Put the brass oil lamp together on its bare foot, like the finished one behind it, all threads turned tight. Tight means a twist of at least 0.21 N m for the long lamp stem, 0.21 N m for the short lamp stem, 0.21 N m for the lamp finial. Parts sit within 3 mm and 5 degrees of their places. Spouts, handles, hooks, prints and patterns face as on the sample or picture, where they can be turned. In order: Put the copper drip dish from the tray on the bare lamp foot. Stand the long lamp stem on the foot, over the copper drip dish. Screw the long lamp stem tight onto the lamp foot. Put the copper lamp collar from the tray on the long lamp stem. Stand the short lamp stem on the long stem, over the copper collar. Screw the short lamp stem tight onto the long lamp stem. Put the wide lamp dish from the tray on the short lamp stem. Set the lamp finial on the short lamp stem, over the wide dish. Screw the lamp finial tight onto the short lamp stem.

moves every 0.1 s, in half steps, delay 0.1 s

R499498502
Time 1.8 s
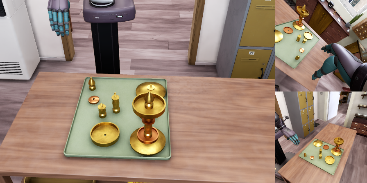C540 R428635511500600500512500401096t515488623i521606624m504606625r487607622l472604602e449549615

B502504500
B506513500
B512526500
R506500500 B518538500
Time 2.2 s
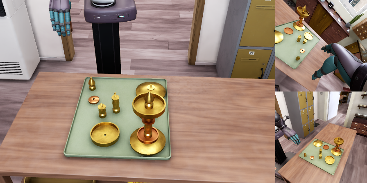C540 R431635510500600500512500401096t515488623i521606624m504606625r487607622l472604602e452549614

B523547499
B526552499
B526554499
B525552500
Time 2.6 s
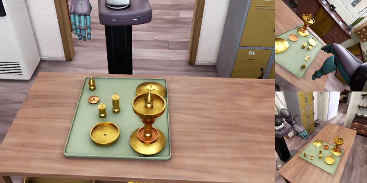C540 R454635503500600500512500401096t515488623i521606624m504606625r487607622l472604602e472549607

B522547500
B519539500
B514528499
B507515499
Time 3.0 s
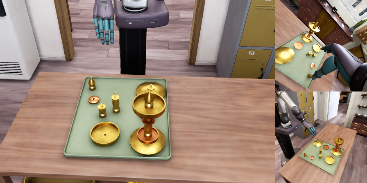C540 R475635495500600500512500401096t515488623i521606624m504606625r487607622l472604602e494549600

hold
hold
hold
hold
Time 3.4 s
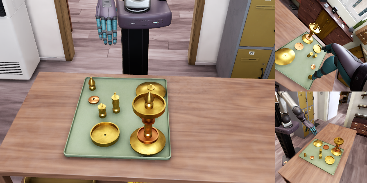C540 R476634495500600500511500401096t515488623i521606624m504606625r487607622l472604602e498548598

hold
hold
hold
hold
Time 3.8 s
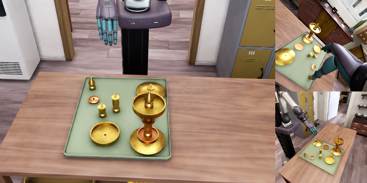C540 R476635495500600500512500401096t515488623i521606624m504606625r487607622l472604602e498549598

R499494502t500503501i500498501m500499500r500496500l500497501
R502488501500498500500t500515504i500492503m500496501
R505488498500496500500t500506502i500497501m500498500
R511494493502492501500t500517503i500491502m500493500
R524516481504486501500t500499500i500502500m500500499
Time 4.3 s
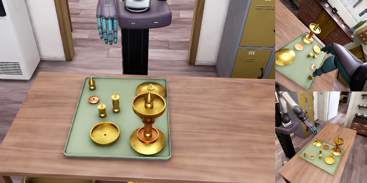C540 R477633495500600500512500401089t515497626i521599626m504604626r488603622l472601603e498548598

R536542470506480500500t500492498i500505499m500500499
R548572460506474500500m500502500
R552590455506468500500
R555600452506466502500
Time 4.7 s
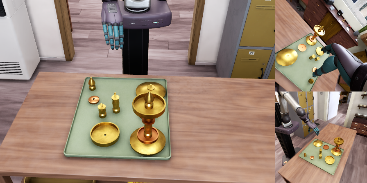C540 R482639490499600503523503403093t515494625i521601626m504602625r488603622l472601603e497550591

R555602452504462501500
R556600450500460500500
R557596448498458499500
R560592445497456497500
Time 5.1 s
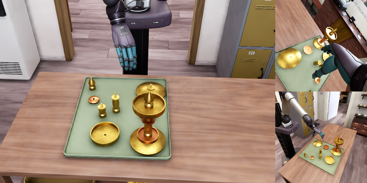C540 R492656482497600506543507410096t515492624i521602625m504603625r488603622l472601603e494556575

R563590442495454496500
R563590442493456495500
R562592446491460495500
R556596450494468494500
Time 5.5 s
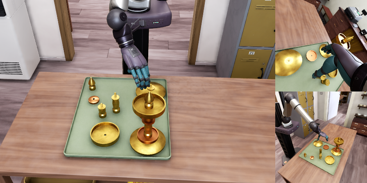C540 R502672472497600503565504425096t515492624i521602625m504603625r488603622l472601603e489566559

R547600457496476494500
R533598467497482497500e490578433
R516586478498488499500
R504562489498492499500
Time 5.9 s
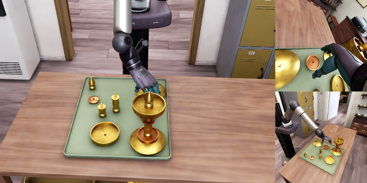C540 R511689463500600501577501436096t515492624i521602625m504603625r488603622l472601603e485580545

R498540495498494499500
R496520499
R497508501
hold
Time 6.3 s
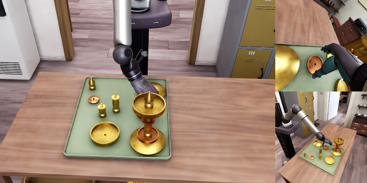C540 R511698462500600500580500440096t515492624i521602625m504603625r488603622l472601603e484587540

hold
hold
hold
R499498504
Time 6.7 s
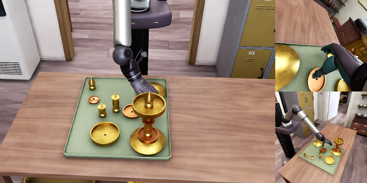C540 R511698462500600500580500440096t515492624i521602625m504603625r488603622l472601603e484587540

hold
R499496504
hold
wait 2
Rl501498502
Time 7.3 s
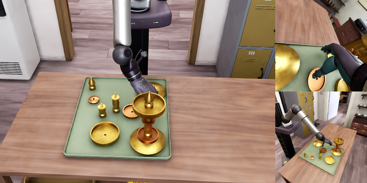C540 R511698462500600500580500440096t515492624i521602625m504603625r488603622l472601603e484586541

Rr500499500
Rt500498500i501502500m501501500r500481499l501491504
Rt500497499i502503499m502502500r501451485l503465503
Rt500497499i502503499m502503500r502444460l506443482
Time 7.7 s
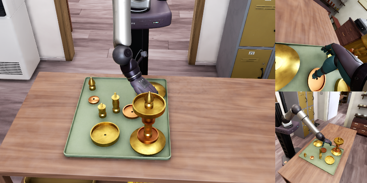C540 R511698462500600500580500440096t515490624i522604625m505603625r488588621l473593607e484586541

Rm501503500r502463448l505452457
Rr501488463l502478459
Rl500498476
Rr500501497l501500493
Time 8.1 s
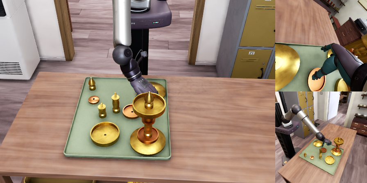C540 R511698462500600500580500440096t515488623i523605625m506606625r490540568l478538566e484586541

R497500501t500503501i501497501m500496500r501500499l501501495
R493500502500504500500t500508502m500498500r500500499
R486498504500508500500t500503501m500497500
R475498506500514500500
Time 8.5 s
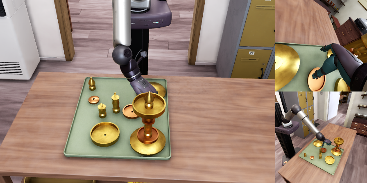C540 R511698462500600500579500439095t515493624i524601626m506604625r490540566l479539560e483587541

R462498506500522500500
R449498505500528500500
R440500506500532500500
R438510508500534500500
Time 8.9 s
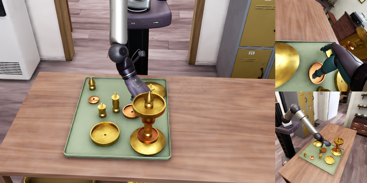C540 R504698462500600500571500429095t515491624i524601626m506603625r490540566l479539560e481585542

R442522507500532500500
R460534505500522500500
R479542505499512502500
R492538504
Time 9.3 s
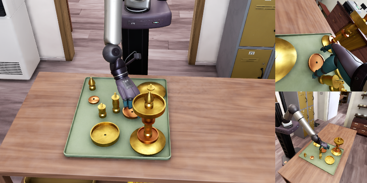C540 R495702463500600500558500419095t515491624i524601626m506603625r490540566l479539560e477585543

R499526502
R499514502500500500500
hold
hold
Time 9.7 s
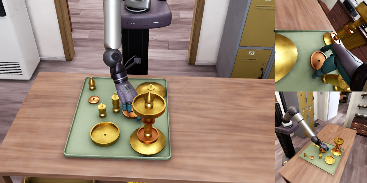C540 R495707463500600500557500418095t515491624i524601626m506603625r490540566l479539560e475588542

hold
Rt500505500i500499499m500495500
Ri500499499
Rt500504500i500500499m500495500
Rt500504500m500495500
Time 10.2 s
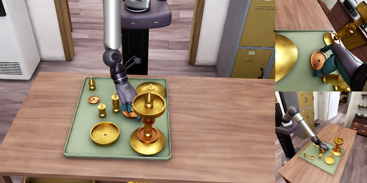C540 R495707463500600500557500418086t515496624i524597627m506599625r490540566l479539560e475588542

Rt500505500i500503498m500495500
Rt500505500i500507498m500495500
Rt500504500i500508498m500495500
Rt500499500m500495500
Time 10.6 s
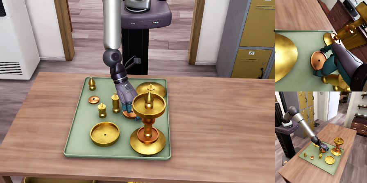C540 R495707463500600500557500418080t515501624i523598627m506593625r490540566l479539560e475588542

Rt500501500m500499500
Rt500509501i500497501m500496500r500500499l500500499
Rt501518500i500492502m500493500r500500497l500500497
Rt501522499i500490502m500490499l501500497
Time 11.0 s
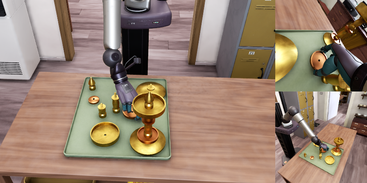C540 R495707463500600500557500418079t515503625i523601626m506593625r490540565l479539559e475588542

R499494502500498500500t500519499m500489499r500500497
R500486500500492500500t500519499i500495501m500485499r500500497l501501498
R502472501500488500500m500484499l501500498
R506458502500484500500r500500497l500500498
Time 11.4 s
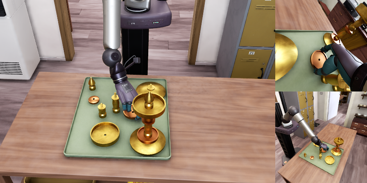C540 R495706463500600500559500419073t516506625i524596627m506594625r490540561l479540556e475588542

R516444514500482500500l500500498e524466517
R530428530500478500500t499519499r500501497l500500498
R545424552500474500500
R555432573500468500500r500501498l500501498
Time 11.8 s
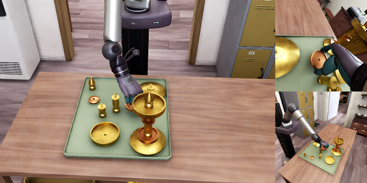C540 R498696466500600500568500427073t515506625i524596627m506593625r490540558l479540553e478583545

R560448589500464500500
R561466598502462501500
R558478601502460501500m501485499r500502499l500501499
R555488602500458500500
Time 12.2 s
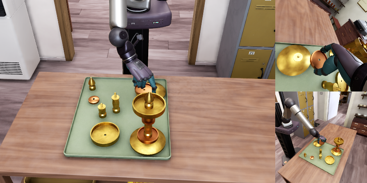C540 R508688481499600500581501442073t515506625i524595627m506593625r490541557l478541552e479573553

R545498588501462498500
R530510566501472498500
R516518540501482498500e498504495
R508520520
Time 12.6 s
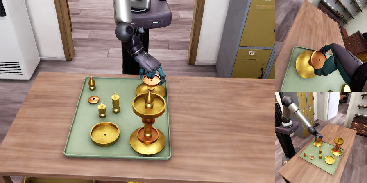C540 R515689494500600500592500460073t515506625i524595627m506594625r490543556l478542551e479569558

R503514510
hold
hold
hold
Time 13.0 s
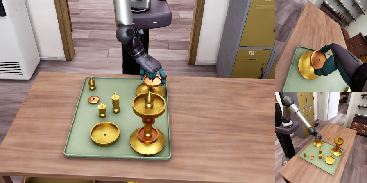C540 R516691496500600500593500462073t515506625i524595627m506594625r490543556l478542551e478570557

R496502501
R491506501
R491508501
R493508502
R495508502
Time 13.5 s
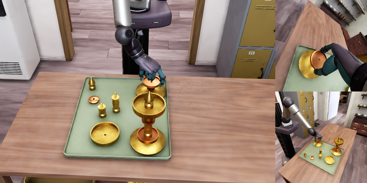C540 R515692496500600500593500462073t515506625i524595627m506594625r490543556l478542551e478571556

R497510503
R497510501
R499510502
R499508502
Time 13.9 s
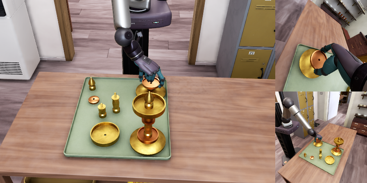C540 R514694496500600500593500462073t515506625i524595627m506594625r490543556l478542551e477572555

R499506502
hold
hold
hold
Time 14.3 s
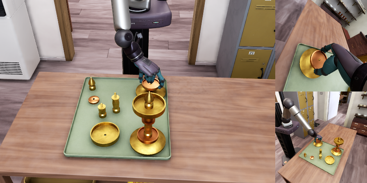C540 R514696496500600500592500462073t515506625i524595627m506594625r490543556l478542551e476573554

R499500502
R499504502
R499510502
R499514502
R499514502
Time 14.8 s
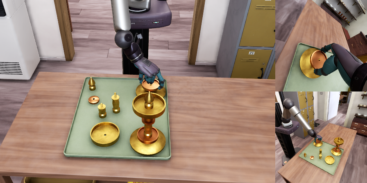C540 R514697496500600500592500462073t515506625i524595627m506594625r490543556l478542551e476574554

R499510502
hold
Rt501519499i499496501
hold
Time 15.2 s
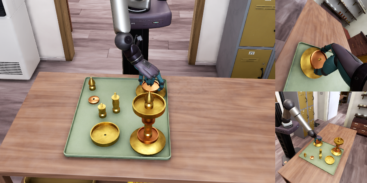C540 R514699496500600500593500462073t515506625i524596627m506594625r490543556l478542551e475575552

hold
R501500503t500510500i500497500m500492500
R501498503t499500500i500499500m500500501
R501496503t500498500i500502500m500502500
R499492502t500496500i500503500m500504500
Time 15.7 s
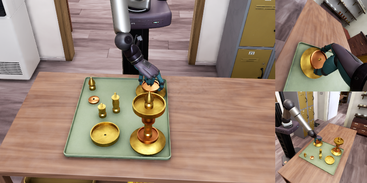C540 R514699496500600500592500462075t515505625i524596627m506594626r490543556l478542551e475575552

R499484502500498500500m500504499
R497472501t500496500i500501500m500503500
R494456498t500494500i500501500r500498503l500499501
R488442492500498500500t500494500i500500499r500498507l501498505
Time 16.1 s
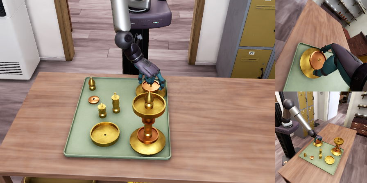C540 R514697496500600500593500463083t515501625i524599627m506599625r490543556l478542551e475574554

R466428475i500500499r500498506l501499504
R444424459500498500500r500500502
R419436442500496500500r500500502l501498503
R403452432l501498503
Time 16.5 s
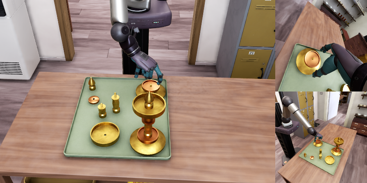C540 R510686492500600500593500463089t515495625i524599626m506599625r490540562l479540555e477569558

R396466423500496500500r500499503
R393476418500496500500r500500502l500500501
R398482417500496500500r500500502l500501501e474558453
R405490420
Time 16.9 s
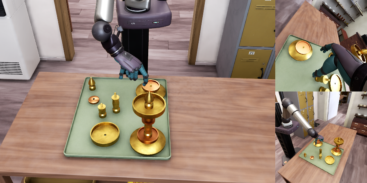C540 R493679479500600500594500466089t515495625i524599626m506599626r490540565l479538558e473574555

R427502436499498502500l500501501
R450514457
R474520478
R488518492
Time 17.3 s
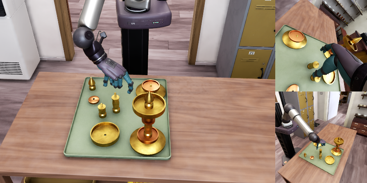C540 R480679467500600500594500467089t515495625i524599626m506599626r490540566l479539559e470584547

hold
hold
hold
hold
hold
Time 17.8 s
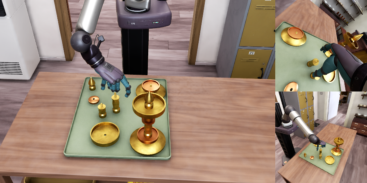C540 R478681466500600500594500467089t515495625i524599626m506599626r490540566l479539559e469586546

hold
hold
R502498501
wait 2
R501508503t500511500i500488500m500489500
R501518503
R501536503t500509500i500490500m500489500
R501552503t500508500i500489500m500488500
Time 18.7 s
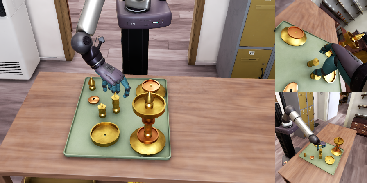C540 R478683466500600500594500467069t515505625i524588626m506589626r490540566l479539559e469586546

R501564504t500509500i500490500m500489500
R501566503t500508500i500496500m500495500
R501554503t500499499i500499499m500498499
R499536502498498499500t500505499i499495499m500495499r500500498l500500499
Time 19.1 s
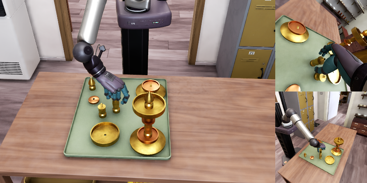C540 R478694466500600500594500467050t515514625i524579626m506579626r490540566l479539559e467591543

R499518502t500500499i500499500m500499500r499500500l500500501
Rt500509499i500496500m500496499r500500499l500500499
Rt500501500i500501500m500502500r500500501l500500501
hold
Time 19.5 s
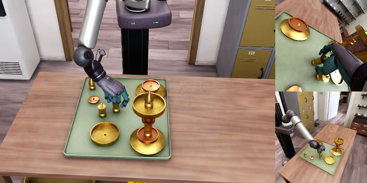C540 R478697466500600500595500468042t515518624i524575625m506575625r490540565l479539559e466594542

hold
Rt500504500i500496500m500496500
hold
Rt500504500i500496500m500496500
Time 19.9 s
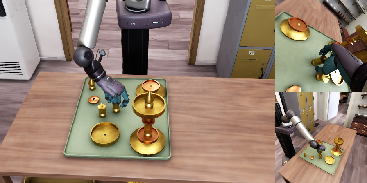C540 R478697466500600500595500468041t515519624i523574625m506575625r490540566l479539560e466594542

Rt500504500i500496500m500496500
Ri500496500m500496500
Rt499503500i500496500m500496500
Rt499503500i500496500m500496500
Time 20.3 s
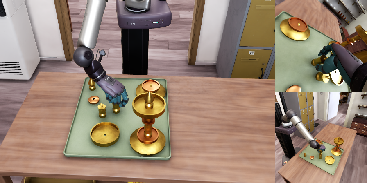C540 R478697466500600500595500468031t516523624i523569625m506570625r490540566l479539560e466594542

Rt500504500i500496500m500496500
Rt500499500i500496500m500496500
Ri500496500m500496500
Rt500501500i500501500m500501500
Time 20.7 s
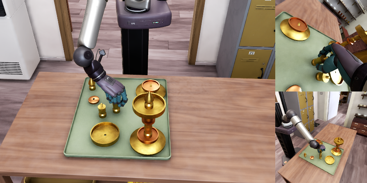C540 R478697466500600500595500468026t515524624i524565625m506565625r490540566l479539560e466594542

Rt501508499i500498499m500499499r500500499l500500499
Rt501515497i499495498m500496498r500500497l501500497
Rt501518495i499492498m500493497
R501494503500498500500t501516496r500500497l501501497
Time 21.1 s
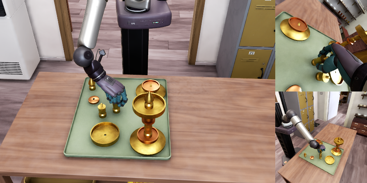C540 R478697466500600500595500468023t515526624i524564625m506565625r490540564l479539558e466594542

R501484503500492500500i499492498m499492498r500500497
R503466503500480500500r500500497l500500498
R505444504500466500500r500500497l500500498
R516428514500450500500t502516496i499491498m500492497r500500497l500500498
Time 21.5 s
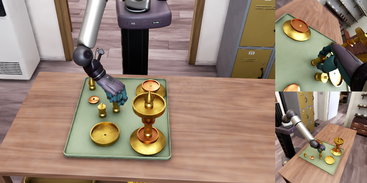C540 R478695466500600500597500475020t515528624i524563625m506563625r490540561l479540555e466594542

R532418528500432500500
R552422546501420498500t501514496i499492498m500491497r500501498l500501498
R568436560501414498500
R579454570500412500500e550474497
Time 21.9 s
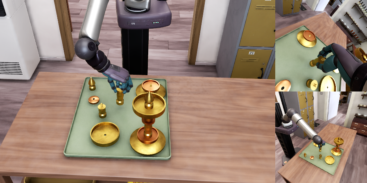C540 R484682471501600500599500514017t516530624i524561625m506563625r490541558l479541553e469592542

R585468577500412500500r499501499l500501499e558470497
R590474576502410501500
R590474574502408501500
R587474571500406500500r500501499
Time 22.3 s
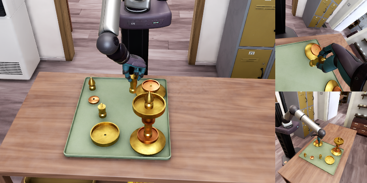C540 R498677483500600500579500561017t516530624i524561625m506562625r490541557l478542551e478587542

R587476567500404500500
R575488558500410500500
R557502543502426501500
R533514527502446501500
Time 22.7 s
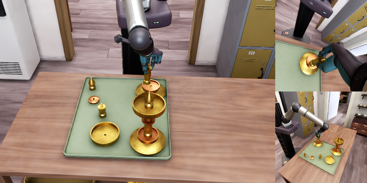C540 R512675494500600499536500593017t516530624i524561625m506562625r490542556l478542551e488582543

R516516514502466501500
R506512506500482500500
hold
hold
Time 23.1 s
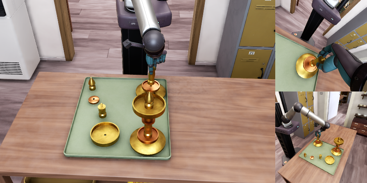C540 R515678496500600500516500599017t516530624i524561625m506562625r490542556l478542551e492584541

hold
Rt499514496m500492496r500501499
hold
R497496503
hold
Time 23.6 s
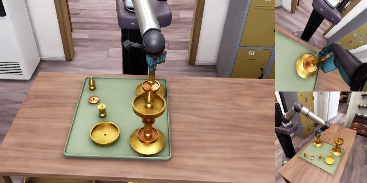C540 R516678496500600500516500599017t515530624i524561625m506563625r490543556l478542551e492584541

hold
hold
hold
R496496501504500495500
R492496499508500490500
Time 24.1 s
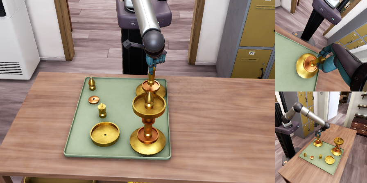C540 R515678496500600500516500599017t514530624i524561625m506563625r490543556l478542551e492584541

R491498497510500491500
R492500497507500492500
R496502501
R497504501
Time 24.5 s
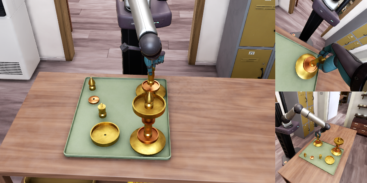C540 R514678496505600505516494599017t514530624i524561625m506563625r490543556l478542551e491586540

R499506504
R499508502t501514496m500491496
R499506502
R499506502
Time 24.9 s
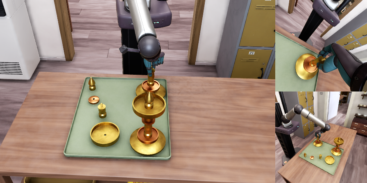C540 R514680496506600505516494598017t514530624i524561625m506563625r490543556l478542551e490587539

R499508502
R499506502500502500500
R497500501500510500500
R497498503500524500500
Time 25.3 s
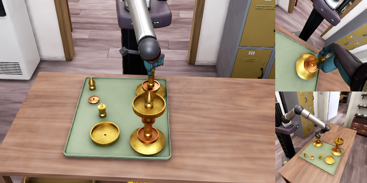C540 R515682496506600506516494598017t515530624i524561625m506563625r490543556l478542551e490588538

R497498503500544500500
R497498503500562500500
R499496504500582500500
R498498506500598500500t503514496e461460537
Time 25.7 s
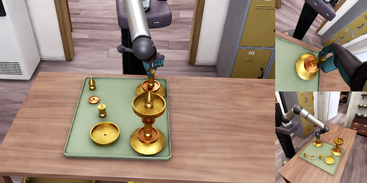C540 R514682496507600504537494593017t514530624i524561625m506563625r490543556l478542551e487587540

R498498506501610498500
R498498506499618497500
R501498504498622499500
R501496504500622500500
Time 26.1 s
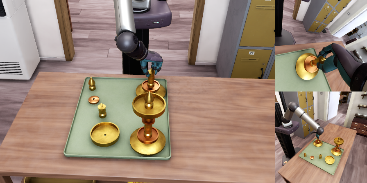C540 R515682496508600500583493556017t515530624i524561625m506563625r490543556l478542551e480579547

R501496504500622500500e494438570
R501498504501622498500
R501498503498612499500
R501498503500600500500
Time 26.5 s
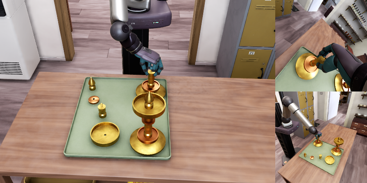C540 R515682496506600495599493488017t515529624i524561625m506562625r490543556l478542551e478568559

R501498504500576500500
R499498504500556500500
R499498504500532500500
hold
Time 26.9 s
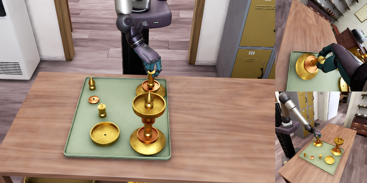C540 R515682496503600492581493442017t515529624i524561625m506562625r490543556l478542551e478563567

hold
hold
hold
R499500504t501507499i499496499m500495498
R499500504499494502500t500499500i500499500m500499500
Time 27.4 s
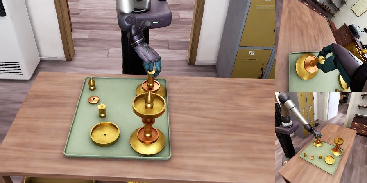C540 R515682496502600492577493437017t515530624i524561625m506563625r490543556l478542551e478563568

R499502502501486503500t500498500i500502500m500502500
R499502502503474503500t500496500i500504500m500504500
R500504500504454506500t500492500i500510500m500509500r500499502l500499501
R500504500506434508500m500508500r500498506l500500503e522520461
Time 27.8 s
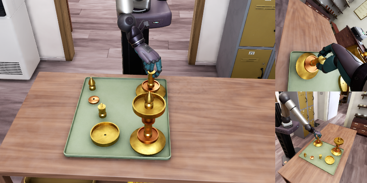C540 R515682496502600493583495444024t515526624i524565625m506567625r490543556l478542551e479563567

R502506501506406513500t500496500i499506500r500498506l500499504
R501508503507384517500m500501500r500497504
R499510502505370521500r500499505l501498504
R499510504502366524500r500501503e538550435
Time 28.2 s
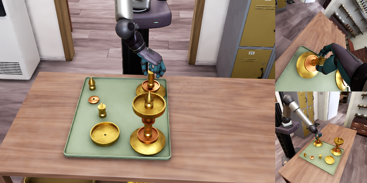C540 R516683496497600496600503497037t515521624i524573625m506573625r490539562l478540555e482567559

R499510504496364524500r500501503l501499503e545542444
R498510506493364521500l500500502e549534458
R498510506489364519500
R498510506486366516500
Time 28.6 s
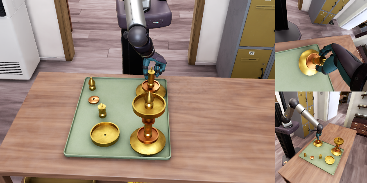C540 R515686496490599487571516568037t515521624i523573625m506573625r490540566l479539559e489575549

R497506503486376510500
R497504503490390505500
R495502502495414502500
R497500503497440501500
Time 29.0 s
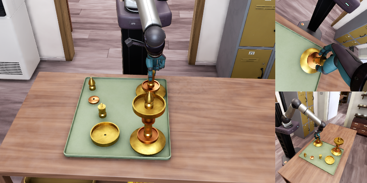C540 R515687496498597475509525596037t515521624i523573625m506573625r490540566l478539559e494576548

R497498501499466502500
R499498502
hold
hold
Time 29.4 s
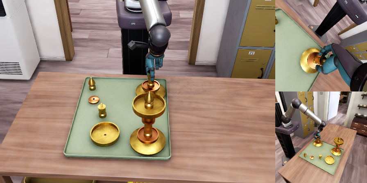C540 R515687496503597474488526596037t515521624i523573625m506573625r490540566l478539559e495576548

Rt500505500i500495500m500495500
hold
Rt500504500i500495500m500495500
Rt500504500i500495500m500495500
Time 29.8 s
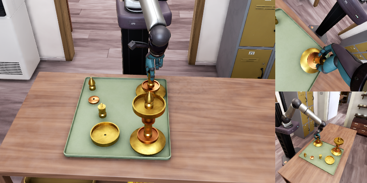C540 R515687496503597474488526596028t515525624i523568625m506568625r490540566l478539559e495576548

Ri500496500
Ri500499499m500499499
Rt501510498i499496499m500496498r500500498l501500498
Rt502518495i499492498m500492497r500500497
Rt502519494i499491497m500491496r500500497l501500497
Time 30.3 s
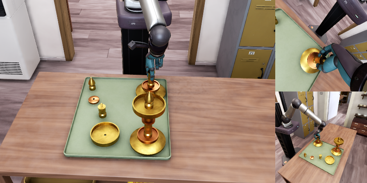C540 R515687496503597474489526596024t515527624i523566625m506566625r490540565l479539558e495576548

R499500502500512500500t501519494i499489497m500490496r500500497
R499500502500530500500r500500497l500500498
R501502503498554499500r500500497l500500498
R502502501498578499500t502519495r500500497l500500498
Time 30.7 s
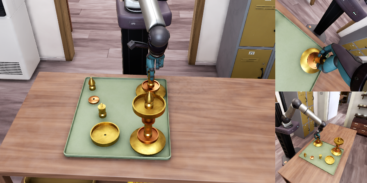C540 R515687496500597475498525597023t514527624i524565625m506565625r490540561l479539555e495576547

R504504501498606499500
R504504499498628499500t503519495m499490497r500501497l500501498
R505504498498644499500
R504504495498650499500
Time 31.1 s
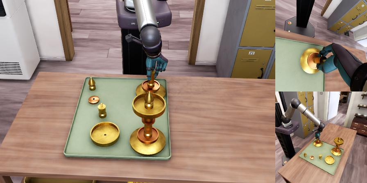C540 R515687496485597479555526580023t514527624i524564625m506565625r490541558l479540553e493575548

R502504494498652499500t503520494r499501499l500501499
R500504494498652499500
R498504495500652500500
R498504495500652500500m500491497r500502499l500501499
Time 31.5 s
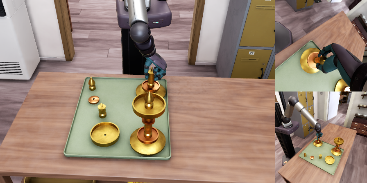C540 R515687496474597498596526508022t515527624i524564625m506565625r490541557l478541552e492571553

R495504496500652500500e554466538
R495504496497652501500
R492504497499650502500
R492504499499648502500
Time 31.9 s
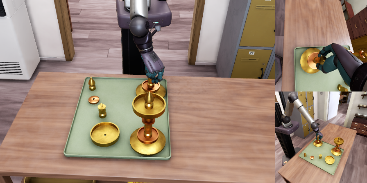C540 R515687495482597519568526431022t515527624i524564625m506565625r490543556l478542551e499565560

R491504501499642502500
R492504504499638502500
R492504504499638502500e694550535
R492504506501644503500
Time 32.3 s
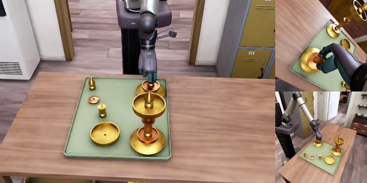C540 R515687495503596526495526404022t515527624i524564625m506565625r490543556l478542551e520564565

R494504506501648503500
R494502506501650503500
R495502507501652503500
R497502508501652503500
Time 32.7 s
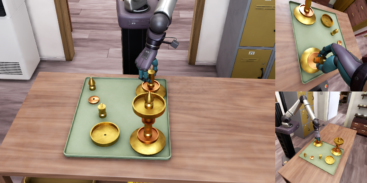C540 R515687496522596516424527441022t515527624i524564625m506565625r490543556l478542551e552578571

R497502508501652503500
R499502508501652503500e539600467
R501502509502652501500t505520494e516582455
R501504509500652500500e496566446
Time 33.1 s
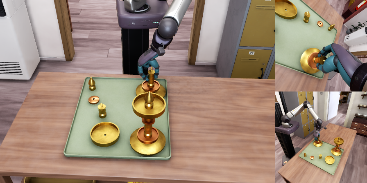C540 R515687496525597493406526522022t514527624i524564625m506565625r490543556l478542551e566597570

R502504507501642498500e483546445
R502502505501626498500
R502502505501602498500
R501502503501578498500
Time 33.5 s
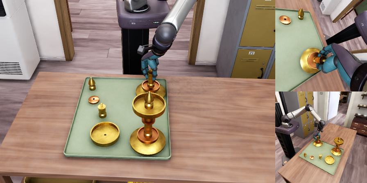C540 R515687496512597477450526583022t515527624i524565625m506565625r490543556l478542551e565606562

R499502502501550498500
R499502502501526498500
hold
hold
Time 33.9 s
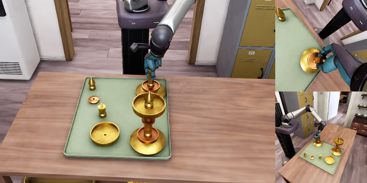C540 R515687496506597475476525594022t515527624i524565625m506565625r490543556l478542551e562607558

hold
Rt502514497i498493498m500494498
R497502501498496499500t501504499i499498499m500498499
R497502501498488499500t500499500i500501500m500501500
R497502501500476500500t500497500i501503500m500503500
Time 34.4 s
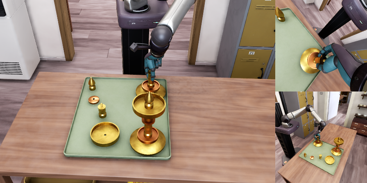C540 R515687496506597475476526594024t515526624i524565625m506565625r490543556l478542551e562607558

R496502501500456500500t500495500i500506500m500507500e512502513
R496500501500436500500t500494500i500507500m500508500r500500503l500500503
R494498500500408500500t500497500i500504500m500505500r500497506l501498505
R492496499500382500500m500501500r500499504l501497506e523476544
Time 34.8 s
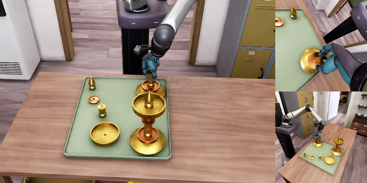C540 R515688496513597478451526583037t515521624i524572625m506573625r490543558l478542553e564607560

R493496495500366500500r500498505l500499503e519466549
R496496494500360500500r500499505l500500502e510456548
R496496494500358500500i499500500r500499503l500500502
R498496495499358502500r500500502
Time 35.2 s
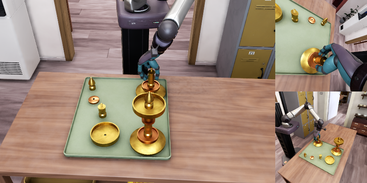C540 R514688495525596493407526526037t515521624i524573625m506573625r490540565l478540557e567601567

R499498496499358502500
R502498494499358502500l501500501
R501498496500358500500e399388496
R503498497498358499500l501499501
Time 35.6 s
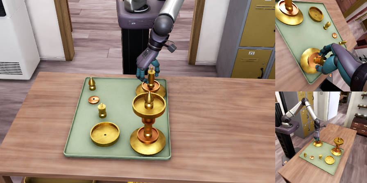C540 R515688495522596515418527449037t515521624i523573625m506573625r490540566l479540559e560586572

R503498499498358499500
R505496498498358499500
R505494498498358499500
R507492498496360499500e324460469
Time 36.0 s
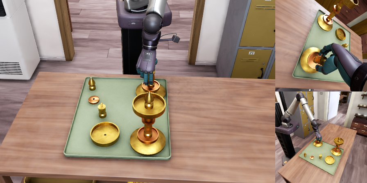C540 R515688495505596527483528405037t515521624i523573625m506573625r490540566l479539560e535568567

R506492500496360499500e345482470
R506494502497360497500e368500470
R505494504499358497500
R504496508499358497500
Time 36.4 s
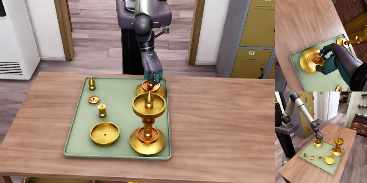C540 R515687495483596521558527423037t515521624i523573625m506573625r490540566l479539560e508563562

R503498510501358498500
R500500511501358496500
R499500510503358499500e469536457
R497500509501358498500e482536460
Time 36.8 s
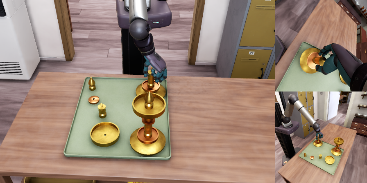C540 R516687496474596502596526491037t515521624i523573625m506573625r490540566l479539560e496567556

R495500509501358498500
R493500508501358498500
R493498508502358501500
R492498506502360501500
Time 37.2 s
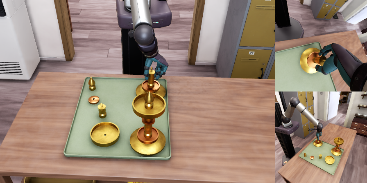C540 R515687496481597482571526566037t515521624i523573625m506573625r490540566l479539560e493573550

R494498504502372501500
R493500502500390500500
R495500502500416500500
R497500503500440500500
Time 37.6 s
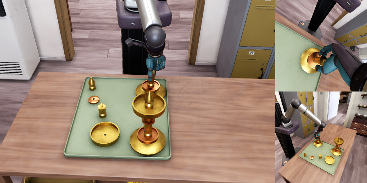C540 R515687496498597474509526596037t515521624i523573625m506573625r490540566l479539560e494576547

R499500504500464500500
R499498502
hold
hold
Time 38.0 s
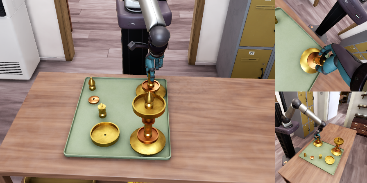C540 R515687496503597474488526596037t515521624i523573625m506573625r490540566l479539560e495576547

hold
Rt500504500i500496500m501495500
Rt500509500i500491500
Rt500504500i500496500m500495500
Rt500503500i500496500m500495500
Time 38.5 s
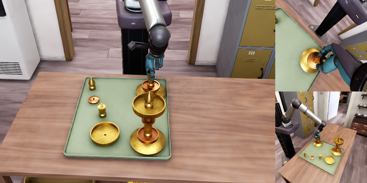C540 R515687496503597474488526596027t515526624i523567625m507569625r490540566l479539560e495576547

Ri500499500m500499500
Rt501510498i500495499m500496498r500500498l500501498
R497500501t501517495i499492498m499493497r500500497l500500497
Rt502519494i499491497m499492496r500500497l501500497
Rt502519495i499490497m500491497r500500497l501500497
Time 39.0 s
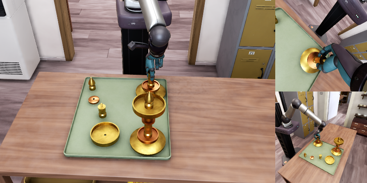C540 R515687496503597474488526596023t515528624i524566625m506566625r490540564l479539557e495576547

R499500504500512500500t502518495r500500497
R499500502500528500500r500500497l500500498
R501502503500552500500r500500497l500500498
R501502503500574500500
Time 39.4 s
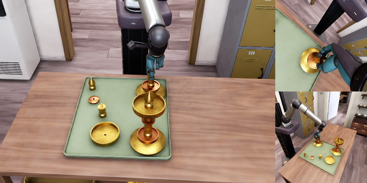C540 R515687496501597475498525597023t515528624i524565625m507566625r490540560l479539554e494576547

R502504501498604499500r500501498l500501498
R504504499498628499500
R504504499500644500500
R503504497500650500500r499501499l500501499
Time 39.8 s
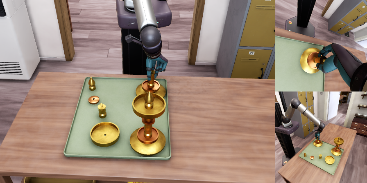C540 R515687496486597478553526581023t515528624i524565625m507566625r490541558l479540552e493575548

R501504496500652500500
R501504496500652500500e511466534
R499504496498652499500t503519495r500501499l500501499
R498504495498652499500
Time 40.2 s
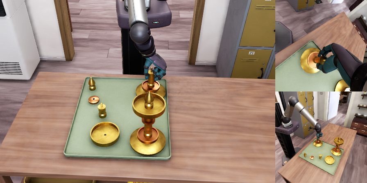C540 R515687496474597498596526511023t515527624i524565625m507566625r490541557l478541552e492571553

R496504494499652502500
R495504496499652502500
R494504498499652502500
R492504499497652501500e625488536
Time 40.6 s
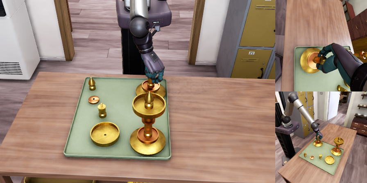C540 R515688495481596519569527433023t515527624i524565625m507565624r490542556l478542551e499565559

R492504499497648501500
R493504502499640502500
R492504504499640502500
R492504504499644502500
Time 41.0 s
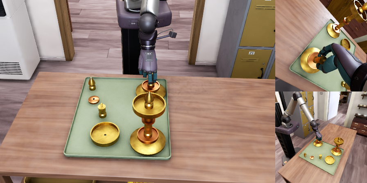C540 R515688495502596527495527404023t515527624i524565625m507565624r490542556l478542551e521564565

R494504506499648502500
R494502506499650502500e680630530
R495502507501652503500e647638516
R497502508501652503500
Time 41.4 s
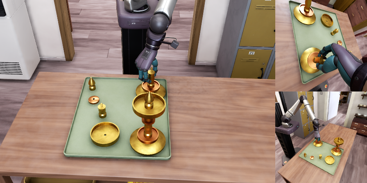C540 R515688496522596516424527441023t515527624i524565625m507565624r490542556l478542551e552578571

R497502508501652503500
R499502508501652503500
R500502506502652501500e512580453
R502502507500652500500
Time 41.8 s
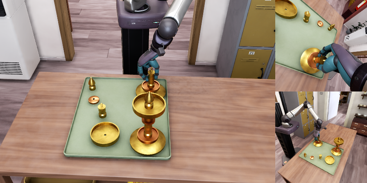C540 R515688496525597494406526522023t515527624i524565625m507565625r490542556l478542551e566598570

R502504507501642498500t504519494i498491498m499493498r500501499
R502502505501626498500
R501502504501602498500e477522458
R501502504501578498500
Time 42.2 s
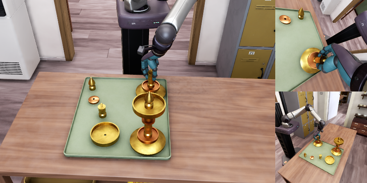C540 R515688496513597477450526583022t515528624i524565625m506565625r490543556l478542551e565606562

R499502502501550498500
R499502502501526498500
hold
hold
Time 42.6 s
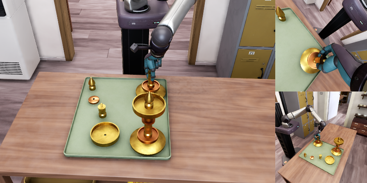C540 R515688496506597475476525594022t516528624i524565625m506565625r490543556l478542551e562608558

hold
Rt502514496i499493498m500495498
R497502501498496499500t501504499i500498499m500499499
R497502501498488499500t500499500i500501500m500501500
R497502501498476499500t500497500i500504500m500503500
R496502501500458500500t500495500i500507500m500506500r500500501
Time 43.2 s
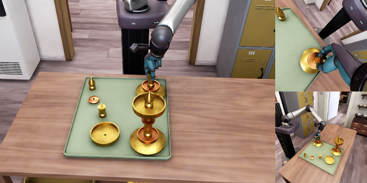C540 R515688496506597475474525593025t515526624i524566625m506566624r490543556l478542551e562608558

R496500501500436500500t500495500m500506500r500499502l500499501e516496521
R494498500500408500500t500497500r500498506l501498505
R492496497500382500500r500499504l500498504
R493496495500366500500r500499507l501499506e519466549
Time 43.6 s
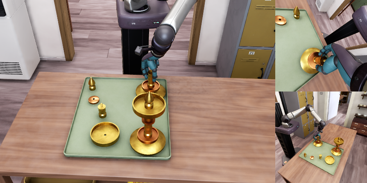C540 R515688496515597479445526580036t515521624i524573625m506572625r490541558l478541553e565606561

R495496496500360500500e512456549
R496496494500358500500r500499503l501499504
R498496495499358502500r500500502
R498498493499358502500m501500501
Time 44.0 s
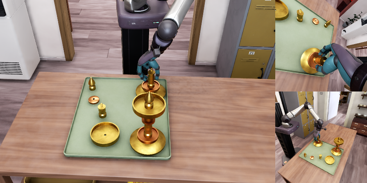C540 R515688495526596496405527516037t515521624i524573625m506573625r490540565l479539559e566599569

R499498496499358502500
R501498496498358499500
R503498497498358499500e366386484
R505496498498358499500
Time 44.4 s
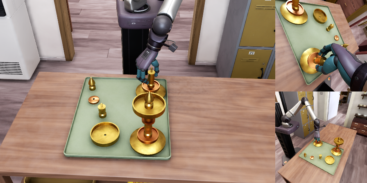C540 R515688495521596517424527441037t515521624i524573625m507573626r490540566l479539560e555582571

R505496498497358501500
R506494500497358501500
R506492500496360499500
R506492500497360497500e341480469
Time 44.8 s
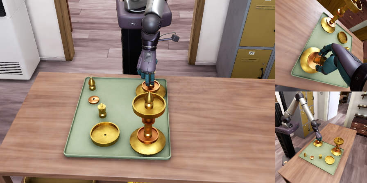C540 R515689495501596527493527404037t515521624i524573625m507573626r490540566l479539560e527566566

R506492502499360497500
R505496504499358497500
R504498506499358497500
R502500507501358496500
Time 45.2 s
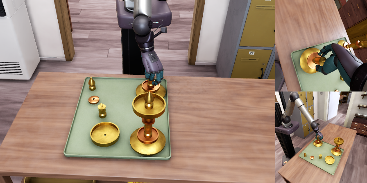C540 R516688495481596519565527429037t515521624i524573625m507573626r490540566l479539560e504564561

R500500511501358498500
R499500510501358498500e470536460
R496500511501358498500e484536462
R495500509503358499500
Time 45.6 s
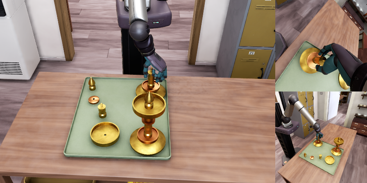C540 R516688495474596499596526501037t515521624i524573625m507573626r490540566l479539560e494569555

R495500509502358501500
R493498508502358501500
R492498506500360500500
R492498504500372500500
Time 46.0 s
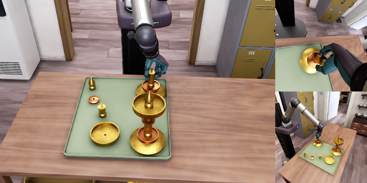C540 R515688496483597480563526573037t515521624i524573625m507573626r490540566l479539560e493574549

R493498502500390500500
R495498502502414501500
R497500503502440501500
R499500502500464500500
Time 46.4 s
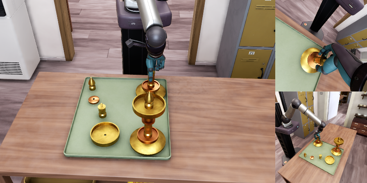C540 R515687496499597474503526596037t515521624i524573625m507573626r490540566l479539560e494576547

hold
hold
hold
hold
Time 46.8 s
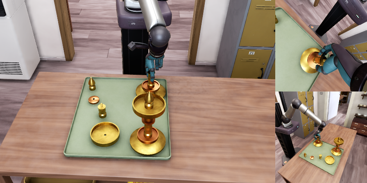C540 R515688496503597474488526596037t515521624i524573625m507573626r490540566l479539560e495576547

Rt500509501i500491501m500494500
hold
Rt500504500i499494500m500494500
Rt500503499i499497499m500498499
Rt501511497i499493498m499496498r500500498l500501498
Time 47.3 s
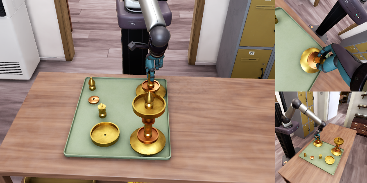C540 R515688496503597474488526596026t515526625i524567626m507567626r490540566l479539560e495576547

R497498501500500500500t501518495i499490497m499493497r500500497l500500497
R499498502500506500500t502520494i498489497m500491497r500500497l501500497
R499500504500518500500i498488496r500500497l501500497
R501500504500540500500t501514496i498491497m500494498r500500497
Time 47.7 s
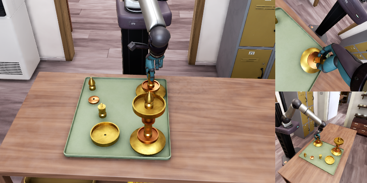C540 R515688496503597475490526596023t515528624i524566626m506566625r490540563l479539557e495576547

R501502503500562500500t501513497i499492498r500500497l500500498
R504502501500590500500t502515496r500500497l500500498
R504504499498616499500t502517495i498491498m500494498l500501498
R504504499498636499500t503519494i498490497m500493497r500501497l500501498
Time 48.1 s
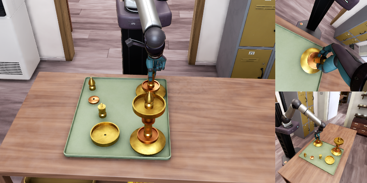C540 R515688496492597476527525593023t514527624i524565625m506566625r491540559l479539554e494577547

R505504498498646499500t503520494m500492497l500501498
R504502495500650500500
R502502494500652500500r499501499l500501499
R500502494498652499500e517464536
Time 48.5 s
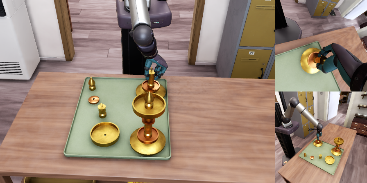C540 R515688496476597490587526541023t515527624i524564625m506566624r491541557l479541552e491573550

R500502494498652499500
R498502495497652501500i498490497r500502499
R496502494499652502500
R493502495499652502500
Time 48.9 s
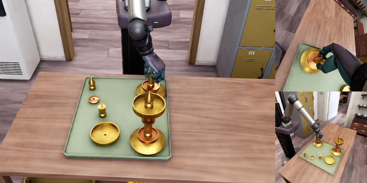C540 R515688496477597512587526458023t515527624i524564625m506566624r490543556l478541551e495567557

R492502497499652502500
R492504497497650501500e639494534
R492504499499642502500
R491504501499638502500
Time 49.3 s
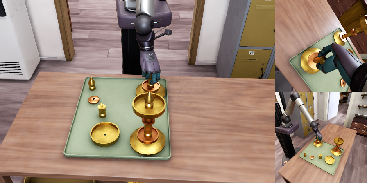C540 R515688496495596526523526406023t515527624i524564625m506566624r490543556l478541551e510563563

R490504503501640503500
R490502503501646504500
R492502506501650504500e697622536
R494502506501652504500m500493498e666636527
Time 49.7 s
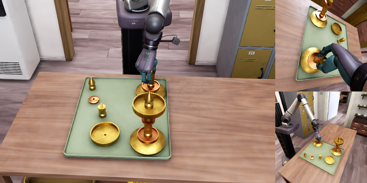C540 R515688495516596522447527420023t515527624i524564625m506566624r490543556l478541551e541571569

R495502509499652502500e626634511
R495502509499652502500e586622492
R497502509502652501500e551604476
R499502508502652501500e523588459
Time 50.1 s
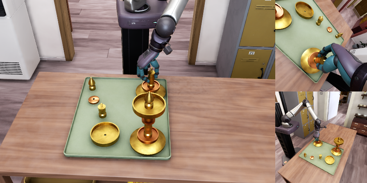C540 R515688496526596502404526490023t514527624i524564625m506566624r490543556l478541551e564592572

R499502508502652501500e501570449
R501502509503648499500e486552444
R502502507503634499500e476534447
R502502507501614498500
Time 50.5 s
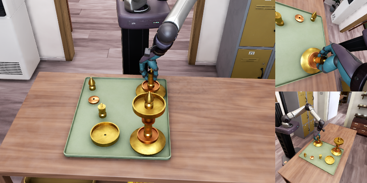C540 R515688496518597481431526568022t514527624i524564625m507566625r490543556l478541551e567605565

R502502505501588498500
R501502504501564498500
R501502503501538498500t505520494
Re496508492
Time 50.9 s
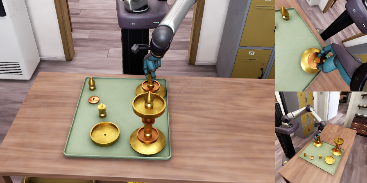C540 R515688496507597475472526593022t514527624i524564625m507566625r490543556l478541551e563607559

hold
hold
hold
R497502501500496500500t502514496i498493498m499495499
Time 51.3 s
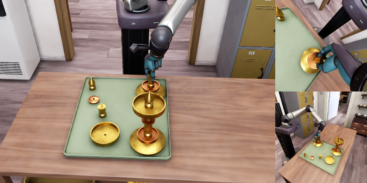C540 R515688496506597475477526594022t515528624i524564625m507566625r490543556l478541551e562608558

R497502503500494500500t501504499i500498499m500498499
R497502503500486500500t500499500i500501500m500501500
R497502501499476497500t500497500i500503500m501504500
R497500501499458497500t500495500i500507500m500506500
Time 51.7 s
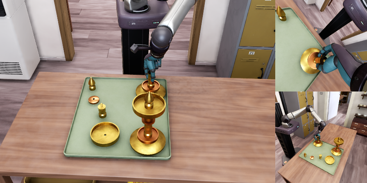C540 R515689496507597476473525593026t515525624i524566625m506567624r490543556l478541551e563608558

R496498501500436500500t500495500i500507500m500506500r500500503l501498503
R494496500500408500500t500497500m500503500r500498506l500498505e522488533
R492498497500382500500r500499504
R493496495500366500500i499500500r500498505
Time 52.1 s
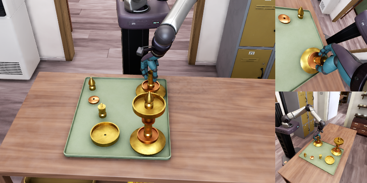C540 R515689496517597480438526574037t515521624i524573625m507573625r490542560l478539555e564606561

R495496496499360502500m500500501r500499504l501500502e512454549
R496496494499358502500r500498503
R498498495499358502500r500500502l500500502
R500498494499358502500l500500502e459412526
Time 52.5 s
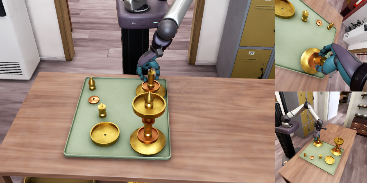C540 R515688495526596499404526506037t515521624i523573625m507573625r490540565l479539557e567599569

R500496494499358502500r500500501
R501496496498358499500
R503498497498358499500
R504498499498358499500
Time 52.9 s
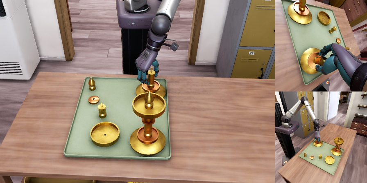C540 R515688495519596519431527433037t515521624i523573625m507573625r490540566l478539559e556582571

R505496498497358501500e318412467
R505494498497358501500
R507492498496360499500
R506492500497360497500e344482468
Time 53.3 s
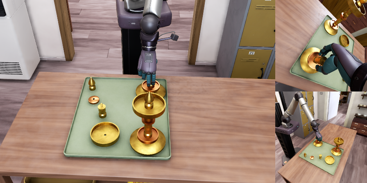C540 R515689495499596527503527404037t515521624i523573625m507573625r490540566l478539559e527566566

R506494502499360497500e369500468
R504496506499358497500
R504498508499358497500
R501498509501358498500e437530463
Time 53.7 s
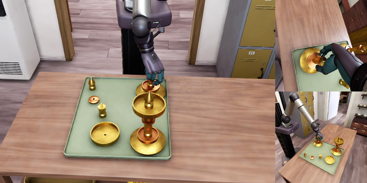C540 R516688495479596517572527437037t515521624i523573625m507573625r490540566l478539559e504564560

R501500509501358498500e457534459
R499500510501358498500e472536460
R497500509503358499500
R494500511503358499500
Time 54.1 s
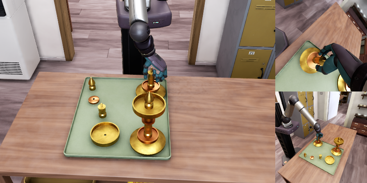C540 R516688495474596496596526511037t515521624i523573625m507573625r490540566l478539559e495569554

R495498509502358501500
R493498508500358500500
R492498506500360500500
R492500504502372501500e517516483
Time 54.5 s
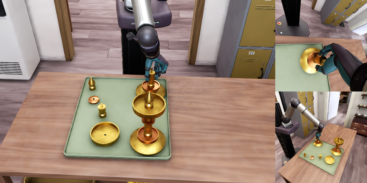C540 R515688496485596478555526579037t515521624i523573625m507573625r490540566l478539559e493574549

R493500502502390501500
R496498501502416501500
R497500503500440500500
R497500503500464500500e494504498
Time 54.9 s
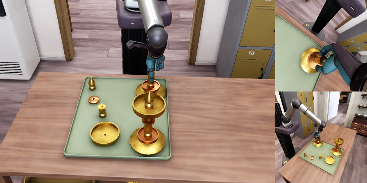C540 R515688496500597474499526597037t515521624i523573625m507573625r490540566l478539559e495576547

hold
hold
hold
hold
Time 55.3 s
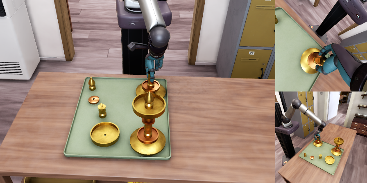C540 R515688496503597474488526596037t515521624i523573625m507573625r490540566l478539559e494577547

Rt500509500i500496500m500495500
hold
Rt500504500i500496500m500494500
R499498502t500498500i500496500m500495500
Ri500496500m500498500
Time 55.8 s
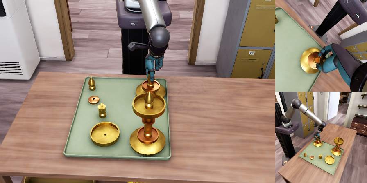C540 R515688496503597474488526596027t515526624i523569625m507568626r490540566l478539559e494577547

Rt500501500i500501500
Rt500507499i500499499m500496498r500500499
Rt501510498i500497499m499495498r500500497l501500497
R499498502500506500500
R499500502500518500500t501509498i499496500m500494498r500500497
R499500502500536500500t501511497i499495499m500493497r500500497l501500498
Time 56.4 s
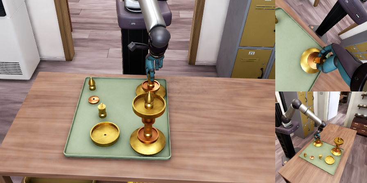C540 R515688496503597475489526596024t515527624i524566625m506566625r490540563l479539557e495577547

R501502503500558500500t501512497r500500497l501500498
R502502501498584499500t501513497i499494499m500492498r500500497l500500498
R504504501498610499500r500500497l500500498
R504504499498628499500t501515496i499494498m500491497l500501498
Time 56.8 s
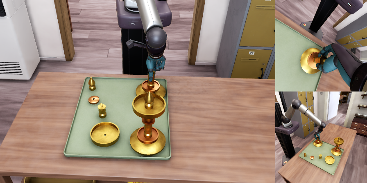C540 R515688496495597475518526595023t515527624i523565625m506566625r490540560l479539554e493577547

R503504497500638500500t501517496i499493498r500501498l500501498
R502504494500642500500t502520494m499490496e498476525
R502502494498644499500i499493498l500501499
R500502494498644499500r499501499
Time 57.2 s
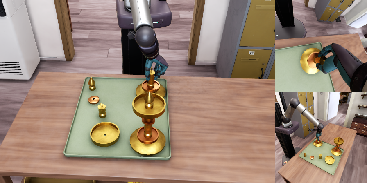C540 R515688496479597486579526556023t515527624i523565625m506565625r491540557l479540552e491574550

R498502495498644499500l500501499
R498502495498644499500
R496502494499644502500t501519495i499492498r500502499
R495504496499644502500e566470534
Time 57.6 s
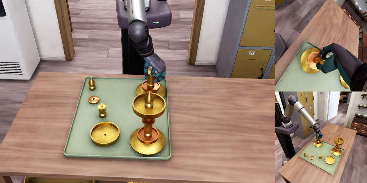C540 R515688496475597506594526479023t515527624i523565625m506565625r490541557l478541551e494568556

R493504495499644502500
R492504497499642502500
R492504499499640502500
R491504501499638502500e664518533
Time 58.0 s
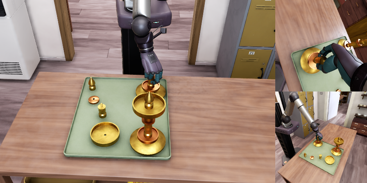C540 R515688495488596523547526416023t515527624i523564625m506565625r490543556l478542551e506564561

R490504503499636502500e687540535
R490504503499636502500
R492502506499638502500
R492502506501642503500i499493498m500491497
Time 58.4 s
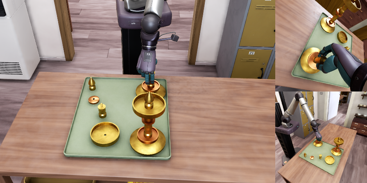C540 R515689495509596525473527408023t515527624i524564625m506565625r490543556l478542551e534568567

R494502506501644503500
R495502507501640503500
R495502507501624503500e583610500
R497502508501606503500
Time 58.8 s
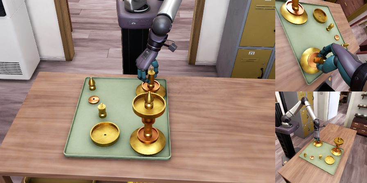C540 R515689496524596511413527457023t514527624i524564625m506565625r490543556l478542551e560587572

R498502506502582501500
R498502506502558501500
R499502504503532499500
hold
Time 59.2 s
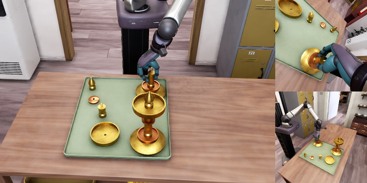C540 R515689496525597498404525507023t513527624i524564625m506565625r490543556l478542551e567598570

R497502503501506498500
hold
Rt505519494
Rt505520494i498492498
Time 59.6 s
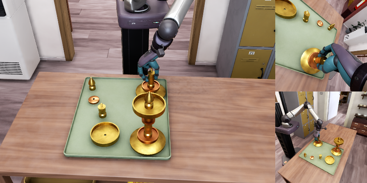C540 R515689496525597496404526513022t513527624i524564625m506565625r490543556l478542551e567599570

R499502504500510500500t507530489i498487496m499485495
R499502504500526500500t507532487i498486495m499484494
R498502506501544498500t507533487i498485495m500483494
R498502506501558498500m500483493
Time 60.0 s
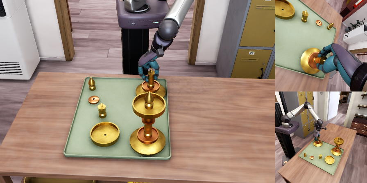C540 R515689496524597494405525518022t513528624i524564625m506565625r490543556l478542551e567600570

R498502506501568498500
R500502506501574498500e494530470
R500502506501576496500t510532488i497486495
R500502506501576496500
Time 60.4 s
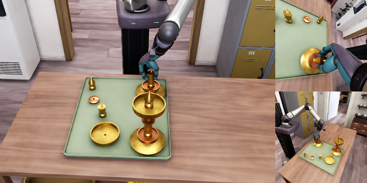C540 R515689496521597486417525551021t510528623i524563625m507566626r490543556l478542551e567604566

R500502506501572496500t513530488i497488495m499483493
R502502507499568497500t514529489
R502502505499562497500e485512476
R502502505499556496500t517530489
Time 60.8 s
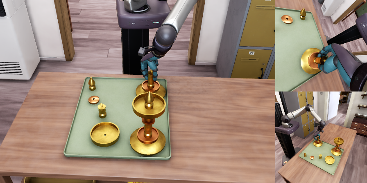C540 R515689496513597479445525580021t508528623i524563624m508566626r490543556l478542551e565607561

R499502502499548496500t517531488i497485495m498482493
R497502501499540496500
R497502501499528497500
Rt518531488
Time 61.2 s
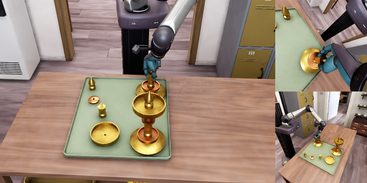C540 R515689496507597476470525592021t509529623i525564624m508566626r490543556l478542551e563608558

R497500503499508497500
Rt520530488
hold
hold
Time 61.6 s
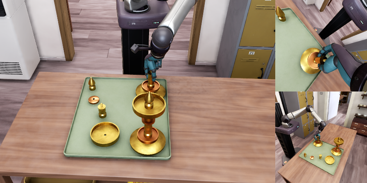C540 R515689496505597476475525594021t509529623i525564624m508566626r490543556l478542551e563608558

Rt513520494i497490497m498488496
Rt503505499i499498499m500497499
R497496503t499499500i500501500m501502500
R497492501t499497500i500503500m501504500
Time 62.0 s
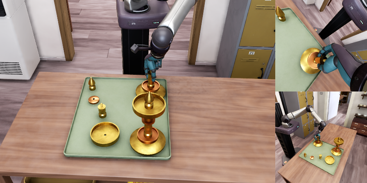C540 R515689496505597476475525594022t510528623i525564625m507566626r490543556l478542551e562608558

R497482501499500497500t500494500i500506500m500508500r500500501l500500501
R497470501499496497500t503481500i501521500m499519499r500498504l500499504
R499446502500492500500t504483500i499517500m499516499r500499503l501497504e500478511
R497424501500488500500t504489500i499511500r500498506l500499504e500470517
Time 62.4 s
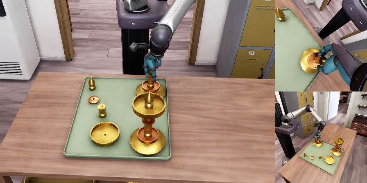C540 R515686496506597475476526594042t510519624i525574625m507576626r490542558l478541552e562606558

R494410500500488500500m499502500r500500504l500500503e497466516
R485412499500488500500r500500504l500500503e488462511
R465438496502488501500r500500502e480472495
R442468490504488501500r500500502l500500502e473490475
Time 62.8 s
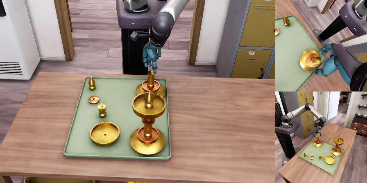C540 R514673496508597476469526592063t514508624i524585625m506586625r490541563l478540557e561601561

R414504484506484502500i499500500l501500502e465512454
R393528479509480503500r500499501
R379542476513474507500r500499501
R376544473514470507500
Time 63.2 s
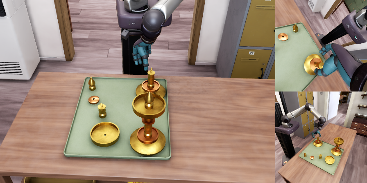C540 R502671493509597480461522589063t514507624i524585625m506586625r490541565l479539559e556601555

R374542472516466510500
R375540470516464510500t501501500e442552437
R375540470515466512500
R377544471513468511500
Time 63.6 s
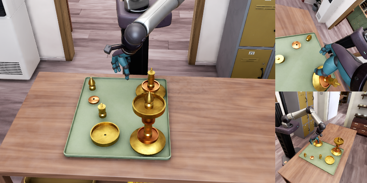C540 R481678489507599490444512582063t514508624i523585625m506586625r490540566l479539560e546608543

R380554472511472510500
R389566473507478509500
R410570479506484506500
R435568485502490505500
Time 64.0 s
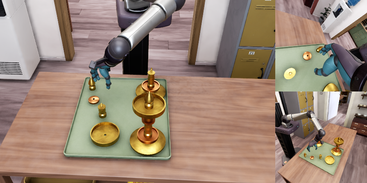C540 R461687484502600499430502572062t515508624i523585625m506586625r490540566l479539560e535617534

R462554493
R481536500499498502500
R494518500
hold
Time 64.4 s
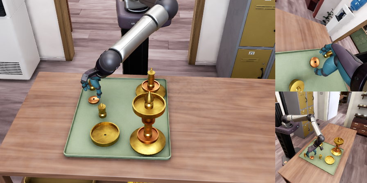C540 R452697481500600500427500568062t515508624i523585625m506586625r490540566l479539560e529624530

R499502502
hold
hold
hold
R499506502
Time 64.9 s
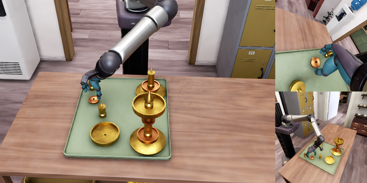C540 R452699482500600500427500568062t515508624i523585625m506586625r490540566l479539560e529624530

R499514502e504516501
R501530503
R501540503
R501540503
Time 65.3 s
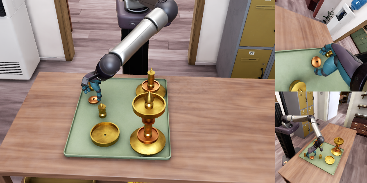C540 R452702482500600500427500568062t515508624i523585625m506586625r490540566l479539560e529626530

R499532502
hold
hold
hold
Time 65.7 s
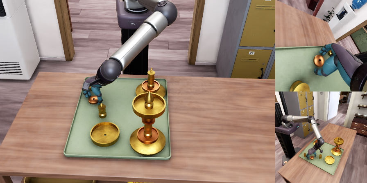C540 R452707482500600500427500568062t515508624i523585625m506586625r490540566l479539560e529629530

hold
Rt500506500i500494500m500495500
hold
Rt500506500i500495500m500495500
R499500502t500504500i500495500m500495500
Rt500504500m500495500
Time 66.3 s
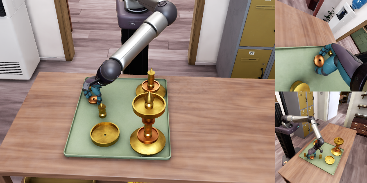C540 R452707482500600500427500568052t515514624i523580625m506581625r490540566l479539560e529629530

Ri500495500m500495500
Rt500504500i500496500m500495500
Rt500498500i500501500m500495500
Rm500495500
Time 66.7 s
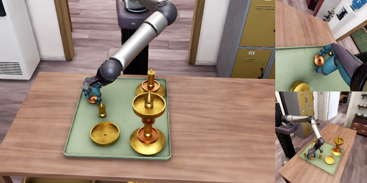C540 R452707482500600500427500568044t515517624i523575625m506576625r490540566l479539560e529629530

Ri500501500m500495500
Rm500495500
Rt500504500i500499500m500498499
Rt501511500i500496500m500496499r500500498l500500498
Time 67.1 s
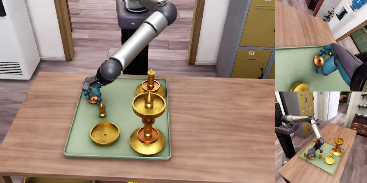C540 R452707482500600500427500568045t515514624i523576625m506573626r490540566l479539560e529629530

Rt501516498i500493499m500494497r500500497
R499494502498496499500t501515498m500492498r500500497l501500497
R497486501500492500500t500516497i499492499m500490497r500500497
R499470502500484500500r500500497l501500498
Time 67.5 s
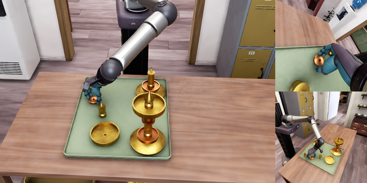C540 R452707482500600500427500568041t516518624i524574625m506573625r490540563l479539557e529629530

R501450503500478500500r500500497l500500498
R517432506498474499500r500500497l500500498
R536416511498470499500
R560414515499466497500r500501498l500501498e574436549
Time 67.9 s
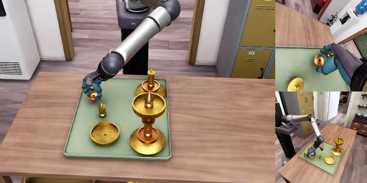C540 R453700482500600500419500559040t515518624i524574625m506573625r490540560l479539555e533624532

R578418519499460497500
R589424523499454497500
R595428525499448497500m500491498r499501498l500501498
R598432524501446498500
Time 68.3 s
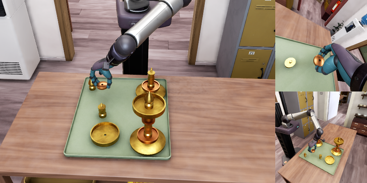C540 R465686484502600499408502540040t515518624i524574625m506573625r491541558l479540553e546612542

R598436524500446500500
R599438525500446500500t501516497r500502499
R603442526499446502500e556444605
R605446527501448503500
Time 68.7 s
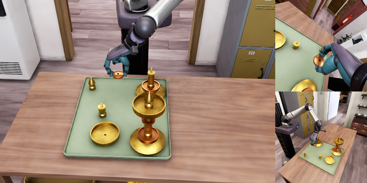C540 R482675488502600499400503509040t515518624i524574625m506573626r490542556l478541551e559599558

R608452525501450503500
R608462524499454502500
R608474525499456502500
R594490523499464502500
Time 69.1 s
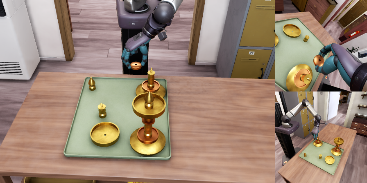C540 R500667492501600500402501479040t515518624i524574625m506573626r490543556l478541551e566591577

R569506516499474502500
R541514510500486500500
R520516505
R507512505
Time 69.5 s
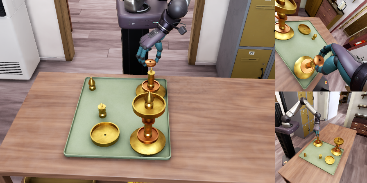C540 R514667495500600500407500462040t515518624i524574625m506573626r490543556l478541551e569589587

hold
hold
hold
hold
R497504503
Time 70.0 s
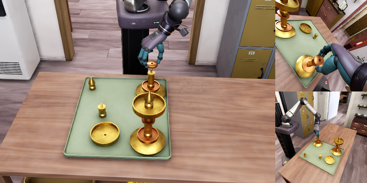C540 R515669496500600500408500462040t515518624i524574625m506573626r490543556l478541551e570589588

R495510502499498502500
R495514502
R497512503
R497510503498500499500
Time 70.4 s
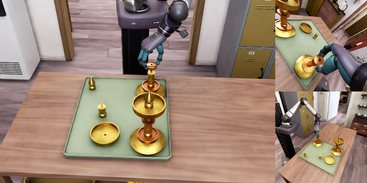C540 R515671496499600500408499461040t515518624i524574625m506573626r490543556l478541551e570590587

R497508501
R497508501
R497506501
hold
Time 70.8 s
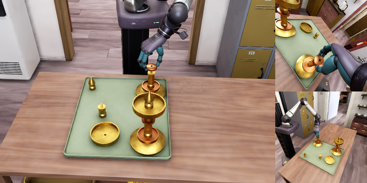C540 R515673496499600499408499461040t515518624i524574625m506573626r490543556l478541551e570591587

hold
hold
R499500502
R499504502
R499510502
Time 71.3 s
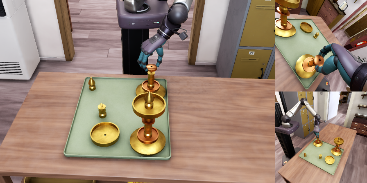C540 R515673496500600499408499461040t515518624i524574625m506573626r490543556l478541551e571591587

R497516501
R497518503
R497518503
R497514501
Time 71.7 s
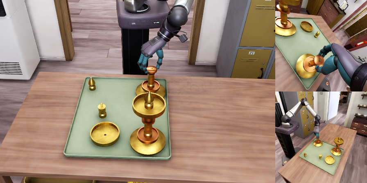C540 R515676496500600499408499461040t515518624i524574625m506573626r490543556l478541551e571592586

R497510501
hold
hold
hold
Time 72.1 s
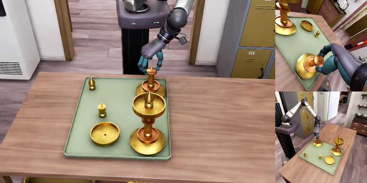C540 R515678496500600499408499461040t515518624i524574625m506573626r490543556l478541551e571593585

Rt501512498i500495499m500493498
Rt500504500i500498500m500498500
R497494501t500499500i500501500m500501500
R497490501t500497500i500503500m500503500
R497484501500494500500t500495500i500505500m500505500
R497474501500488500500t500492500i500508500m500510500r500498504l500500503e496484511
R494462500501486498500t500495500m500508500l500499503
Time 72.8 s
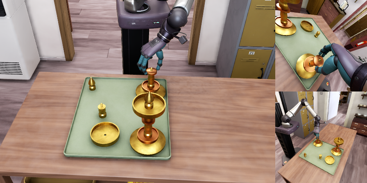C540 R515677496499600499408499460047t515514624i524577625m506576626r490543556l478541551e571592586

R489450494501486496500t500498500m500504499r500498507l501498506
R476450479506484489500t500501500
R456458463510480482500r500500504l500500503
R437474446515470476500r500500502l500500502
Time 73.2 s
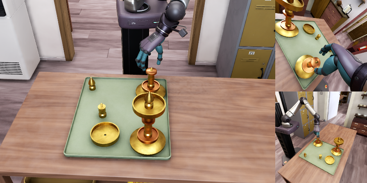C540 R513670495502600501412502453058t515510624i524583625m506583625r490540563l479539557e567586586

R423486435518460474500r500500502
R417494428516448478500r500500502
R413500427515440482500l500500501
R411504428510430489500
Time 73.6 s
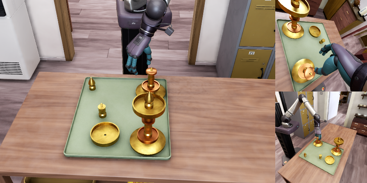C540 R503667485514598513425519436058t515510624i524583625m506583625r490540565l479539559e547574571

R408508429507420492500
R409514434499412497500e358498433
R408518437494406500500e357504443
R411526445485404501500e353510454
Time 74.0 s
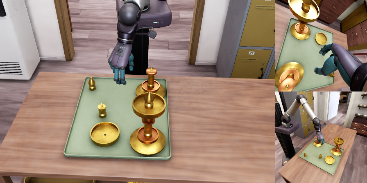C540 R488668473511596524461527412058t515510624i524583625m506583625r490540566l478539559e523571557

R414534450478404501500
R420550461471408498500
R428562468469414493500
R442572477469424491500
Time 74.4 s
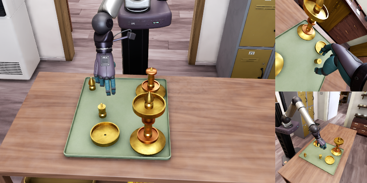C540 R473674463498598517514517403058t515510624i524583625m506583625r490540566l478539560e498573550

R457574485474436491500
R475564491484452492500
R488548498491468495500
R497526501
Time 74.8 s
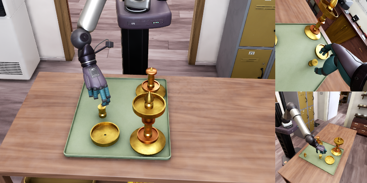C540 R464686459499600502551502414058t515510624i524583625m506583625r490540566l478539560e475582547

hold
R501504503
hold
hold
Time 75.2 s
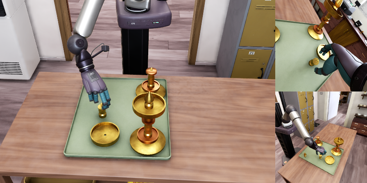C540 R464689459500600500557500418058t515510624i524583625m506583625r490540566l478539560e471585545

hold
R501498503
hold
R503498503
R504498501
R504498501
hold
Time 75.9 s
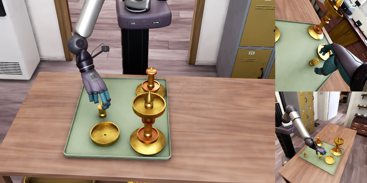C540 R464689459500600500557500418058t515510624i524583625m506583625r490540566l478539560e471585545

hold
R501504503t500505500i500495500m500495500
R501510503
R501524503t500505500i500495500m500495500
R501536503t500504500i500498500m500499500
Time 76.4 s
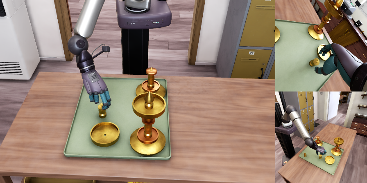C540 R464690459500600500557500418051t515514624i524580625m506580625r490540566l478539560e471586545

R499544502t500501500m500499500
R499546502t500505500i500497500m500497500r500500499
R499536502t500499500i500499500m500499500r500499500
R501524503t500499500r500499500
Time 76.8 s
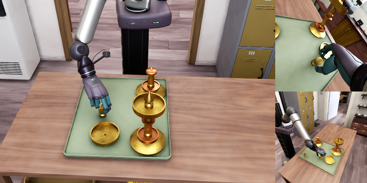C540 R464697459500600500557500418044t515517624i524577626m506577625r490540566l478539560e469589543

R501512503i500501500r500500501
Rr500501500
hold
hold
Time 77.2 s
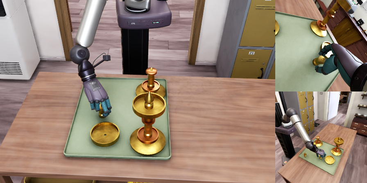C540 R464700459500600500557500418045t515517624i524577626m506577625r490540566l478539560e468591542

hold
Rt500505500i500495500m500495500
hold
Rt500505500i500495500m500495500
Rt500505500i500495500m500496500
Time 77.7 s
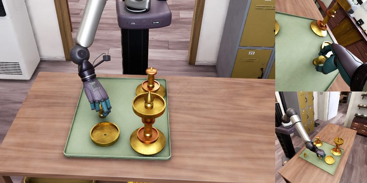C540 R464700459500600500557500418037t515521625i524572626m506572625r490541566l478539560e468591542

Rt500504500i500495500m500496500
Rt500504500i500494500m500496500
Rt500505500i500494500m500496500
Rt500502500i500494500m500496500
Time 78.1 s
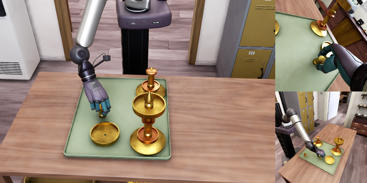C540 R464700459500600500557500418027t515525625i524566626m506567625r490541566l478539560e468591542

Rt500499500i500499500m500495501
Rt500505499i499497499m500499500
Rt501512497i499495498m500498498r500500498l501500499
Rt502518496i499493498m500496497r500500497l501500497
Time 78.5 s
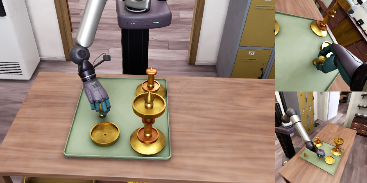C540 R464700459500600500557500418024t515525625i524564626m506565626r490541566l478539560e468591542

R499492502498496499500t502516496i499492498m500495498
R501482503498490499500m500494498r500500497l501500497
R503466503500480500500i498491497r500500497e508492501
R505446504499466502500t501516495i498490497m499493497r500500497l500500498e510490501
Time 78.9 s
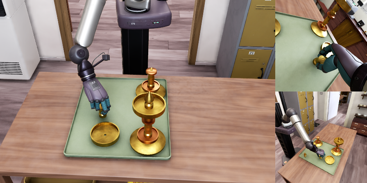C540 R464699459500600500560500420023t515527624i524564626m506566625r490540562l479539556e468591543

R517426512500450500500r500500497l500500498
R532414528498436499500l500500498
R550412543499424497500t502516496r500501497l500501498
R567418556499418497500
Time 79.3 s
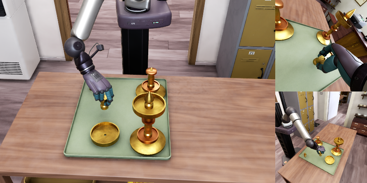C540 R468688461500600499581499441022t515527624i524564626m506565625r491540559l479540553e469589544

R578428562501412498500
R583438565501410498500r499501499l500501499
R585446566501408498500
R587450567501406498500e540486495
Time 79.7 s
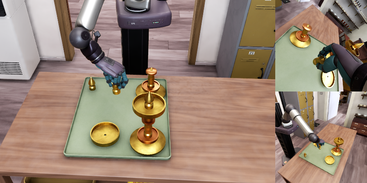C540 R480676471501600499599499488022t515527624i524564626m506565625r490542557l478541552e472584546

R587448567501406498500r500501499l500501499
R589446566502408501500
R587442565502410501500
R590440564500414500500
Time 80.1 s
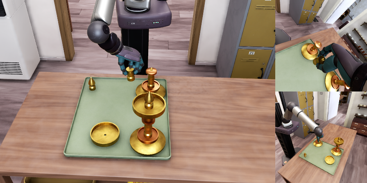C540 R495668482501600500591499541022t515527624i524564626m506565625r490542556l478542551e479580547

R589440561500412500500
R585446560499410502500
R574462549499410502500
R555484536499414502500
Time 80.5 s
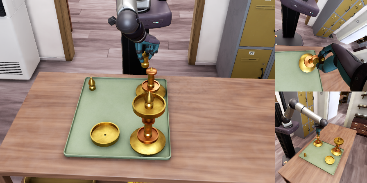C540 R509659492501600500558500581022t515527624i524564626m506565625r490542556l478542551e487575549

R532502522500426500500
R515512512500444500500
R506510506500464500500
R501506504
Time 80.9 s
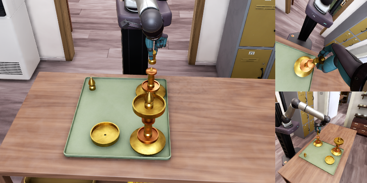C540 R515659496500600500521500598022t515527624i524564626m506565625r490542556l478542551e494575548

hold
hold
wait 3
R497496501
R496498501e507502498
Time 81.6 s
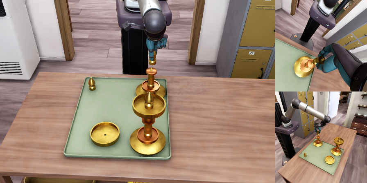C540 R515660496500600500516500599022t515527624i524564626m506565625r490542556l478542551e495576547

hold
hold
R499496504
hold
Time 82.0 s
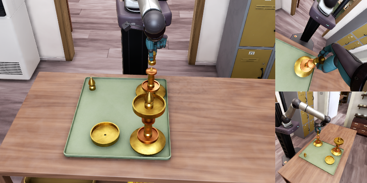C540 R515660496500600500516500599022t515527624i524564626m506565625r490542556l478542551e495576547

hold
R497506501497500501500t501516495r500501500
R497514501495500502500
R497520501494500504500
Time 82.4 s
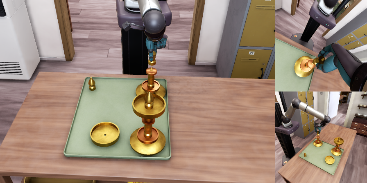C540 R515660496500600499516501599022t515527624i524564626m506565625r490543556l478542551e496576548

R499520502494500504500
R499518504
R499514502
R499512502
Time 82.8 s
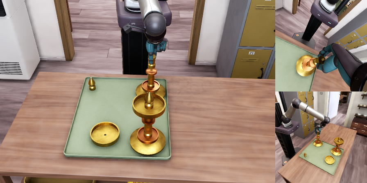C540 R515664496498600496516504599022t514527624i524564626m506565625r490543556l478542551e496576548

R499510502
R499508504
R499508504
R499506502
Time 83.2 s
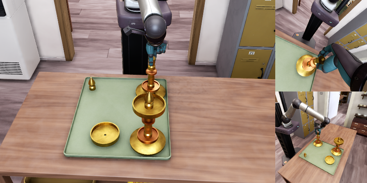C540 R515666496498600496516504599022t514527624i524564626m506565625r490543556l478542551e496576547

R497506501500502500500
R497502501500512500500
R499500502500526500500
R499500502500546500500
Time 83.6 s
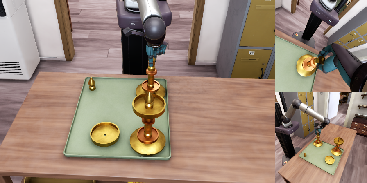C540 R515667496497600496520504598022t514527624i524564626m506565625r490543556l478542551e496577547

R499500502498568499500
R499498502498590499500
R499498502499606497500
R499498502501618498500
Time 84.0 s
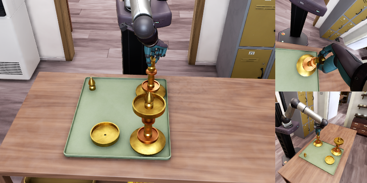C540 R515667496496600497557505582022t514527624i524564626m506565625r490543556l478542551e492575549

R499500502501626498500e485452554
R500500500500630500500
R500498500500632500500
R500498500498632499500
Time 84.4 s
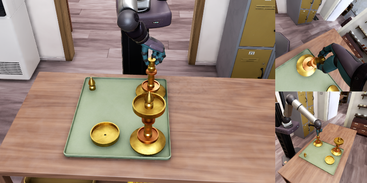C540 R515668496495600501597505522022t513527624i524564625m506565625r490543556l478542551e489567557

R500498500498630499500
R497500501498620499500
R497500501498604499500
R497498501498582499500
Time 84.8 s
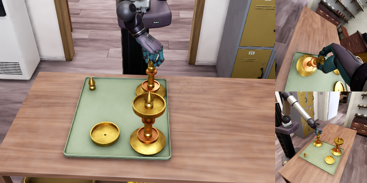C540 R515668496497600504587504451022t513527624i524563625m506565624r490543556l478542551e492558570

R497498501500560500500t504516496
R497498501500534500500
hold
hold
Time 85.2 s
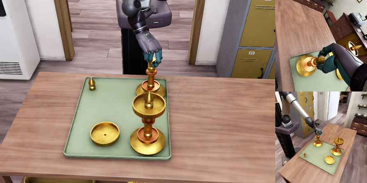C540 R515668496499600505566504425022t514527624i524564626m506565625r490543556l478542551e495555576

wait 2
R499500502t501508498i499495498m500497499
R499500502500496500500t499500500i500499500m500499500
R499500502499490502500t500498500i500502500m500502500
R499500502501478503500t500496500i500504500m500504500
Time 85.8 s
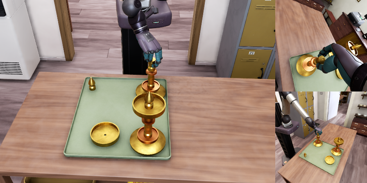C540 R515668496498600504566504425023t514526624i524564626m506566625r490543556l478542551e495555577

R499500502503460503500t500494500i500509500m500507500r500499502l500499501
R499500502502440505500t501495500r500500504l501498505e493518466
R502498501504416508500t501498500i500504500r500499504l500499503
R501498503503396510500m501501500l501498505
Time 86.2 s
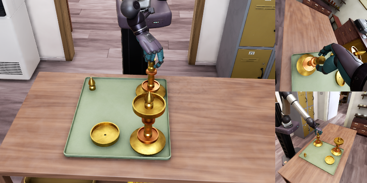C540 R515668496495600505580507440036t514521624i524573626m506572625r490543558l478541553e494556573

R501498503502384511500r500497504l500499504
R499500504502380513500r500498504
R500500506500378513500r500499504l500500502
R500500506498378512500
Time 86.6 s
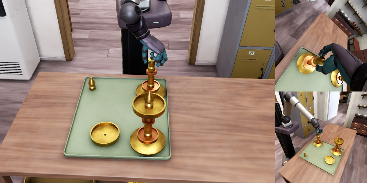C540 R515668496487599500599513499038t515520624i524573626m507573625r490540563l478539558e493562564

R500498506496376511500r500500502l501500501
R498498506492376510500e521522471
R496498505491376507500
R495498507491380507500
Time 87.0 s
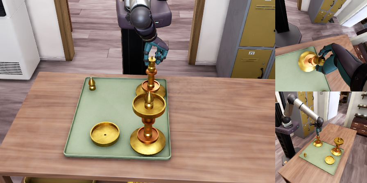C540 R515668496485598486573521565037t515521624i524573626m507573625r490540566l479539559e494567557

R494498504494388504500
R494498504497402501500
R495500502500424500500
R497500501500446500500
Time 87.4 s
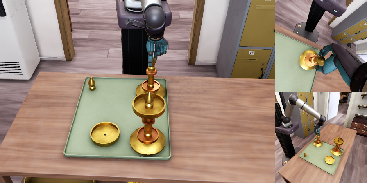C540 R515668496496597475517525595037t515521624i524573626m507573625r490540566l479539559e496568556

R497500501500468500500
hold
hold
hold
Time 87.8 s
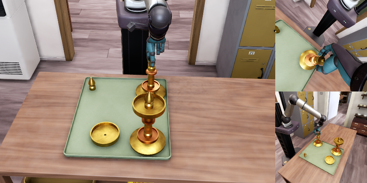C540 R515668496502597475493525596037t515521624i524573626m507573625r490540566l479539559e497568556

hold
Rt500505500i500494499m500491500
hold
Rt500504500i500495500m500496500
Rt500504500i500497500
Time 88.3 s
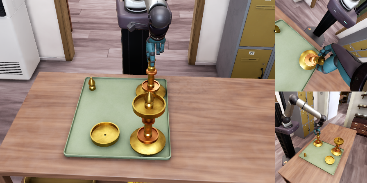C540 R515668496502597475493525596028t515524624i524569625m507566625r490540566l479539559e497568556

Rt500499500i500496500
Rt500503499i500499499m500497499
Rt501511497i499496499m499494498r500500498l500500498
Rt501517495i499494498m499492497r500500497
R499498502500508500500t501515496i499493498r500500497l501500497
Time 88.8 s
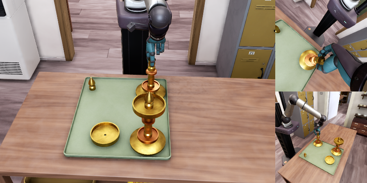C540 R515668496502597475493525597024t515526624i524566625m506566625r490540566l479539559e497568556

R501498503500520500500t501515496i499493498m500492497r500500497
R501498503498542499500r500500497l501500498
R501500503498564499500t501515496r500500497l500500498
R504502501498592499500t501516496i499493498m500492497r500500497l500500498
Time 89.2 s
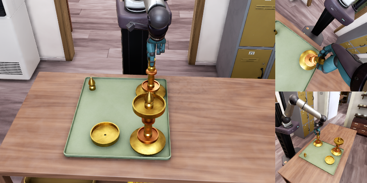C540 R515668496499597475503525597022t515528623i524565624m506565624r490540562l479539556e496568555

R504502499500618500500m500491497r500500497l500500498e498490512
R504502499500636500500i499493498l500501498
R505502498500646500500t502517495r500501498l500501498
R503502497498650499500
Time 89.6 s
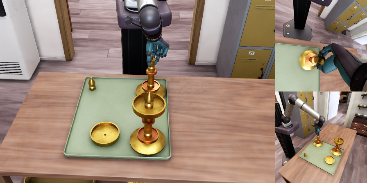C540 R515668496484597480559525577022t515527624i524564624m507565624r491540558l479540553e496567557

R501502496498650499500
R499502496498650499500r499501499l500501499
R498502495500650500500
R498502495500652500500e543468551
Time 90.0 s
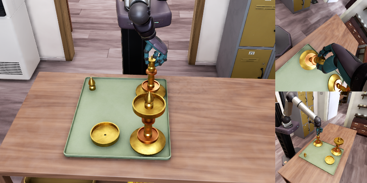C540 R515668496475597499597526504022t515527624i524564624m507564624r490541557l479541552e496562564

R495502496499652502500r500502499
R494502498499648502500
R494500498497640501500
R494502500497634501500
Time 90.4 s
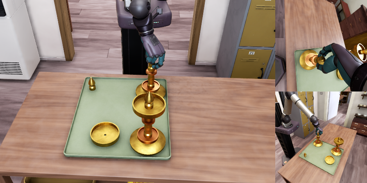C540 R515668496483597520564526428022t515527624i524564624m507564624r490543556l478541551e504557572

R493502502499632502500
R493502502499632502500e622518526
R492502504501634503500
R492502504501638503500
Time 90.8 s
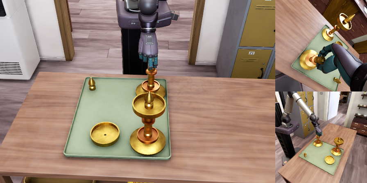C540 R515668495503597526494526404022t515527624i524564624m507564624r490543556l478541551e519557578

R494502506501644503500
R494500506501648503500e643584498
R495500509501650503500
R497500509501650503500
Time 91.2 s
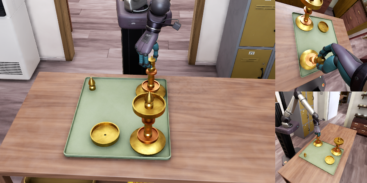C540 R515668496521596516425527439022t515527624i524564624m507564624r490543556l478541551e543566580

R497500509501650503500
R499500508502650501500
R501500509502650501500
R501502509503650499500
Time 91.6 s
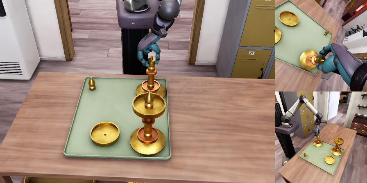C540 R515668496525597494405526519022t514527623i524564624m507565624r490543556l478541551e557581575

R504502508503638499500
R502500505503620499500e491542448
R502500505503594499500
R502500505501570498500
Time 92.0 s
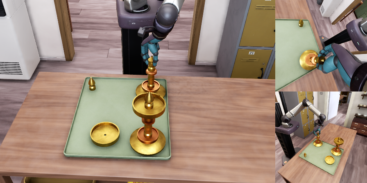C540 R515668496513597478449526582022t515528623i524564624m507565624r490543556l478541551e558590565

R501500504501544498500
hold
hold
hold
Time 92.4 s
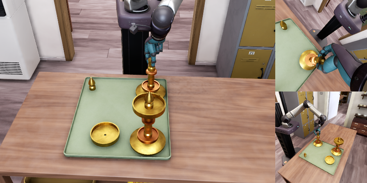C540 R515668496505597475478525594022t515527623i524564624m507565624r490543556l478541551e556592561

hold
R497500501498498499500t501511497i499496499m499495498
R497500501498496499500t500502500i500499500m500499500
R497500501498488499500t500498500i500502500m500502500
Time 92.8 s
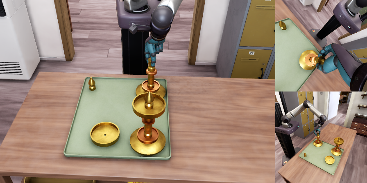C540 R515668496505597475478525594022t515527623i524565624m506565624r490543556l478541551e556592561

R497500501500478500500t500496500i500504500m501504500
R496500501500458500500i500504500m500504500
R496500501500436500500m500504500
R494498500500408500500t500498500i500503500m500504500r500499502l501498503e513480534
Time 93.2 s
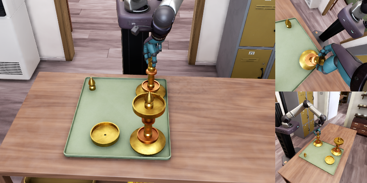C540 R515669496509597476463525590031t515523624i524569624m507569625r490543556l478541551e557591562

R494496500500384500500i500503501r500498506l500498505
R492496497500368500500t500498501m500502501r500499505l500499504
R493496495500360500500l500500502
R496496494500358500500r500498503l500500502e481440553
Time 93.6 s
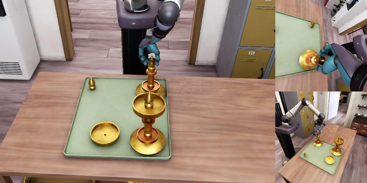C540 R515668496523597487416526547036t515521624i524572625m507573625r490541561l478540555e558586569

R498496493499358502500r500498504
R498498493499358502500
R500498494497358501500l501500502
R501498496498358499500r500501501
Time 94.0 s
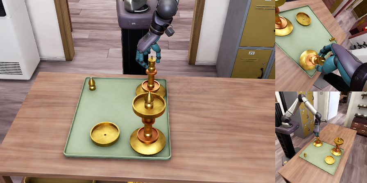C540 R515668495525597509408526469037t515521625i524572626m507573625r490539565l478540557e553575578

R503496497498358499500r500501501
R505496498498358499500l500500501
R505496498497358501500
R504496499497360501500
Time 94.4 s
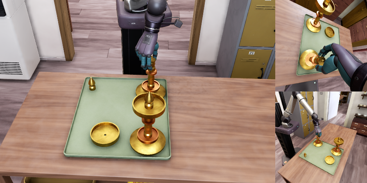C540 R515669495511596525461527412037t515521625i524572626m507573625r490540566l479539559e533561579

R504496501498362499500
R506494502499362497500e391490472
R505494504499362497500
R505496504499360497500
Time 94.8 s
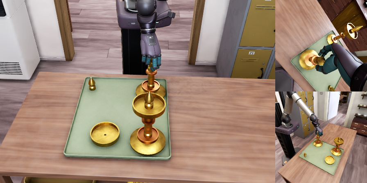C540 R515668495489596525537527411037t515521625i524572626m507573625r490540566l479539559e512556576

R504498506499358497500
R504498508501358496500
R501500509501358496500e460530450
R499500510501358496500e473532450
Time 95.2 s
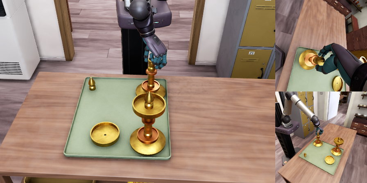C540 R516668495475596508591527468037t515521625i524572626m507573625r490540566l479539559e500559569

R497500509501358498500
R497498509501358498500
R495500509500358500500
R493500508502358501500
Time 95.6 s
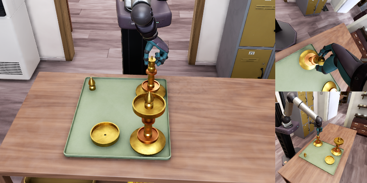C540 R516668496477597487585526546037t515521625i524572626m507573625r490540566l479539559e496564561

R492500506502360501500
R492498504502374501500
R492498504500390500500
R494498504500416500500
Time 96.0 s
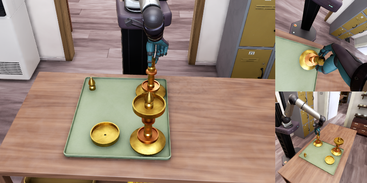C540 R515668496493597475527526593037t515521625i524572626m507573625r490540566l479539559e496568556

R497498503500440500500
R497500501502464501500
hold
hold
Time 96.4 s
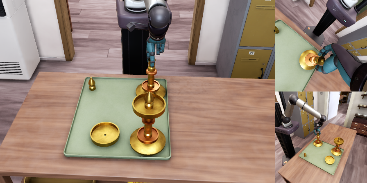C540 R515668496502597475494525597037t515521625i524572626m507573625r490540566l479539559e496568556

R499498502
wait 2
Rt500506500i500494500m500495500
hold
Rt500505500i499494500m500494500
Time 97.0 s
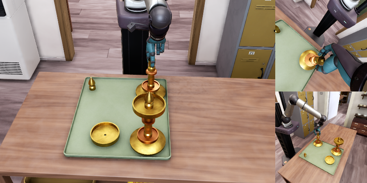C540 R515668496502597475493525597034t515522625i524571626m507572626r490540566l479539559e497568555

Rt500505500i499496500m500495500
Rt500505499i499498499m500498499
Rt501512497i499494498m499496498r500500498l500500498
Rt502519494i499491497m499493496r500500497
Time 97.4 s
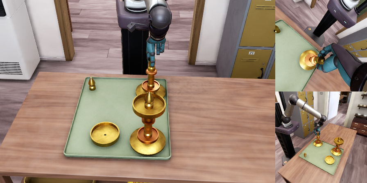C540 R515668496502597475493525597025t515526625i523566625m507567625r490540566l479539559e497568555

Rt502519494m499492497r500500497l501500497
R499498504498506499500t502519494i499489497m500491497r500500497
R499498504498520499500r500500497l501501498
R501500504498540499500r500500497l500501498e504498501
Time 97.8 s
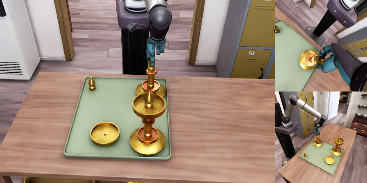C540 R515668496501597475494525597022t515528624i524565625m506565625r490540562l479540556e497568555

R501500503498562499500r500500497l500500498
R503502503498588499500r500500497l500500498
R504502501498616499500
R504502499500636500500r500501498l500501498
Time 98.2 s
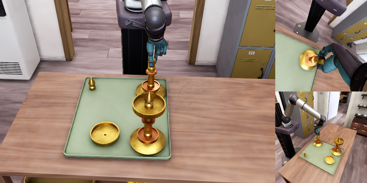C540 R515668496491597476531526591022t514528624i524564625m506565624r491540558l479540553e497568556

R504502499500646500500
R503502497498650499500
R501502496498652499500t503520494m500493498r499501499l500501499e512468543
R499502496498652499500
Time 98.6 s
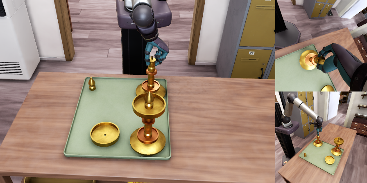C540 R515669496476597490589526538022t514527624i524564625m506564624r491541557l478541552e495565560

R499502496498652499500
R498502495498652499500t504520494r500502499
R497502497498652499500
R494502498499650502500
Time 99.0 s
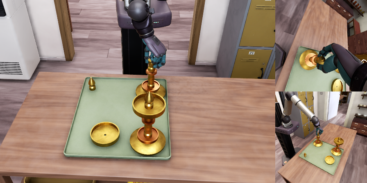C540 R515669496477597512586526455022t514528624i524564625m506565625r490543556l478542551e499559568

R494502498499646502500
R494502500499640502500e595494538
R493502502497636501500
R495502502499634502500
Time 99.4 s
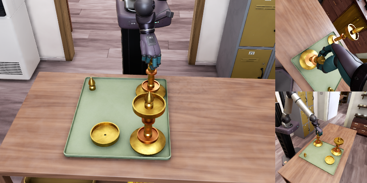C540 R515669496494596526523526406022t514528624i524564625m506565625r490543556l478542551e510556575

R494502504499636502500
R494502504499640502500e650554515
R494502506501644503500
R494502506501648503500
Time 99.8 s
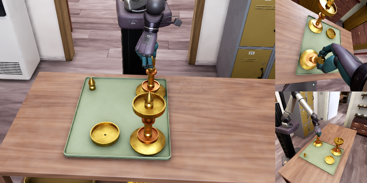C540 R515669496515596522449526418021t514528624i524564625m506565625r490543556l478542551e531560579

R495502507501650503500
R497502508501652503500
R497502508502652501500
R499502508500652500500
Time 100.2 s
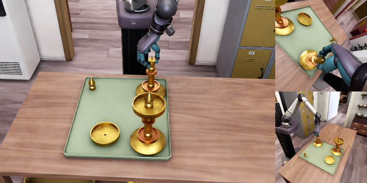C540 R515669496526597503404526487021t514528624i524564625m506565625r490543556l478542551e552574578

R499502508500652500500e530578440
R501502509502650501500e514568437
R502502507503638499500e498554440
R502502505501622498500
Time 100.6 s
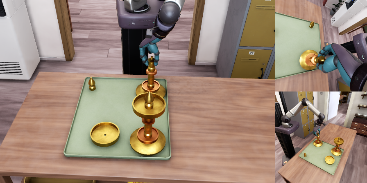C540 R515669496518597482429525565021t514528624i524564625m506565625r490543556l478542551e559587570

R502502505501596498500
R501502504501572498500
R499502504501544498500
hold
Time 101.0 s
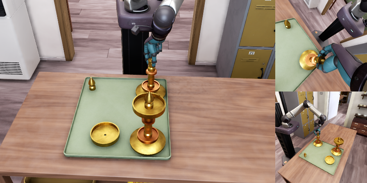C540 R515669496506597475473525593021t514528624i524564625m506564625r490543556l478542551e557592562

hold
Rt505520494
hold
hold
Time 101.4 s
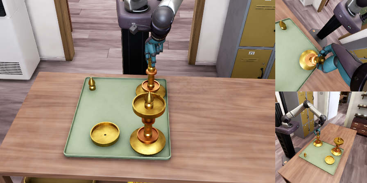C540 R515669496505597475478525594022t515528624i524564625m506564625r490543556l478542551e557592561

Rt502512497i498494499m500496499
R497502503501496498500t500502500i500499500m500499500
R497502503501488498500t499498500i500502500m500502500
R495502502500478500500t500497500i500504500m500504500
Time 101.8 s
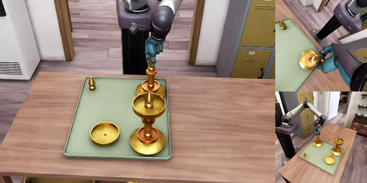C540 R515669496506597476477525594024t515526624i524565625m506565625r490543556l478542551e556592561

R496500501498458499500t500495500i500507500m500507500r500499501l500499501e510496514
R496498501498436499500t500495500i500506500m500506500r500499502l500500503
R494496500500408500500t500497500r500498506l500499503
R492496497500384500500r500499504l501498506
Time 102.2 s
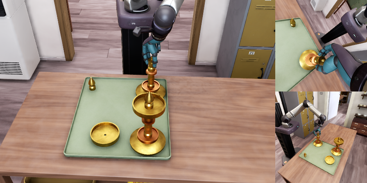C540 R515669496513597477453526585036t515521624i524572625m506572625r490542557l478542553e558591563

R493496495500368500500r500497504l501499503e505458553
R495496496500360500500r500498503l500500503
R496496494499358502500r500499503l500500502
R498498495499358502500
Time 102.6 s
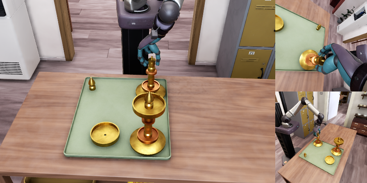C540 R515669496525596493408526529037t515520624i524573625m506572625r490539563l478540557e558584572

R498498493499358502500r500500502
R502498494500358500500t500501500r500501501l500499501
R502496494498358499500r500501501
R503496497498358499500r500501501
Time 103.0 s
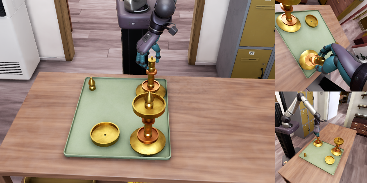C540 R515669495523596514417527451037t515521624i524573625m506572625r490540565l478539559e549572578

R505498498498358499500l501500500
R504498499497358501500
R504496499496360499500e368462483
R504494501496362499500
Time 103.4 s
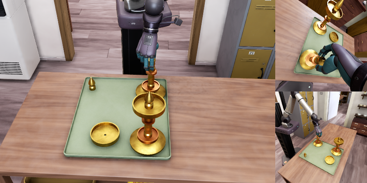C540 R515669495505596527480527406036t515521624i524573625m506572625r490540566l479539559e528559578

R506494502498362499500
R506496502498362499500
R505496504499360497500
R504498506501358496500
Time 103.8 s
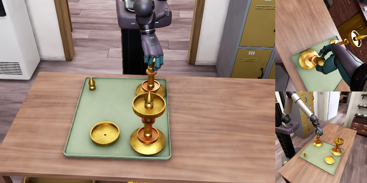C540 R515668495484596521554527421036t515521624i524573625m506572625r490540566l479539559e509557574

R504498508501358496500
R501500509501358496500
R499498510501358496500e471530449
R496498511501358498500
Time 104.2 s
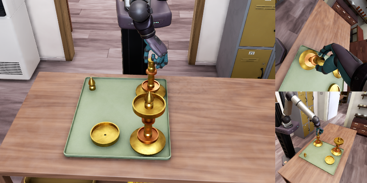C540 R516668495474596503596526487036t515521624i524573625m506572625r490540566l479539559e499560567

R497498509501358498500
R495500509500358500500
R493500508502358501500
R492500506502360501500
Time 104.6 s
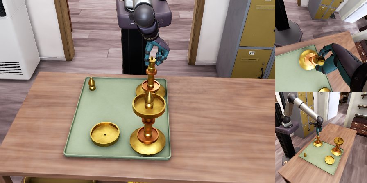C540 R515668496480597483574526563036t515521624i524573625m506572625r490540566l479539559e496565559

R494500504502374501500
R494500504500390500500
R495498502500416500500e512504496
R495498502500440500500
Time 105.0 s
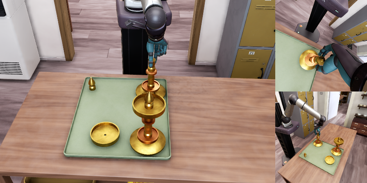C540 R515668496496597474513526596036t515521624i524573625m506572625r490540566l479539559e496568556

R497498501502464501500
hold
hold
hold
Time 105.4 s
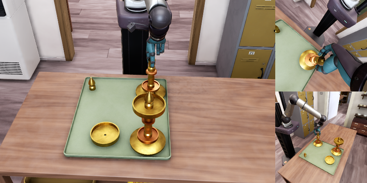C540 R515668496502597475493525596036t515521624i524573625m506572625r490540566l479539559e497568555

hold
Rt500505500i499495500m500496500
hold
Rt500504500i500495500m500496500
Rt500504500i500495500m500496500
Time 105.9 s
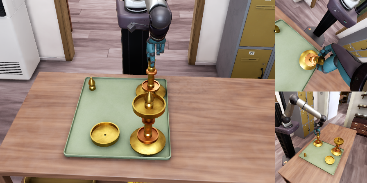C540 R515668496502597475493525597028t515525624i523568625m506569625r490540566l479539559e498568555

Rt500499500m500496500
Rt500501500i500499500m500501500
Rt500509498i499497499m500498499r500500499l500500499
Rt501516496i499494498m500495498r500500497l500500497
Rt502518495i499492498m500493498
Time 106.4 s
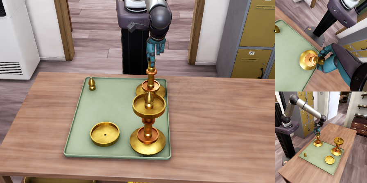C540 R515668496502597475493525597025t515526624i524566626m506567625r490540566l479539559e498568555

R499498504i499491497r500500497l501500497
R499498504498506499500t501517495i499490497m499493497r500500497
R499500504498518499500t501518494m499492497r500500497l501501498
R501500504498538499500t501519494r500500497l500500498
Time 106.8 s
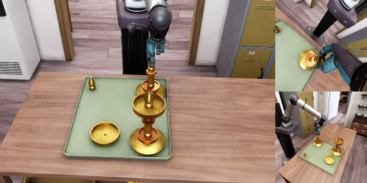C540 R515669496501597475494525597022t515528624i524565625m506565624r490540562l479539555e497568555

R501500503500562500500m500493498r500500497l500500498
R504502501500590500500l500500498
R504502501498616499500t503519495r499501498l500501498
R504502499498636499500
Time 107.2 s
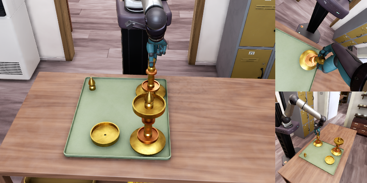C540 R515669496494597476524525594022t514528624i524565625m506565624r491540558l479540553e497568555

R504502499498648499500
R503502497500652500500r500501499l500501499e506474536
R503502497500652500500
R501502496500652500500
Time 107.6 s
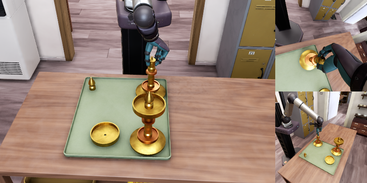C540 R515669496477597488584526547022t514528624i524564625m506565624r490541557l478541551e496565560

R499502496498652499500r500502499
R498502495497652501500
R497502497497654501500
R495502496497652501500
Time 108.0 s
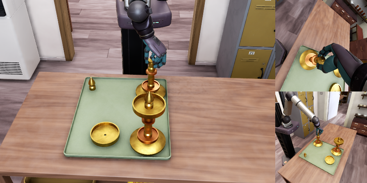C540 R515669496476597510590526465022t514528624i524564625m506564624r490543556l478541551e499559568

R494502498498646499500e580484543
R494502500498640499500
R494502500499636502500
R493502502499636502500
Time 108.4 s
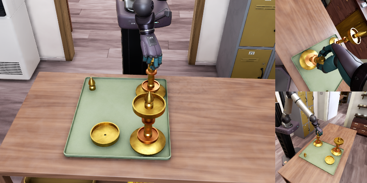C540 R515669496492597525533526409022t514528624i524564625m506565624r490543556l478541551e511556575

R492502504499640502500
R492502504499644502500
R494502506499648502500e654574508
R494502506501652503500
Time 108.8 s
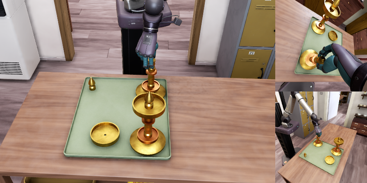C540 R515669496512596523457526414022t514528624i524564625m506565624r490543556l478541551e532560579

R495502507501652503500t504519494
R497502508501652503500
R497502509499652502500
R499502508500652500500
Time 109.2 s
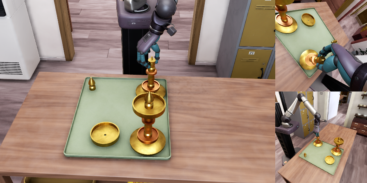C540 R515669496525597506406526478022t515528624i524564625m506565624r490543556l478541551e553575578

R499502508500652500500
R502502507503650499500e508566435
R502502507503638499500
R502502505501620498500
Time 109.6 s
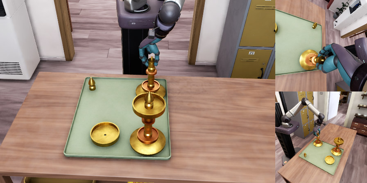C540 R515669496520597484423526559022t515528624i524565625m506565624r490543556l478541551e559587569

R502502505501594498500
R501502504501570498500
R499502504501542498500
hold
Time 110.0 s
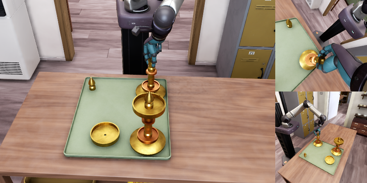C540 R515669496508597476470525592022t516528624i524565625m506564624r490543556l478541551e557592562

R499502504500508500500
hold
hold
hold
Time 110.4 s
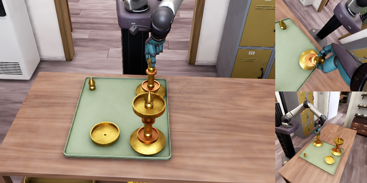C540 R515669496505597475478525594022t516528624i524565625m506564624r490543556l478541551e557593561

Rt501511498i499495499m500497499
R497502503498496499500t500501500i500499500m500499500
R497502503498488499500t500498500i500502500m500502500
R497500501498476499500t500497500i500504500m500504500
R496500501500458500500t500496500i500506500m500507500r500499502l500499501e509498512
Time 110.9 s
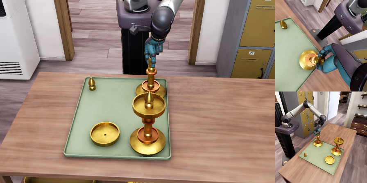C540 R515669496506597475475526593026t516525624i524566625m506565624r490543556l478541551e557593562

R494498500500438500500t499495500i500506500m500506501r500498504l500499503
R494498500500408500500t499497500r500499503l501498506
R492496497500384500500r500499506
R495496496500366500500i499500500e507458553
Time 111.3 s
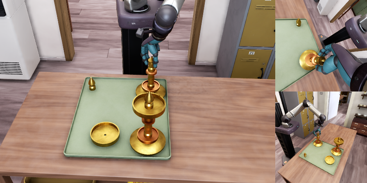C540 R515669496516597480440526576037t515521624i524573625m506572625r490541560l479539555e558591565

R495496496500360500500r500500503l500500502
R496496494500358500500r500500502l500500502
R496496494499358502500m500501500r500500502
R498498493499358502500l500500502
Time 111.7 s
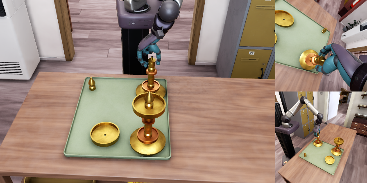C540 R515669496526596498404526509037t515520624i523572625m506572625r490541564l479539558e557582574

R501498496499358502500r500499501
R502498494500358500500
R503498497498358499500r500500501
R503496497498358499500
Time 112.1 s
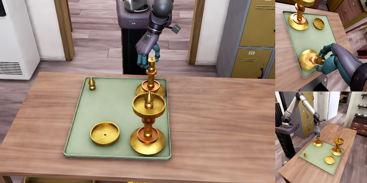C540 R515669495519596519429527435037t515520624i523572625m506573625r490540566l478539560e545568579

R504496499496360499500
R506494500496362499500e366460484
R506494500496362499500
R506494502498362499500
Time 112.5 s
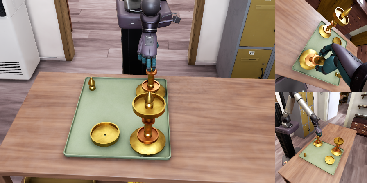C540 R515669495500596527499527404037t515520624i523572625m506573625r490540566l478539560e522558578

R506496502498360499500
R504498506499360497500
R504498506499358496500e436520454
R502498507501358496500
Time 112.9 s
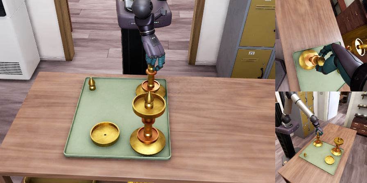C540 R516669495480596518570527433037t515520624i523572625m506573625r490540566l478539560e505557572

R501498509501358498500
R499500510501358498500
R499498510501358498500
R497500509501358498500
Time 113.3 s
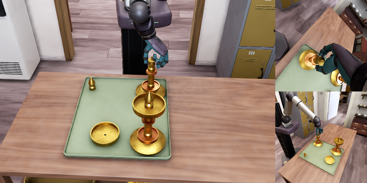C540 R516669496474596498596526507037t515520624i523572625m506573625r490540566l478539560e498561565

R495500509501358498500
R493500508502358501500e504528465
R492498506502360501500e510522472
R494498504502374501500e513516481
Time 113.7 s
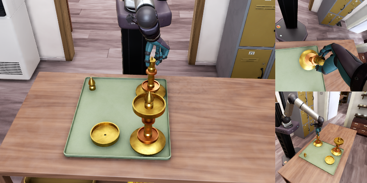C540 R515669496484597479559526576037t515520624i523572625m506573625r490540566l478539560e495566558

R492498504502390501500
R495498502500416500500
R495500502500440500500
R497500501500464500500
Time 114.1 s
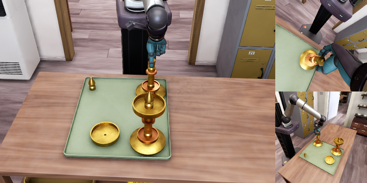C540 R515669496499597474504526597037t515520624i523572625m506573625r490540566l478539560e497568556

hold
hold
hold
hold
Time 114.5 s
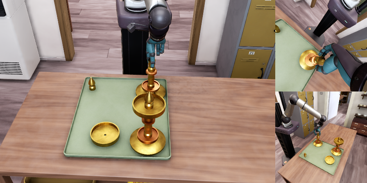C540 R515669496502597474493526596037t515520624i523572625m506573625r490540566l478539560e497568555

Rt500505500i500491500m500495500
hold
Rt500505500i500496500m500495500
Rt500504500i500501500m500495500
R499498502t500499500i500500501m500498500
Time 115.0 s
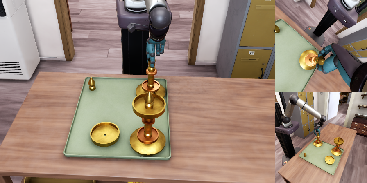C540 R515669496502597475493526596027t515525624i524566625m506568625r490540566l478539560e497568555

Rt500505499i500495499m500498499r500500499l501500499
Rt501513497i499492498m500495498r500500497l501500497
Rm500495498
R499498502500506500500t501513497i499493498m500494498r500500497l501500497
R499498504500518500500t501513497i499492498r500500497
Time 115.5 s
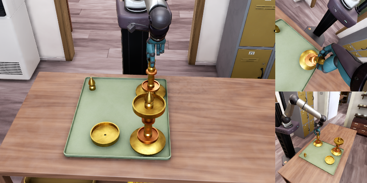C540 R515669496502597475493525596023t515527624i524565625m506565625r490540564l479539557e497568555

R501500503500536500500m500494498r500500497l500500498
R501502503500558500500t501514496r500500497l500500498
R502502501498582499500t502515496r500500497l500500498
R504502501498608499500t502516496i499492498m500494498l500501498
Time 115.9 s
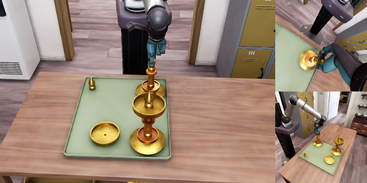C540 R515669496497597475510525596022t515527624i524564625m506565625r491540560l479539555e497568555

R504502499498626499500t503518495i498491497m500493497r499501498l500501498
R504502499500636500500t503519494i498490497m500492497l500501498
R503502497500638500500r500501498e504476531
R501502496498640499500r500501499l500501499
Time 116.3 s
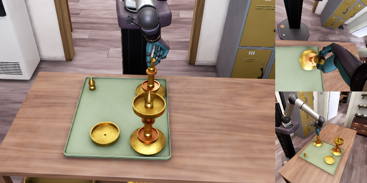C540 R515669496481597482568526568022t515527624i524564625m506564624r490541558l479540552e496566558

R501502496498640499500r500501499
R499502496498640499500
R499502497498640499500
R497502497498640499500m500493498r500501499
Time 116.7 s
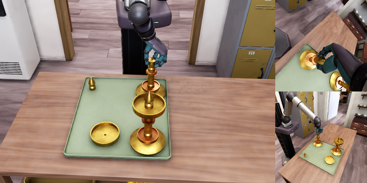C540 R515669496474597501597526497022t515527624i524564625m506564624r490542556l478541551e497562564

R497502497499640502500
R494502498499640502500e567480543
R494502500499640502500
R494502500497638501500
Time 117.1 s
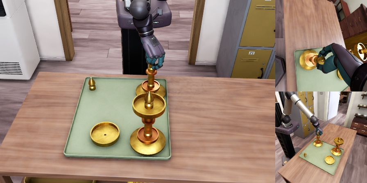C540 R515669495483597520564526428022t515527624i524564625m506564624r490543556l478541551e504557572

R493502502499636502500
R495502502499634502500
R494502504499634502500e643538523
R494502504499636502500
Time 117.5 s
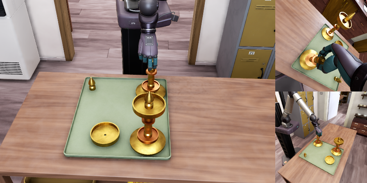C540 R515669495503596526492526404022t515527624i524564625m506564624r490543556l478541551e521557577

R494502506501638503500
R495502507501638503500
R495502507501634503500
R497502508501622503500
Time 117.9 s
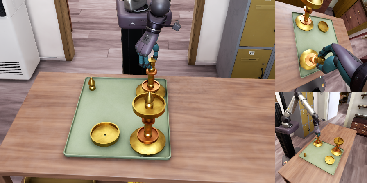C540 R515669496521596516426526439022t514527624i524564625m506564624r490543556l478541551e544567580

R498502506501604503500t504519495
R498502506502580501500
R499502504502556501500
R499502504503532499500e515524486
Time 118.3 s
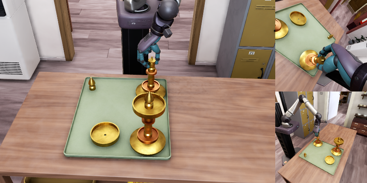C540 R515669496525597501403525495022t514527624i524564625m506564625r490543556l478541551e556578577

hold
Rt506519494
hold
hold
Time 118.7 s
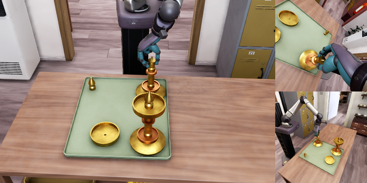C540 R515669496525597498404525509022t513528624i524564625m506565625r490543556l478541551e558581575

R499502504500512500500t507523493i498489497m499491497
R499502504500526500500t508531489i497484495m499487495
R499502504501540498500t508532487i497484494m499486494
R498502506501548498500t508532487i497482494m500485494
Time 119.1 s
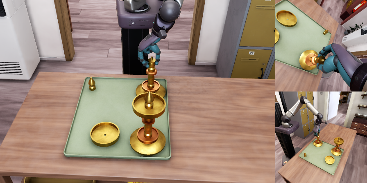C540 R515669496525597496404525514021t514528624i524564625m506564625r490543556l478541551e558582575

R498502506501554498500
R498502506501560498500
R500502506501578498500
R500502506501594498500t510530488i496484494m499486494
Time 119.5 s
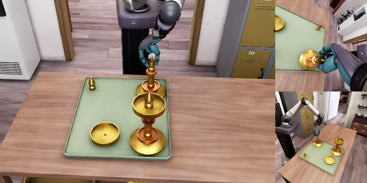C540 R515669496522597488413525542020t512529624i525563625m506565625r490543556l478541551e560586572

R500502506501590498500t511528489
R502500507501576496500t511527490i497486495m500487495e493526466
R502500507501560496500i497487495
R502500507501552496500m500488495
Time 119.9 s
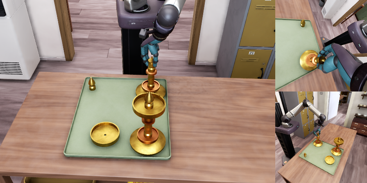C540 R515670496514597479443525578020t513528624i524563625m505565625r490543556l478541551e559591566

R502500505501546498500t511526491
R502500505499542497500
R501500504499536497500
R499500504499528497500t511528490i497484495
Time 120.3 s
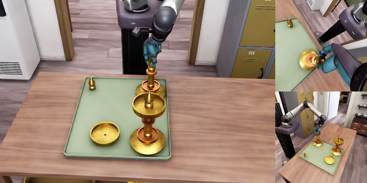C540 R515670496508597476466525591021t514528624i524564625m506564624r490543556l478541551e558593562

R499500504501518498500
hold
hold
Rt513527490m500489496
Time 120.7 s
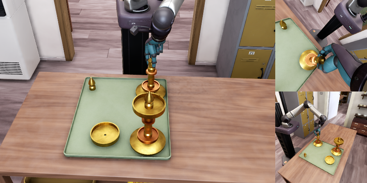C540 R515670496505597476477525594020t512529624i525564625m506564624r490543556l478541551e557593561

hold
Rt514526491i496485495
Rt509519493i497489496m499493497
Rt508512498i497501501m499498499r500499502
R497500503t507489503i499518503m499511502r500495525l503494512
Rt502470502i498533501m499525503r498517557l502499538
Rt499463499i498529499m499538501r497558560l497529554
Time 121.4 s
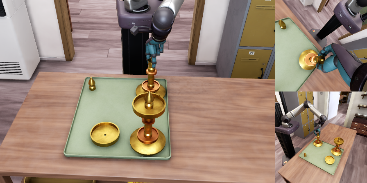C540 R516670496505597476478525594035t517523626i523576628m505570626r491536572l481536559e557593561

Rt498473497i498520497m499530499r497567535l489562538
Rt500486497i499511497m499517498r499545507l492556513
Rr500516498l497532496
Rr500506499l500514494
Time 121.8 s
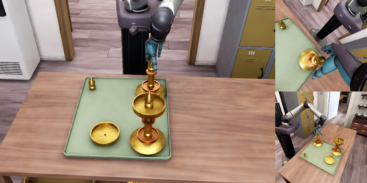C540 R515670496505597476479525594096t515489623i521604625m504605626r487603622l471594607e557593561

R497492501t500512501i500488501m500489500r500489500l501479503
R497482501498496499500t500516501i499489501l501490504
R497460501498490499500t500514501i500488500m500489500r500489500l501493502
R497436503500484500500t500512500i500490500m500489500r500489500l501491500
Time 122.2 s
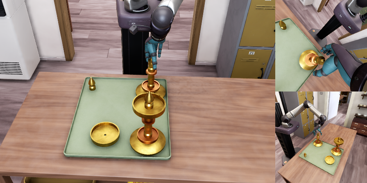C540 R515668496506597475478525594078t516501624i521594626m504596626r487594622l472587609e557593561

R492426499500482500500t499513500i500489500m500489500r500489500l501487500e491474514
R484434492500482500500t500513500i500489500m500488500r500489500l500489500
R466460475497482501500t500511500i500489500m500488500r500488500l500490500
R444490459497482503500t500509500i500488500m500488500r500488500l500495500
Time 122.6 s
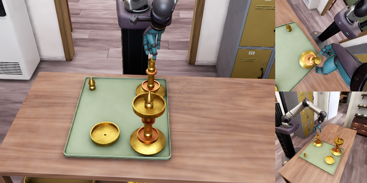C540 R514657495508597476468526591049t515516625i521580626m504581626r487581622l472574609e555588564

R423520441495480502500t500509500i500487500m500487500r500487500l500495500
R412542431494480504500t500499500i500499500m500498500r500494500l500501500
R406554424492478506500t501509498i500495499m500497499r500495500l500498500
R407558422490476505500t500504500i500496500m500495500
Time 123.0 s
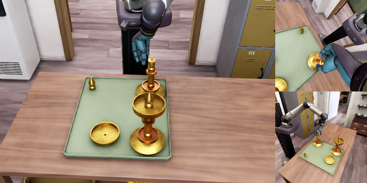C540 R502661485509596474457527586032t515523625i521570626m504570626r487568622l472570609e550591556

R408560419489474507500m500494500e452554432
R409558417489474507500t500504499i500497499m500498499e448558433
R408558412489474507500t501518495i500490497m500495498
R409554410487474506500t499500500i500501500m501500500
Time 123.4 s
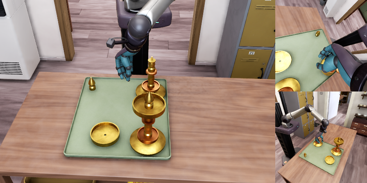C540 R486671470510595471444530577018t515531624i521563625m504565625r487565622l472568609e542599544

R411554411487474506500t499495502i500503501m500501501
R413554410487476506500m500502501
R414560412488478504500
R416570415488482504500
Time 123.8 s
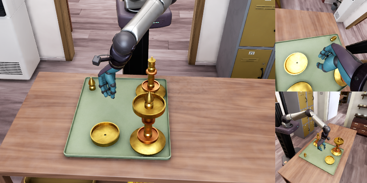C540 R472680455511594467432532566020t515530624i521564625m504565625r487565622l472568609e529608534

R426574427489486502500
R441574445491490501500
R461562465
R479546482497496501500
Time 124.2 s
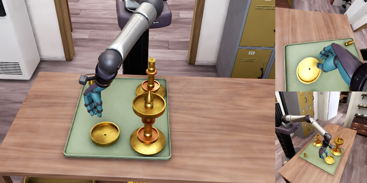C540 R460692443513592463427534559020t515530625i521564625m504565625r487565622l472568609e514620527

R492526493
R498512499
hold
hold
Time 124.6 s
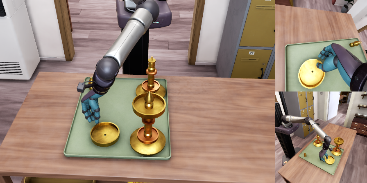C540 R458697441513592463426534558020t515530625i521564625m504565625r487565622l472568609e510625526

hold
R499506502
R499516502
R499532502
R501542503498500499500
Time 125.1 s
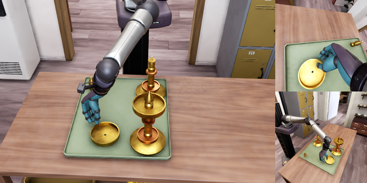C540 R458699441513592463426534558020t515530625i521564625m504565625r487565622l472568609e510625525

R501540503
R501530503
R499518502
R499508502
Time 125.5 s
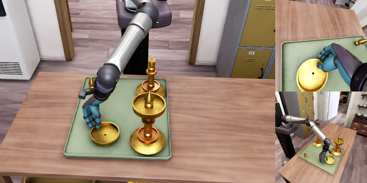C540 R458705441513592462426535558020t515530625i521564625m504565625r487564622l472568609e510629525

hold
Rr500502500
Rr500503501
Rm500502501
Rt500506500i500496500m500497501r500497501l500495500
hold
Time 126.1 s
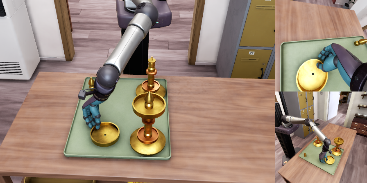C540 R458705441513592462426534558019t515529625i521564625m504564625r487564621l472568609e509629525

Rt500506499i500496500m500496500r500496500l500495500
Rt500506500i500496500m500495500r500495500l500495500
Ri500496500l500495500
Rt500499500i500495500m500496500r500496500l500494500
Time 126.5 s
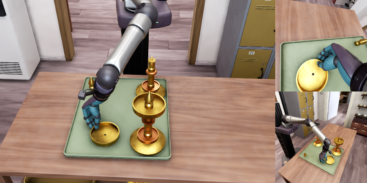C540 R458706441513592462426534558008t515536624i521559625m504559625r487558621l472561609e509629525

Ri500495500m500496500r500496500l500494500
Ri500495500m500496500r500496500
R502494501500496500500t501502499i500499500m500501500r500496500l501497500
R502484501500490500500t501509497i500498498m500500499r500497500e508498501
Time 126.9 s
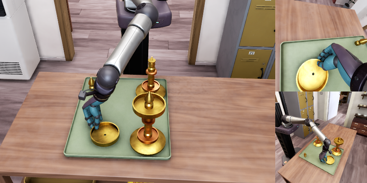C540 R458706441513592462426535558003t515535624i521553626m504554625r487553621l472554609e509629525

R501466503500482500500t501510497i500497498l500498500
R501446504500472500500t501509498m500498499r500499500
R509424510498460499500i499494498
R528412516499448497500t501505499i499497499m500499500r500501500l500501500
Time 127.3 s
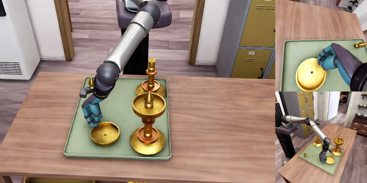C540 R459702441517592464421534551000t515543622i521553625m504554624r487550621l472551609e512626526

R545406529497440497500t501506498i499496499m500499500
R559408538498434495500t500500501i500497500m500497501
R566412547498432493500t502511496i500493497m500498499
R569416550499432491500t504527486i499484492m500493496e533390556
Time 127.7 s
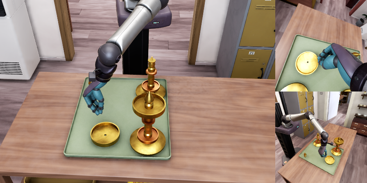C540 R465687445530591470410537522000t515543623i521553625m504552625r487551621l472552609e521609531

R568418554500432489500t506537477i498478489m501490495e520396558
R549440541501450492500t505531482i497481491m501492496
R525466524501472496500t504518489i497486494m500495497
Rt502510494i499490496m499497499
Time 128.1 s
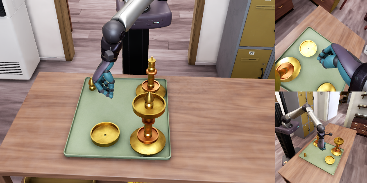C540 R477673453543589483410542487000t514551620i522552625m505551624r487551621l472552609e525591540

Rt501502498i498496498m500499500
Rt499491503i497504502m500501501
Rt499490503i500503502m500501501
Rt499489502i501503501m500503501r500501500l500502500
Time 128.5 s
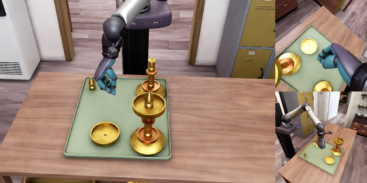C540 R478672454544589486411542483000t514551619i523551625m503551624r487551621l472552609e525590541

R499496502t499484503i501508502m500508502r500507501l500506500
Rt499479503i500513501m500511501r500512500l500509500
R499496502t500483503i500513501m500511501r500511500l500511500
Rt500491501i499507499m500507500r500507500l500509500
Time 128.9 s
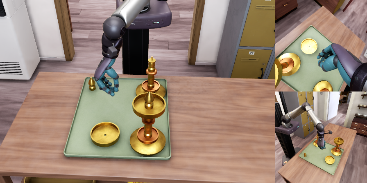C540 R478672454544589486411542484008t513536622i524559627m503558626r487558622l472558609e525590541

Rt501497501
hold
Ri499500500r500501500
R499496502
R499488502t501501501i499499500
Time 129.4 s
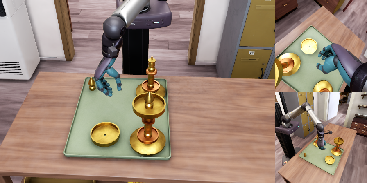C540 R478671454544589486411542484023t514527624i522566626m503565626r487565622l472567609e525590542

R499482502500504500500i499499499m501500500
R497486501501516503500
R492498497503530503500
R475520487507554505500t500501500
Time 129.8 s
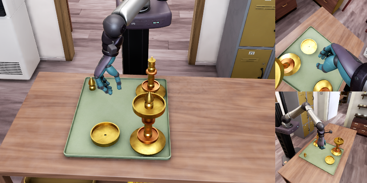C540 R478669454543589485410542486022t515528624i521565625m504565626r487565622l472567609e525589542

R456538474510572508500
R435554462512574508500
R427566455513566507500
R426578452511554504500
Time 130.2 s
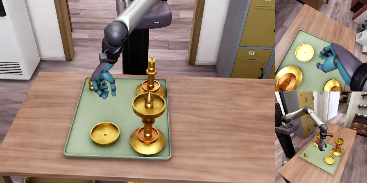C540 R472675450533591476410538521021t515529624i521565625m504565626r487565622l472567609e524601535

R434588458508544501500
R450588467504536499500
R468580478502528501500
R483558488500518500500
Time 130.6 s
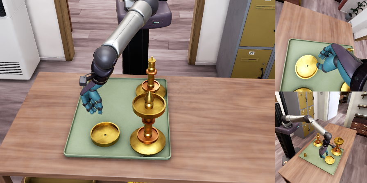C540 R460689442523593473419534548021t515529624i521565625m504565626r487565622l472567609e507620526

R493538495500512500500
R497518501
hold
hold
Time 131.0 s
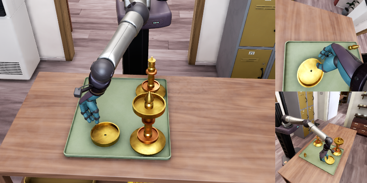C540 R458697440521594472424534555021t515529624i521565625m504565626r487565622l472567609e499628525

hold
R499506502
R499516502
R499530502498500499500
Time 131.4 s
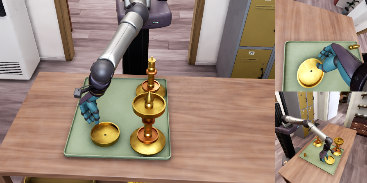C540 R458698440521594471424534555021t515529624i521565625m504565626r487565622l472567609e499629525

R499540502
R501540503
R501532503
R499518502
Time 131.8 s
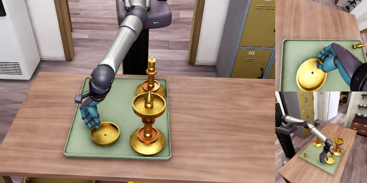C540 R458704440521593471424534555021t515529624i521565625m504565626r487565622l472567609e499632524

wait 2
R501502503
hold
Rm499502501
hold
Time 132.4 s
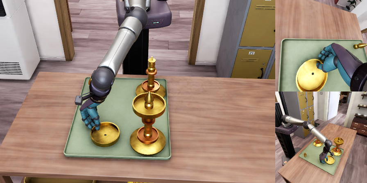C540 R458706440521593471424534555020t515529624i521564625m504564625r487565622l472567609e498633524

Rt500505500i500496501m500496501r500495500l500494500
Ri500496500
Rt500505500i500495500m500495500r500494500l501494500
Rt500505500i500494500m500494500r500494500l501494500
Rt500505500i500495500m500495500r500494500l500494500
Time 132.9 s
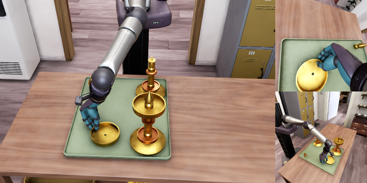C540 R458706440521593471424534555010t515534625i521560625m504558625r487559622l472560610e498633524

Rt500505500i500494500m500495500r500494500l500494500
Rt500505500i500494500r500495500
Rt501508497i500496498m500498498r500495500l500496500
Rt503524489i499489494m501493496
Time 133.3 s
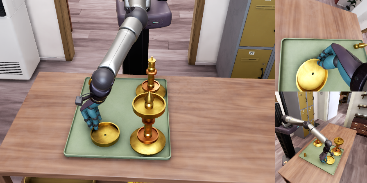C540 R458706440521593471424534555001t515538625i521554626m504555626r487552622l472553610e499633524

Rt505537479i498482490m501489494
Rt506538477i498480489m501488494
Rt506538477m500486493
Rt504532483i496484492m500488494
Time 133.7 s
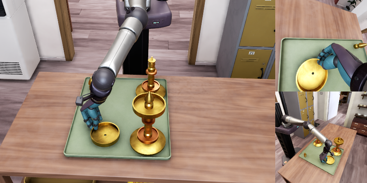C540 R458706440521593471424534555000t515541624i523552625m505555625r487550622l472551610e499633524

Rt504527487i497486494m501490495
Rt503527487
Rr500499499
Rt502529485i499484493m502490495
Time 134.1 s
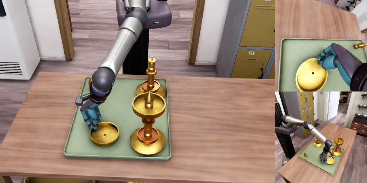C540 R458706440521594471424534555000t516541624i519553625m503554625r487550622l472551610e499633524

Rt503533482i501482492m502489495
Rt504535480i502481491m502488494
R501496503m501488494
Rt503534481
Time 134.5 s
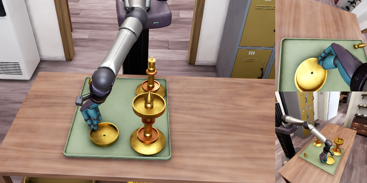C540 R458706440521594471424534555000t517541624i519553625m505555625r487549621l472551610e499633524

Rt500527486i500486493m499490495
hold
Ri499486494
Rt500527487
hold
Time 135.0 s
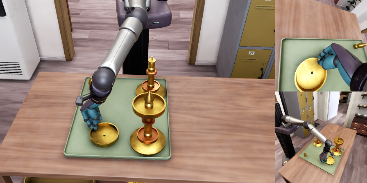C540 R458706440521594471424534555000t517541624i521554625m503554625r487549621l472551610e499633524

R499494502
R499488502
R499482502
R501476503
R501472503t499527486
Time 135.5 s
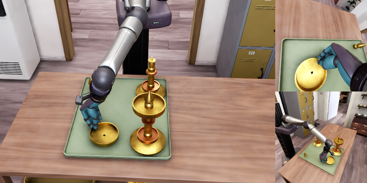C540 R458705440521594471424534555000t516540624i520553625m503554625r487549621l472551610e499633524

R501470503t500531483i499483492m502489494
R499472504t501535481i499481491m502488494
R499476504t502538477i497480490m502487493
Ri494484491r502494497
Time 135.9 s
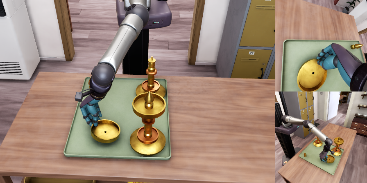C540 R458701440521594471424534555000t514540624i524551624m503555625r487550622l472551610e500630524

R499488502497500497500t505538478i497482491r502493497
Rm503486492
hold
hold
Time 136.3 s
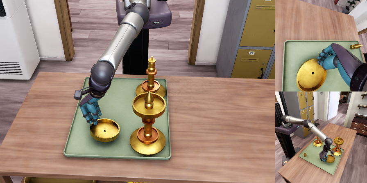C540 R458700440521593471424535555000t514540624i522552625m505555625r488548621l472551610e500629525

hold
R501488503499494497500
R502476505499488497500t506539477m497487493r500497498
R509456510499476497500e534468501
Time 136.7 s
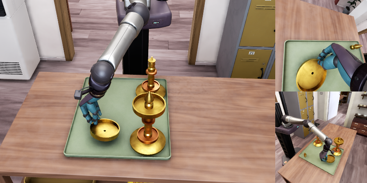C540 R458699440522593471423535554000t514540624i522552625m507555625r488547621l472551610e500629525

R517440519499466497500
R530426530499456496500
R543420541501448492500
R554420551504444489500
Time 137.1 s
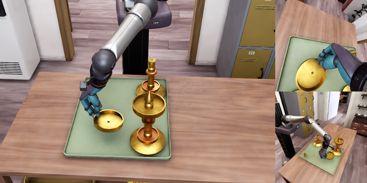C540 R462690443529593476414536537000t514540624i522552625m503554625r488547620l472551610e509620526

R559422555505444487500
R560424557507444487500
R562426558507444487500
R563426556508444488500
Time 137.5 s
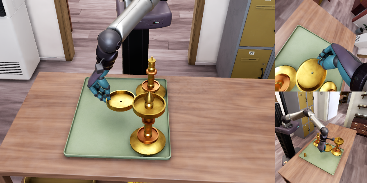C540 R472677452540591491409541509000t514540624i522552625m503554625r488547620l472551610e519604533

R563426556508446490500t507538477i498481490m502487493r501498500
R563426554509444493500
R565426555510444497500e531440549
R567428556509442499500
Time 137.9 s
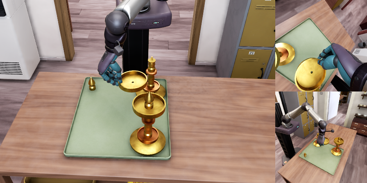C540 R483665462544589509413545482000t514541624i520553625m501552624r488546620l472551610e525590541

R568430558508440503500
R570432559506438506500
R573438562503436510500
R575452563500436513500
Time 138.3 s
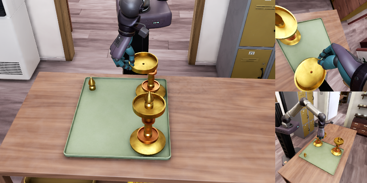C540 R495654473534590527422543454000t514541624i520553625m501552624r488546620l472551610e531579552

R574468560495440515500i499479489m504488493
R559488549495452513500
R540506536495466509500
R519516519499480504500i498480490m500488494
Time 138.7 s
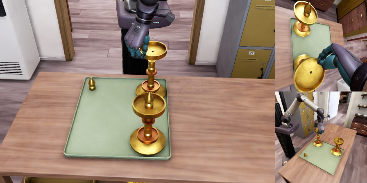C540 R506649482516593533438535430000t516540624i521553625m506553625r489546620l472551610e537570568

R507516509
R501508504
R499502504503500499500
Rm499488494r500498499
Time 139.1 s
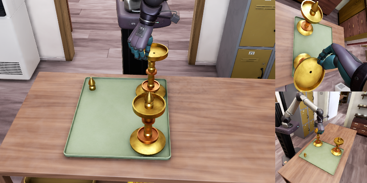C540 R508652484513594533442534426000t516541624i521553625m506554625r489545620l472551610e538568571

hold
R497496501
Rr500501500
hold
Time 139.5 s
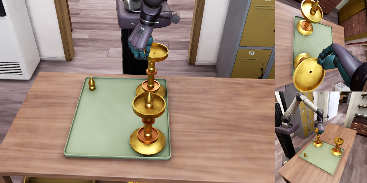C540 R508652484513593533442534426000t516541624i521553625m505553625r488544620l472551610e539569571

hold
R495496502t504538477r500499500
hold
hold
hold
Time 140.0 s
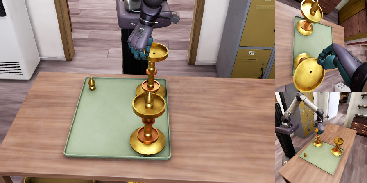C540 R508652484513593533442534426000t516541624i521553625m505553625r488545620l472551610e538569571

hold
R494500504501500496500
R492502506
R488504509500500494500
R488504509500502494500
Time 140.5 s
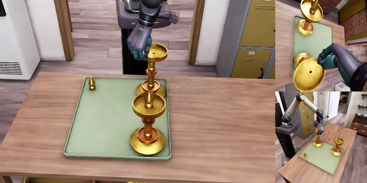C540 R507653484514593534442535426000t516541624i521553625m505553625r488545620l472551610e538568570

R488504509500502494500
R492504506
R494504506499500496500
R494504504
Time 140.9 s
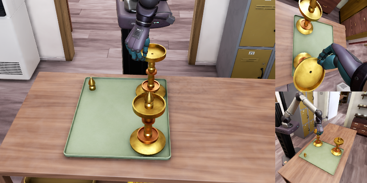C540 R506655485516593533443536426000t516541624i521553625m505553625r488545620l472551610e537568570

R497506503
R497508501t503538477i498480490
R497508501
R497508503e506508494
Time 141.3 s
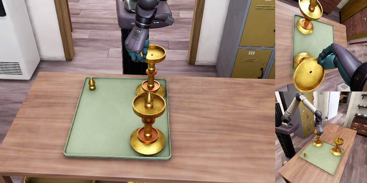C540 R506656485517593532443536426000t516541624i521553625m505553625r488545620l472551610e536568570

R497506503
hold
R497500501
hold
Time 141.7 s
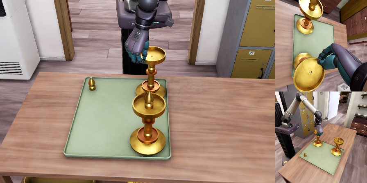C540 R506658485517593532443536426000t516541624i521553625m505553625r488545620l472551610e537569570

hold
hold
R499500502
R499504502
R497508501
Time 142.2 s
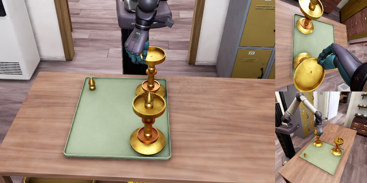C540 R505658485517593532443536426000t516541624i521553625m505553625r488545620l472551610e537569570

R497512503t503537478r500499499
R497512503
R497508501
R497502501i498481491r501498499
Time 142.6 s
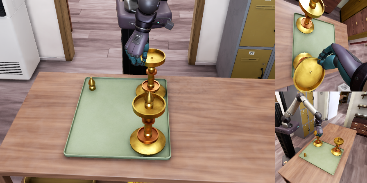C540 R505661486517593532443536426000t516541624i521553625m505553625r488544619l472551610e538569569

hold
hold
R499498502t501529485i497485493m500491495
R499498502500500500500t500511496i498495498m500497498r500499500
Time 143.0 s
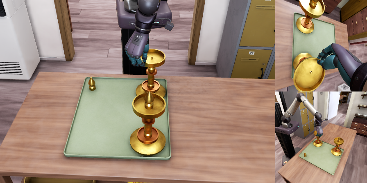C540 R505661486517593532443536426000t516541624i523553625m505553625r489544619l472551610e538570568

R497494501t500499500i500501500m500501500r500501500l500501500
R497492503t500497500i501503500m500504500r500504500l500504500
R497484501501494498500t500496500i501505500m500506501r500505500l500505500
R499474502501486498500t499483500i501516500m500517501r499520502l500521500
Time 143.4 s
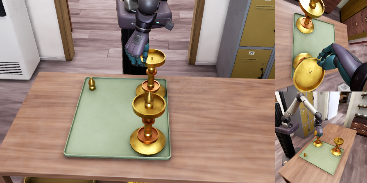C540 R505661486517593532443536426003t516537624i523556625m504555625r489546619l472554610e538569569

R499458502500474500500t499478500i499522500m500521500r499524502l500522500
R495446502500462500500t499483500i498517500m500515500r499524501l500516500
R483450505501450498500t500492500i498508500m500508500l501510499
R469464510503440499500r500508500
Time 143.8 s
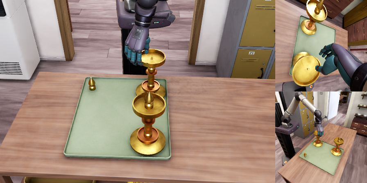C540 R505654486511593535456536418044t515517624i522577625m504576625r488573621l472576610e534566571

R445490517503430499500
R426514523503422499500
R410534527501420498500
R402546531497420497500e419490482
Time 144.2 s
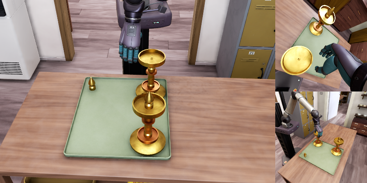C540 R496653488497592538493538408047t515516624i521578625m504578625r488578621l473580609e524561572

R397552533493424495500
R394556535491426495500
R394556535488428492500
R394558537483428488500
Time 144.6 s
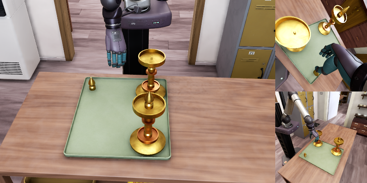C540 R478662493484594531534535413047t515516624i521578625m504578625r488578621l473580609e509560569

R394558537479430482500
R395560539476430477500
R399568539476434472500e374546462
R407574535477442469500e371562456
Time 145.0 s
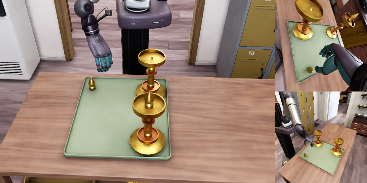C540 R460672498485598514570520432047t515516624i521578625m504578625r488578621l473580609e491562565

R426580529480454472500e388568456
R448578522487468478500
R472564513491482488500
R488546509496492494500
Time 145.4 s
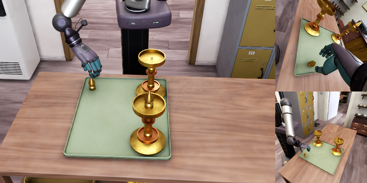C540 R449686502498600501587502451047t515516624i521578625m504578625r488578621l473580609e471572557

hold
R499510504
hold
hold
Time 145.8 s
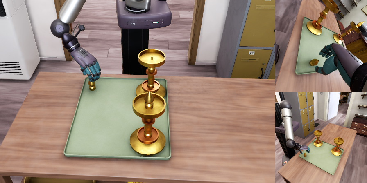C540 R448690503500600500588500453047t515516624i521578625m504578625r488578621l473580609e467577555

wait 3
R504498501
hold
R504498501
hold
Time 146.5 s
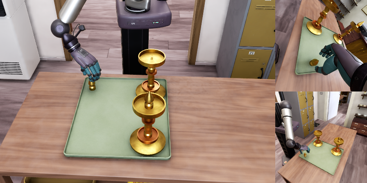C540 R448690502500600500588500453047t515516624i521578625m504578625r488578621l473580609e467577555

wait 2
Rt500497501i500504501m500502500r500499500
Rt500489501i501512502m500509501r500487496l501493500
Rt500480500i502522500m501519501r501470479l504472492
Rt500477498i502521498m502523500r502465456l507460471
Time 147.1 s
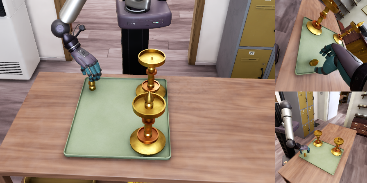C540 R448690502500600500588500453062t515508626i522587627m504584626r488569618l473575609e467577555

Ri502514497m502519498r502479454l504470455
Rt500492498r501493474l502488465
Rm500504499l500500482
Rr500500498
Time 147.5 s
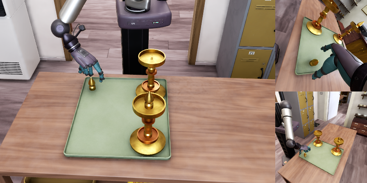C540 R448690502500600500588500453096t515488623i524605625m506606625r490539570l479538564e467577555

Rr500500498l500501497
Rr500500498
Rr500500498
Rt500508502i500495501m500494501r500501498
R502504501t500516502i500488501m500487501r500501498
R502510501i500490500m500488500
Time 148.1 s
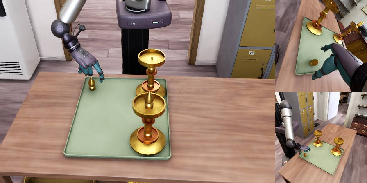C540 R448690502500600500588500453096t515490624i524603625m506605625r490540567l478539560e467577555

R502522501t500510500i500494499m500489500
R501532503t500508499i500492499m500489500
R501542503t500509500i500490500m500488500
R501544503t500509500i500489500m500489500
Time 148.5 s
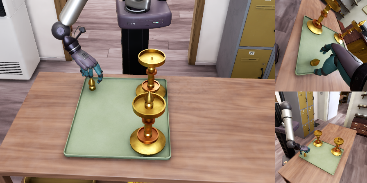C540 R448693502500600500588500453068t515506625i524590626m506589626r490540566l478539560e466578554

R499536502t500504500i500499500m500498500
R499526502t501517497i499493499m500493498r500500498l501500498
R499514502t500499500i500499500m500499500r500500499l501500500
Rt501513498i500490499m500491498r500500499l500500499
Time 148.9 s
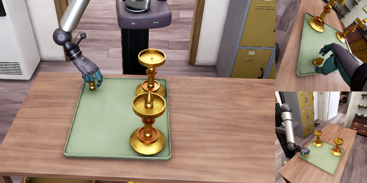C540 R448700502500600500588500453047t515517624i523581625m506579625r490540566l479539559e464582552

Rt500495501i500499500m500501501r500500501l500500501
Ri500501500
Rt499492501
Rt500497500
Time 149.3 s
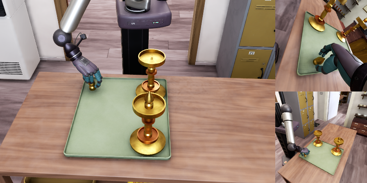C540 R448701502500600500588500453043t515519624i523576625m506577625r490540566l479539560e463583552

Rt500506500i500495500m500495500
Ri500495500
Ri500495500m500494500
Rt500505500i500495500m500494500
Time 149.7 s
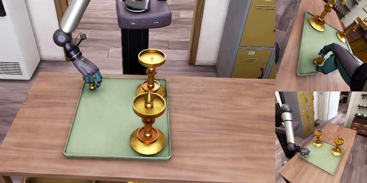C540 R448701502500600500588500453038t515521625i524574625m506574626r490540566l479539560e463583552

Rt500505500i500495500m500494500
Rt500501500i500495500m500494500
Rt500499500i500495500m500494500
Ri500495500m500499499
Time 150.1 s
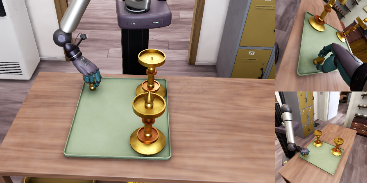C540 R448701502500600500588500453028t515524625i524568625m506567626r490540566l479539560e463582552

Ri500497500
Rt500509498i500499499m500497498l500500499
Rt501514497i499497499m500493498r500500497l501500497
Rt500509498i500498499m500495499
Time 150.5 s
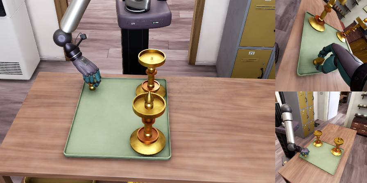C540 R448701502500600500588500453027t515523625i524565625m506566625r490540566l479539560e463582552

R501494503500496500500t500509498i499497499m500495499r500500497l501500497
R501484503500490500500t500510498i499496499m500494499r500500497l501500497
R502468501500484500500t501511498m500494498r500500497
R506448500500480500500i500496499m500494498r500500497l500500498
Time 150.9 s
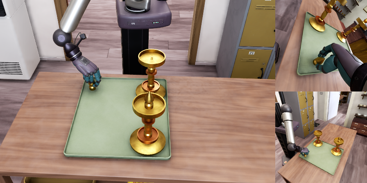C540 R448700503500600500589500454025t515525624i523566625m506565626r490540562l479539556e463582552

R518430498500472500500t501510498i500495499m500494498r500500497l500500498
R537414496500462500500t500508498l500501498e539466510
R556406490500454500500t499500500i500500501m500500501r500501498e548464509
R570404489500446500500t500501500i500499500m500499500r500502500l500502500e552466510
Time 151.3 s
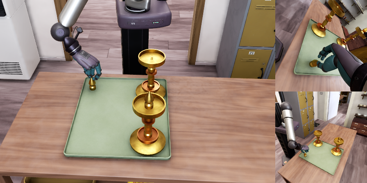C540 R451690502500600500595500469009t516535622i523560624m506558623r490540559l479539553e467578554

R577404487501444498500t500502500i500498500m500498500e550470509
R568418488501452498500t499499502i500497501m500497501r500499508l500499507
R543448494501470498500t499499502
R520478498t499501501i500496500m500497501
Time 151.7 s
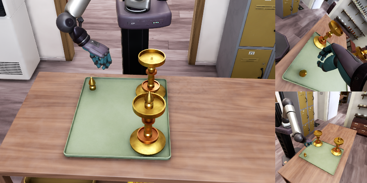C540 R463674500500600500600500499007t516536623i523559625m506557624r491541561l479540554e476572555

Rt500504500i500494500m500496500
Rt500505500i500495500m500495500
Rt500501500i500498500m500501500
R499498502t500485500i500514499m500518500
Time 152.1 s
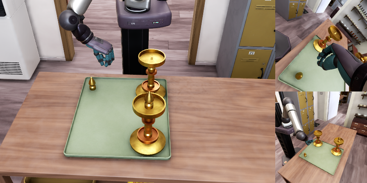C540 R465671499501600500600499505000t515538624i523554626m506552625r490540566l479539559e477572556

R499496502t500477500i500522500m500522500
R499494502i500518500m500520500
Ri500512500
hold
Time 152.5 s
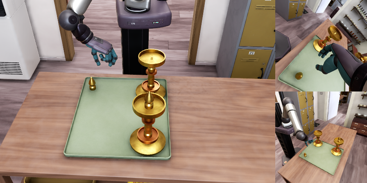C540 R465671499501600500600499505038t515519625i523572626m506573625r490540566l479539559e477572556

hold
hold
hold
R501494503500498500500
R499490502500494500500
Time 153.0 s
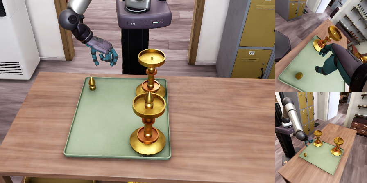C540 R465671499501600500600499505047t515516624i524578625m506578625r490540566l479539559e477572556

R497490503500490500500
R488498504500486500500
R469522508500472500500
R449546512500456500500
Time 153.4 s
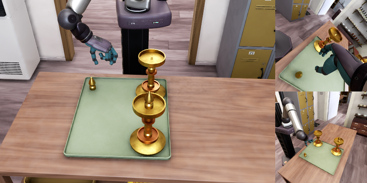C540 R464670499501600500599499511047t515516624i524578625m506578625r490540566l479539559e476572556

R433566516500444500500
R428574519499442502500
R438574518499452502500
R456570516499464502500
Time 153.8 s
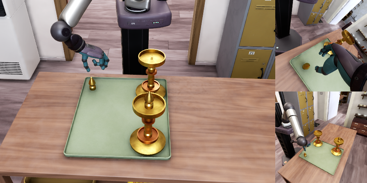C540 R453681502501600500591499541047t515516624i524578625m506578625r490540566l479539559e470581549

R475552510499478502500
R489534507
R497516503
R501506503500498500500
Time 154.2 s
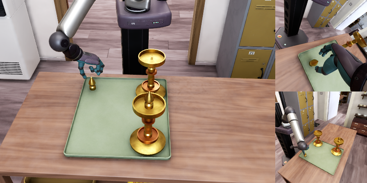C540 R449690503500600500585500552047t515516624i524578625m506578625r490540566l479539559e467588545

hold
hold
hold
R499504502
R499512502
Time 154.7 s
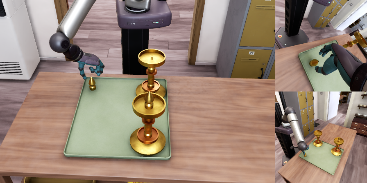C540 R449690503500600500585500553047t515516624i524578625m506578625r490540566l479539559e467589545

R499526502e501516490
R502538501498500499500e501522485
R502544501
R502546501
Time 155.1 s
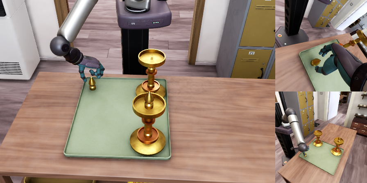C540 R449695503500600500585500553047t515516624i524578625m506578625r490540566l479539559e467591544

R501538503
R501526503
hold
hold
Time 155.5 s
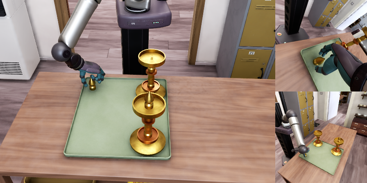C540 R449701503500600500585500553047t515516624i524578625m506578625r490540566l479539559e466595542

R499500502
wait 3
Rt500506500i500495500m500495500
hold
Rt500506500i500495500m500495500
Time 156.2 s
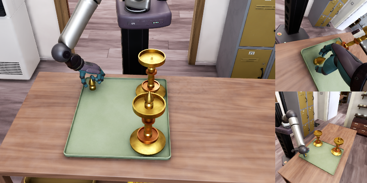C540 R449702503500600499585500553044t515517624i524576625m506576625r490540566l479539559e466595542

Rt500504500i500495500m500495500
Rt500504500i500495500m500495500
Rt500504500i500495500m500495500
Rt500504500i500495500m500495500
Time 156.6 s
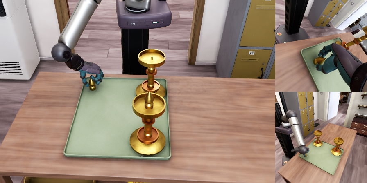C540 R449702503500600499585500553031t515524624i524569625m506569625r490540566l479539559e466595542

Rt500499500i500495500m500495500
Rt500503499i500498499m500498499
Rt501511497i499496498m500497498r500501498l500500499
Rt502519495i499494498m500494497r500500497l500500497
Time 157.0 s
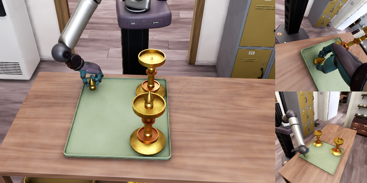C540 R449702503500600499585500553026t515524625i524565626m506565626r490540566l479539559e466595542

Rt502519495i499492498m500492497l501500497
Ri499491498r500500497
Rm500491497r500500497l501501498
Rl500500498
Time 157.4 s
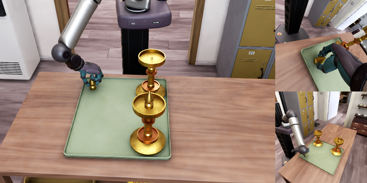C540 R448702503500600499585500553022t515528624i524565625m506566625r491540563l479539556e466595542

Rr500500497l500500498
hold
Rr499501497l500501498
R501496503
R501488503500496500500
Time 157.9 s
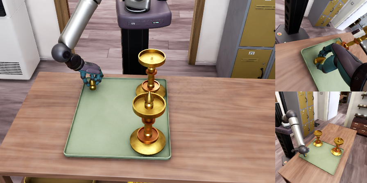C540 R448702503500600499585500553022t515528624i524565625m507565625r490540558l479540553e466595542

R502478501500492500500r500501499l500501498
R504460501500490500500
R508444501500488500500
R521424501500488500500r500501499
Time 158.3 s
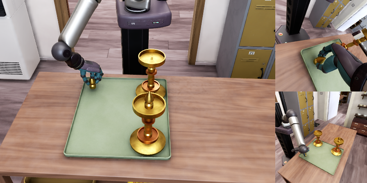C540 R449699503500600500583500556022t515528624i524565625m507565625r490541557l478541551e466594542

R539410499501490498500
R554406498503492499500
R563406495503494497500e544450520
R570408493503494497500
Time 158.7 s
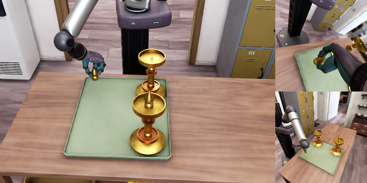C540 R454685502501600500579499561022t515528624i524565625m507565625r490542556l478542551e471585546

R575410493503492497500
R577412493503490497500
R577414493501490498500
R577416491501488498500
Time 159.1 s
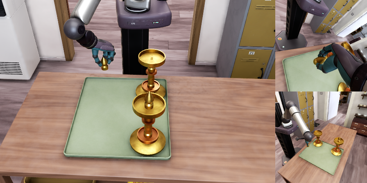C540 R466670501502600502577497564022t515528624i524565625m507565625r490542556l478542551e478577549

R577418491501488498500
R582420491501486498500
R584422490500484500500
R589426489500484500500e545482512
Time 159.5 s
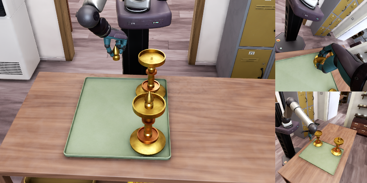C540 R480657499503600502572496570022t515528624i524565625m507565625r490542556l478542551e485572553

R594434491500482500500
R599444491500482500500
R603454492499482502500
R603472492499484502500
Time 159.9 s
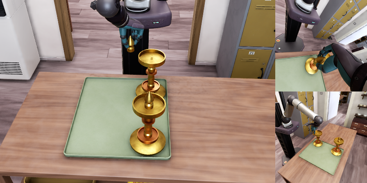C540 R495645497503600503564496577022t515528624i524565625m507565625r490542556l478542551e492569555

R598492494498486499500
R576510495498488499500
R552522497498490499500
R526522499500494500500
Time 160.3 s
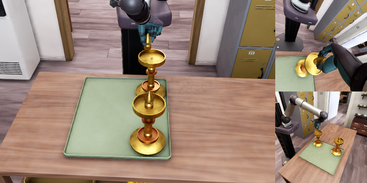C540 R512643496502600502557497582022t515528624i524565625m507565625r490542556l478542551e498569554

R510518501
R501510503
hold
hold
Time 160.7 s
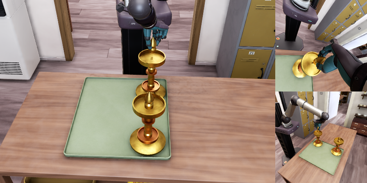C540 R515647496501600502555497584022t515528624i524565625m507565625r490542556l478542551e499570553

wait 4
R497498503
hold
hold
R497506501
R497514503
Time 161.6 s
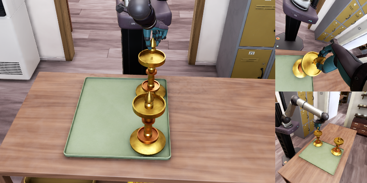C540 R515647496502600502555497584022t515528624i524565625m507565625r490542556l478542551e499570553

R497522503
R497524503
R497520501
R497514501
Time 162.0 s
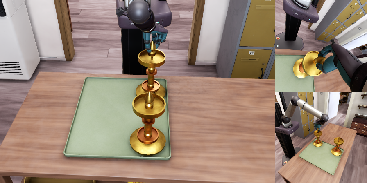C540 R515651496501600502555497584022t515528624i524565625m507565625r490542556l478542551e499571552

R499510502
R499508502
R499508502
R499508502
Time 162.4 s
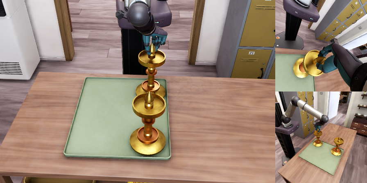C540 R515653496501600502555497584022t515528624i524565625m507565625r490542556l478542551e499572551

R499508504e508504496
R499506504
R499504502500510500500
R497500501500526500500
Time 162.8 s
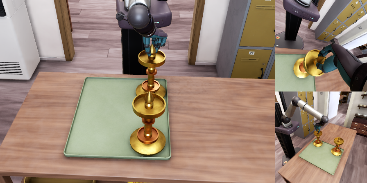C540 R515655496502600502555497583021t515529624i524564625m507565625r490542556l478542551e500572551

R497498503500548500500
R497496503498568499500
R497496503498588499500
R497496503498606499500
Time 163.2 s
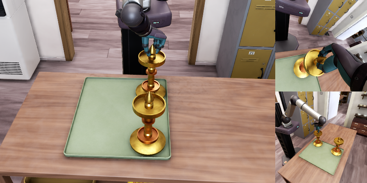C540 R515655496502600502577497564020t515529624i524564625m507565625r490542556l478542551e498570554

R499496504500620500500e500446572
R499496504500628500500
R499496502498630499500
R499496504498632499500
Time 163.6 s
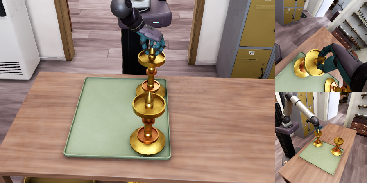C540 R515655496502600500600498501020t515529624i524564625m507565625r490542556l478542551e497561565

R499496504498632499500
R497496503498630499500
R497496503498620499500
R497496503498606499500
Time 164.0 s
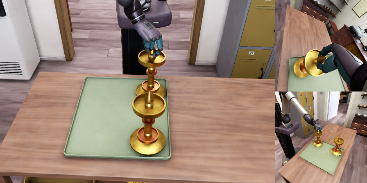C540 R515655496502600499573498431020t515529624i524564625m507564625r490542556l478542551e500553582

R497496501497584501500t503514496m499492496r499501500
R497496501497560501500
R497496501497536501500
hold
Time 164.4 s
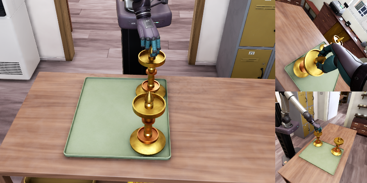C540 R515655496501600497533497406020t516529624i524564625m506564625r489543556l478542551e504550591

hold
R497496501
hold
hold
R497498501500498500500t500507499i499496499m500496499
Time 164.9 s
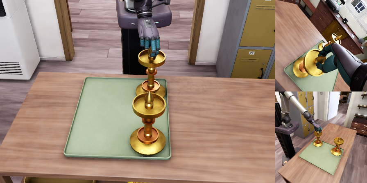C540 R515655496500600497529497404020t516529624i524564625m506564625r489543556l478542551e505550592

R497498501502494501500t500501500i500500501m500499500
R497496501502486501500t500498500i500502500m500502500
R497498501504476501500t500496500i500504500m500504500
R499498502506456502500t499494500i500507499m500507500r500499502l500499501
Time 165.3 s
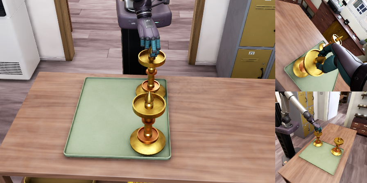C540 R515655496500600498533498406024t517527624i524566626m506566625r489543556l478542551e505550592

R502496501508434503500t499494500i500507500m500506500r500499504l501498505e491510461
R503496499511406506500t499497500i500504500l500499504
R503496499511384510500i500501500r500499506l501498504
R502496501512368515500l501499504
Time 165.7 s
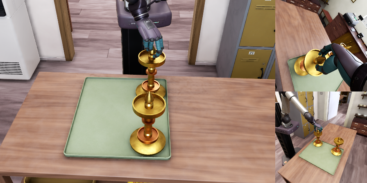C540 R515655496497600502568504427036t516521624i524573625m506572625r490542560l478540555e503551586

R501496503509362516500r500499504l501500504
R502496505506362519500t500499500
R502496507502362518500r500500502
R499496508498362518500l500500501e512532447
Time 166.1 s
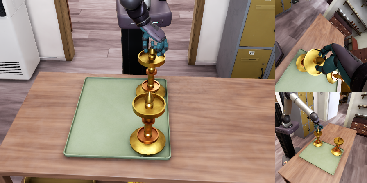C540 R515654496485599499599515499037t515521624i524573625m506573625r490540565l479539559e501557572

R499496508494362517500
R497496508493362513500
R495496507495364509500
R494498506496374505500
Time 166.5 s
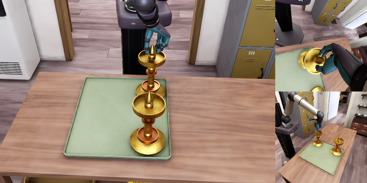C540 R515654496483597482568525569037t515521624i524573625m506573625r490541566l478539560e503562565

R494498504499388502500
R495498502500414500500
R496498501500438500500
R497500503500464500500
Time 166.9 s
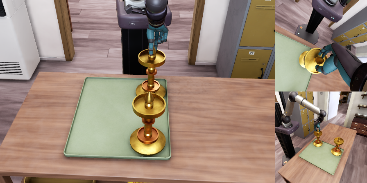C540 R515654496497597474514526595037t515521624i524573625m506573625r490541566l478539560e504563563

hold
hold
R499498502
hold
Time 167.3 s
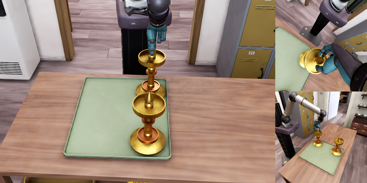C540 R515654496499597474503526596037t515521624i524573625m506573625r490541566l478539560e504563562

hold
Rt500509500i500495500m500496500
hold
Rt500504500i500495500m500496500
Rt500498500i500495500m500496500
Ri500496500m500496500
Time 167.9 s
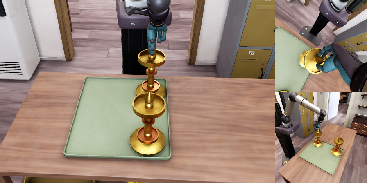C540 R515654496499596474503526596027t515526624i524568625m506569625r490541566l478539560e504563562

Rt500501500i499500500m500501500
Rt500509498i499498499m500498499r500500499l501500499
Rt501513497i499496498m500497498r500500497l501500497
R497500501500508500500t500509498i500496499m500497499
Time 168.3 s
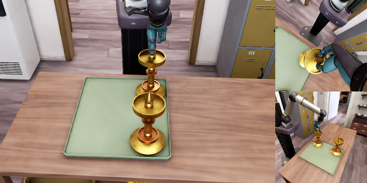C540 R515654496499597474503526596025t515526624i523566625m506567625r490541565l479539559e504563563

R499500502500520500500t500509498i500495499m500496499r500500497l501500497
R499500502500542500500t501511498i499494499r500500497e505502498
R502502501500564500500t502512497m500495498l500500498
R504502501500592500500t503513497i499493498m500494498r500500497l500500498
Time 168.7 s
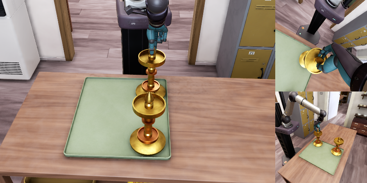C540 R515654496495597474518526595024t514527624i524565625m506566625r490540562l479539556e504563562

R504504499500618500500t503514497i499492498l500500498
R503504499500636500500t503516496m500493498r500501497l500501498
R503502497501646498500t503518495i498491498m499492498l500501498
R501502496499650497500t503519494i498491497r500501498e507476539
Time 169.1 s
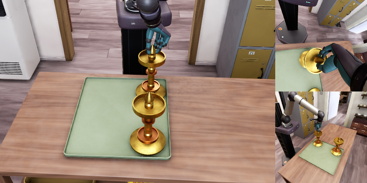C540 R515654496479596483573527563023t515527624i524565625m507565624r490541558l478540553e504562564

R500502494498650499500r500501498l500501498
R500502494498650499500
R498502495498652499500
R496502494498652499500t503519495m500493497r500501499l500501500
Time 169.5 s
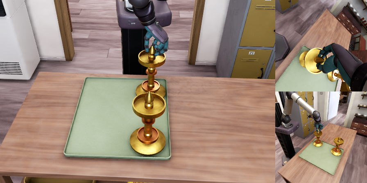C540 R515654496473596505595527484022t515527624i524565625m506565625r490542556l478541551e505558571

R495502496498652499500
R492502497498646499500e546486550
R492502497498640499500
R492502499498636499500
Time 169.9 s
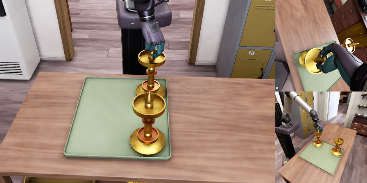C540 R515654496487596523548527417022t515528624i524565625m506565624r490543556l478542551e510554581

R491502501497632501500
R491502501497632501500
R490502503499636502500e609532511
R492502506499644502500
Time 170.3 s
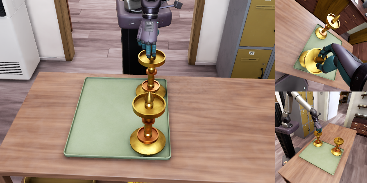C540 R515654496507596526476527407022t515528624i524565625m506565624r490543556l478542551e521554586

R492502506499648504500
R493502508501650504500
R493502508501650504500
R495502509501650503500
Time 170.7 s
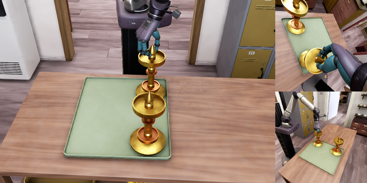C540 R515654496524596512414527457022t515527624i524565625m506565624r490543556l478542551e541563585

R497502509501652503500
R499502510502652501500
R501502509502652501500e531574430
R501502509502648501500e516566431
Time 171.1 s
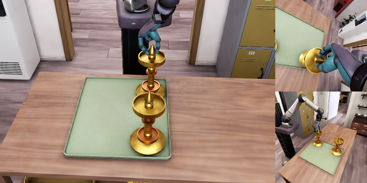C540 R515654496525596489412527540022t515527624i524565625m506565624r490543556l478542551e553576577

R502502507502636501500
R502502507502618501500
R502502505503592499500
R501502504503568499500
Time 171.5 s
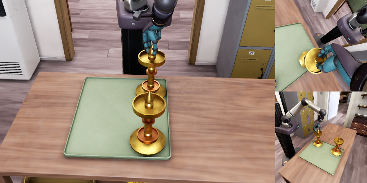C540 R515654496509596475465527590022t515528624i524565625m506565624r490543556l478542551e555585567

R501502504503542499500
hold
hold
hold
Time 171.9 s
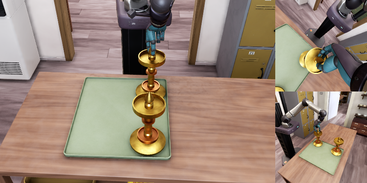C540 R515654496503596474487526596022t515528624i524565625m506565624r490543556l478542551e554587564

hold
Rt501511498i499495499m500496499
R497502503501494498500t500501500i500499500m500499500
R497502503500486500500t500498500i500502500m500502500
R497502503500476500500t500497500i500504500m500504500
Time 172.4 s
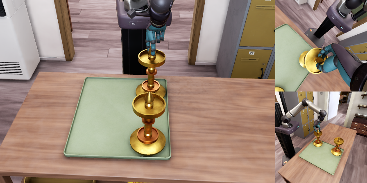C540 R515655496504596474486527595024t515526624i524565625m506565625r490543556l478542551e554587564

R496500501502458501500t500495500i500506500m500506500r500499502l500499501
R496498501502438501500m500505500r500499504l501498503e509492518
R494496500500408500500i500503500r500498507l501498506
R492496499500384500500t500499500m501502500l500500504
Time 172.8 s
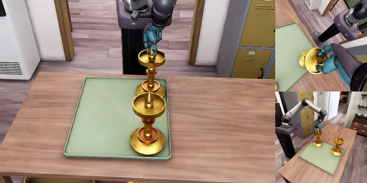C540 R515655496510597476461526589035t515521624i524571625m506572625r490541559l478540553e554585565

R492496497500368500500r500500504l500500502
R493496495500360500500r500500502l500500502e494450559
R496498494500358500500i500501500r500500502
R496498494499358502500r500500502
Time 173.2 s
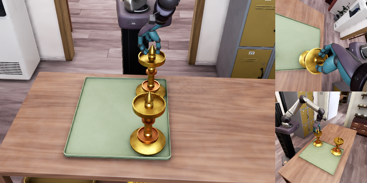C540 R514654496525596490411527537037t515521624i524572625m507573625r490541564l478540557e554579574

R498498495499358502500l501500501
R499496496499358502500
R501496496499358502500
R502498494498360499500l500499501
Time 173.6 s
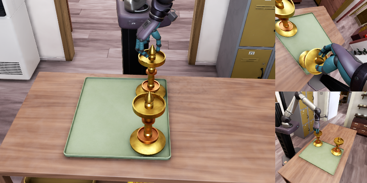C540 R514654495524596512413527459037t515521624i524573625m507573625r490541566l479540559e546567583

R503498497498360499500
R505498498498360499500
R506496500498360499500
R506496502498362499500e407478486
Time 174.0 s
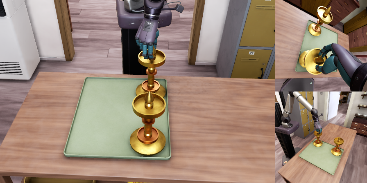C540 R515655495508596526471527408037t515520624i524573625m507573625r490541566l479539559e528556586

R504496501498364499500
R504496501496366499500
R505496504499364497500
R504496506499362497500
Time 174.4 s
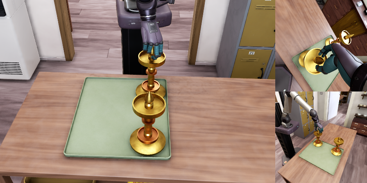C540 R515654495486596523545527415037t515520624i524573625m507573625r490541566l479539559e513554582

R504498508501360498500e465518449
R501500509501358498500
R500500511501358498500
R499500510501358498500
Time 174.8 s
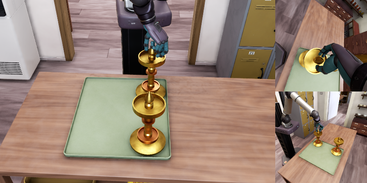C540 R516654495474596507593527475037t515520624i524573625m507573625r490541566l479539559e506556575

R497498509501358498500
R495500509501358498500e495528454
R493500508501358498500e501526460
R493500508503360499500e505522468
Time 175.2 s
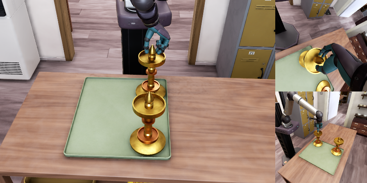C540 R515654496478596485581527553037t515520624i524573625m507573625r490541566l479539559e503560567

R494498506502372501500e504516476
R492498504502388501500e505510485
R493498502500414500500
R495498502500438500500
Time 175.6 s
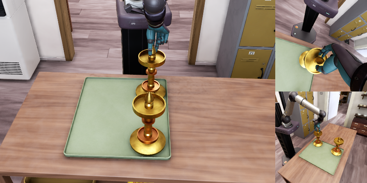C540 R515654496493597475525526593037t515520624i524573625m507573625r490541566l479539559e504563563

R497500503500462500500
hold
hold
hold
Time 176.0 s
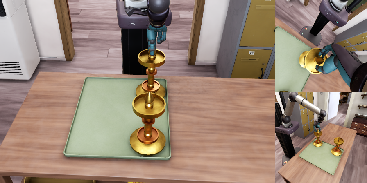C540 R515654496499597474504526596037t515520624i524573625m507573625r490541566l479539559e504563562

hold
Rt500505500i500492500m500491500
Ri500491500
R497498501t500505500i500496500m500496500
Rt500504500i500497500
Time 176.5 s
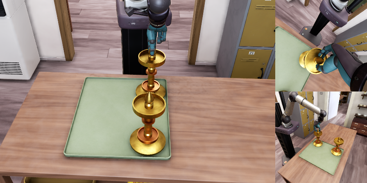C540 R515654496499597474503526596027t515524624i524567625m507566625r490541566l479539559e504563562

Rt500502500i500499500m500498500
Rt501509498i499495499m499494498r500500498l500500498
Rt502517495i499492498m499490497r500500497l501500497
Rt502519494i499491497m499490496
R499498502500504500500t502519494i499490497m500489496r500500497l501501497
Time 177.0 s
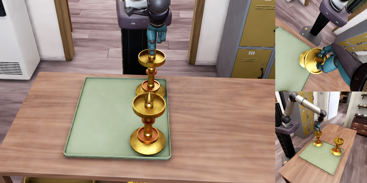C540 R515654496499597474504526596023t515527624i524565625m506565625r490541563l479539557e504563562

R499498502500518500500r500500497
R501500503500536500500l500500498
R501500503500560500500r500500497l500500498
R502502501500586500500
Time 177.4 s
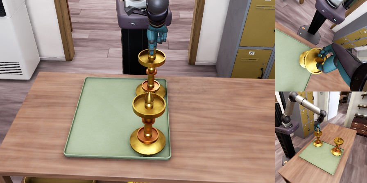C540 R515654496496597474516526595022t515527624i524564625m506565625r491540560l479540554e504563562

R503502499500612500500r499501497l500501498
R503502497498632499500
R503502497498644499500e503482529
R501502496499650497500r500501499l500501499
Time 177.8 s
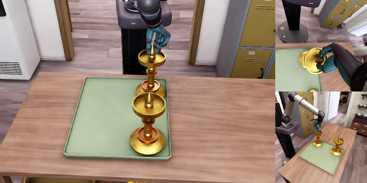C540 R515654496480596482570527566022t515527624i524564625m506565625r490541557l479541552e503562564

R500502494499652497500
R498502495499652497500
R498502495500650500500r500501499
R496502494500650500500e531476556
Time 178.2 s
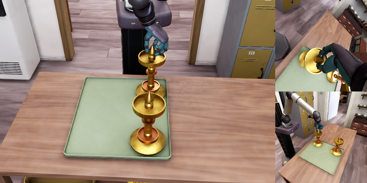C540 R515655496474596504596526487022t515527624i524564625m506565625r490542557l478541551e505558571

R493502495498650499500
R492502497497648501500
R492502499497642501500
R492502499497636501500
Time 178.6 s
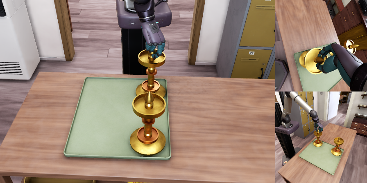C540 R515655496486596523552527419022t515527624i524564625m506565625r490543556l478542551e510554580

R491502501497632501500e577506529
R490502503497632501500
R490502503499636502500
R492502506499642502500
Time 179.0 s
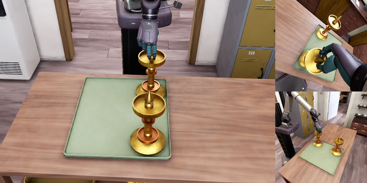C540 R515655495506596526479527406022t515527624i524564625m506565625r490543556l478542551e521554585

R492502506499646502500e625560494
R493502508501648504500
R495502509501650503500
R497502509501650503500
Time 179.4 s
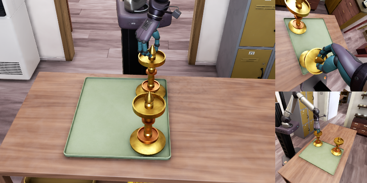C540 R515655496524596513416527453022t515527624i524563625m506564625r490543556l478542551e540563585

R497502509501650503500
R499502510501650503500
R501502509502652501500
R501502509502650501500
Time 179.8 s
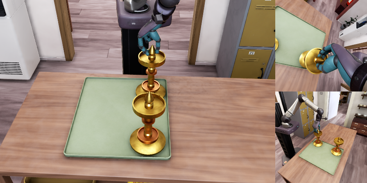C540 R515655496525596490410527535022t514527624i524563625m506564625r490543556l478542551e553576577

R504502508503638499500e506554436
R504502506503622499500
R502502505503598499500
R503502503503574499500
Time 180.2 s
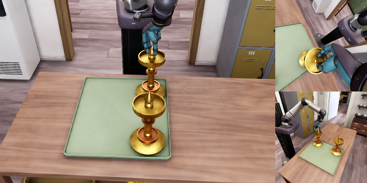C540 R515655496510596475462527589022t514527624i524563625m506564625r490543556l478542551e555585567

R501502503503546499500t504520495
hold
R499502502500508500500
hold
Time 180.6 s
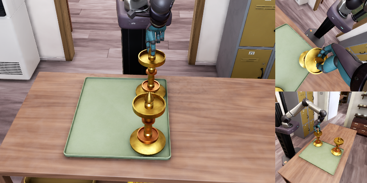C540 R515655496504597474487526596022t515527624i524564625m506564625r490543556l478542551e554587563

hold
Rt502518495m500491497
R497502501501494498500t501508498i499496499m500496499
R497502501501486498500t500499500i500501500m500501500
R496502501500476500500t500497500i500503500m500502500
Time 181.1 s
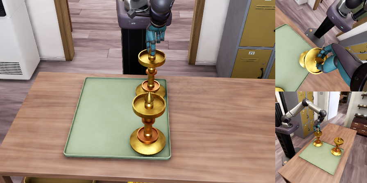C540 R515655496503596474487526596023t515527624i524564625m507565625r490543556l478542551e554587563

R496502501500458500500t500496500i500504500m500504500
R495498502500438500500t500494500i500507500m500507500r500498502l500499502
R493496502500408500500t500497500r500498506l500499503e509480533
R492496499502382501500r500500505l501497504
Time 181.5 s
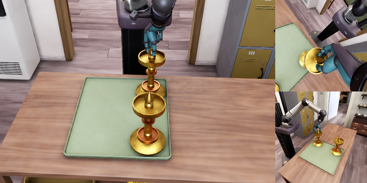C540 R515655496509596475467527591032t515522624i524569625m507570625r490542557l478541552e554585565

R492496497502366501500i499501500r500500503l501499505
R493496495500360500500r500500502
R495498496500360500500r500500502l500500503
R496498494499360502500r500500502
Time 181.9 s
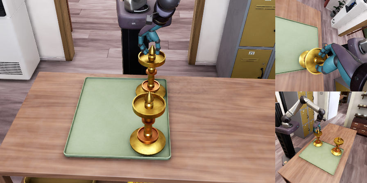C540 R514655496524596488415527546037t515521624i524573625m507573625r490541562l479539557e554579574

R498498493499358502500r500500502l500500502e452434553
R500496494497358501500r500500502
R502496494497358501500
R503498497498358499500r500499501
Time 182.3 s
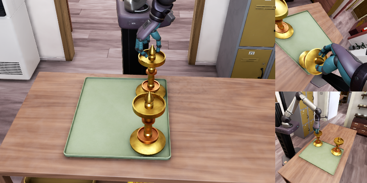C540 R514655495525596509409527469037t515521624i523573625m507573625r490541565l478539560e546567583

R503498497498358499500
R505498498498360499500
R504496499497362501500
R506496502497364501500
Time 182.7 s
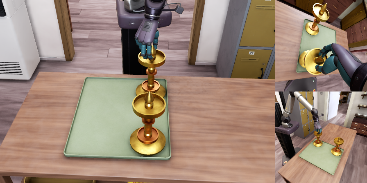C540 R515655495511596525462527412037t515521624i523573625m507573625r490540566l478539560e528557585

R506496502498364499500e421490478
R506496502499364497500
R505496504499364497500
R504496506499362497500
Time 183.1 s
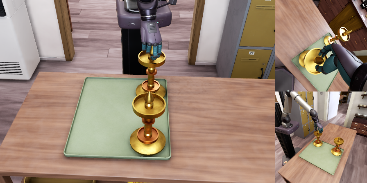C540 R515655495489596525537527411037t515521624i523573625m507573625r490540566l478539560e513554582

R503498510499360497500
R501498509501358498500e473522446
R499500508501358498500e480526444
R499500508501358498500e486528444
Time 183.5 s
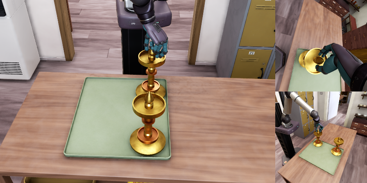C540 R516654495475596509590527466037t515521624i523573625m507573625r490540566l478539560e506556575

R497500509501358498500e488526449
R494498511501358498500
R493498508501358498500
R493498508502360501500
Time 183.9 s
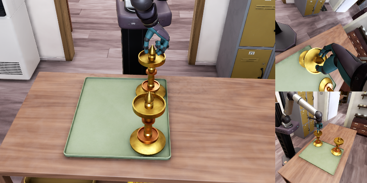C540 R515654496476596487586527544037t515521624i523573625m507573625r490540566l478539560e504560567

R492500506502372501500
R494500504502388501500
R495500502500414500500
R496498501500436500500
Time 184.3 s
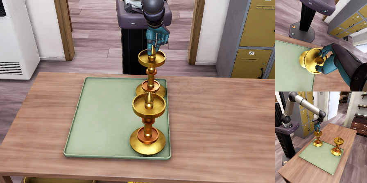C540 R515654496491597475531526591037t515521624i523573625m507573625r490540566l478539560e503563562

R497498503500462500500
hold
hold
hold
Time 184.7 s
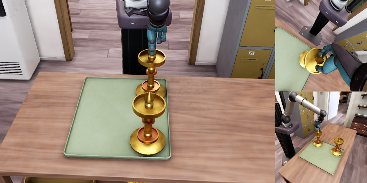C540 R515654496499597474504526596037t515521624i523573625m507573625r490540566l478539560e503563562

hold
Rt500505500i500492500m500495500
Ri500491500
Rt500504500i500496500m500495500
Rt500504500m500495500
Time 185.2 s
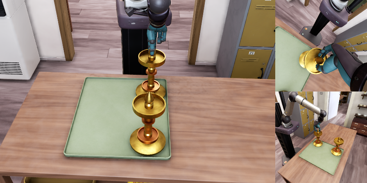C540 R515654496499597474503526596029t515524624i524567625m507569625r490540566l478539560e504563562

Rt500501500i500499500m500499500
Rt500506499i500495499m500498499r500500499l500500498
R497500501t501511497i499493498m499496498r500500497l501500497
Rt501513497i499493498m499495498
R497500501500504500500t501513497i499492498m500494498r500500497l501501497
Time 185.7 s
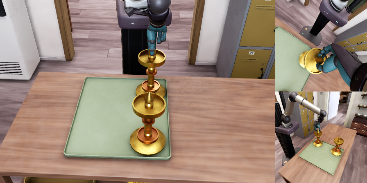C540 R515654496499597474504526596024t515526624i524565625m506566625r490540564l479539558e504563562

R499500502500516500500r500500497e507502498
R501500503500536500500r500500497l500500498
R502502501500560500500r500500497l500500498
R502502501500586500500
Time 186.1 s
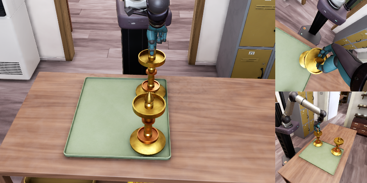C540 R515654496497596474512526596023t515527624i524565625m507566625r490540561l479540555e504563562

R503504499501612498500t502514496m499494498r500501497l500501498
R503504497500634500500t503516496i498492498m499493498l500501498
R503502497498646499500t503518495i498491497m500492497
R503502497498650499500t503518495i498490497m500492497r499501499l500501499e507476539
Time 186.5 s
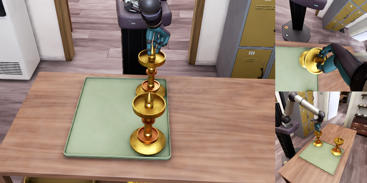C540 R515655496483596480563526573022t514527624i524564625m506566625r490541557l479541552e503562563

R502502494499650497500l500501499
R500502494499650497500r500501499
R498502493499652497500
R496502494498652499500r500502499
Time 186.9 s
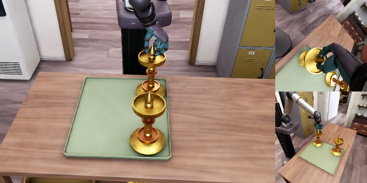C540 R515655496473596500596527499022t515527624i524564625m506565624r490542556l478542551e505558571

R493502495498652499500
R493502495498648499500e547486553
R492502497498642499500e556492545
R492502499498636499500e565498538
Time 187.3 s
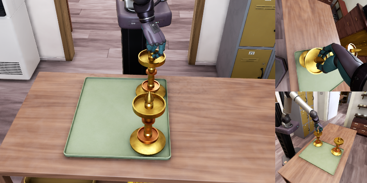C540 R515655496483596521560527425022t515527624i524564625m506565624r490543556l478542551e510554580

R492502499497634501500
R491502501497632501500
R490502503499636502500
R490502505499642502500
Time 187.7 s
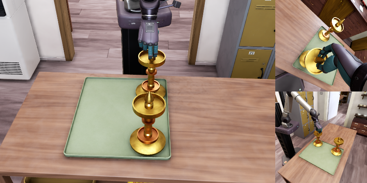C540 R515655496504596527489527404022t515527624i524564625m506565624r490543556l478542551e521555585

R492502506499648502500e628560492
R491502507499650504500
R493502508501650504500
R495502509501650503500
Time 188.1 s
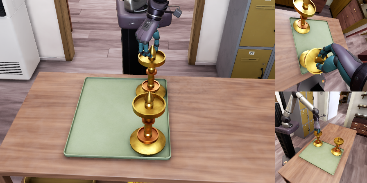C540 R515655495523596515421527444022t515527624i524564625m506565624r490543556l478542551e540563585

R497502509501652503500
R499502510502652501500
R500502511502652501500
R501502509502650501500
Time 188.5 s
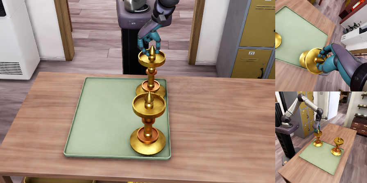C540 R515655496526596493407527525022t514527624i524564625m506565624r490543556l478542551e553576577

R501502509502638501500e506556436
R502502507502622501500
R502502505503598499500
R502502505503574499500t504519494m500493498
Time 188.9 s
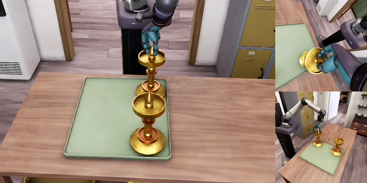C540 R515655496512596476455527585022t514527624i524564625m506565624r490543556l478542551e555585567

R501502504503548499500
hold
hold
hold
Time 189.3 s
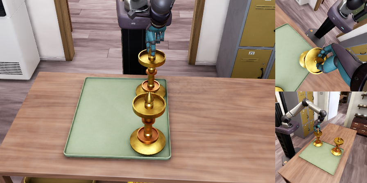C540 R515655496504597474486526596022t515527624i524564625m506565625r490543556l478542551e554587563

hold
R499502504500498500500t502512497i499493498m500496498
R499502504500496500500t500503500i500498500m500499500
R497502503500488500500t500499500i500502500m500502500
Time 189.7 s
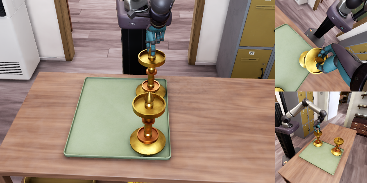C540 R515655496503596474487526596023t515527624i524564625m506565625r490543556l478542551e554587563

R497502501501478498500t500497500i500504500m500504500
R496500501501458498500t500495500i500507500m500506500r500499501l500500501
R496498501500436500500t500495500i500506500m500506500r500498504l501498503
R494496500500408500500t500497500l501497504e511482534
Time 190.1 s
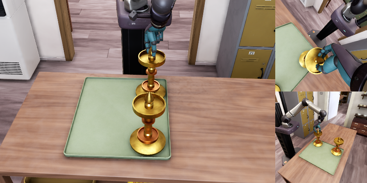C540 R515656496508596475472526592033t515522624i524570625m506570625r490543556l478542552e554586564

R492496499500384500500r500499506l500499504
R491496497500368500500i500501500l500499503
R493496495499360502500r500500502
R495498496499358502500t500501500r500500502l500500502
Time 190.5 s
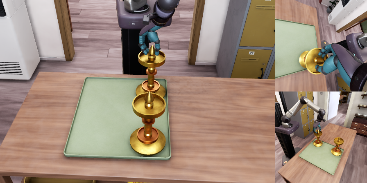C540 R514655496522596485421527555037t515520624i524572625m506573625r490541563l478539556e555581571

R498498495499358502500r500500502
R498498495499358502500l501500502
R500496494499358502500r500500502
R502496494499358502500
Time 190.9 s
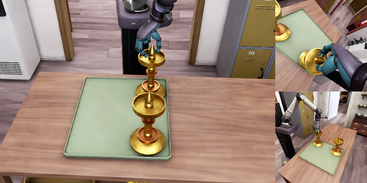C540 R514655495526596507406527478037t515521624i524573625m506573625r490541565l479539559e549570581

R504498495500360500500r500499501l500500501e402436525
R503498497498360499500
R505498498498360499500
R504496499498360499500
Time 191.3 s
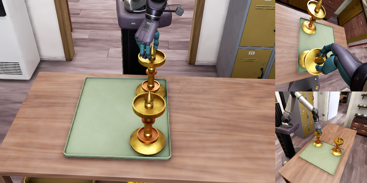C540 R515655495513596524453527416037t515521624i524573625m506573625r490540566l479539560e533559585

R504496501498362499500
R504496501498364499500
R505496504498366499500e434498470
R504496506499364497500
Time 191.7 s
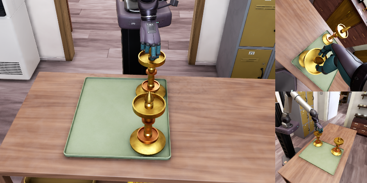C540 R515655495491596526528527408037t515521624i524573625m506573625r490540566l479539560e515554583

R506496506499362497500
R504498508499358496500
R502500507501358496500
R499500508501358498500e480526444
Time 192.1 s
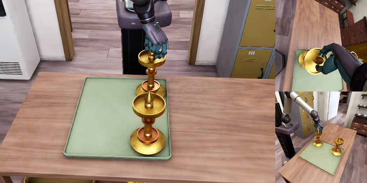C540 R516655495476596512586527457037t515521624i524573625m506573625r490540566l479539560e507555577

R499500510501358498500e487526447
R499498510501358498500e492526451
R495500509501358498500e493526455
R493500508501360498500
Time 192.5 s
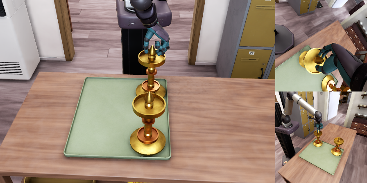C540 R516655496475596490590527535037t515521624i524573625m506573625r490540566l479539560e504559568

R491500507500360500500
R492498506500372500500
R494498504502388501500
R495498502502412501500
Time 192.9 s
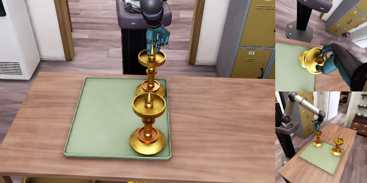C540 R515655496490596475538527588037t515521624i524573625m506573625r490540566l479539560e503563563

R497498503500436500500
R497500503500462500500
hold
hold
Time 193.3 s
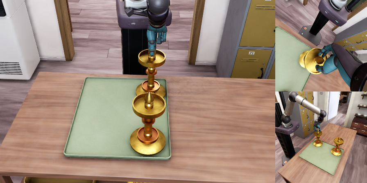C540 R515655496499597474504526596037t515521624i524573625m506573625r490540566l479539560e503563562

hold
hold
R497498501t500504500i500491500m500492500
Rm500491500
Rt500504500i500495500m500496500
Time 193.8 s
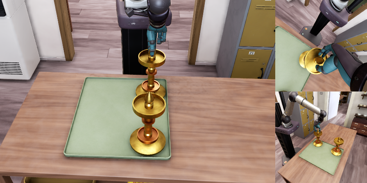C540 R515655496499597474503526596034t515522624i524570625m506571625r490540566l479539560e504563562

Rt500503500i499500500m500501500
Rt500503500
Rt500504499i499496499m500497499l500500499
Rt501511497i499492498m500493498r500500497l500500497
Rt501518495i499489497m500490497l501500497
R499498502500504500500r500500497
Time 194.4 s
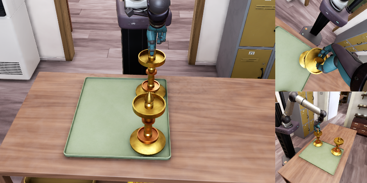C540 R515655496499597474503526596024t515527624i523565625m506566625r490540565l478539558e503563562

R499500502500516500500t501518495i499489497m500491497r500500497l501501498
R501500503500534500500r500500497l501500498
R502502501500556500500t502518495m499491497r500500497l500500498e504500499
R502502501500580500500i498491497r500500497l500500498
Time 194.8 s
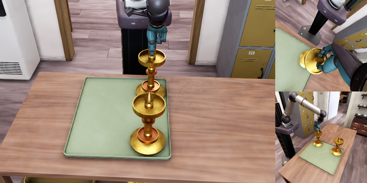C540 R515655496497597474511526596023t514527624i524564625m507566625r490540561l479540555e503563562

R504504499500606500500
R503504497498626499500r500501498l500501498
R503502497498638499500
R502502494499642497500
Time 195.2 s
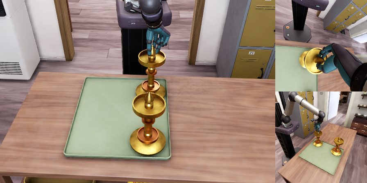C540 R515655496483596479560527576022t515527624i524564625m506565625r491540558l479540553e503562563

R500502494501642498500r499501499l500501499e509478539
R500502494501642498500
R498502493498642499500
R496502494498642499500r500501499
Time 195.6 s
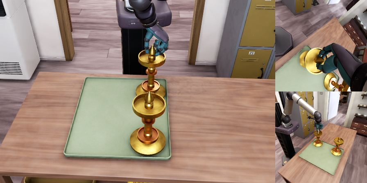C540 R515655496473596499596527507022t515527624i524564625m506565625r490541557l478541552e504559569

R494502494498642499500
R493502495498642499500
R492502497498640499500
R490502499497638501500e557492542
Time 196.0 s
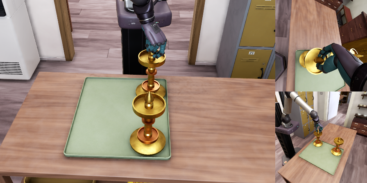C540 R515655496481596519570527434022t515527624i524564625m506565625r490542556l478541551e508555578

R490502499497636501500e571500534
R491502501497636501500e585510528
R490504503497636501500e597522520
R490504503499638502500e611534510
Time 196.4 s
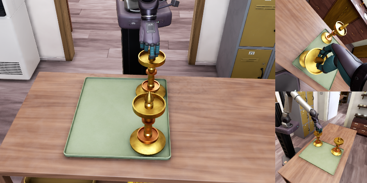C540 R515655495500596527501527404022t515527624i524564625m506565625r490542556l478541551e519554584

R490502505499640502500e619548500
R492502506499642502500
R491502507499644504500
R493502508501640503500
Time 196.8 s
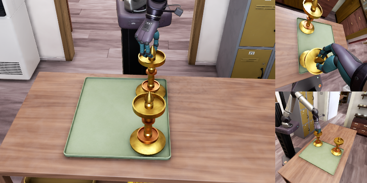C540 R515655495520596519431527433022t515527624i524564625m506565625r490542556l478541551e537561585

R495502509501626503500
R497502508501608503500
R497502508501582503500
R498502506502560501500
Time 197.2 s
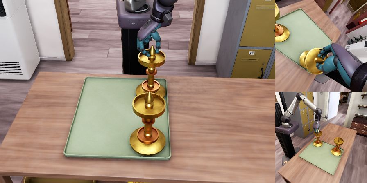C540 R515655495527596500404527498022t515527624i524564625m506565625r490542556l478541551e551572580

R498502506502534501500
hold
hold
hold
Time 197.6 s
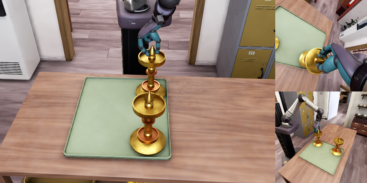C540 R515655496525597494406526523022t514527624i524564625m506565625r490542556l478541551e553575577

R497502503500504500500t504519495i499491498r500501499
R497502503500516500500t506529489i498486495m500486494r500501500
R498502506502532501500t507538483i497481493m499482492
R498502506502550501500t507539482m499481491
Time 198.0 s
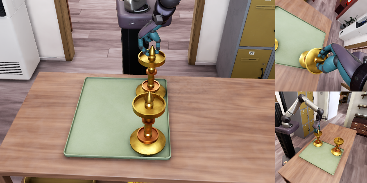C540 R515655496525596492408526528022t514527624i524563625m506565625r490543556l478542551e553576577

R498502506502562501500i496480493m500480491
R497502508500570500500e510534465
R498502506501574498500t510538482i496479492e506534464
R500502506503576499500i497481492
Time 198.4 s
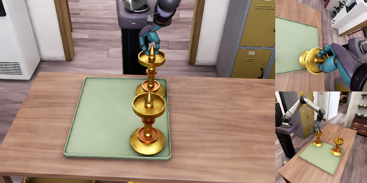C540 R515655496521596483423526558021t511528624i524563625m508565625r490543556l478542551e555580573

R502502507503574499500t512536484i497482493m497480491
R502502507502570501500t513534485i497484493m497481491
R502502507500564500500t513533486i496485494m497482492
R501502504500558500500t512532487
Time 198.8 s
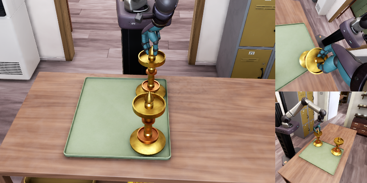C540 R515655496512596477454526585020t512528624i525562625m506565625r490543556l478542551e555584567

R501500504503552499500m499483493
R501500504503544499500
R501500504501536498500
R501500504501524498500t513532486
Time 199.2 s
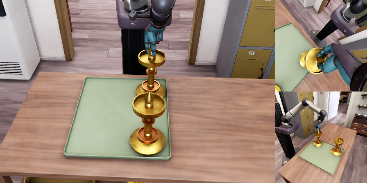C540 R514656496505597474480526594020t512528624i525562625m505565625r490543556l478542551e554586564

hold
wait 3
Rt507517495i498492497m501491496
R501498504t499500500i500499500m500499500
Rt500498500i500502500m500502500
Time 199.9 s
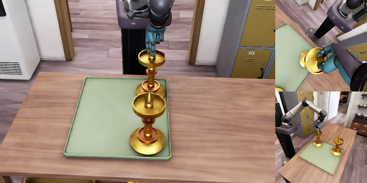C540 R514656496504596474487526596020t512528623i525562625m505565625r490543556l478542551e553587563

Rt501497500i500504500m499504500
Rt502491500i500511500m500511500r500499502l500499501
Rt502478500i501525500m500521500r500498504l500499504
Rt502480500i499522500m501519500r500499503l500499503
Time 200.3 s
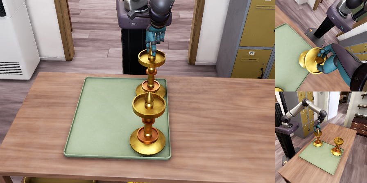C540 R515655496504597474487526596031t512523624i525568625m504571625r490542557l478541552e553587563

Rt502488500i498512499r500499506l501499505
Ri498503500m501504500
Rr500499505l501499504
R497496501m501500500r500500502l500500502
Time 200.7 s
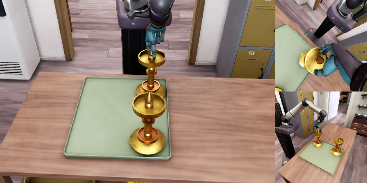C540 R515655496504597474487526596070t515504624i524589625m505589625r490540563l479540557e553587563

R497494501r500500501
R497488501
R497480503500498500500
R497460503500492500500e499492508
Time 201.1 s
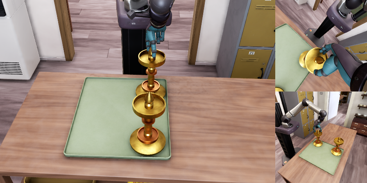C540 R515655496504597474487526596071t515504624i524590626m506589626r490540566l479539559e553586563

R497436503500488500500
R498418506498484499500
R493406513496482499500
R489410532494474498500
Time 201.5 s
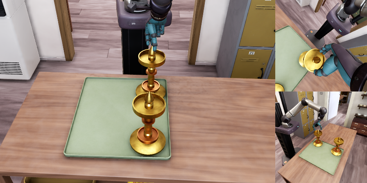C540 R515646496505597474482526595071t515504624i524590626m506589626r490540566l479539559e552583565

R481416559491462497500
R480434586492450497500
R481454608498440499500e493430627
R483480619505442504500
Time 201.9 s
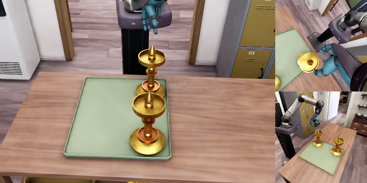C540 R513631504512595472464531588071t515504624i524590626m506589626r490540566l479539559e550573578

R484502622509450505500
R487518608507462505500
R488530583505476504500
R492530552503486503500
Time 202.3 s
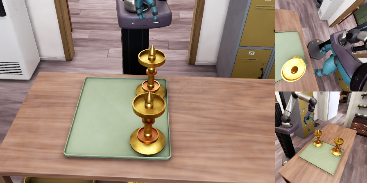C540 R511630524518596479438528574071t515504624i524590626m506589626r490540566l479539559e548563599

R494526528
R498516512
hold
hold
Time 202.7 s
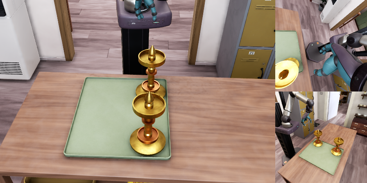C540 R510634530518596481433526570071t515504624i524590626m506589626r490540566l479539559e547562605

R497500501
hold
hold
hold
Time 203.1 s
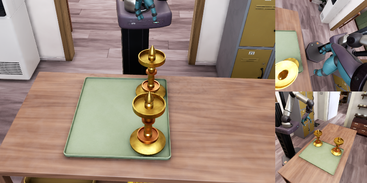C540 R510635531518597481434526570071t515504624i524590626m506589626r490540566l479539559e548562605

hold
hold
hold
hold
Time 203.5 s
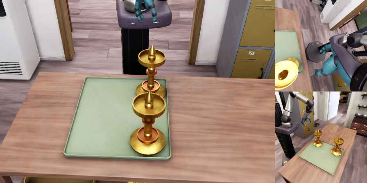C540 R510635530518597481434526570071t515504624i524590626m506589626r490540566l479539559e548562605

done
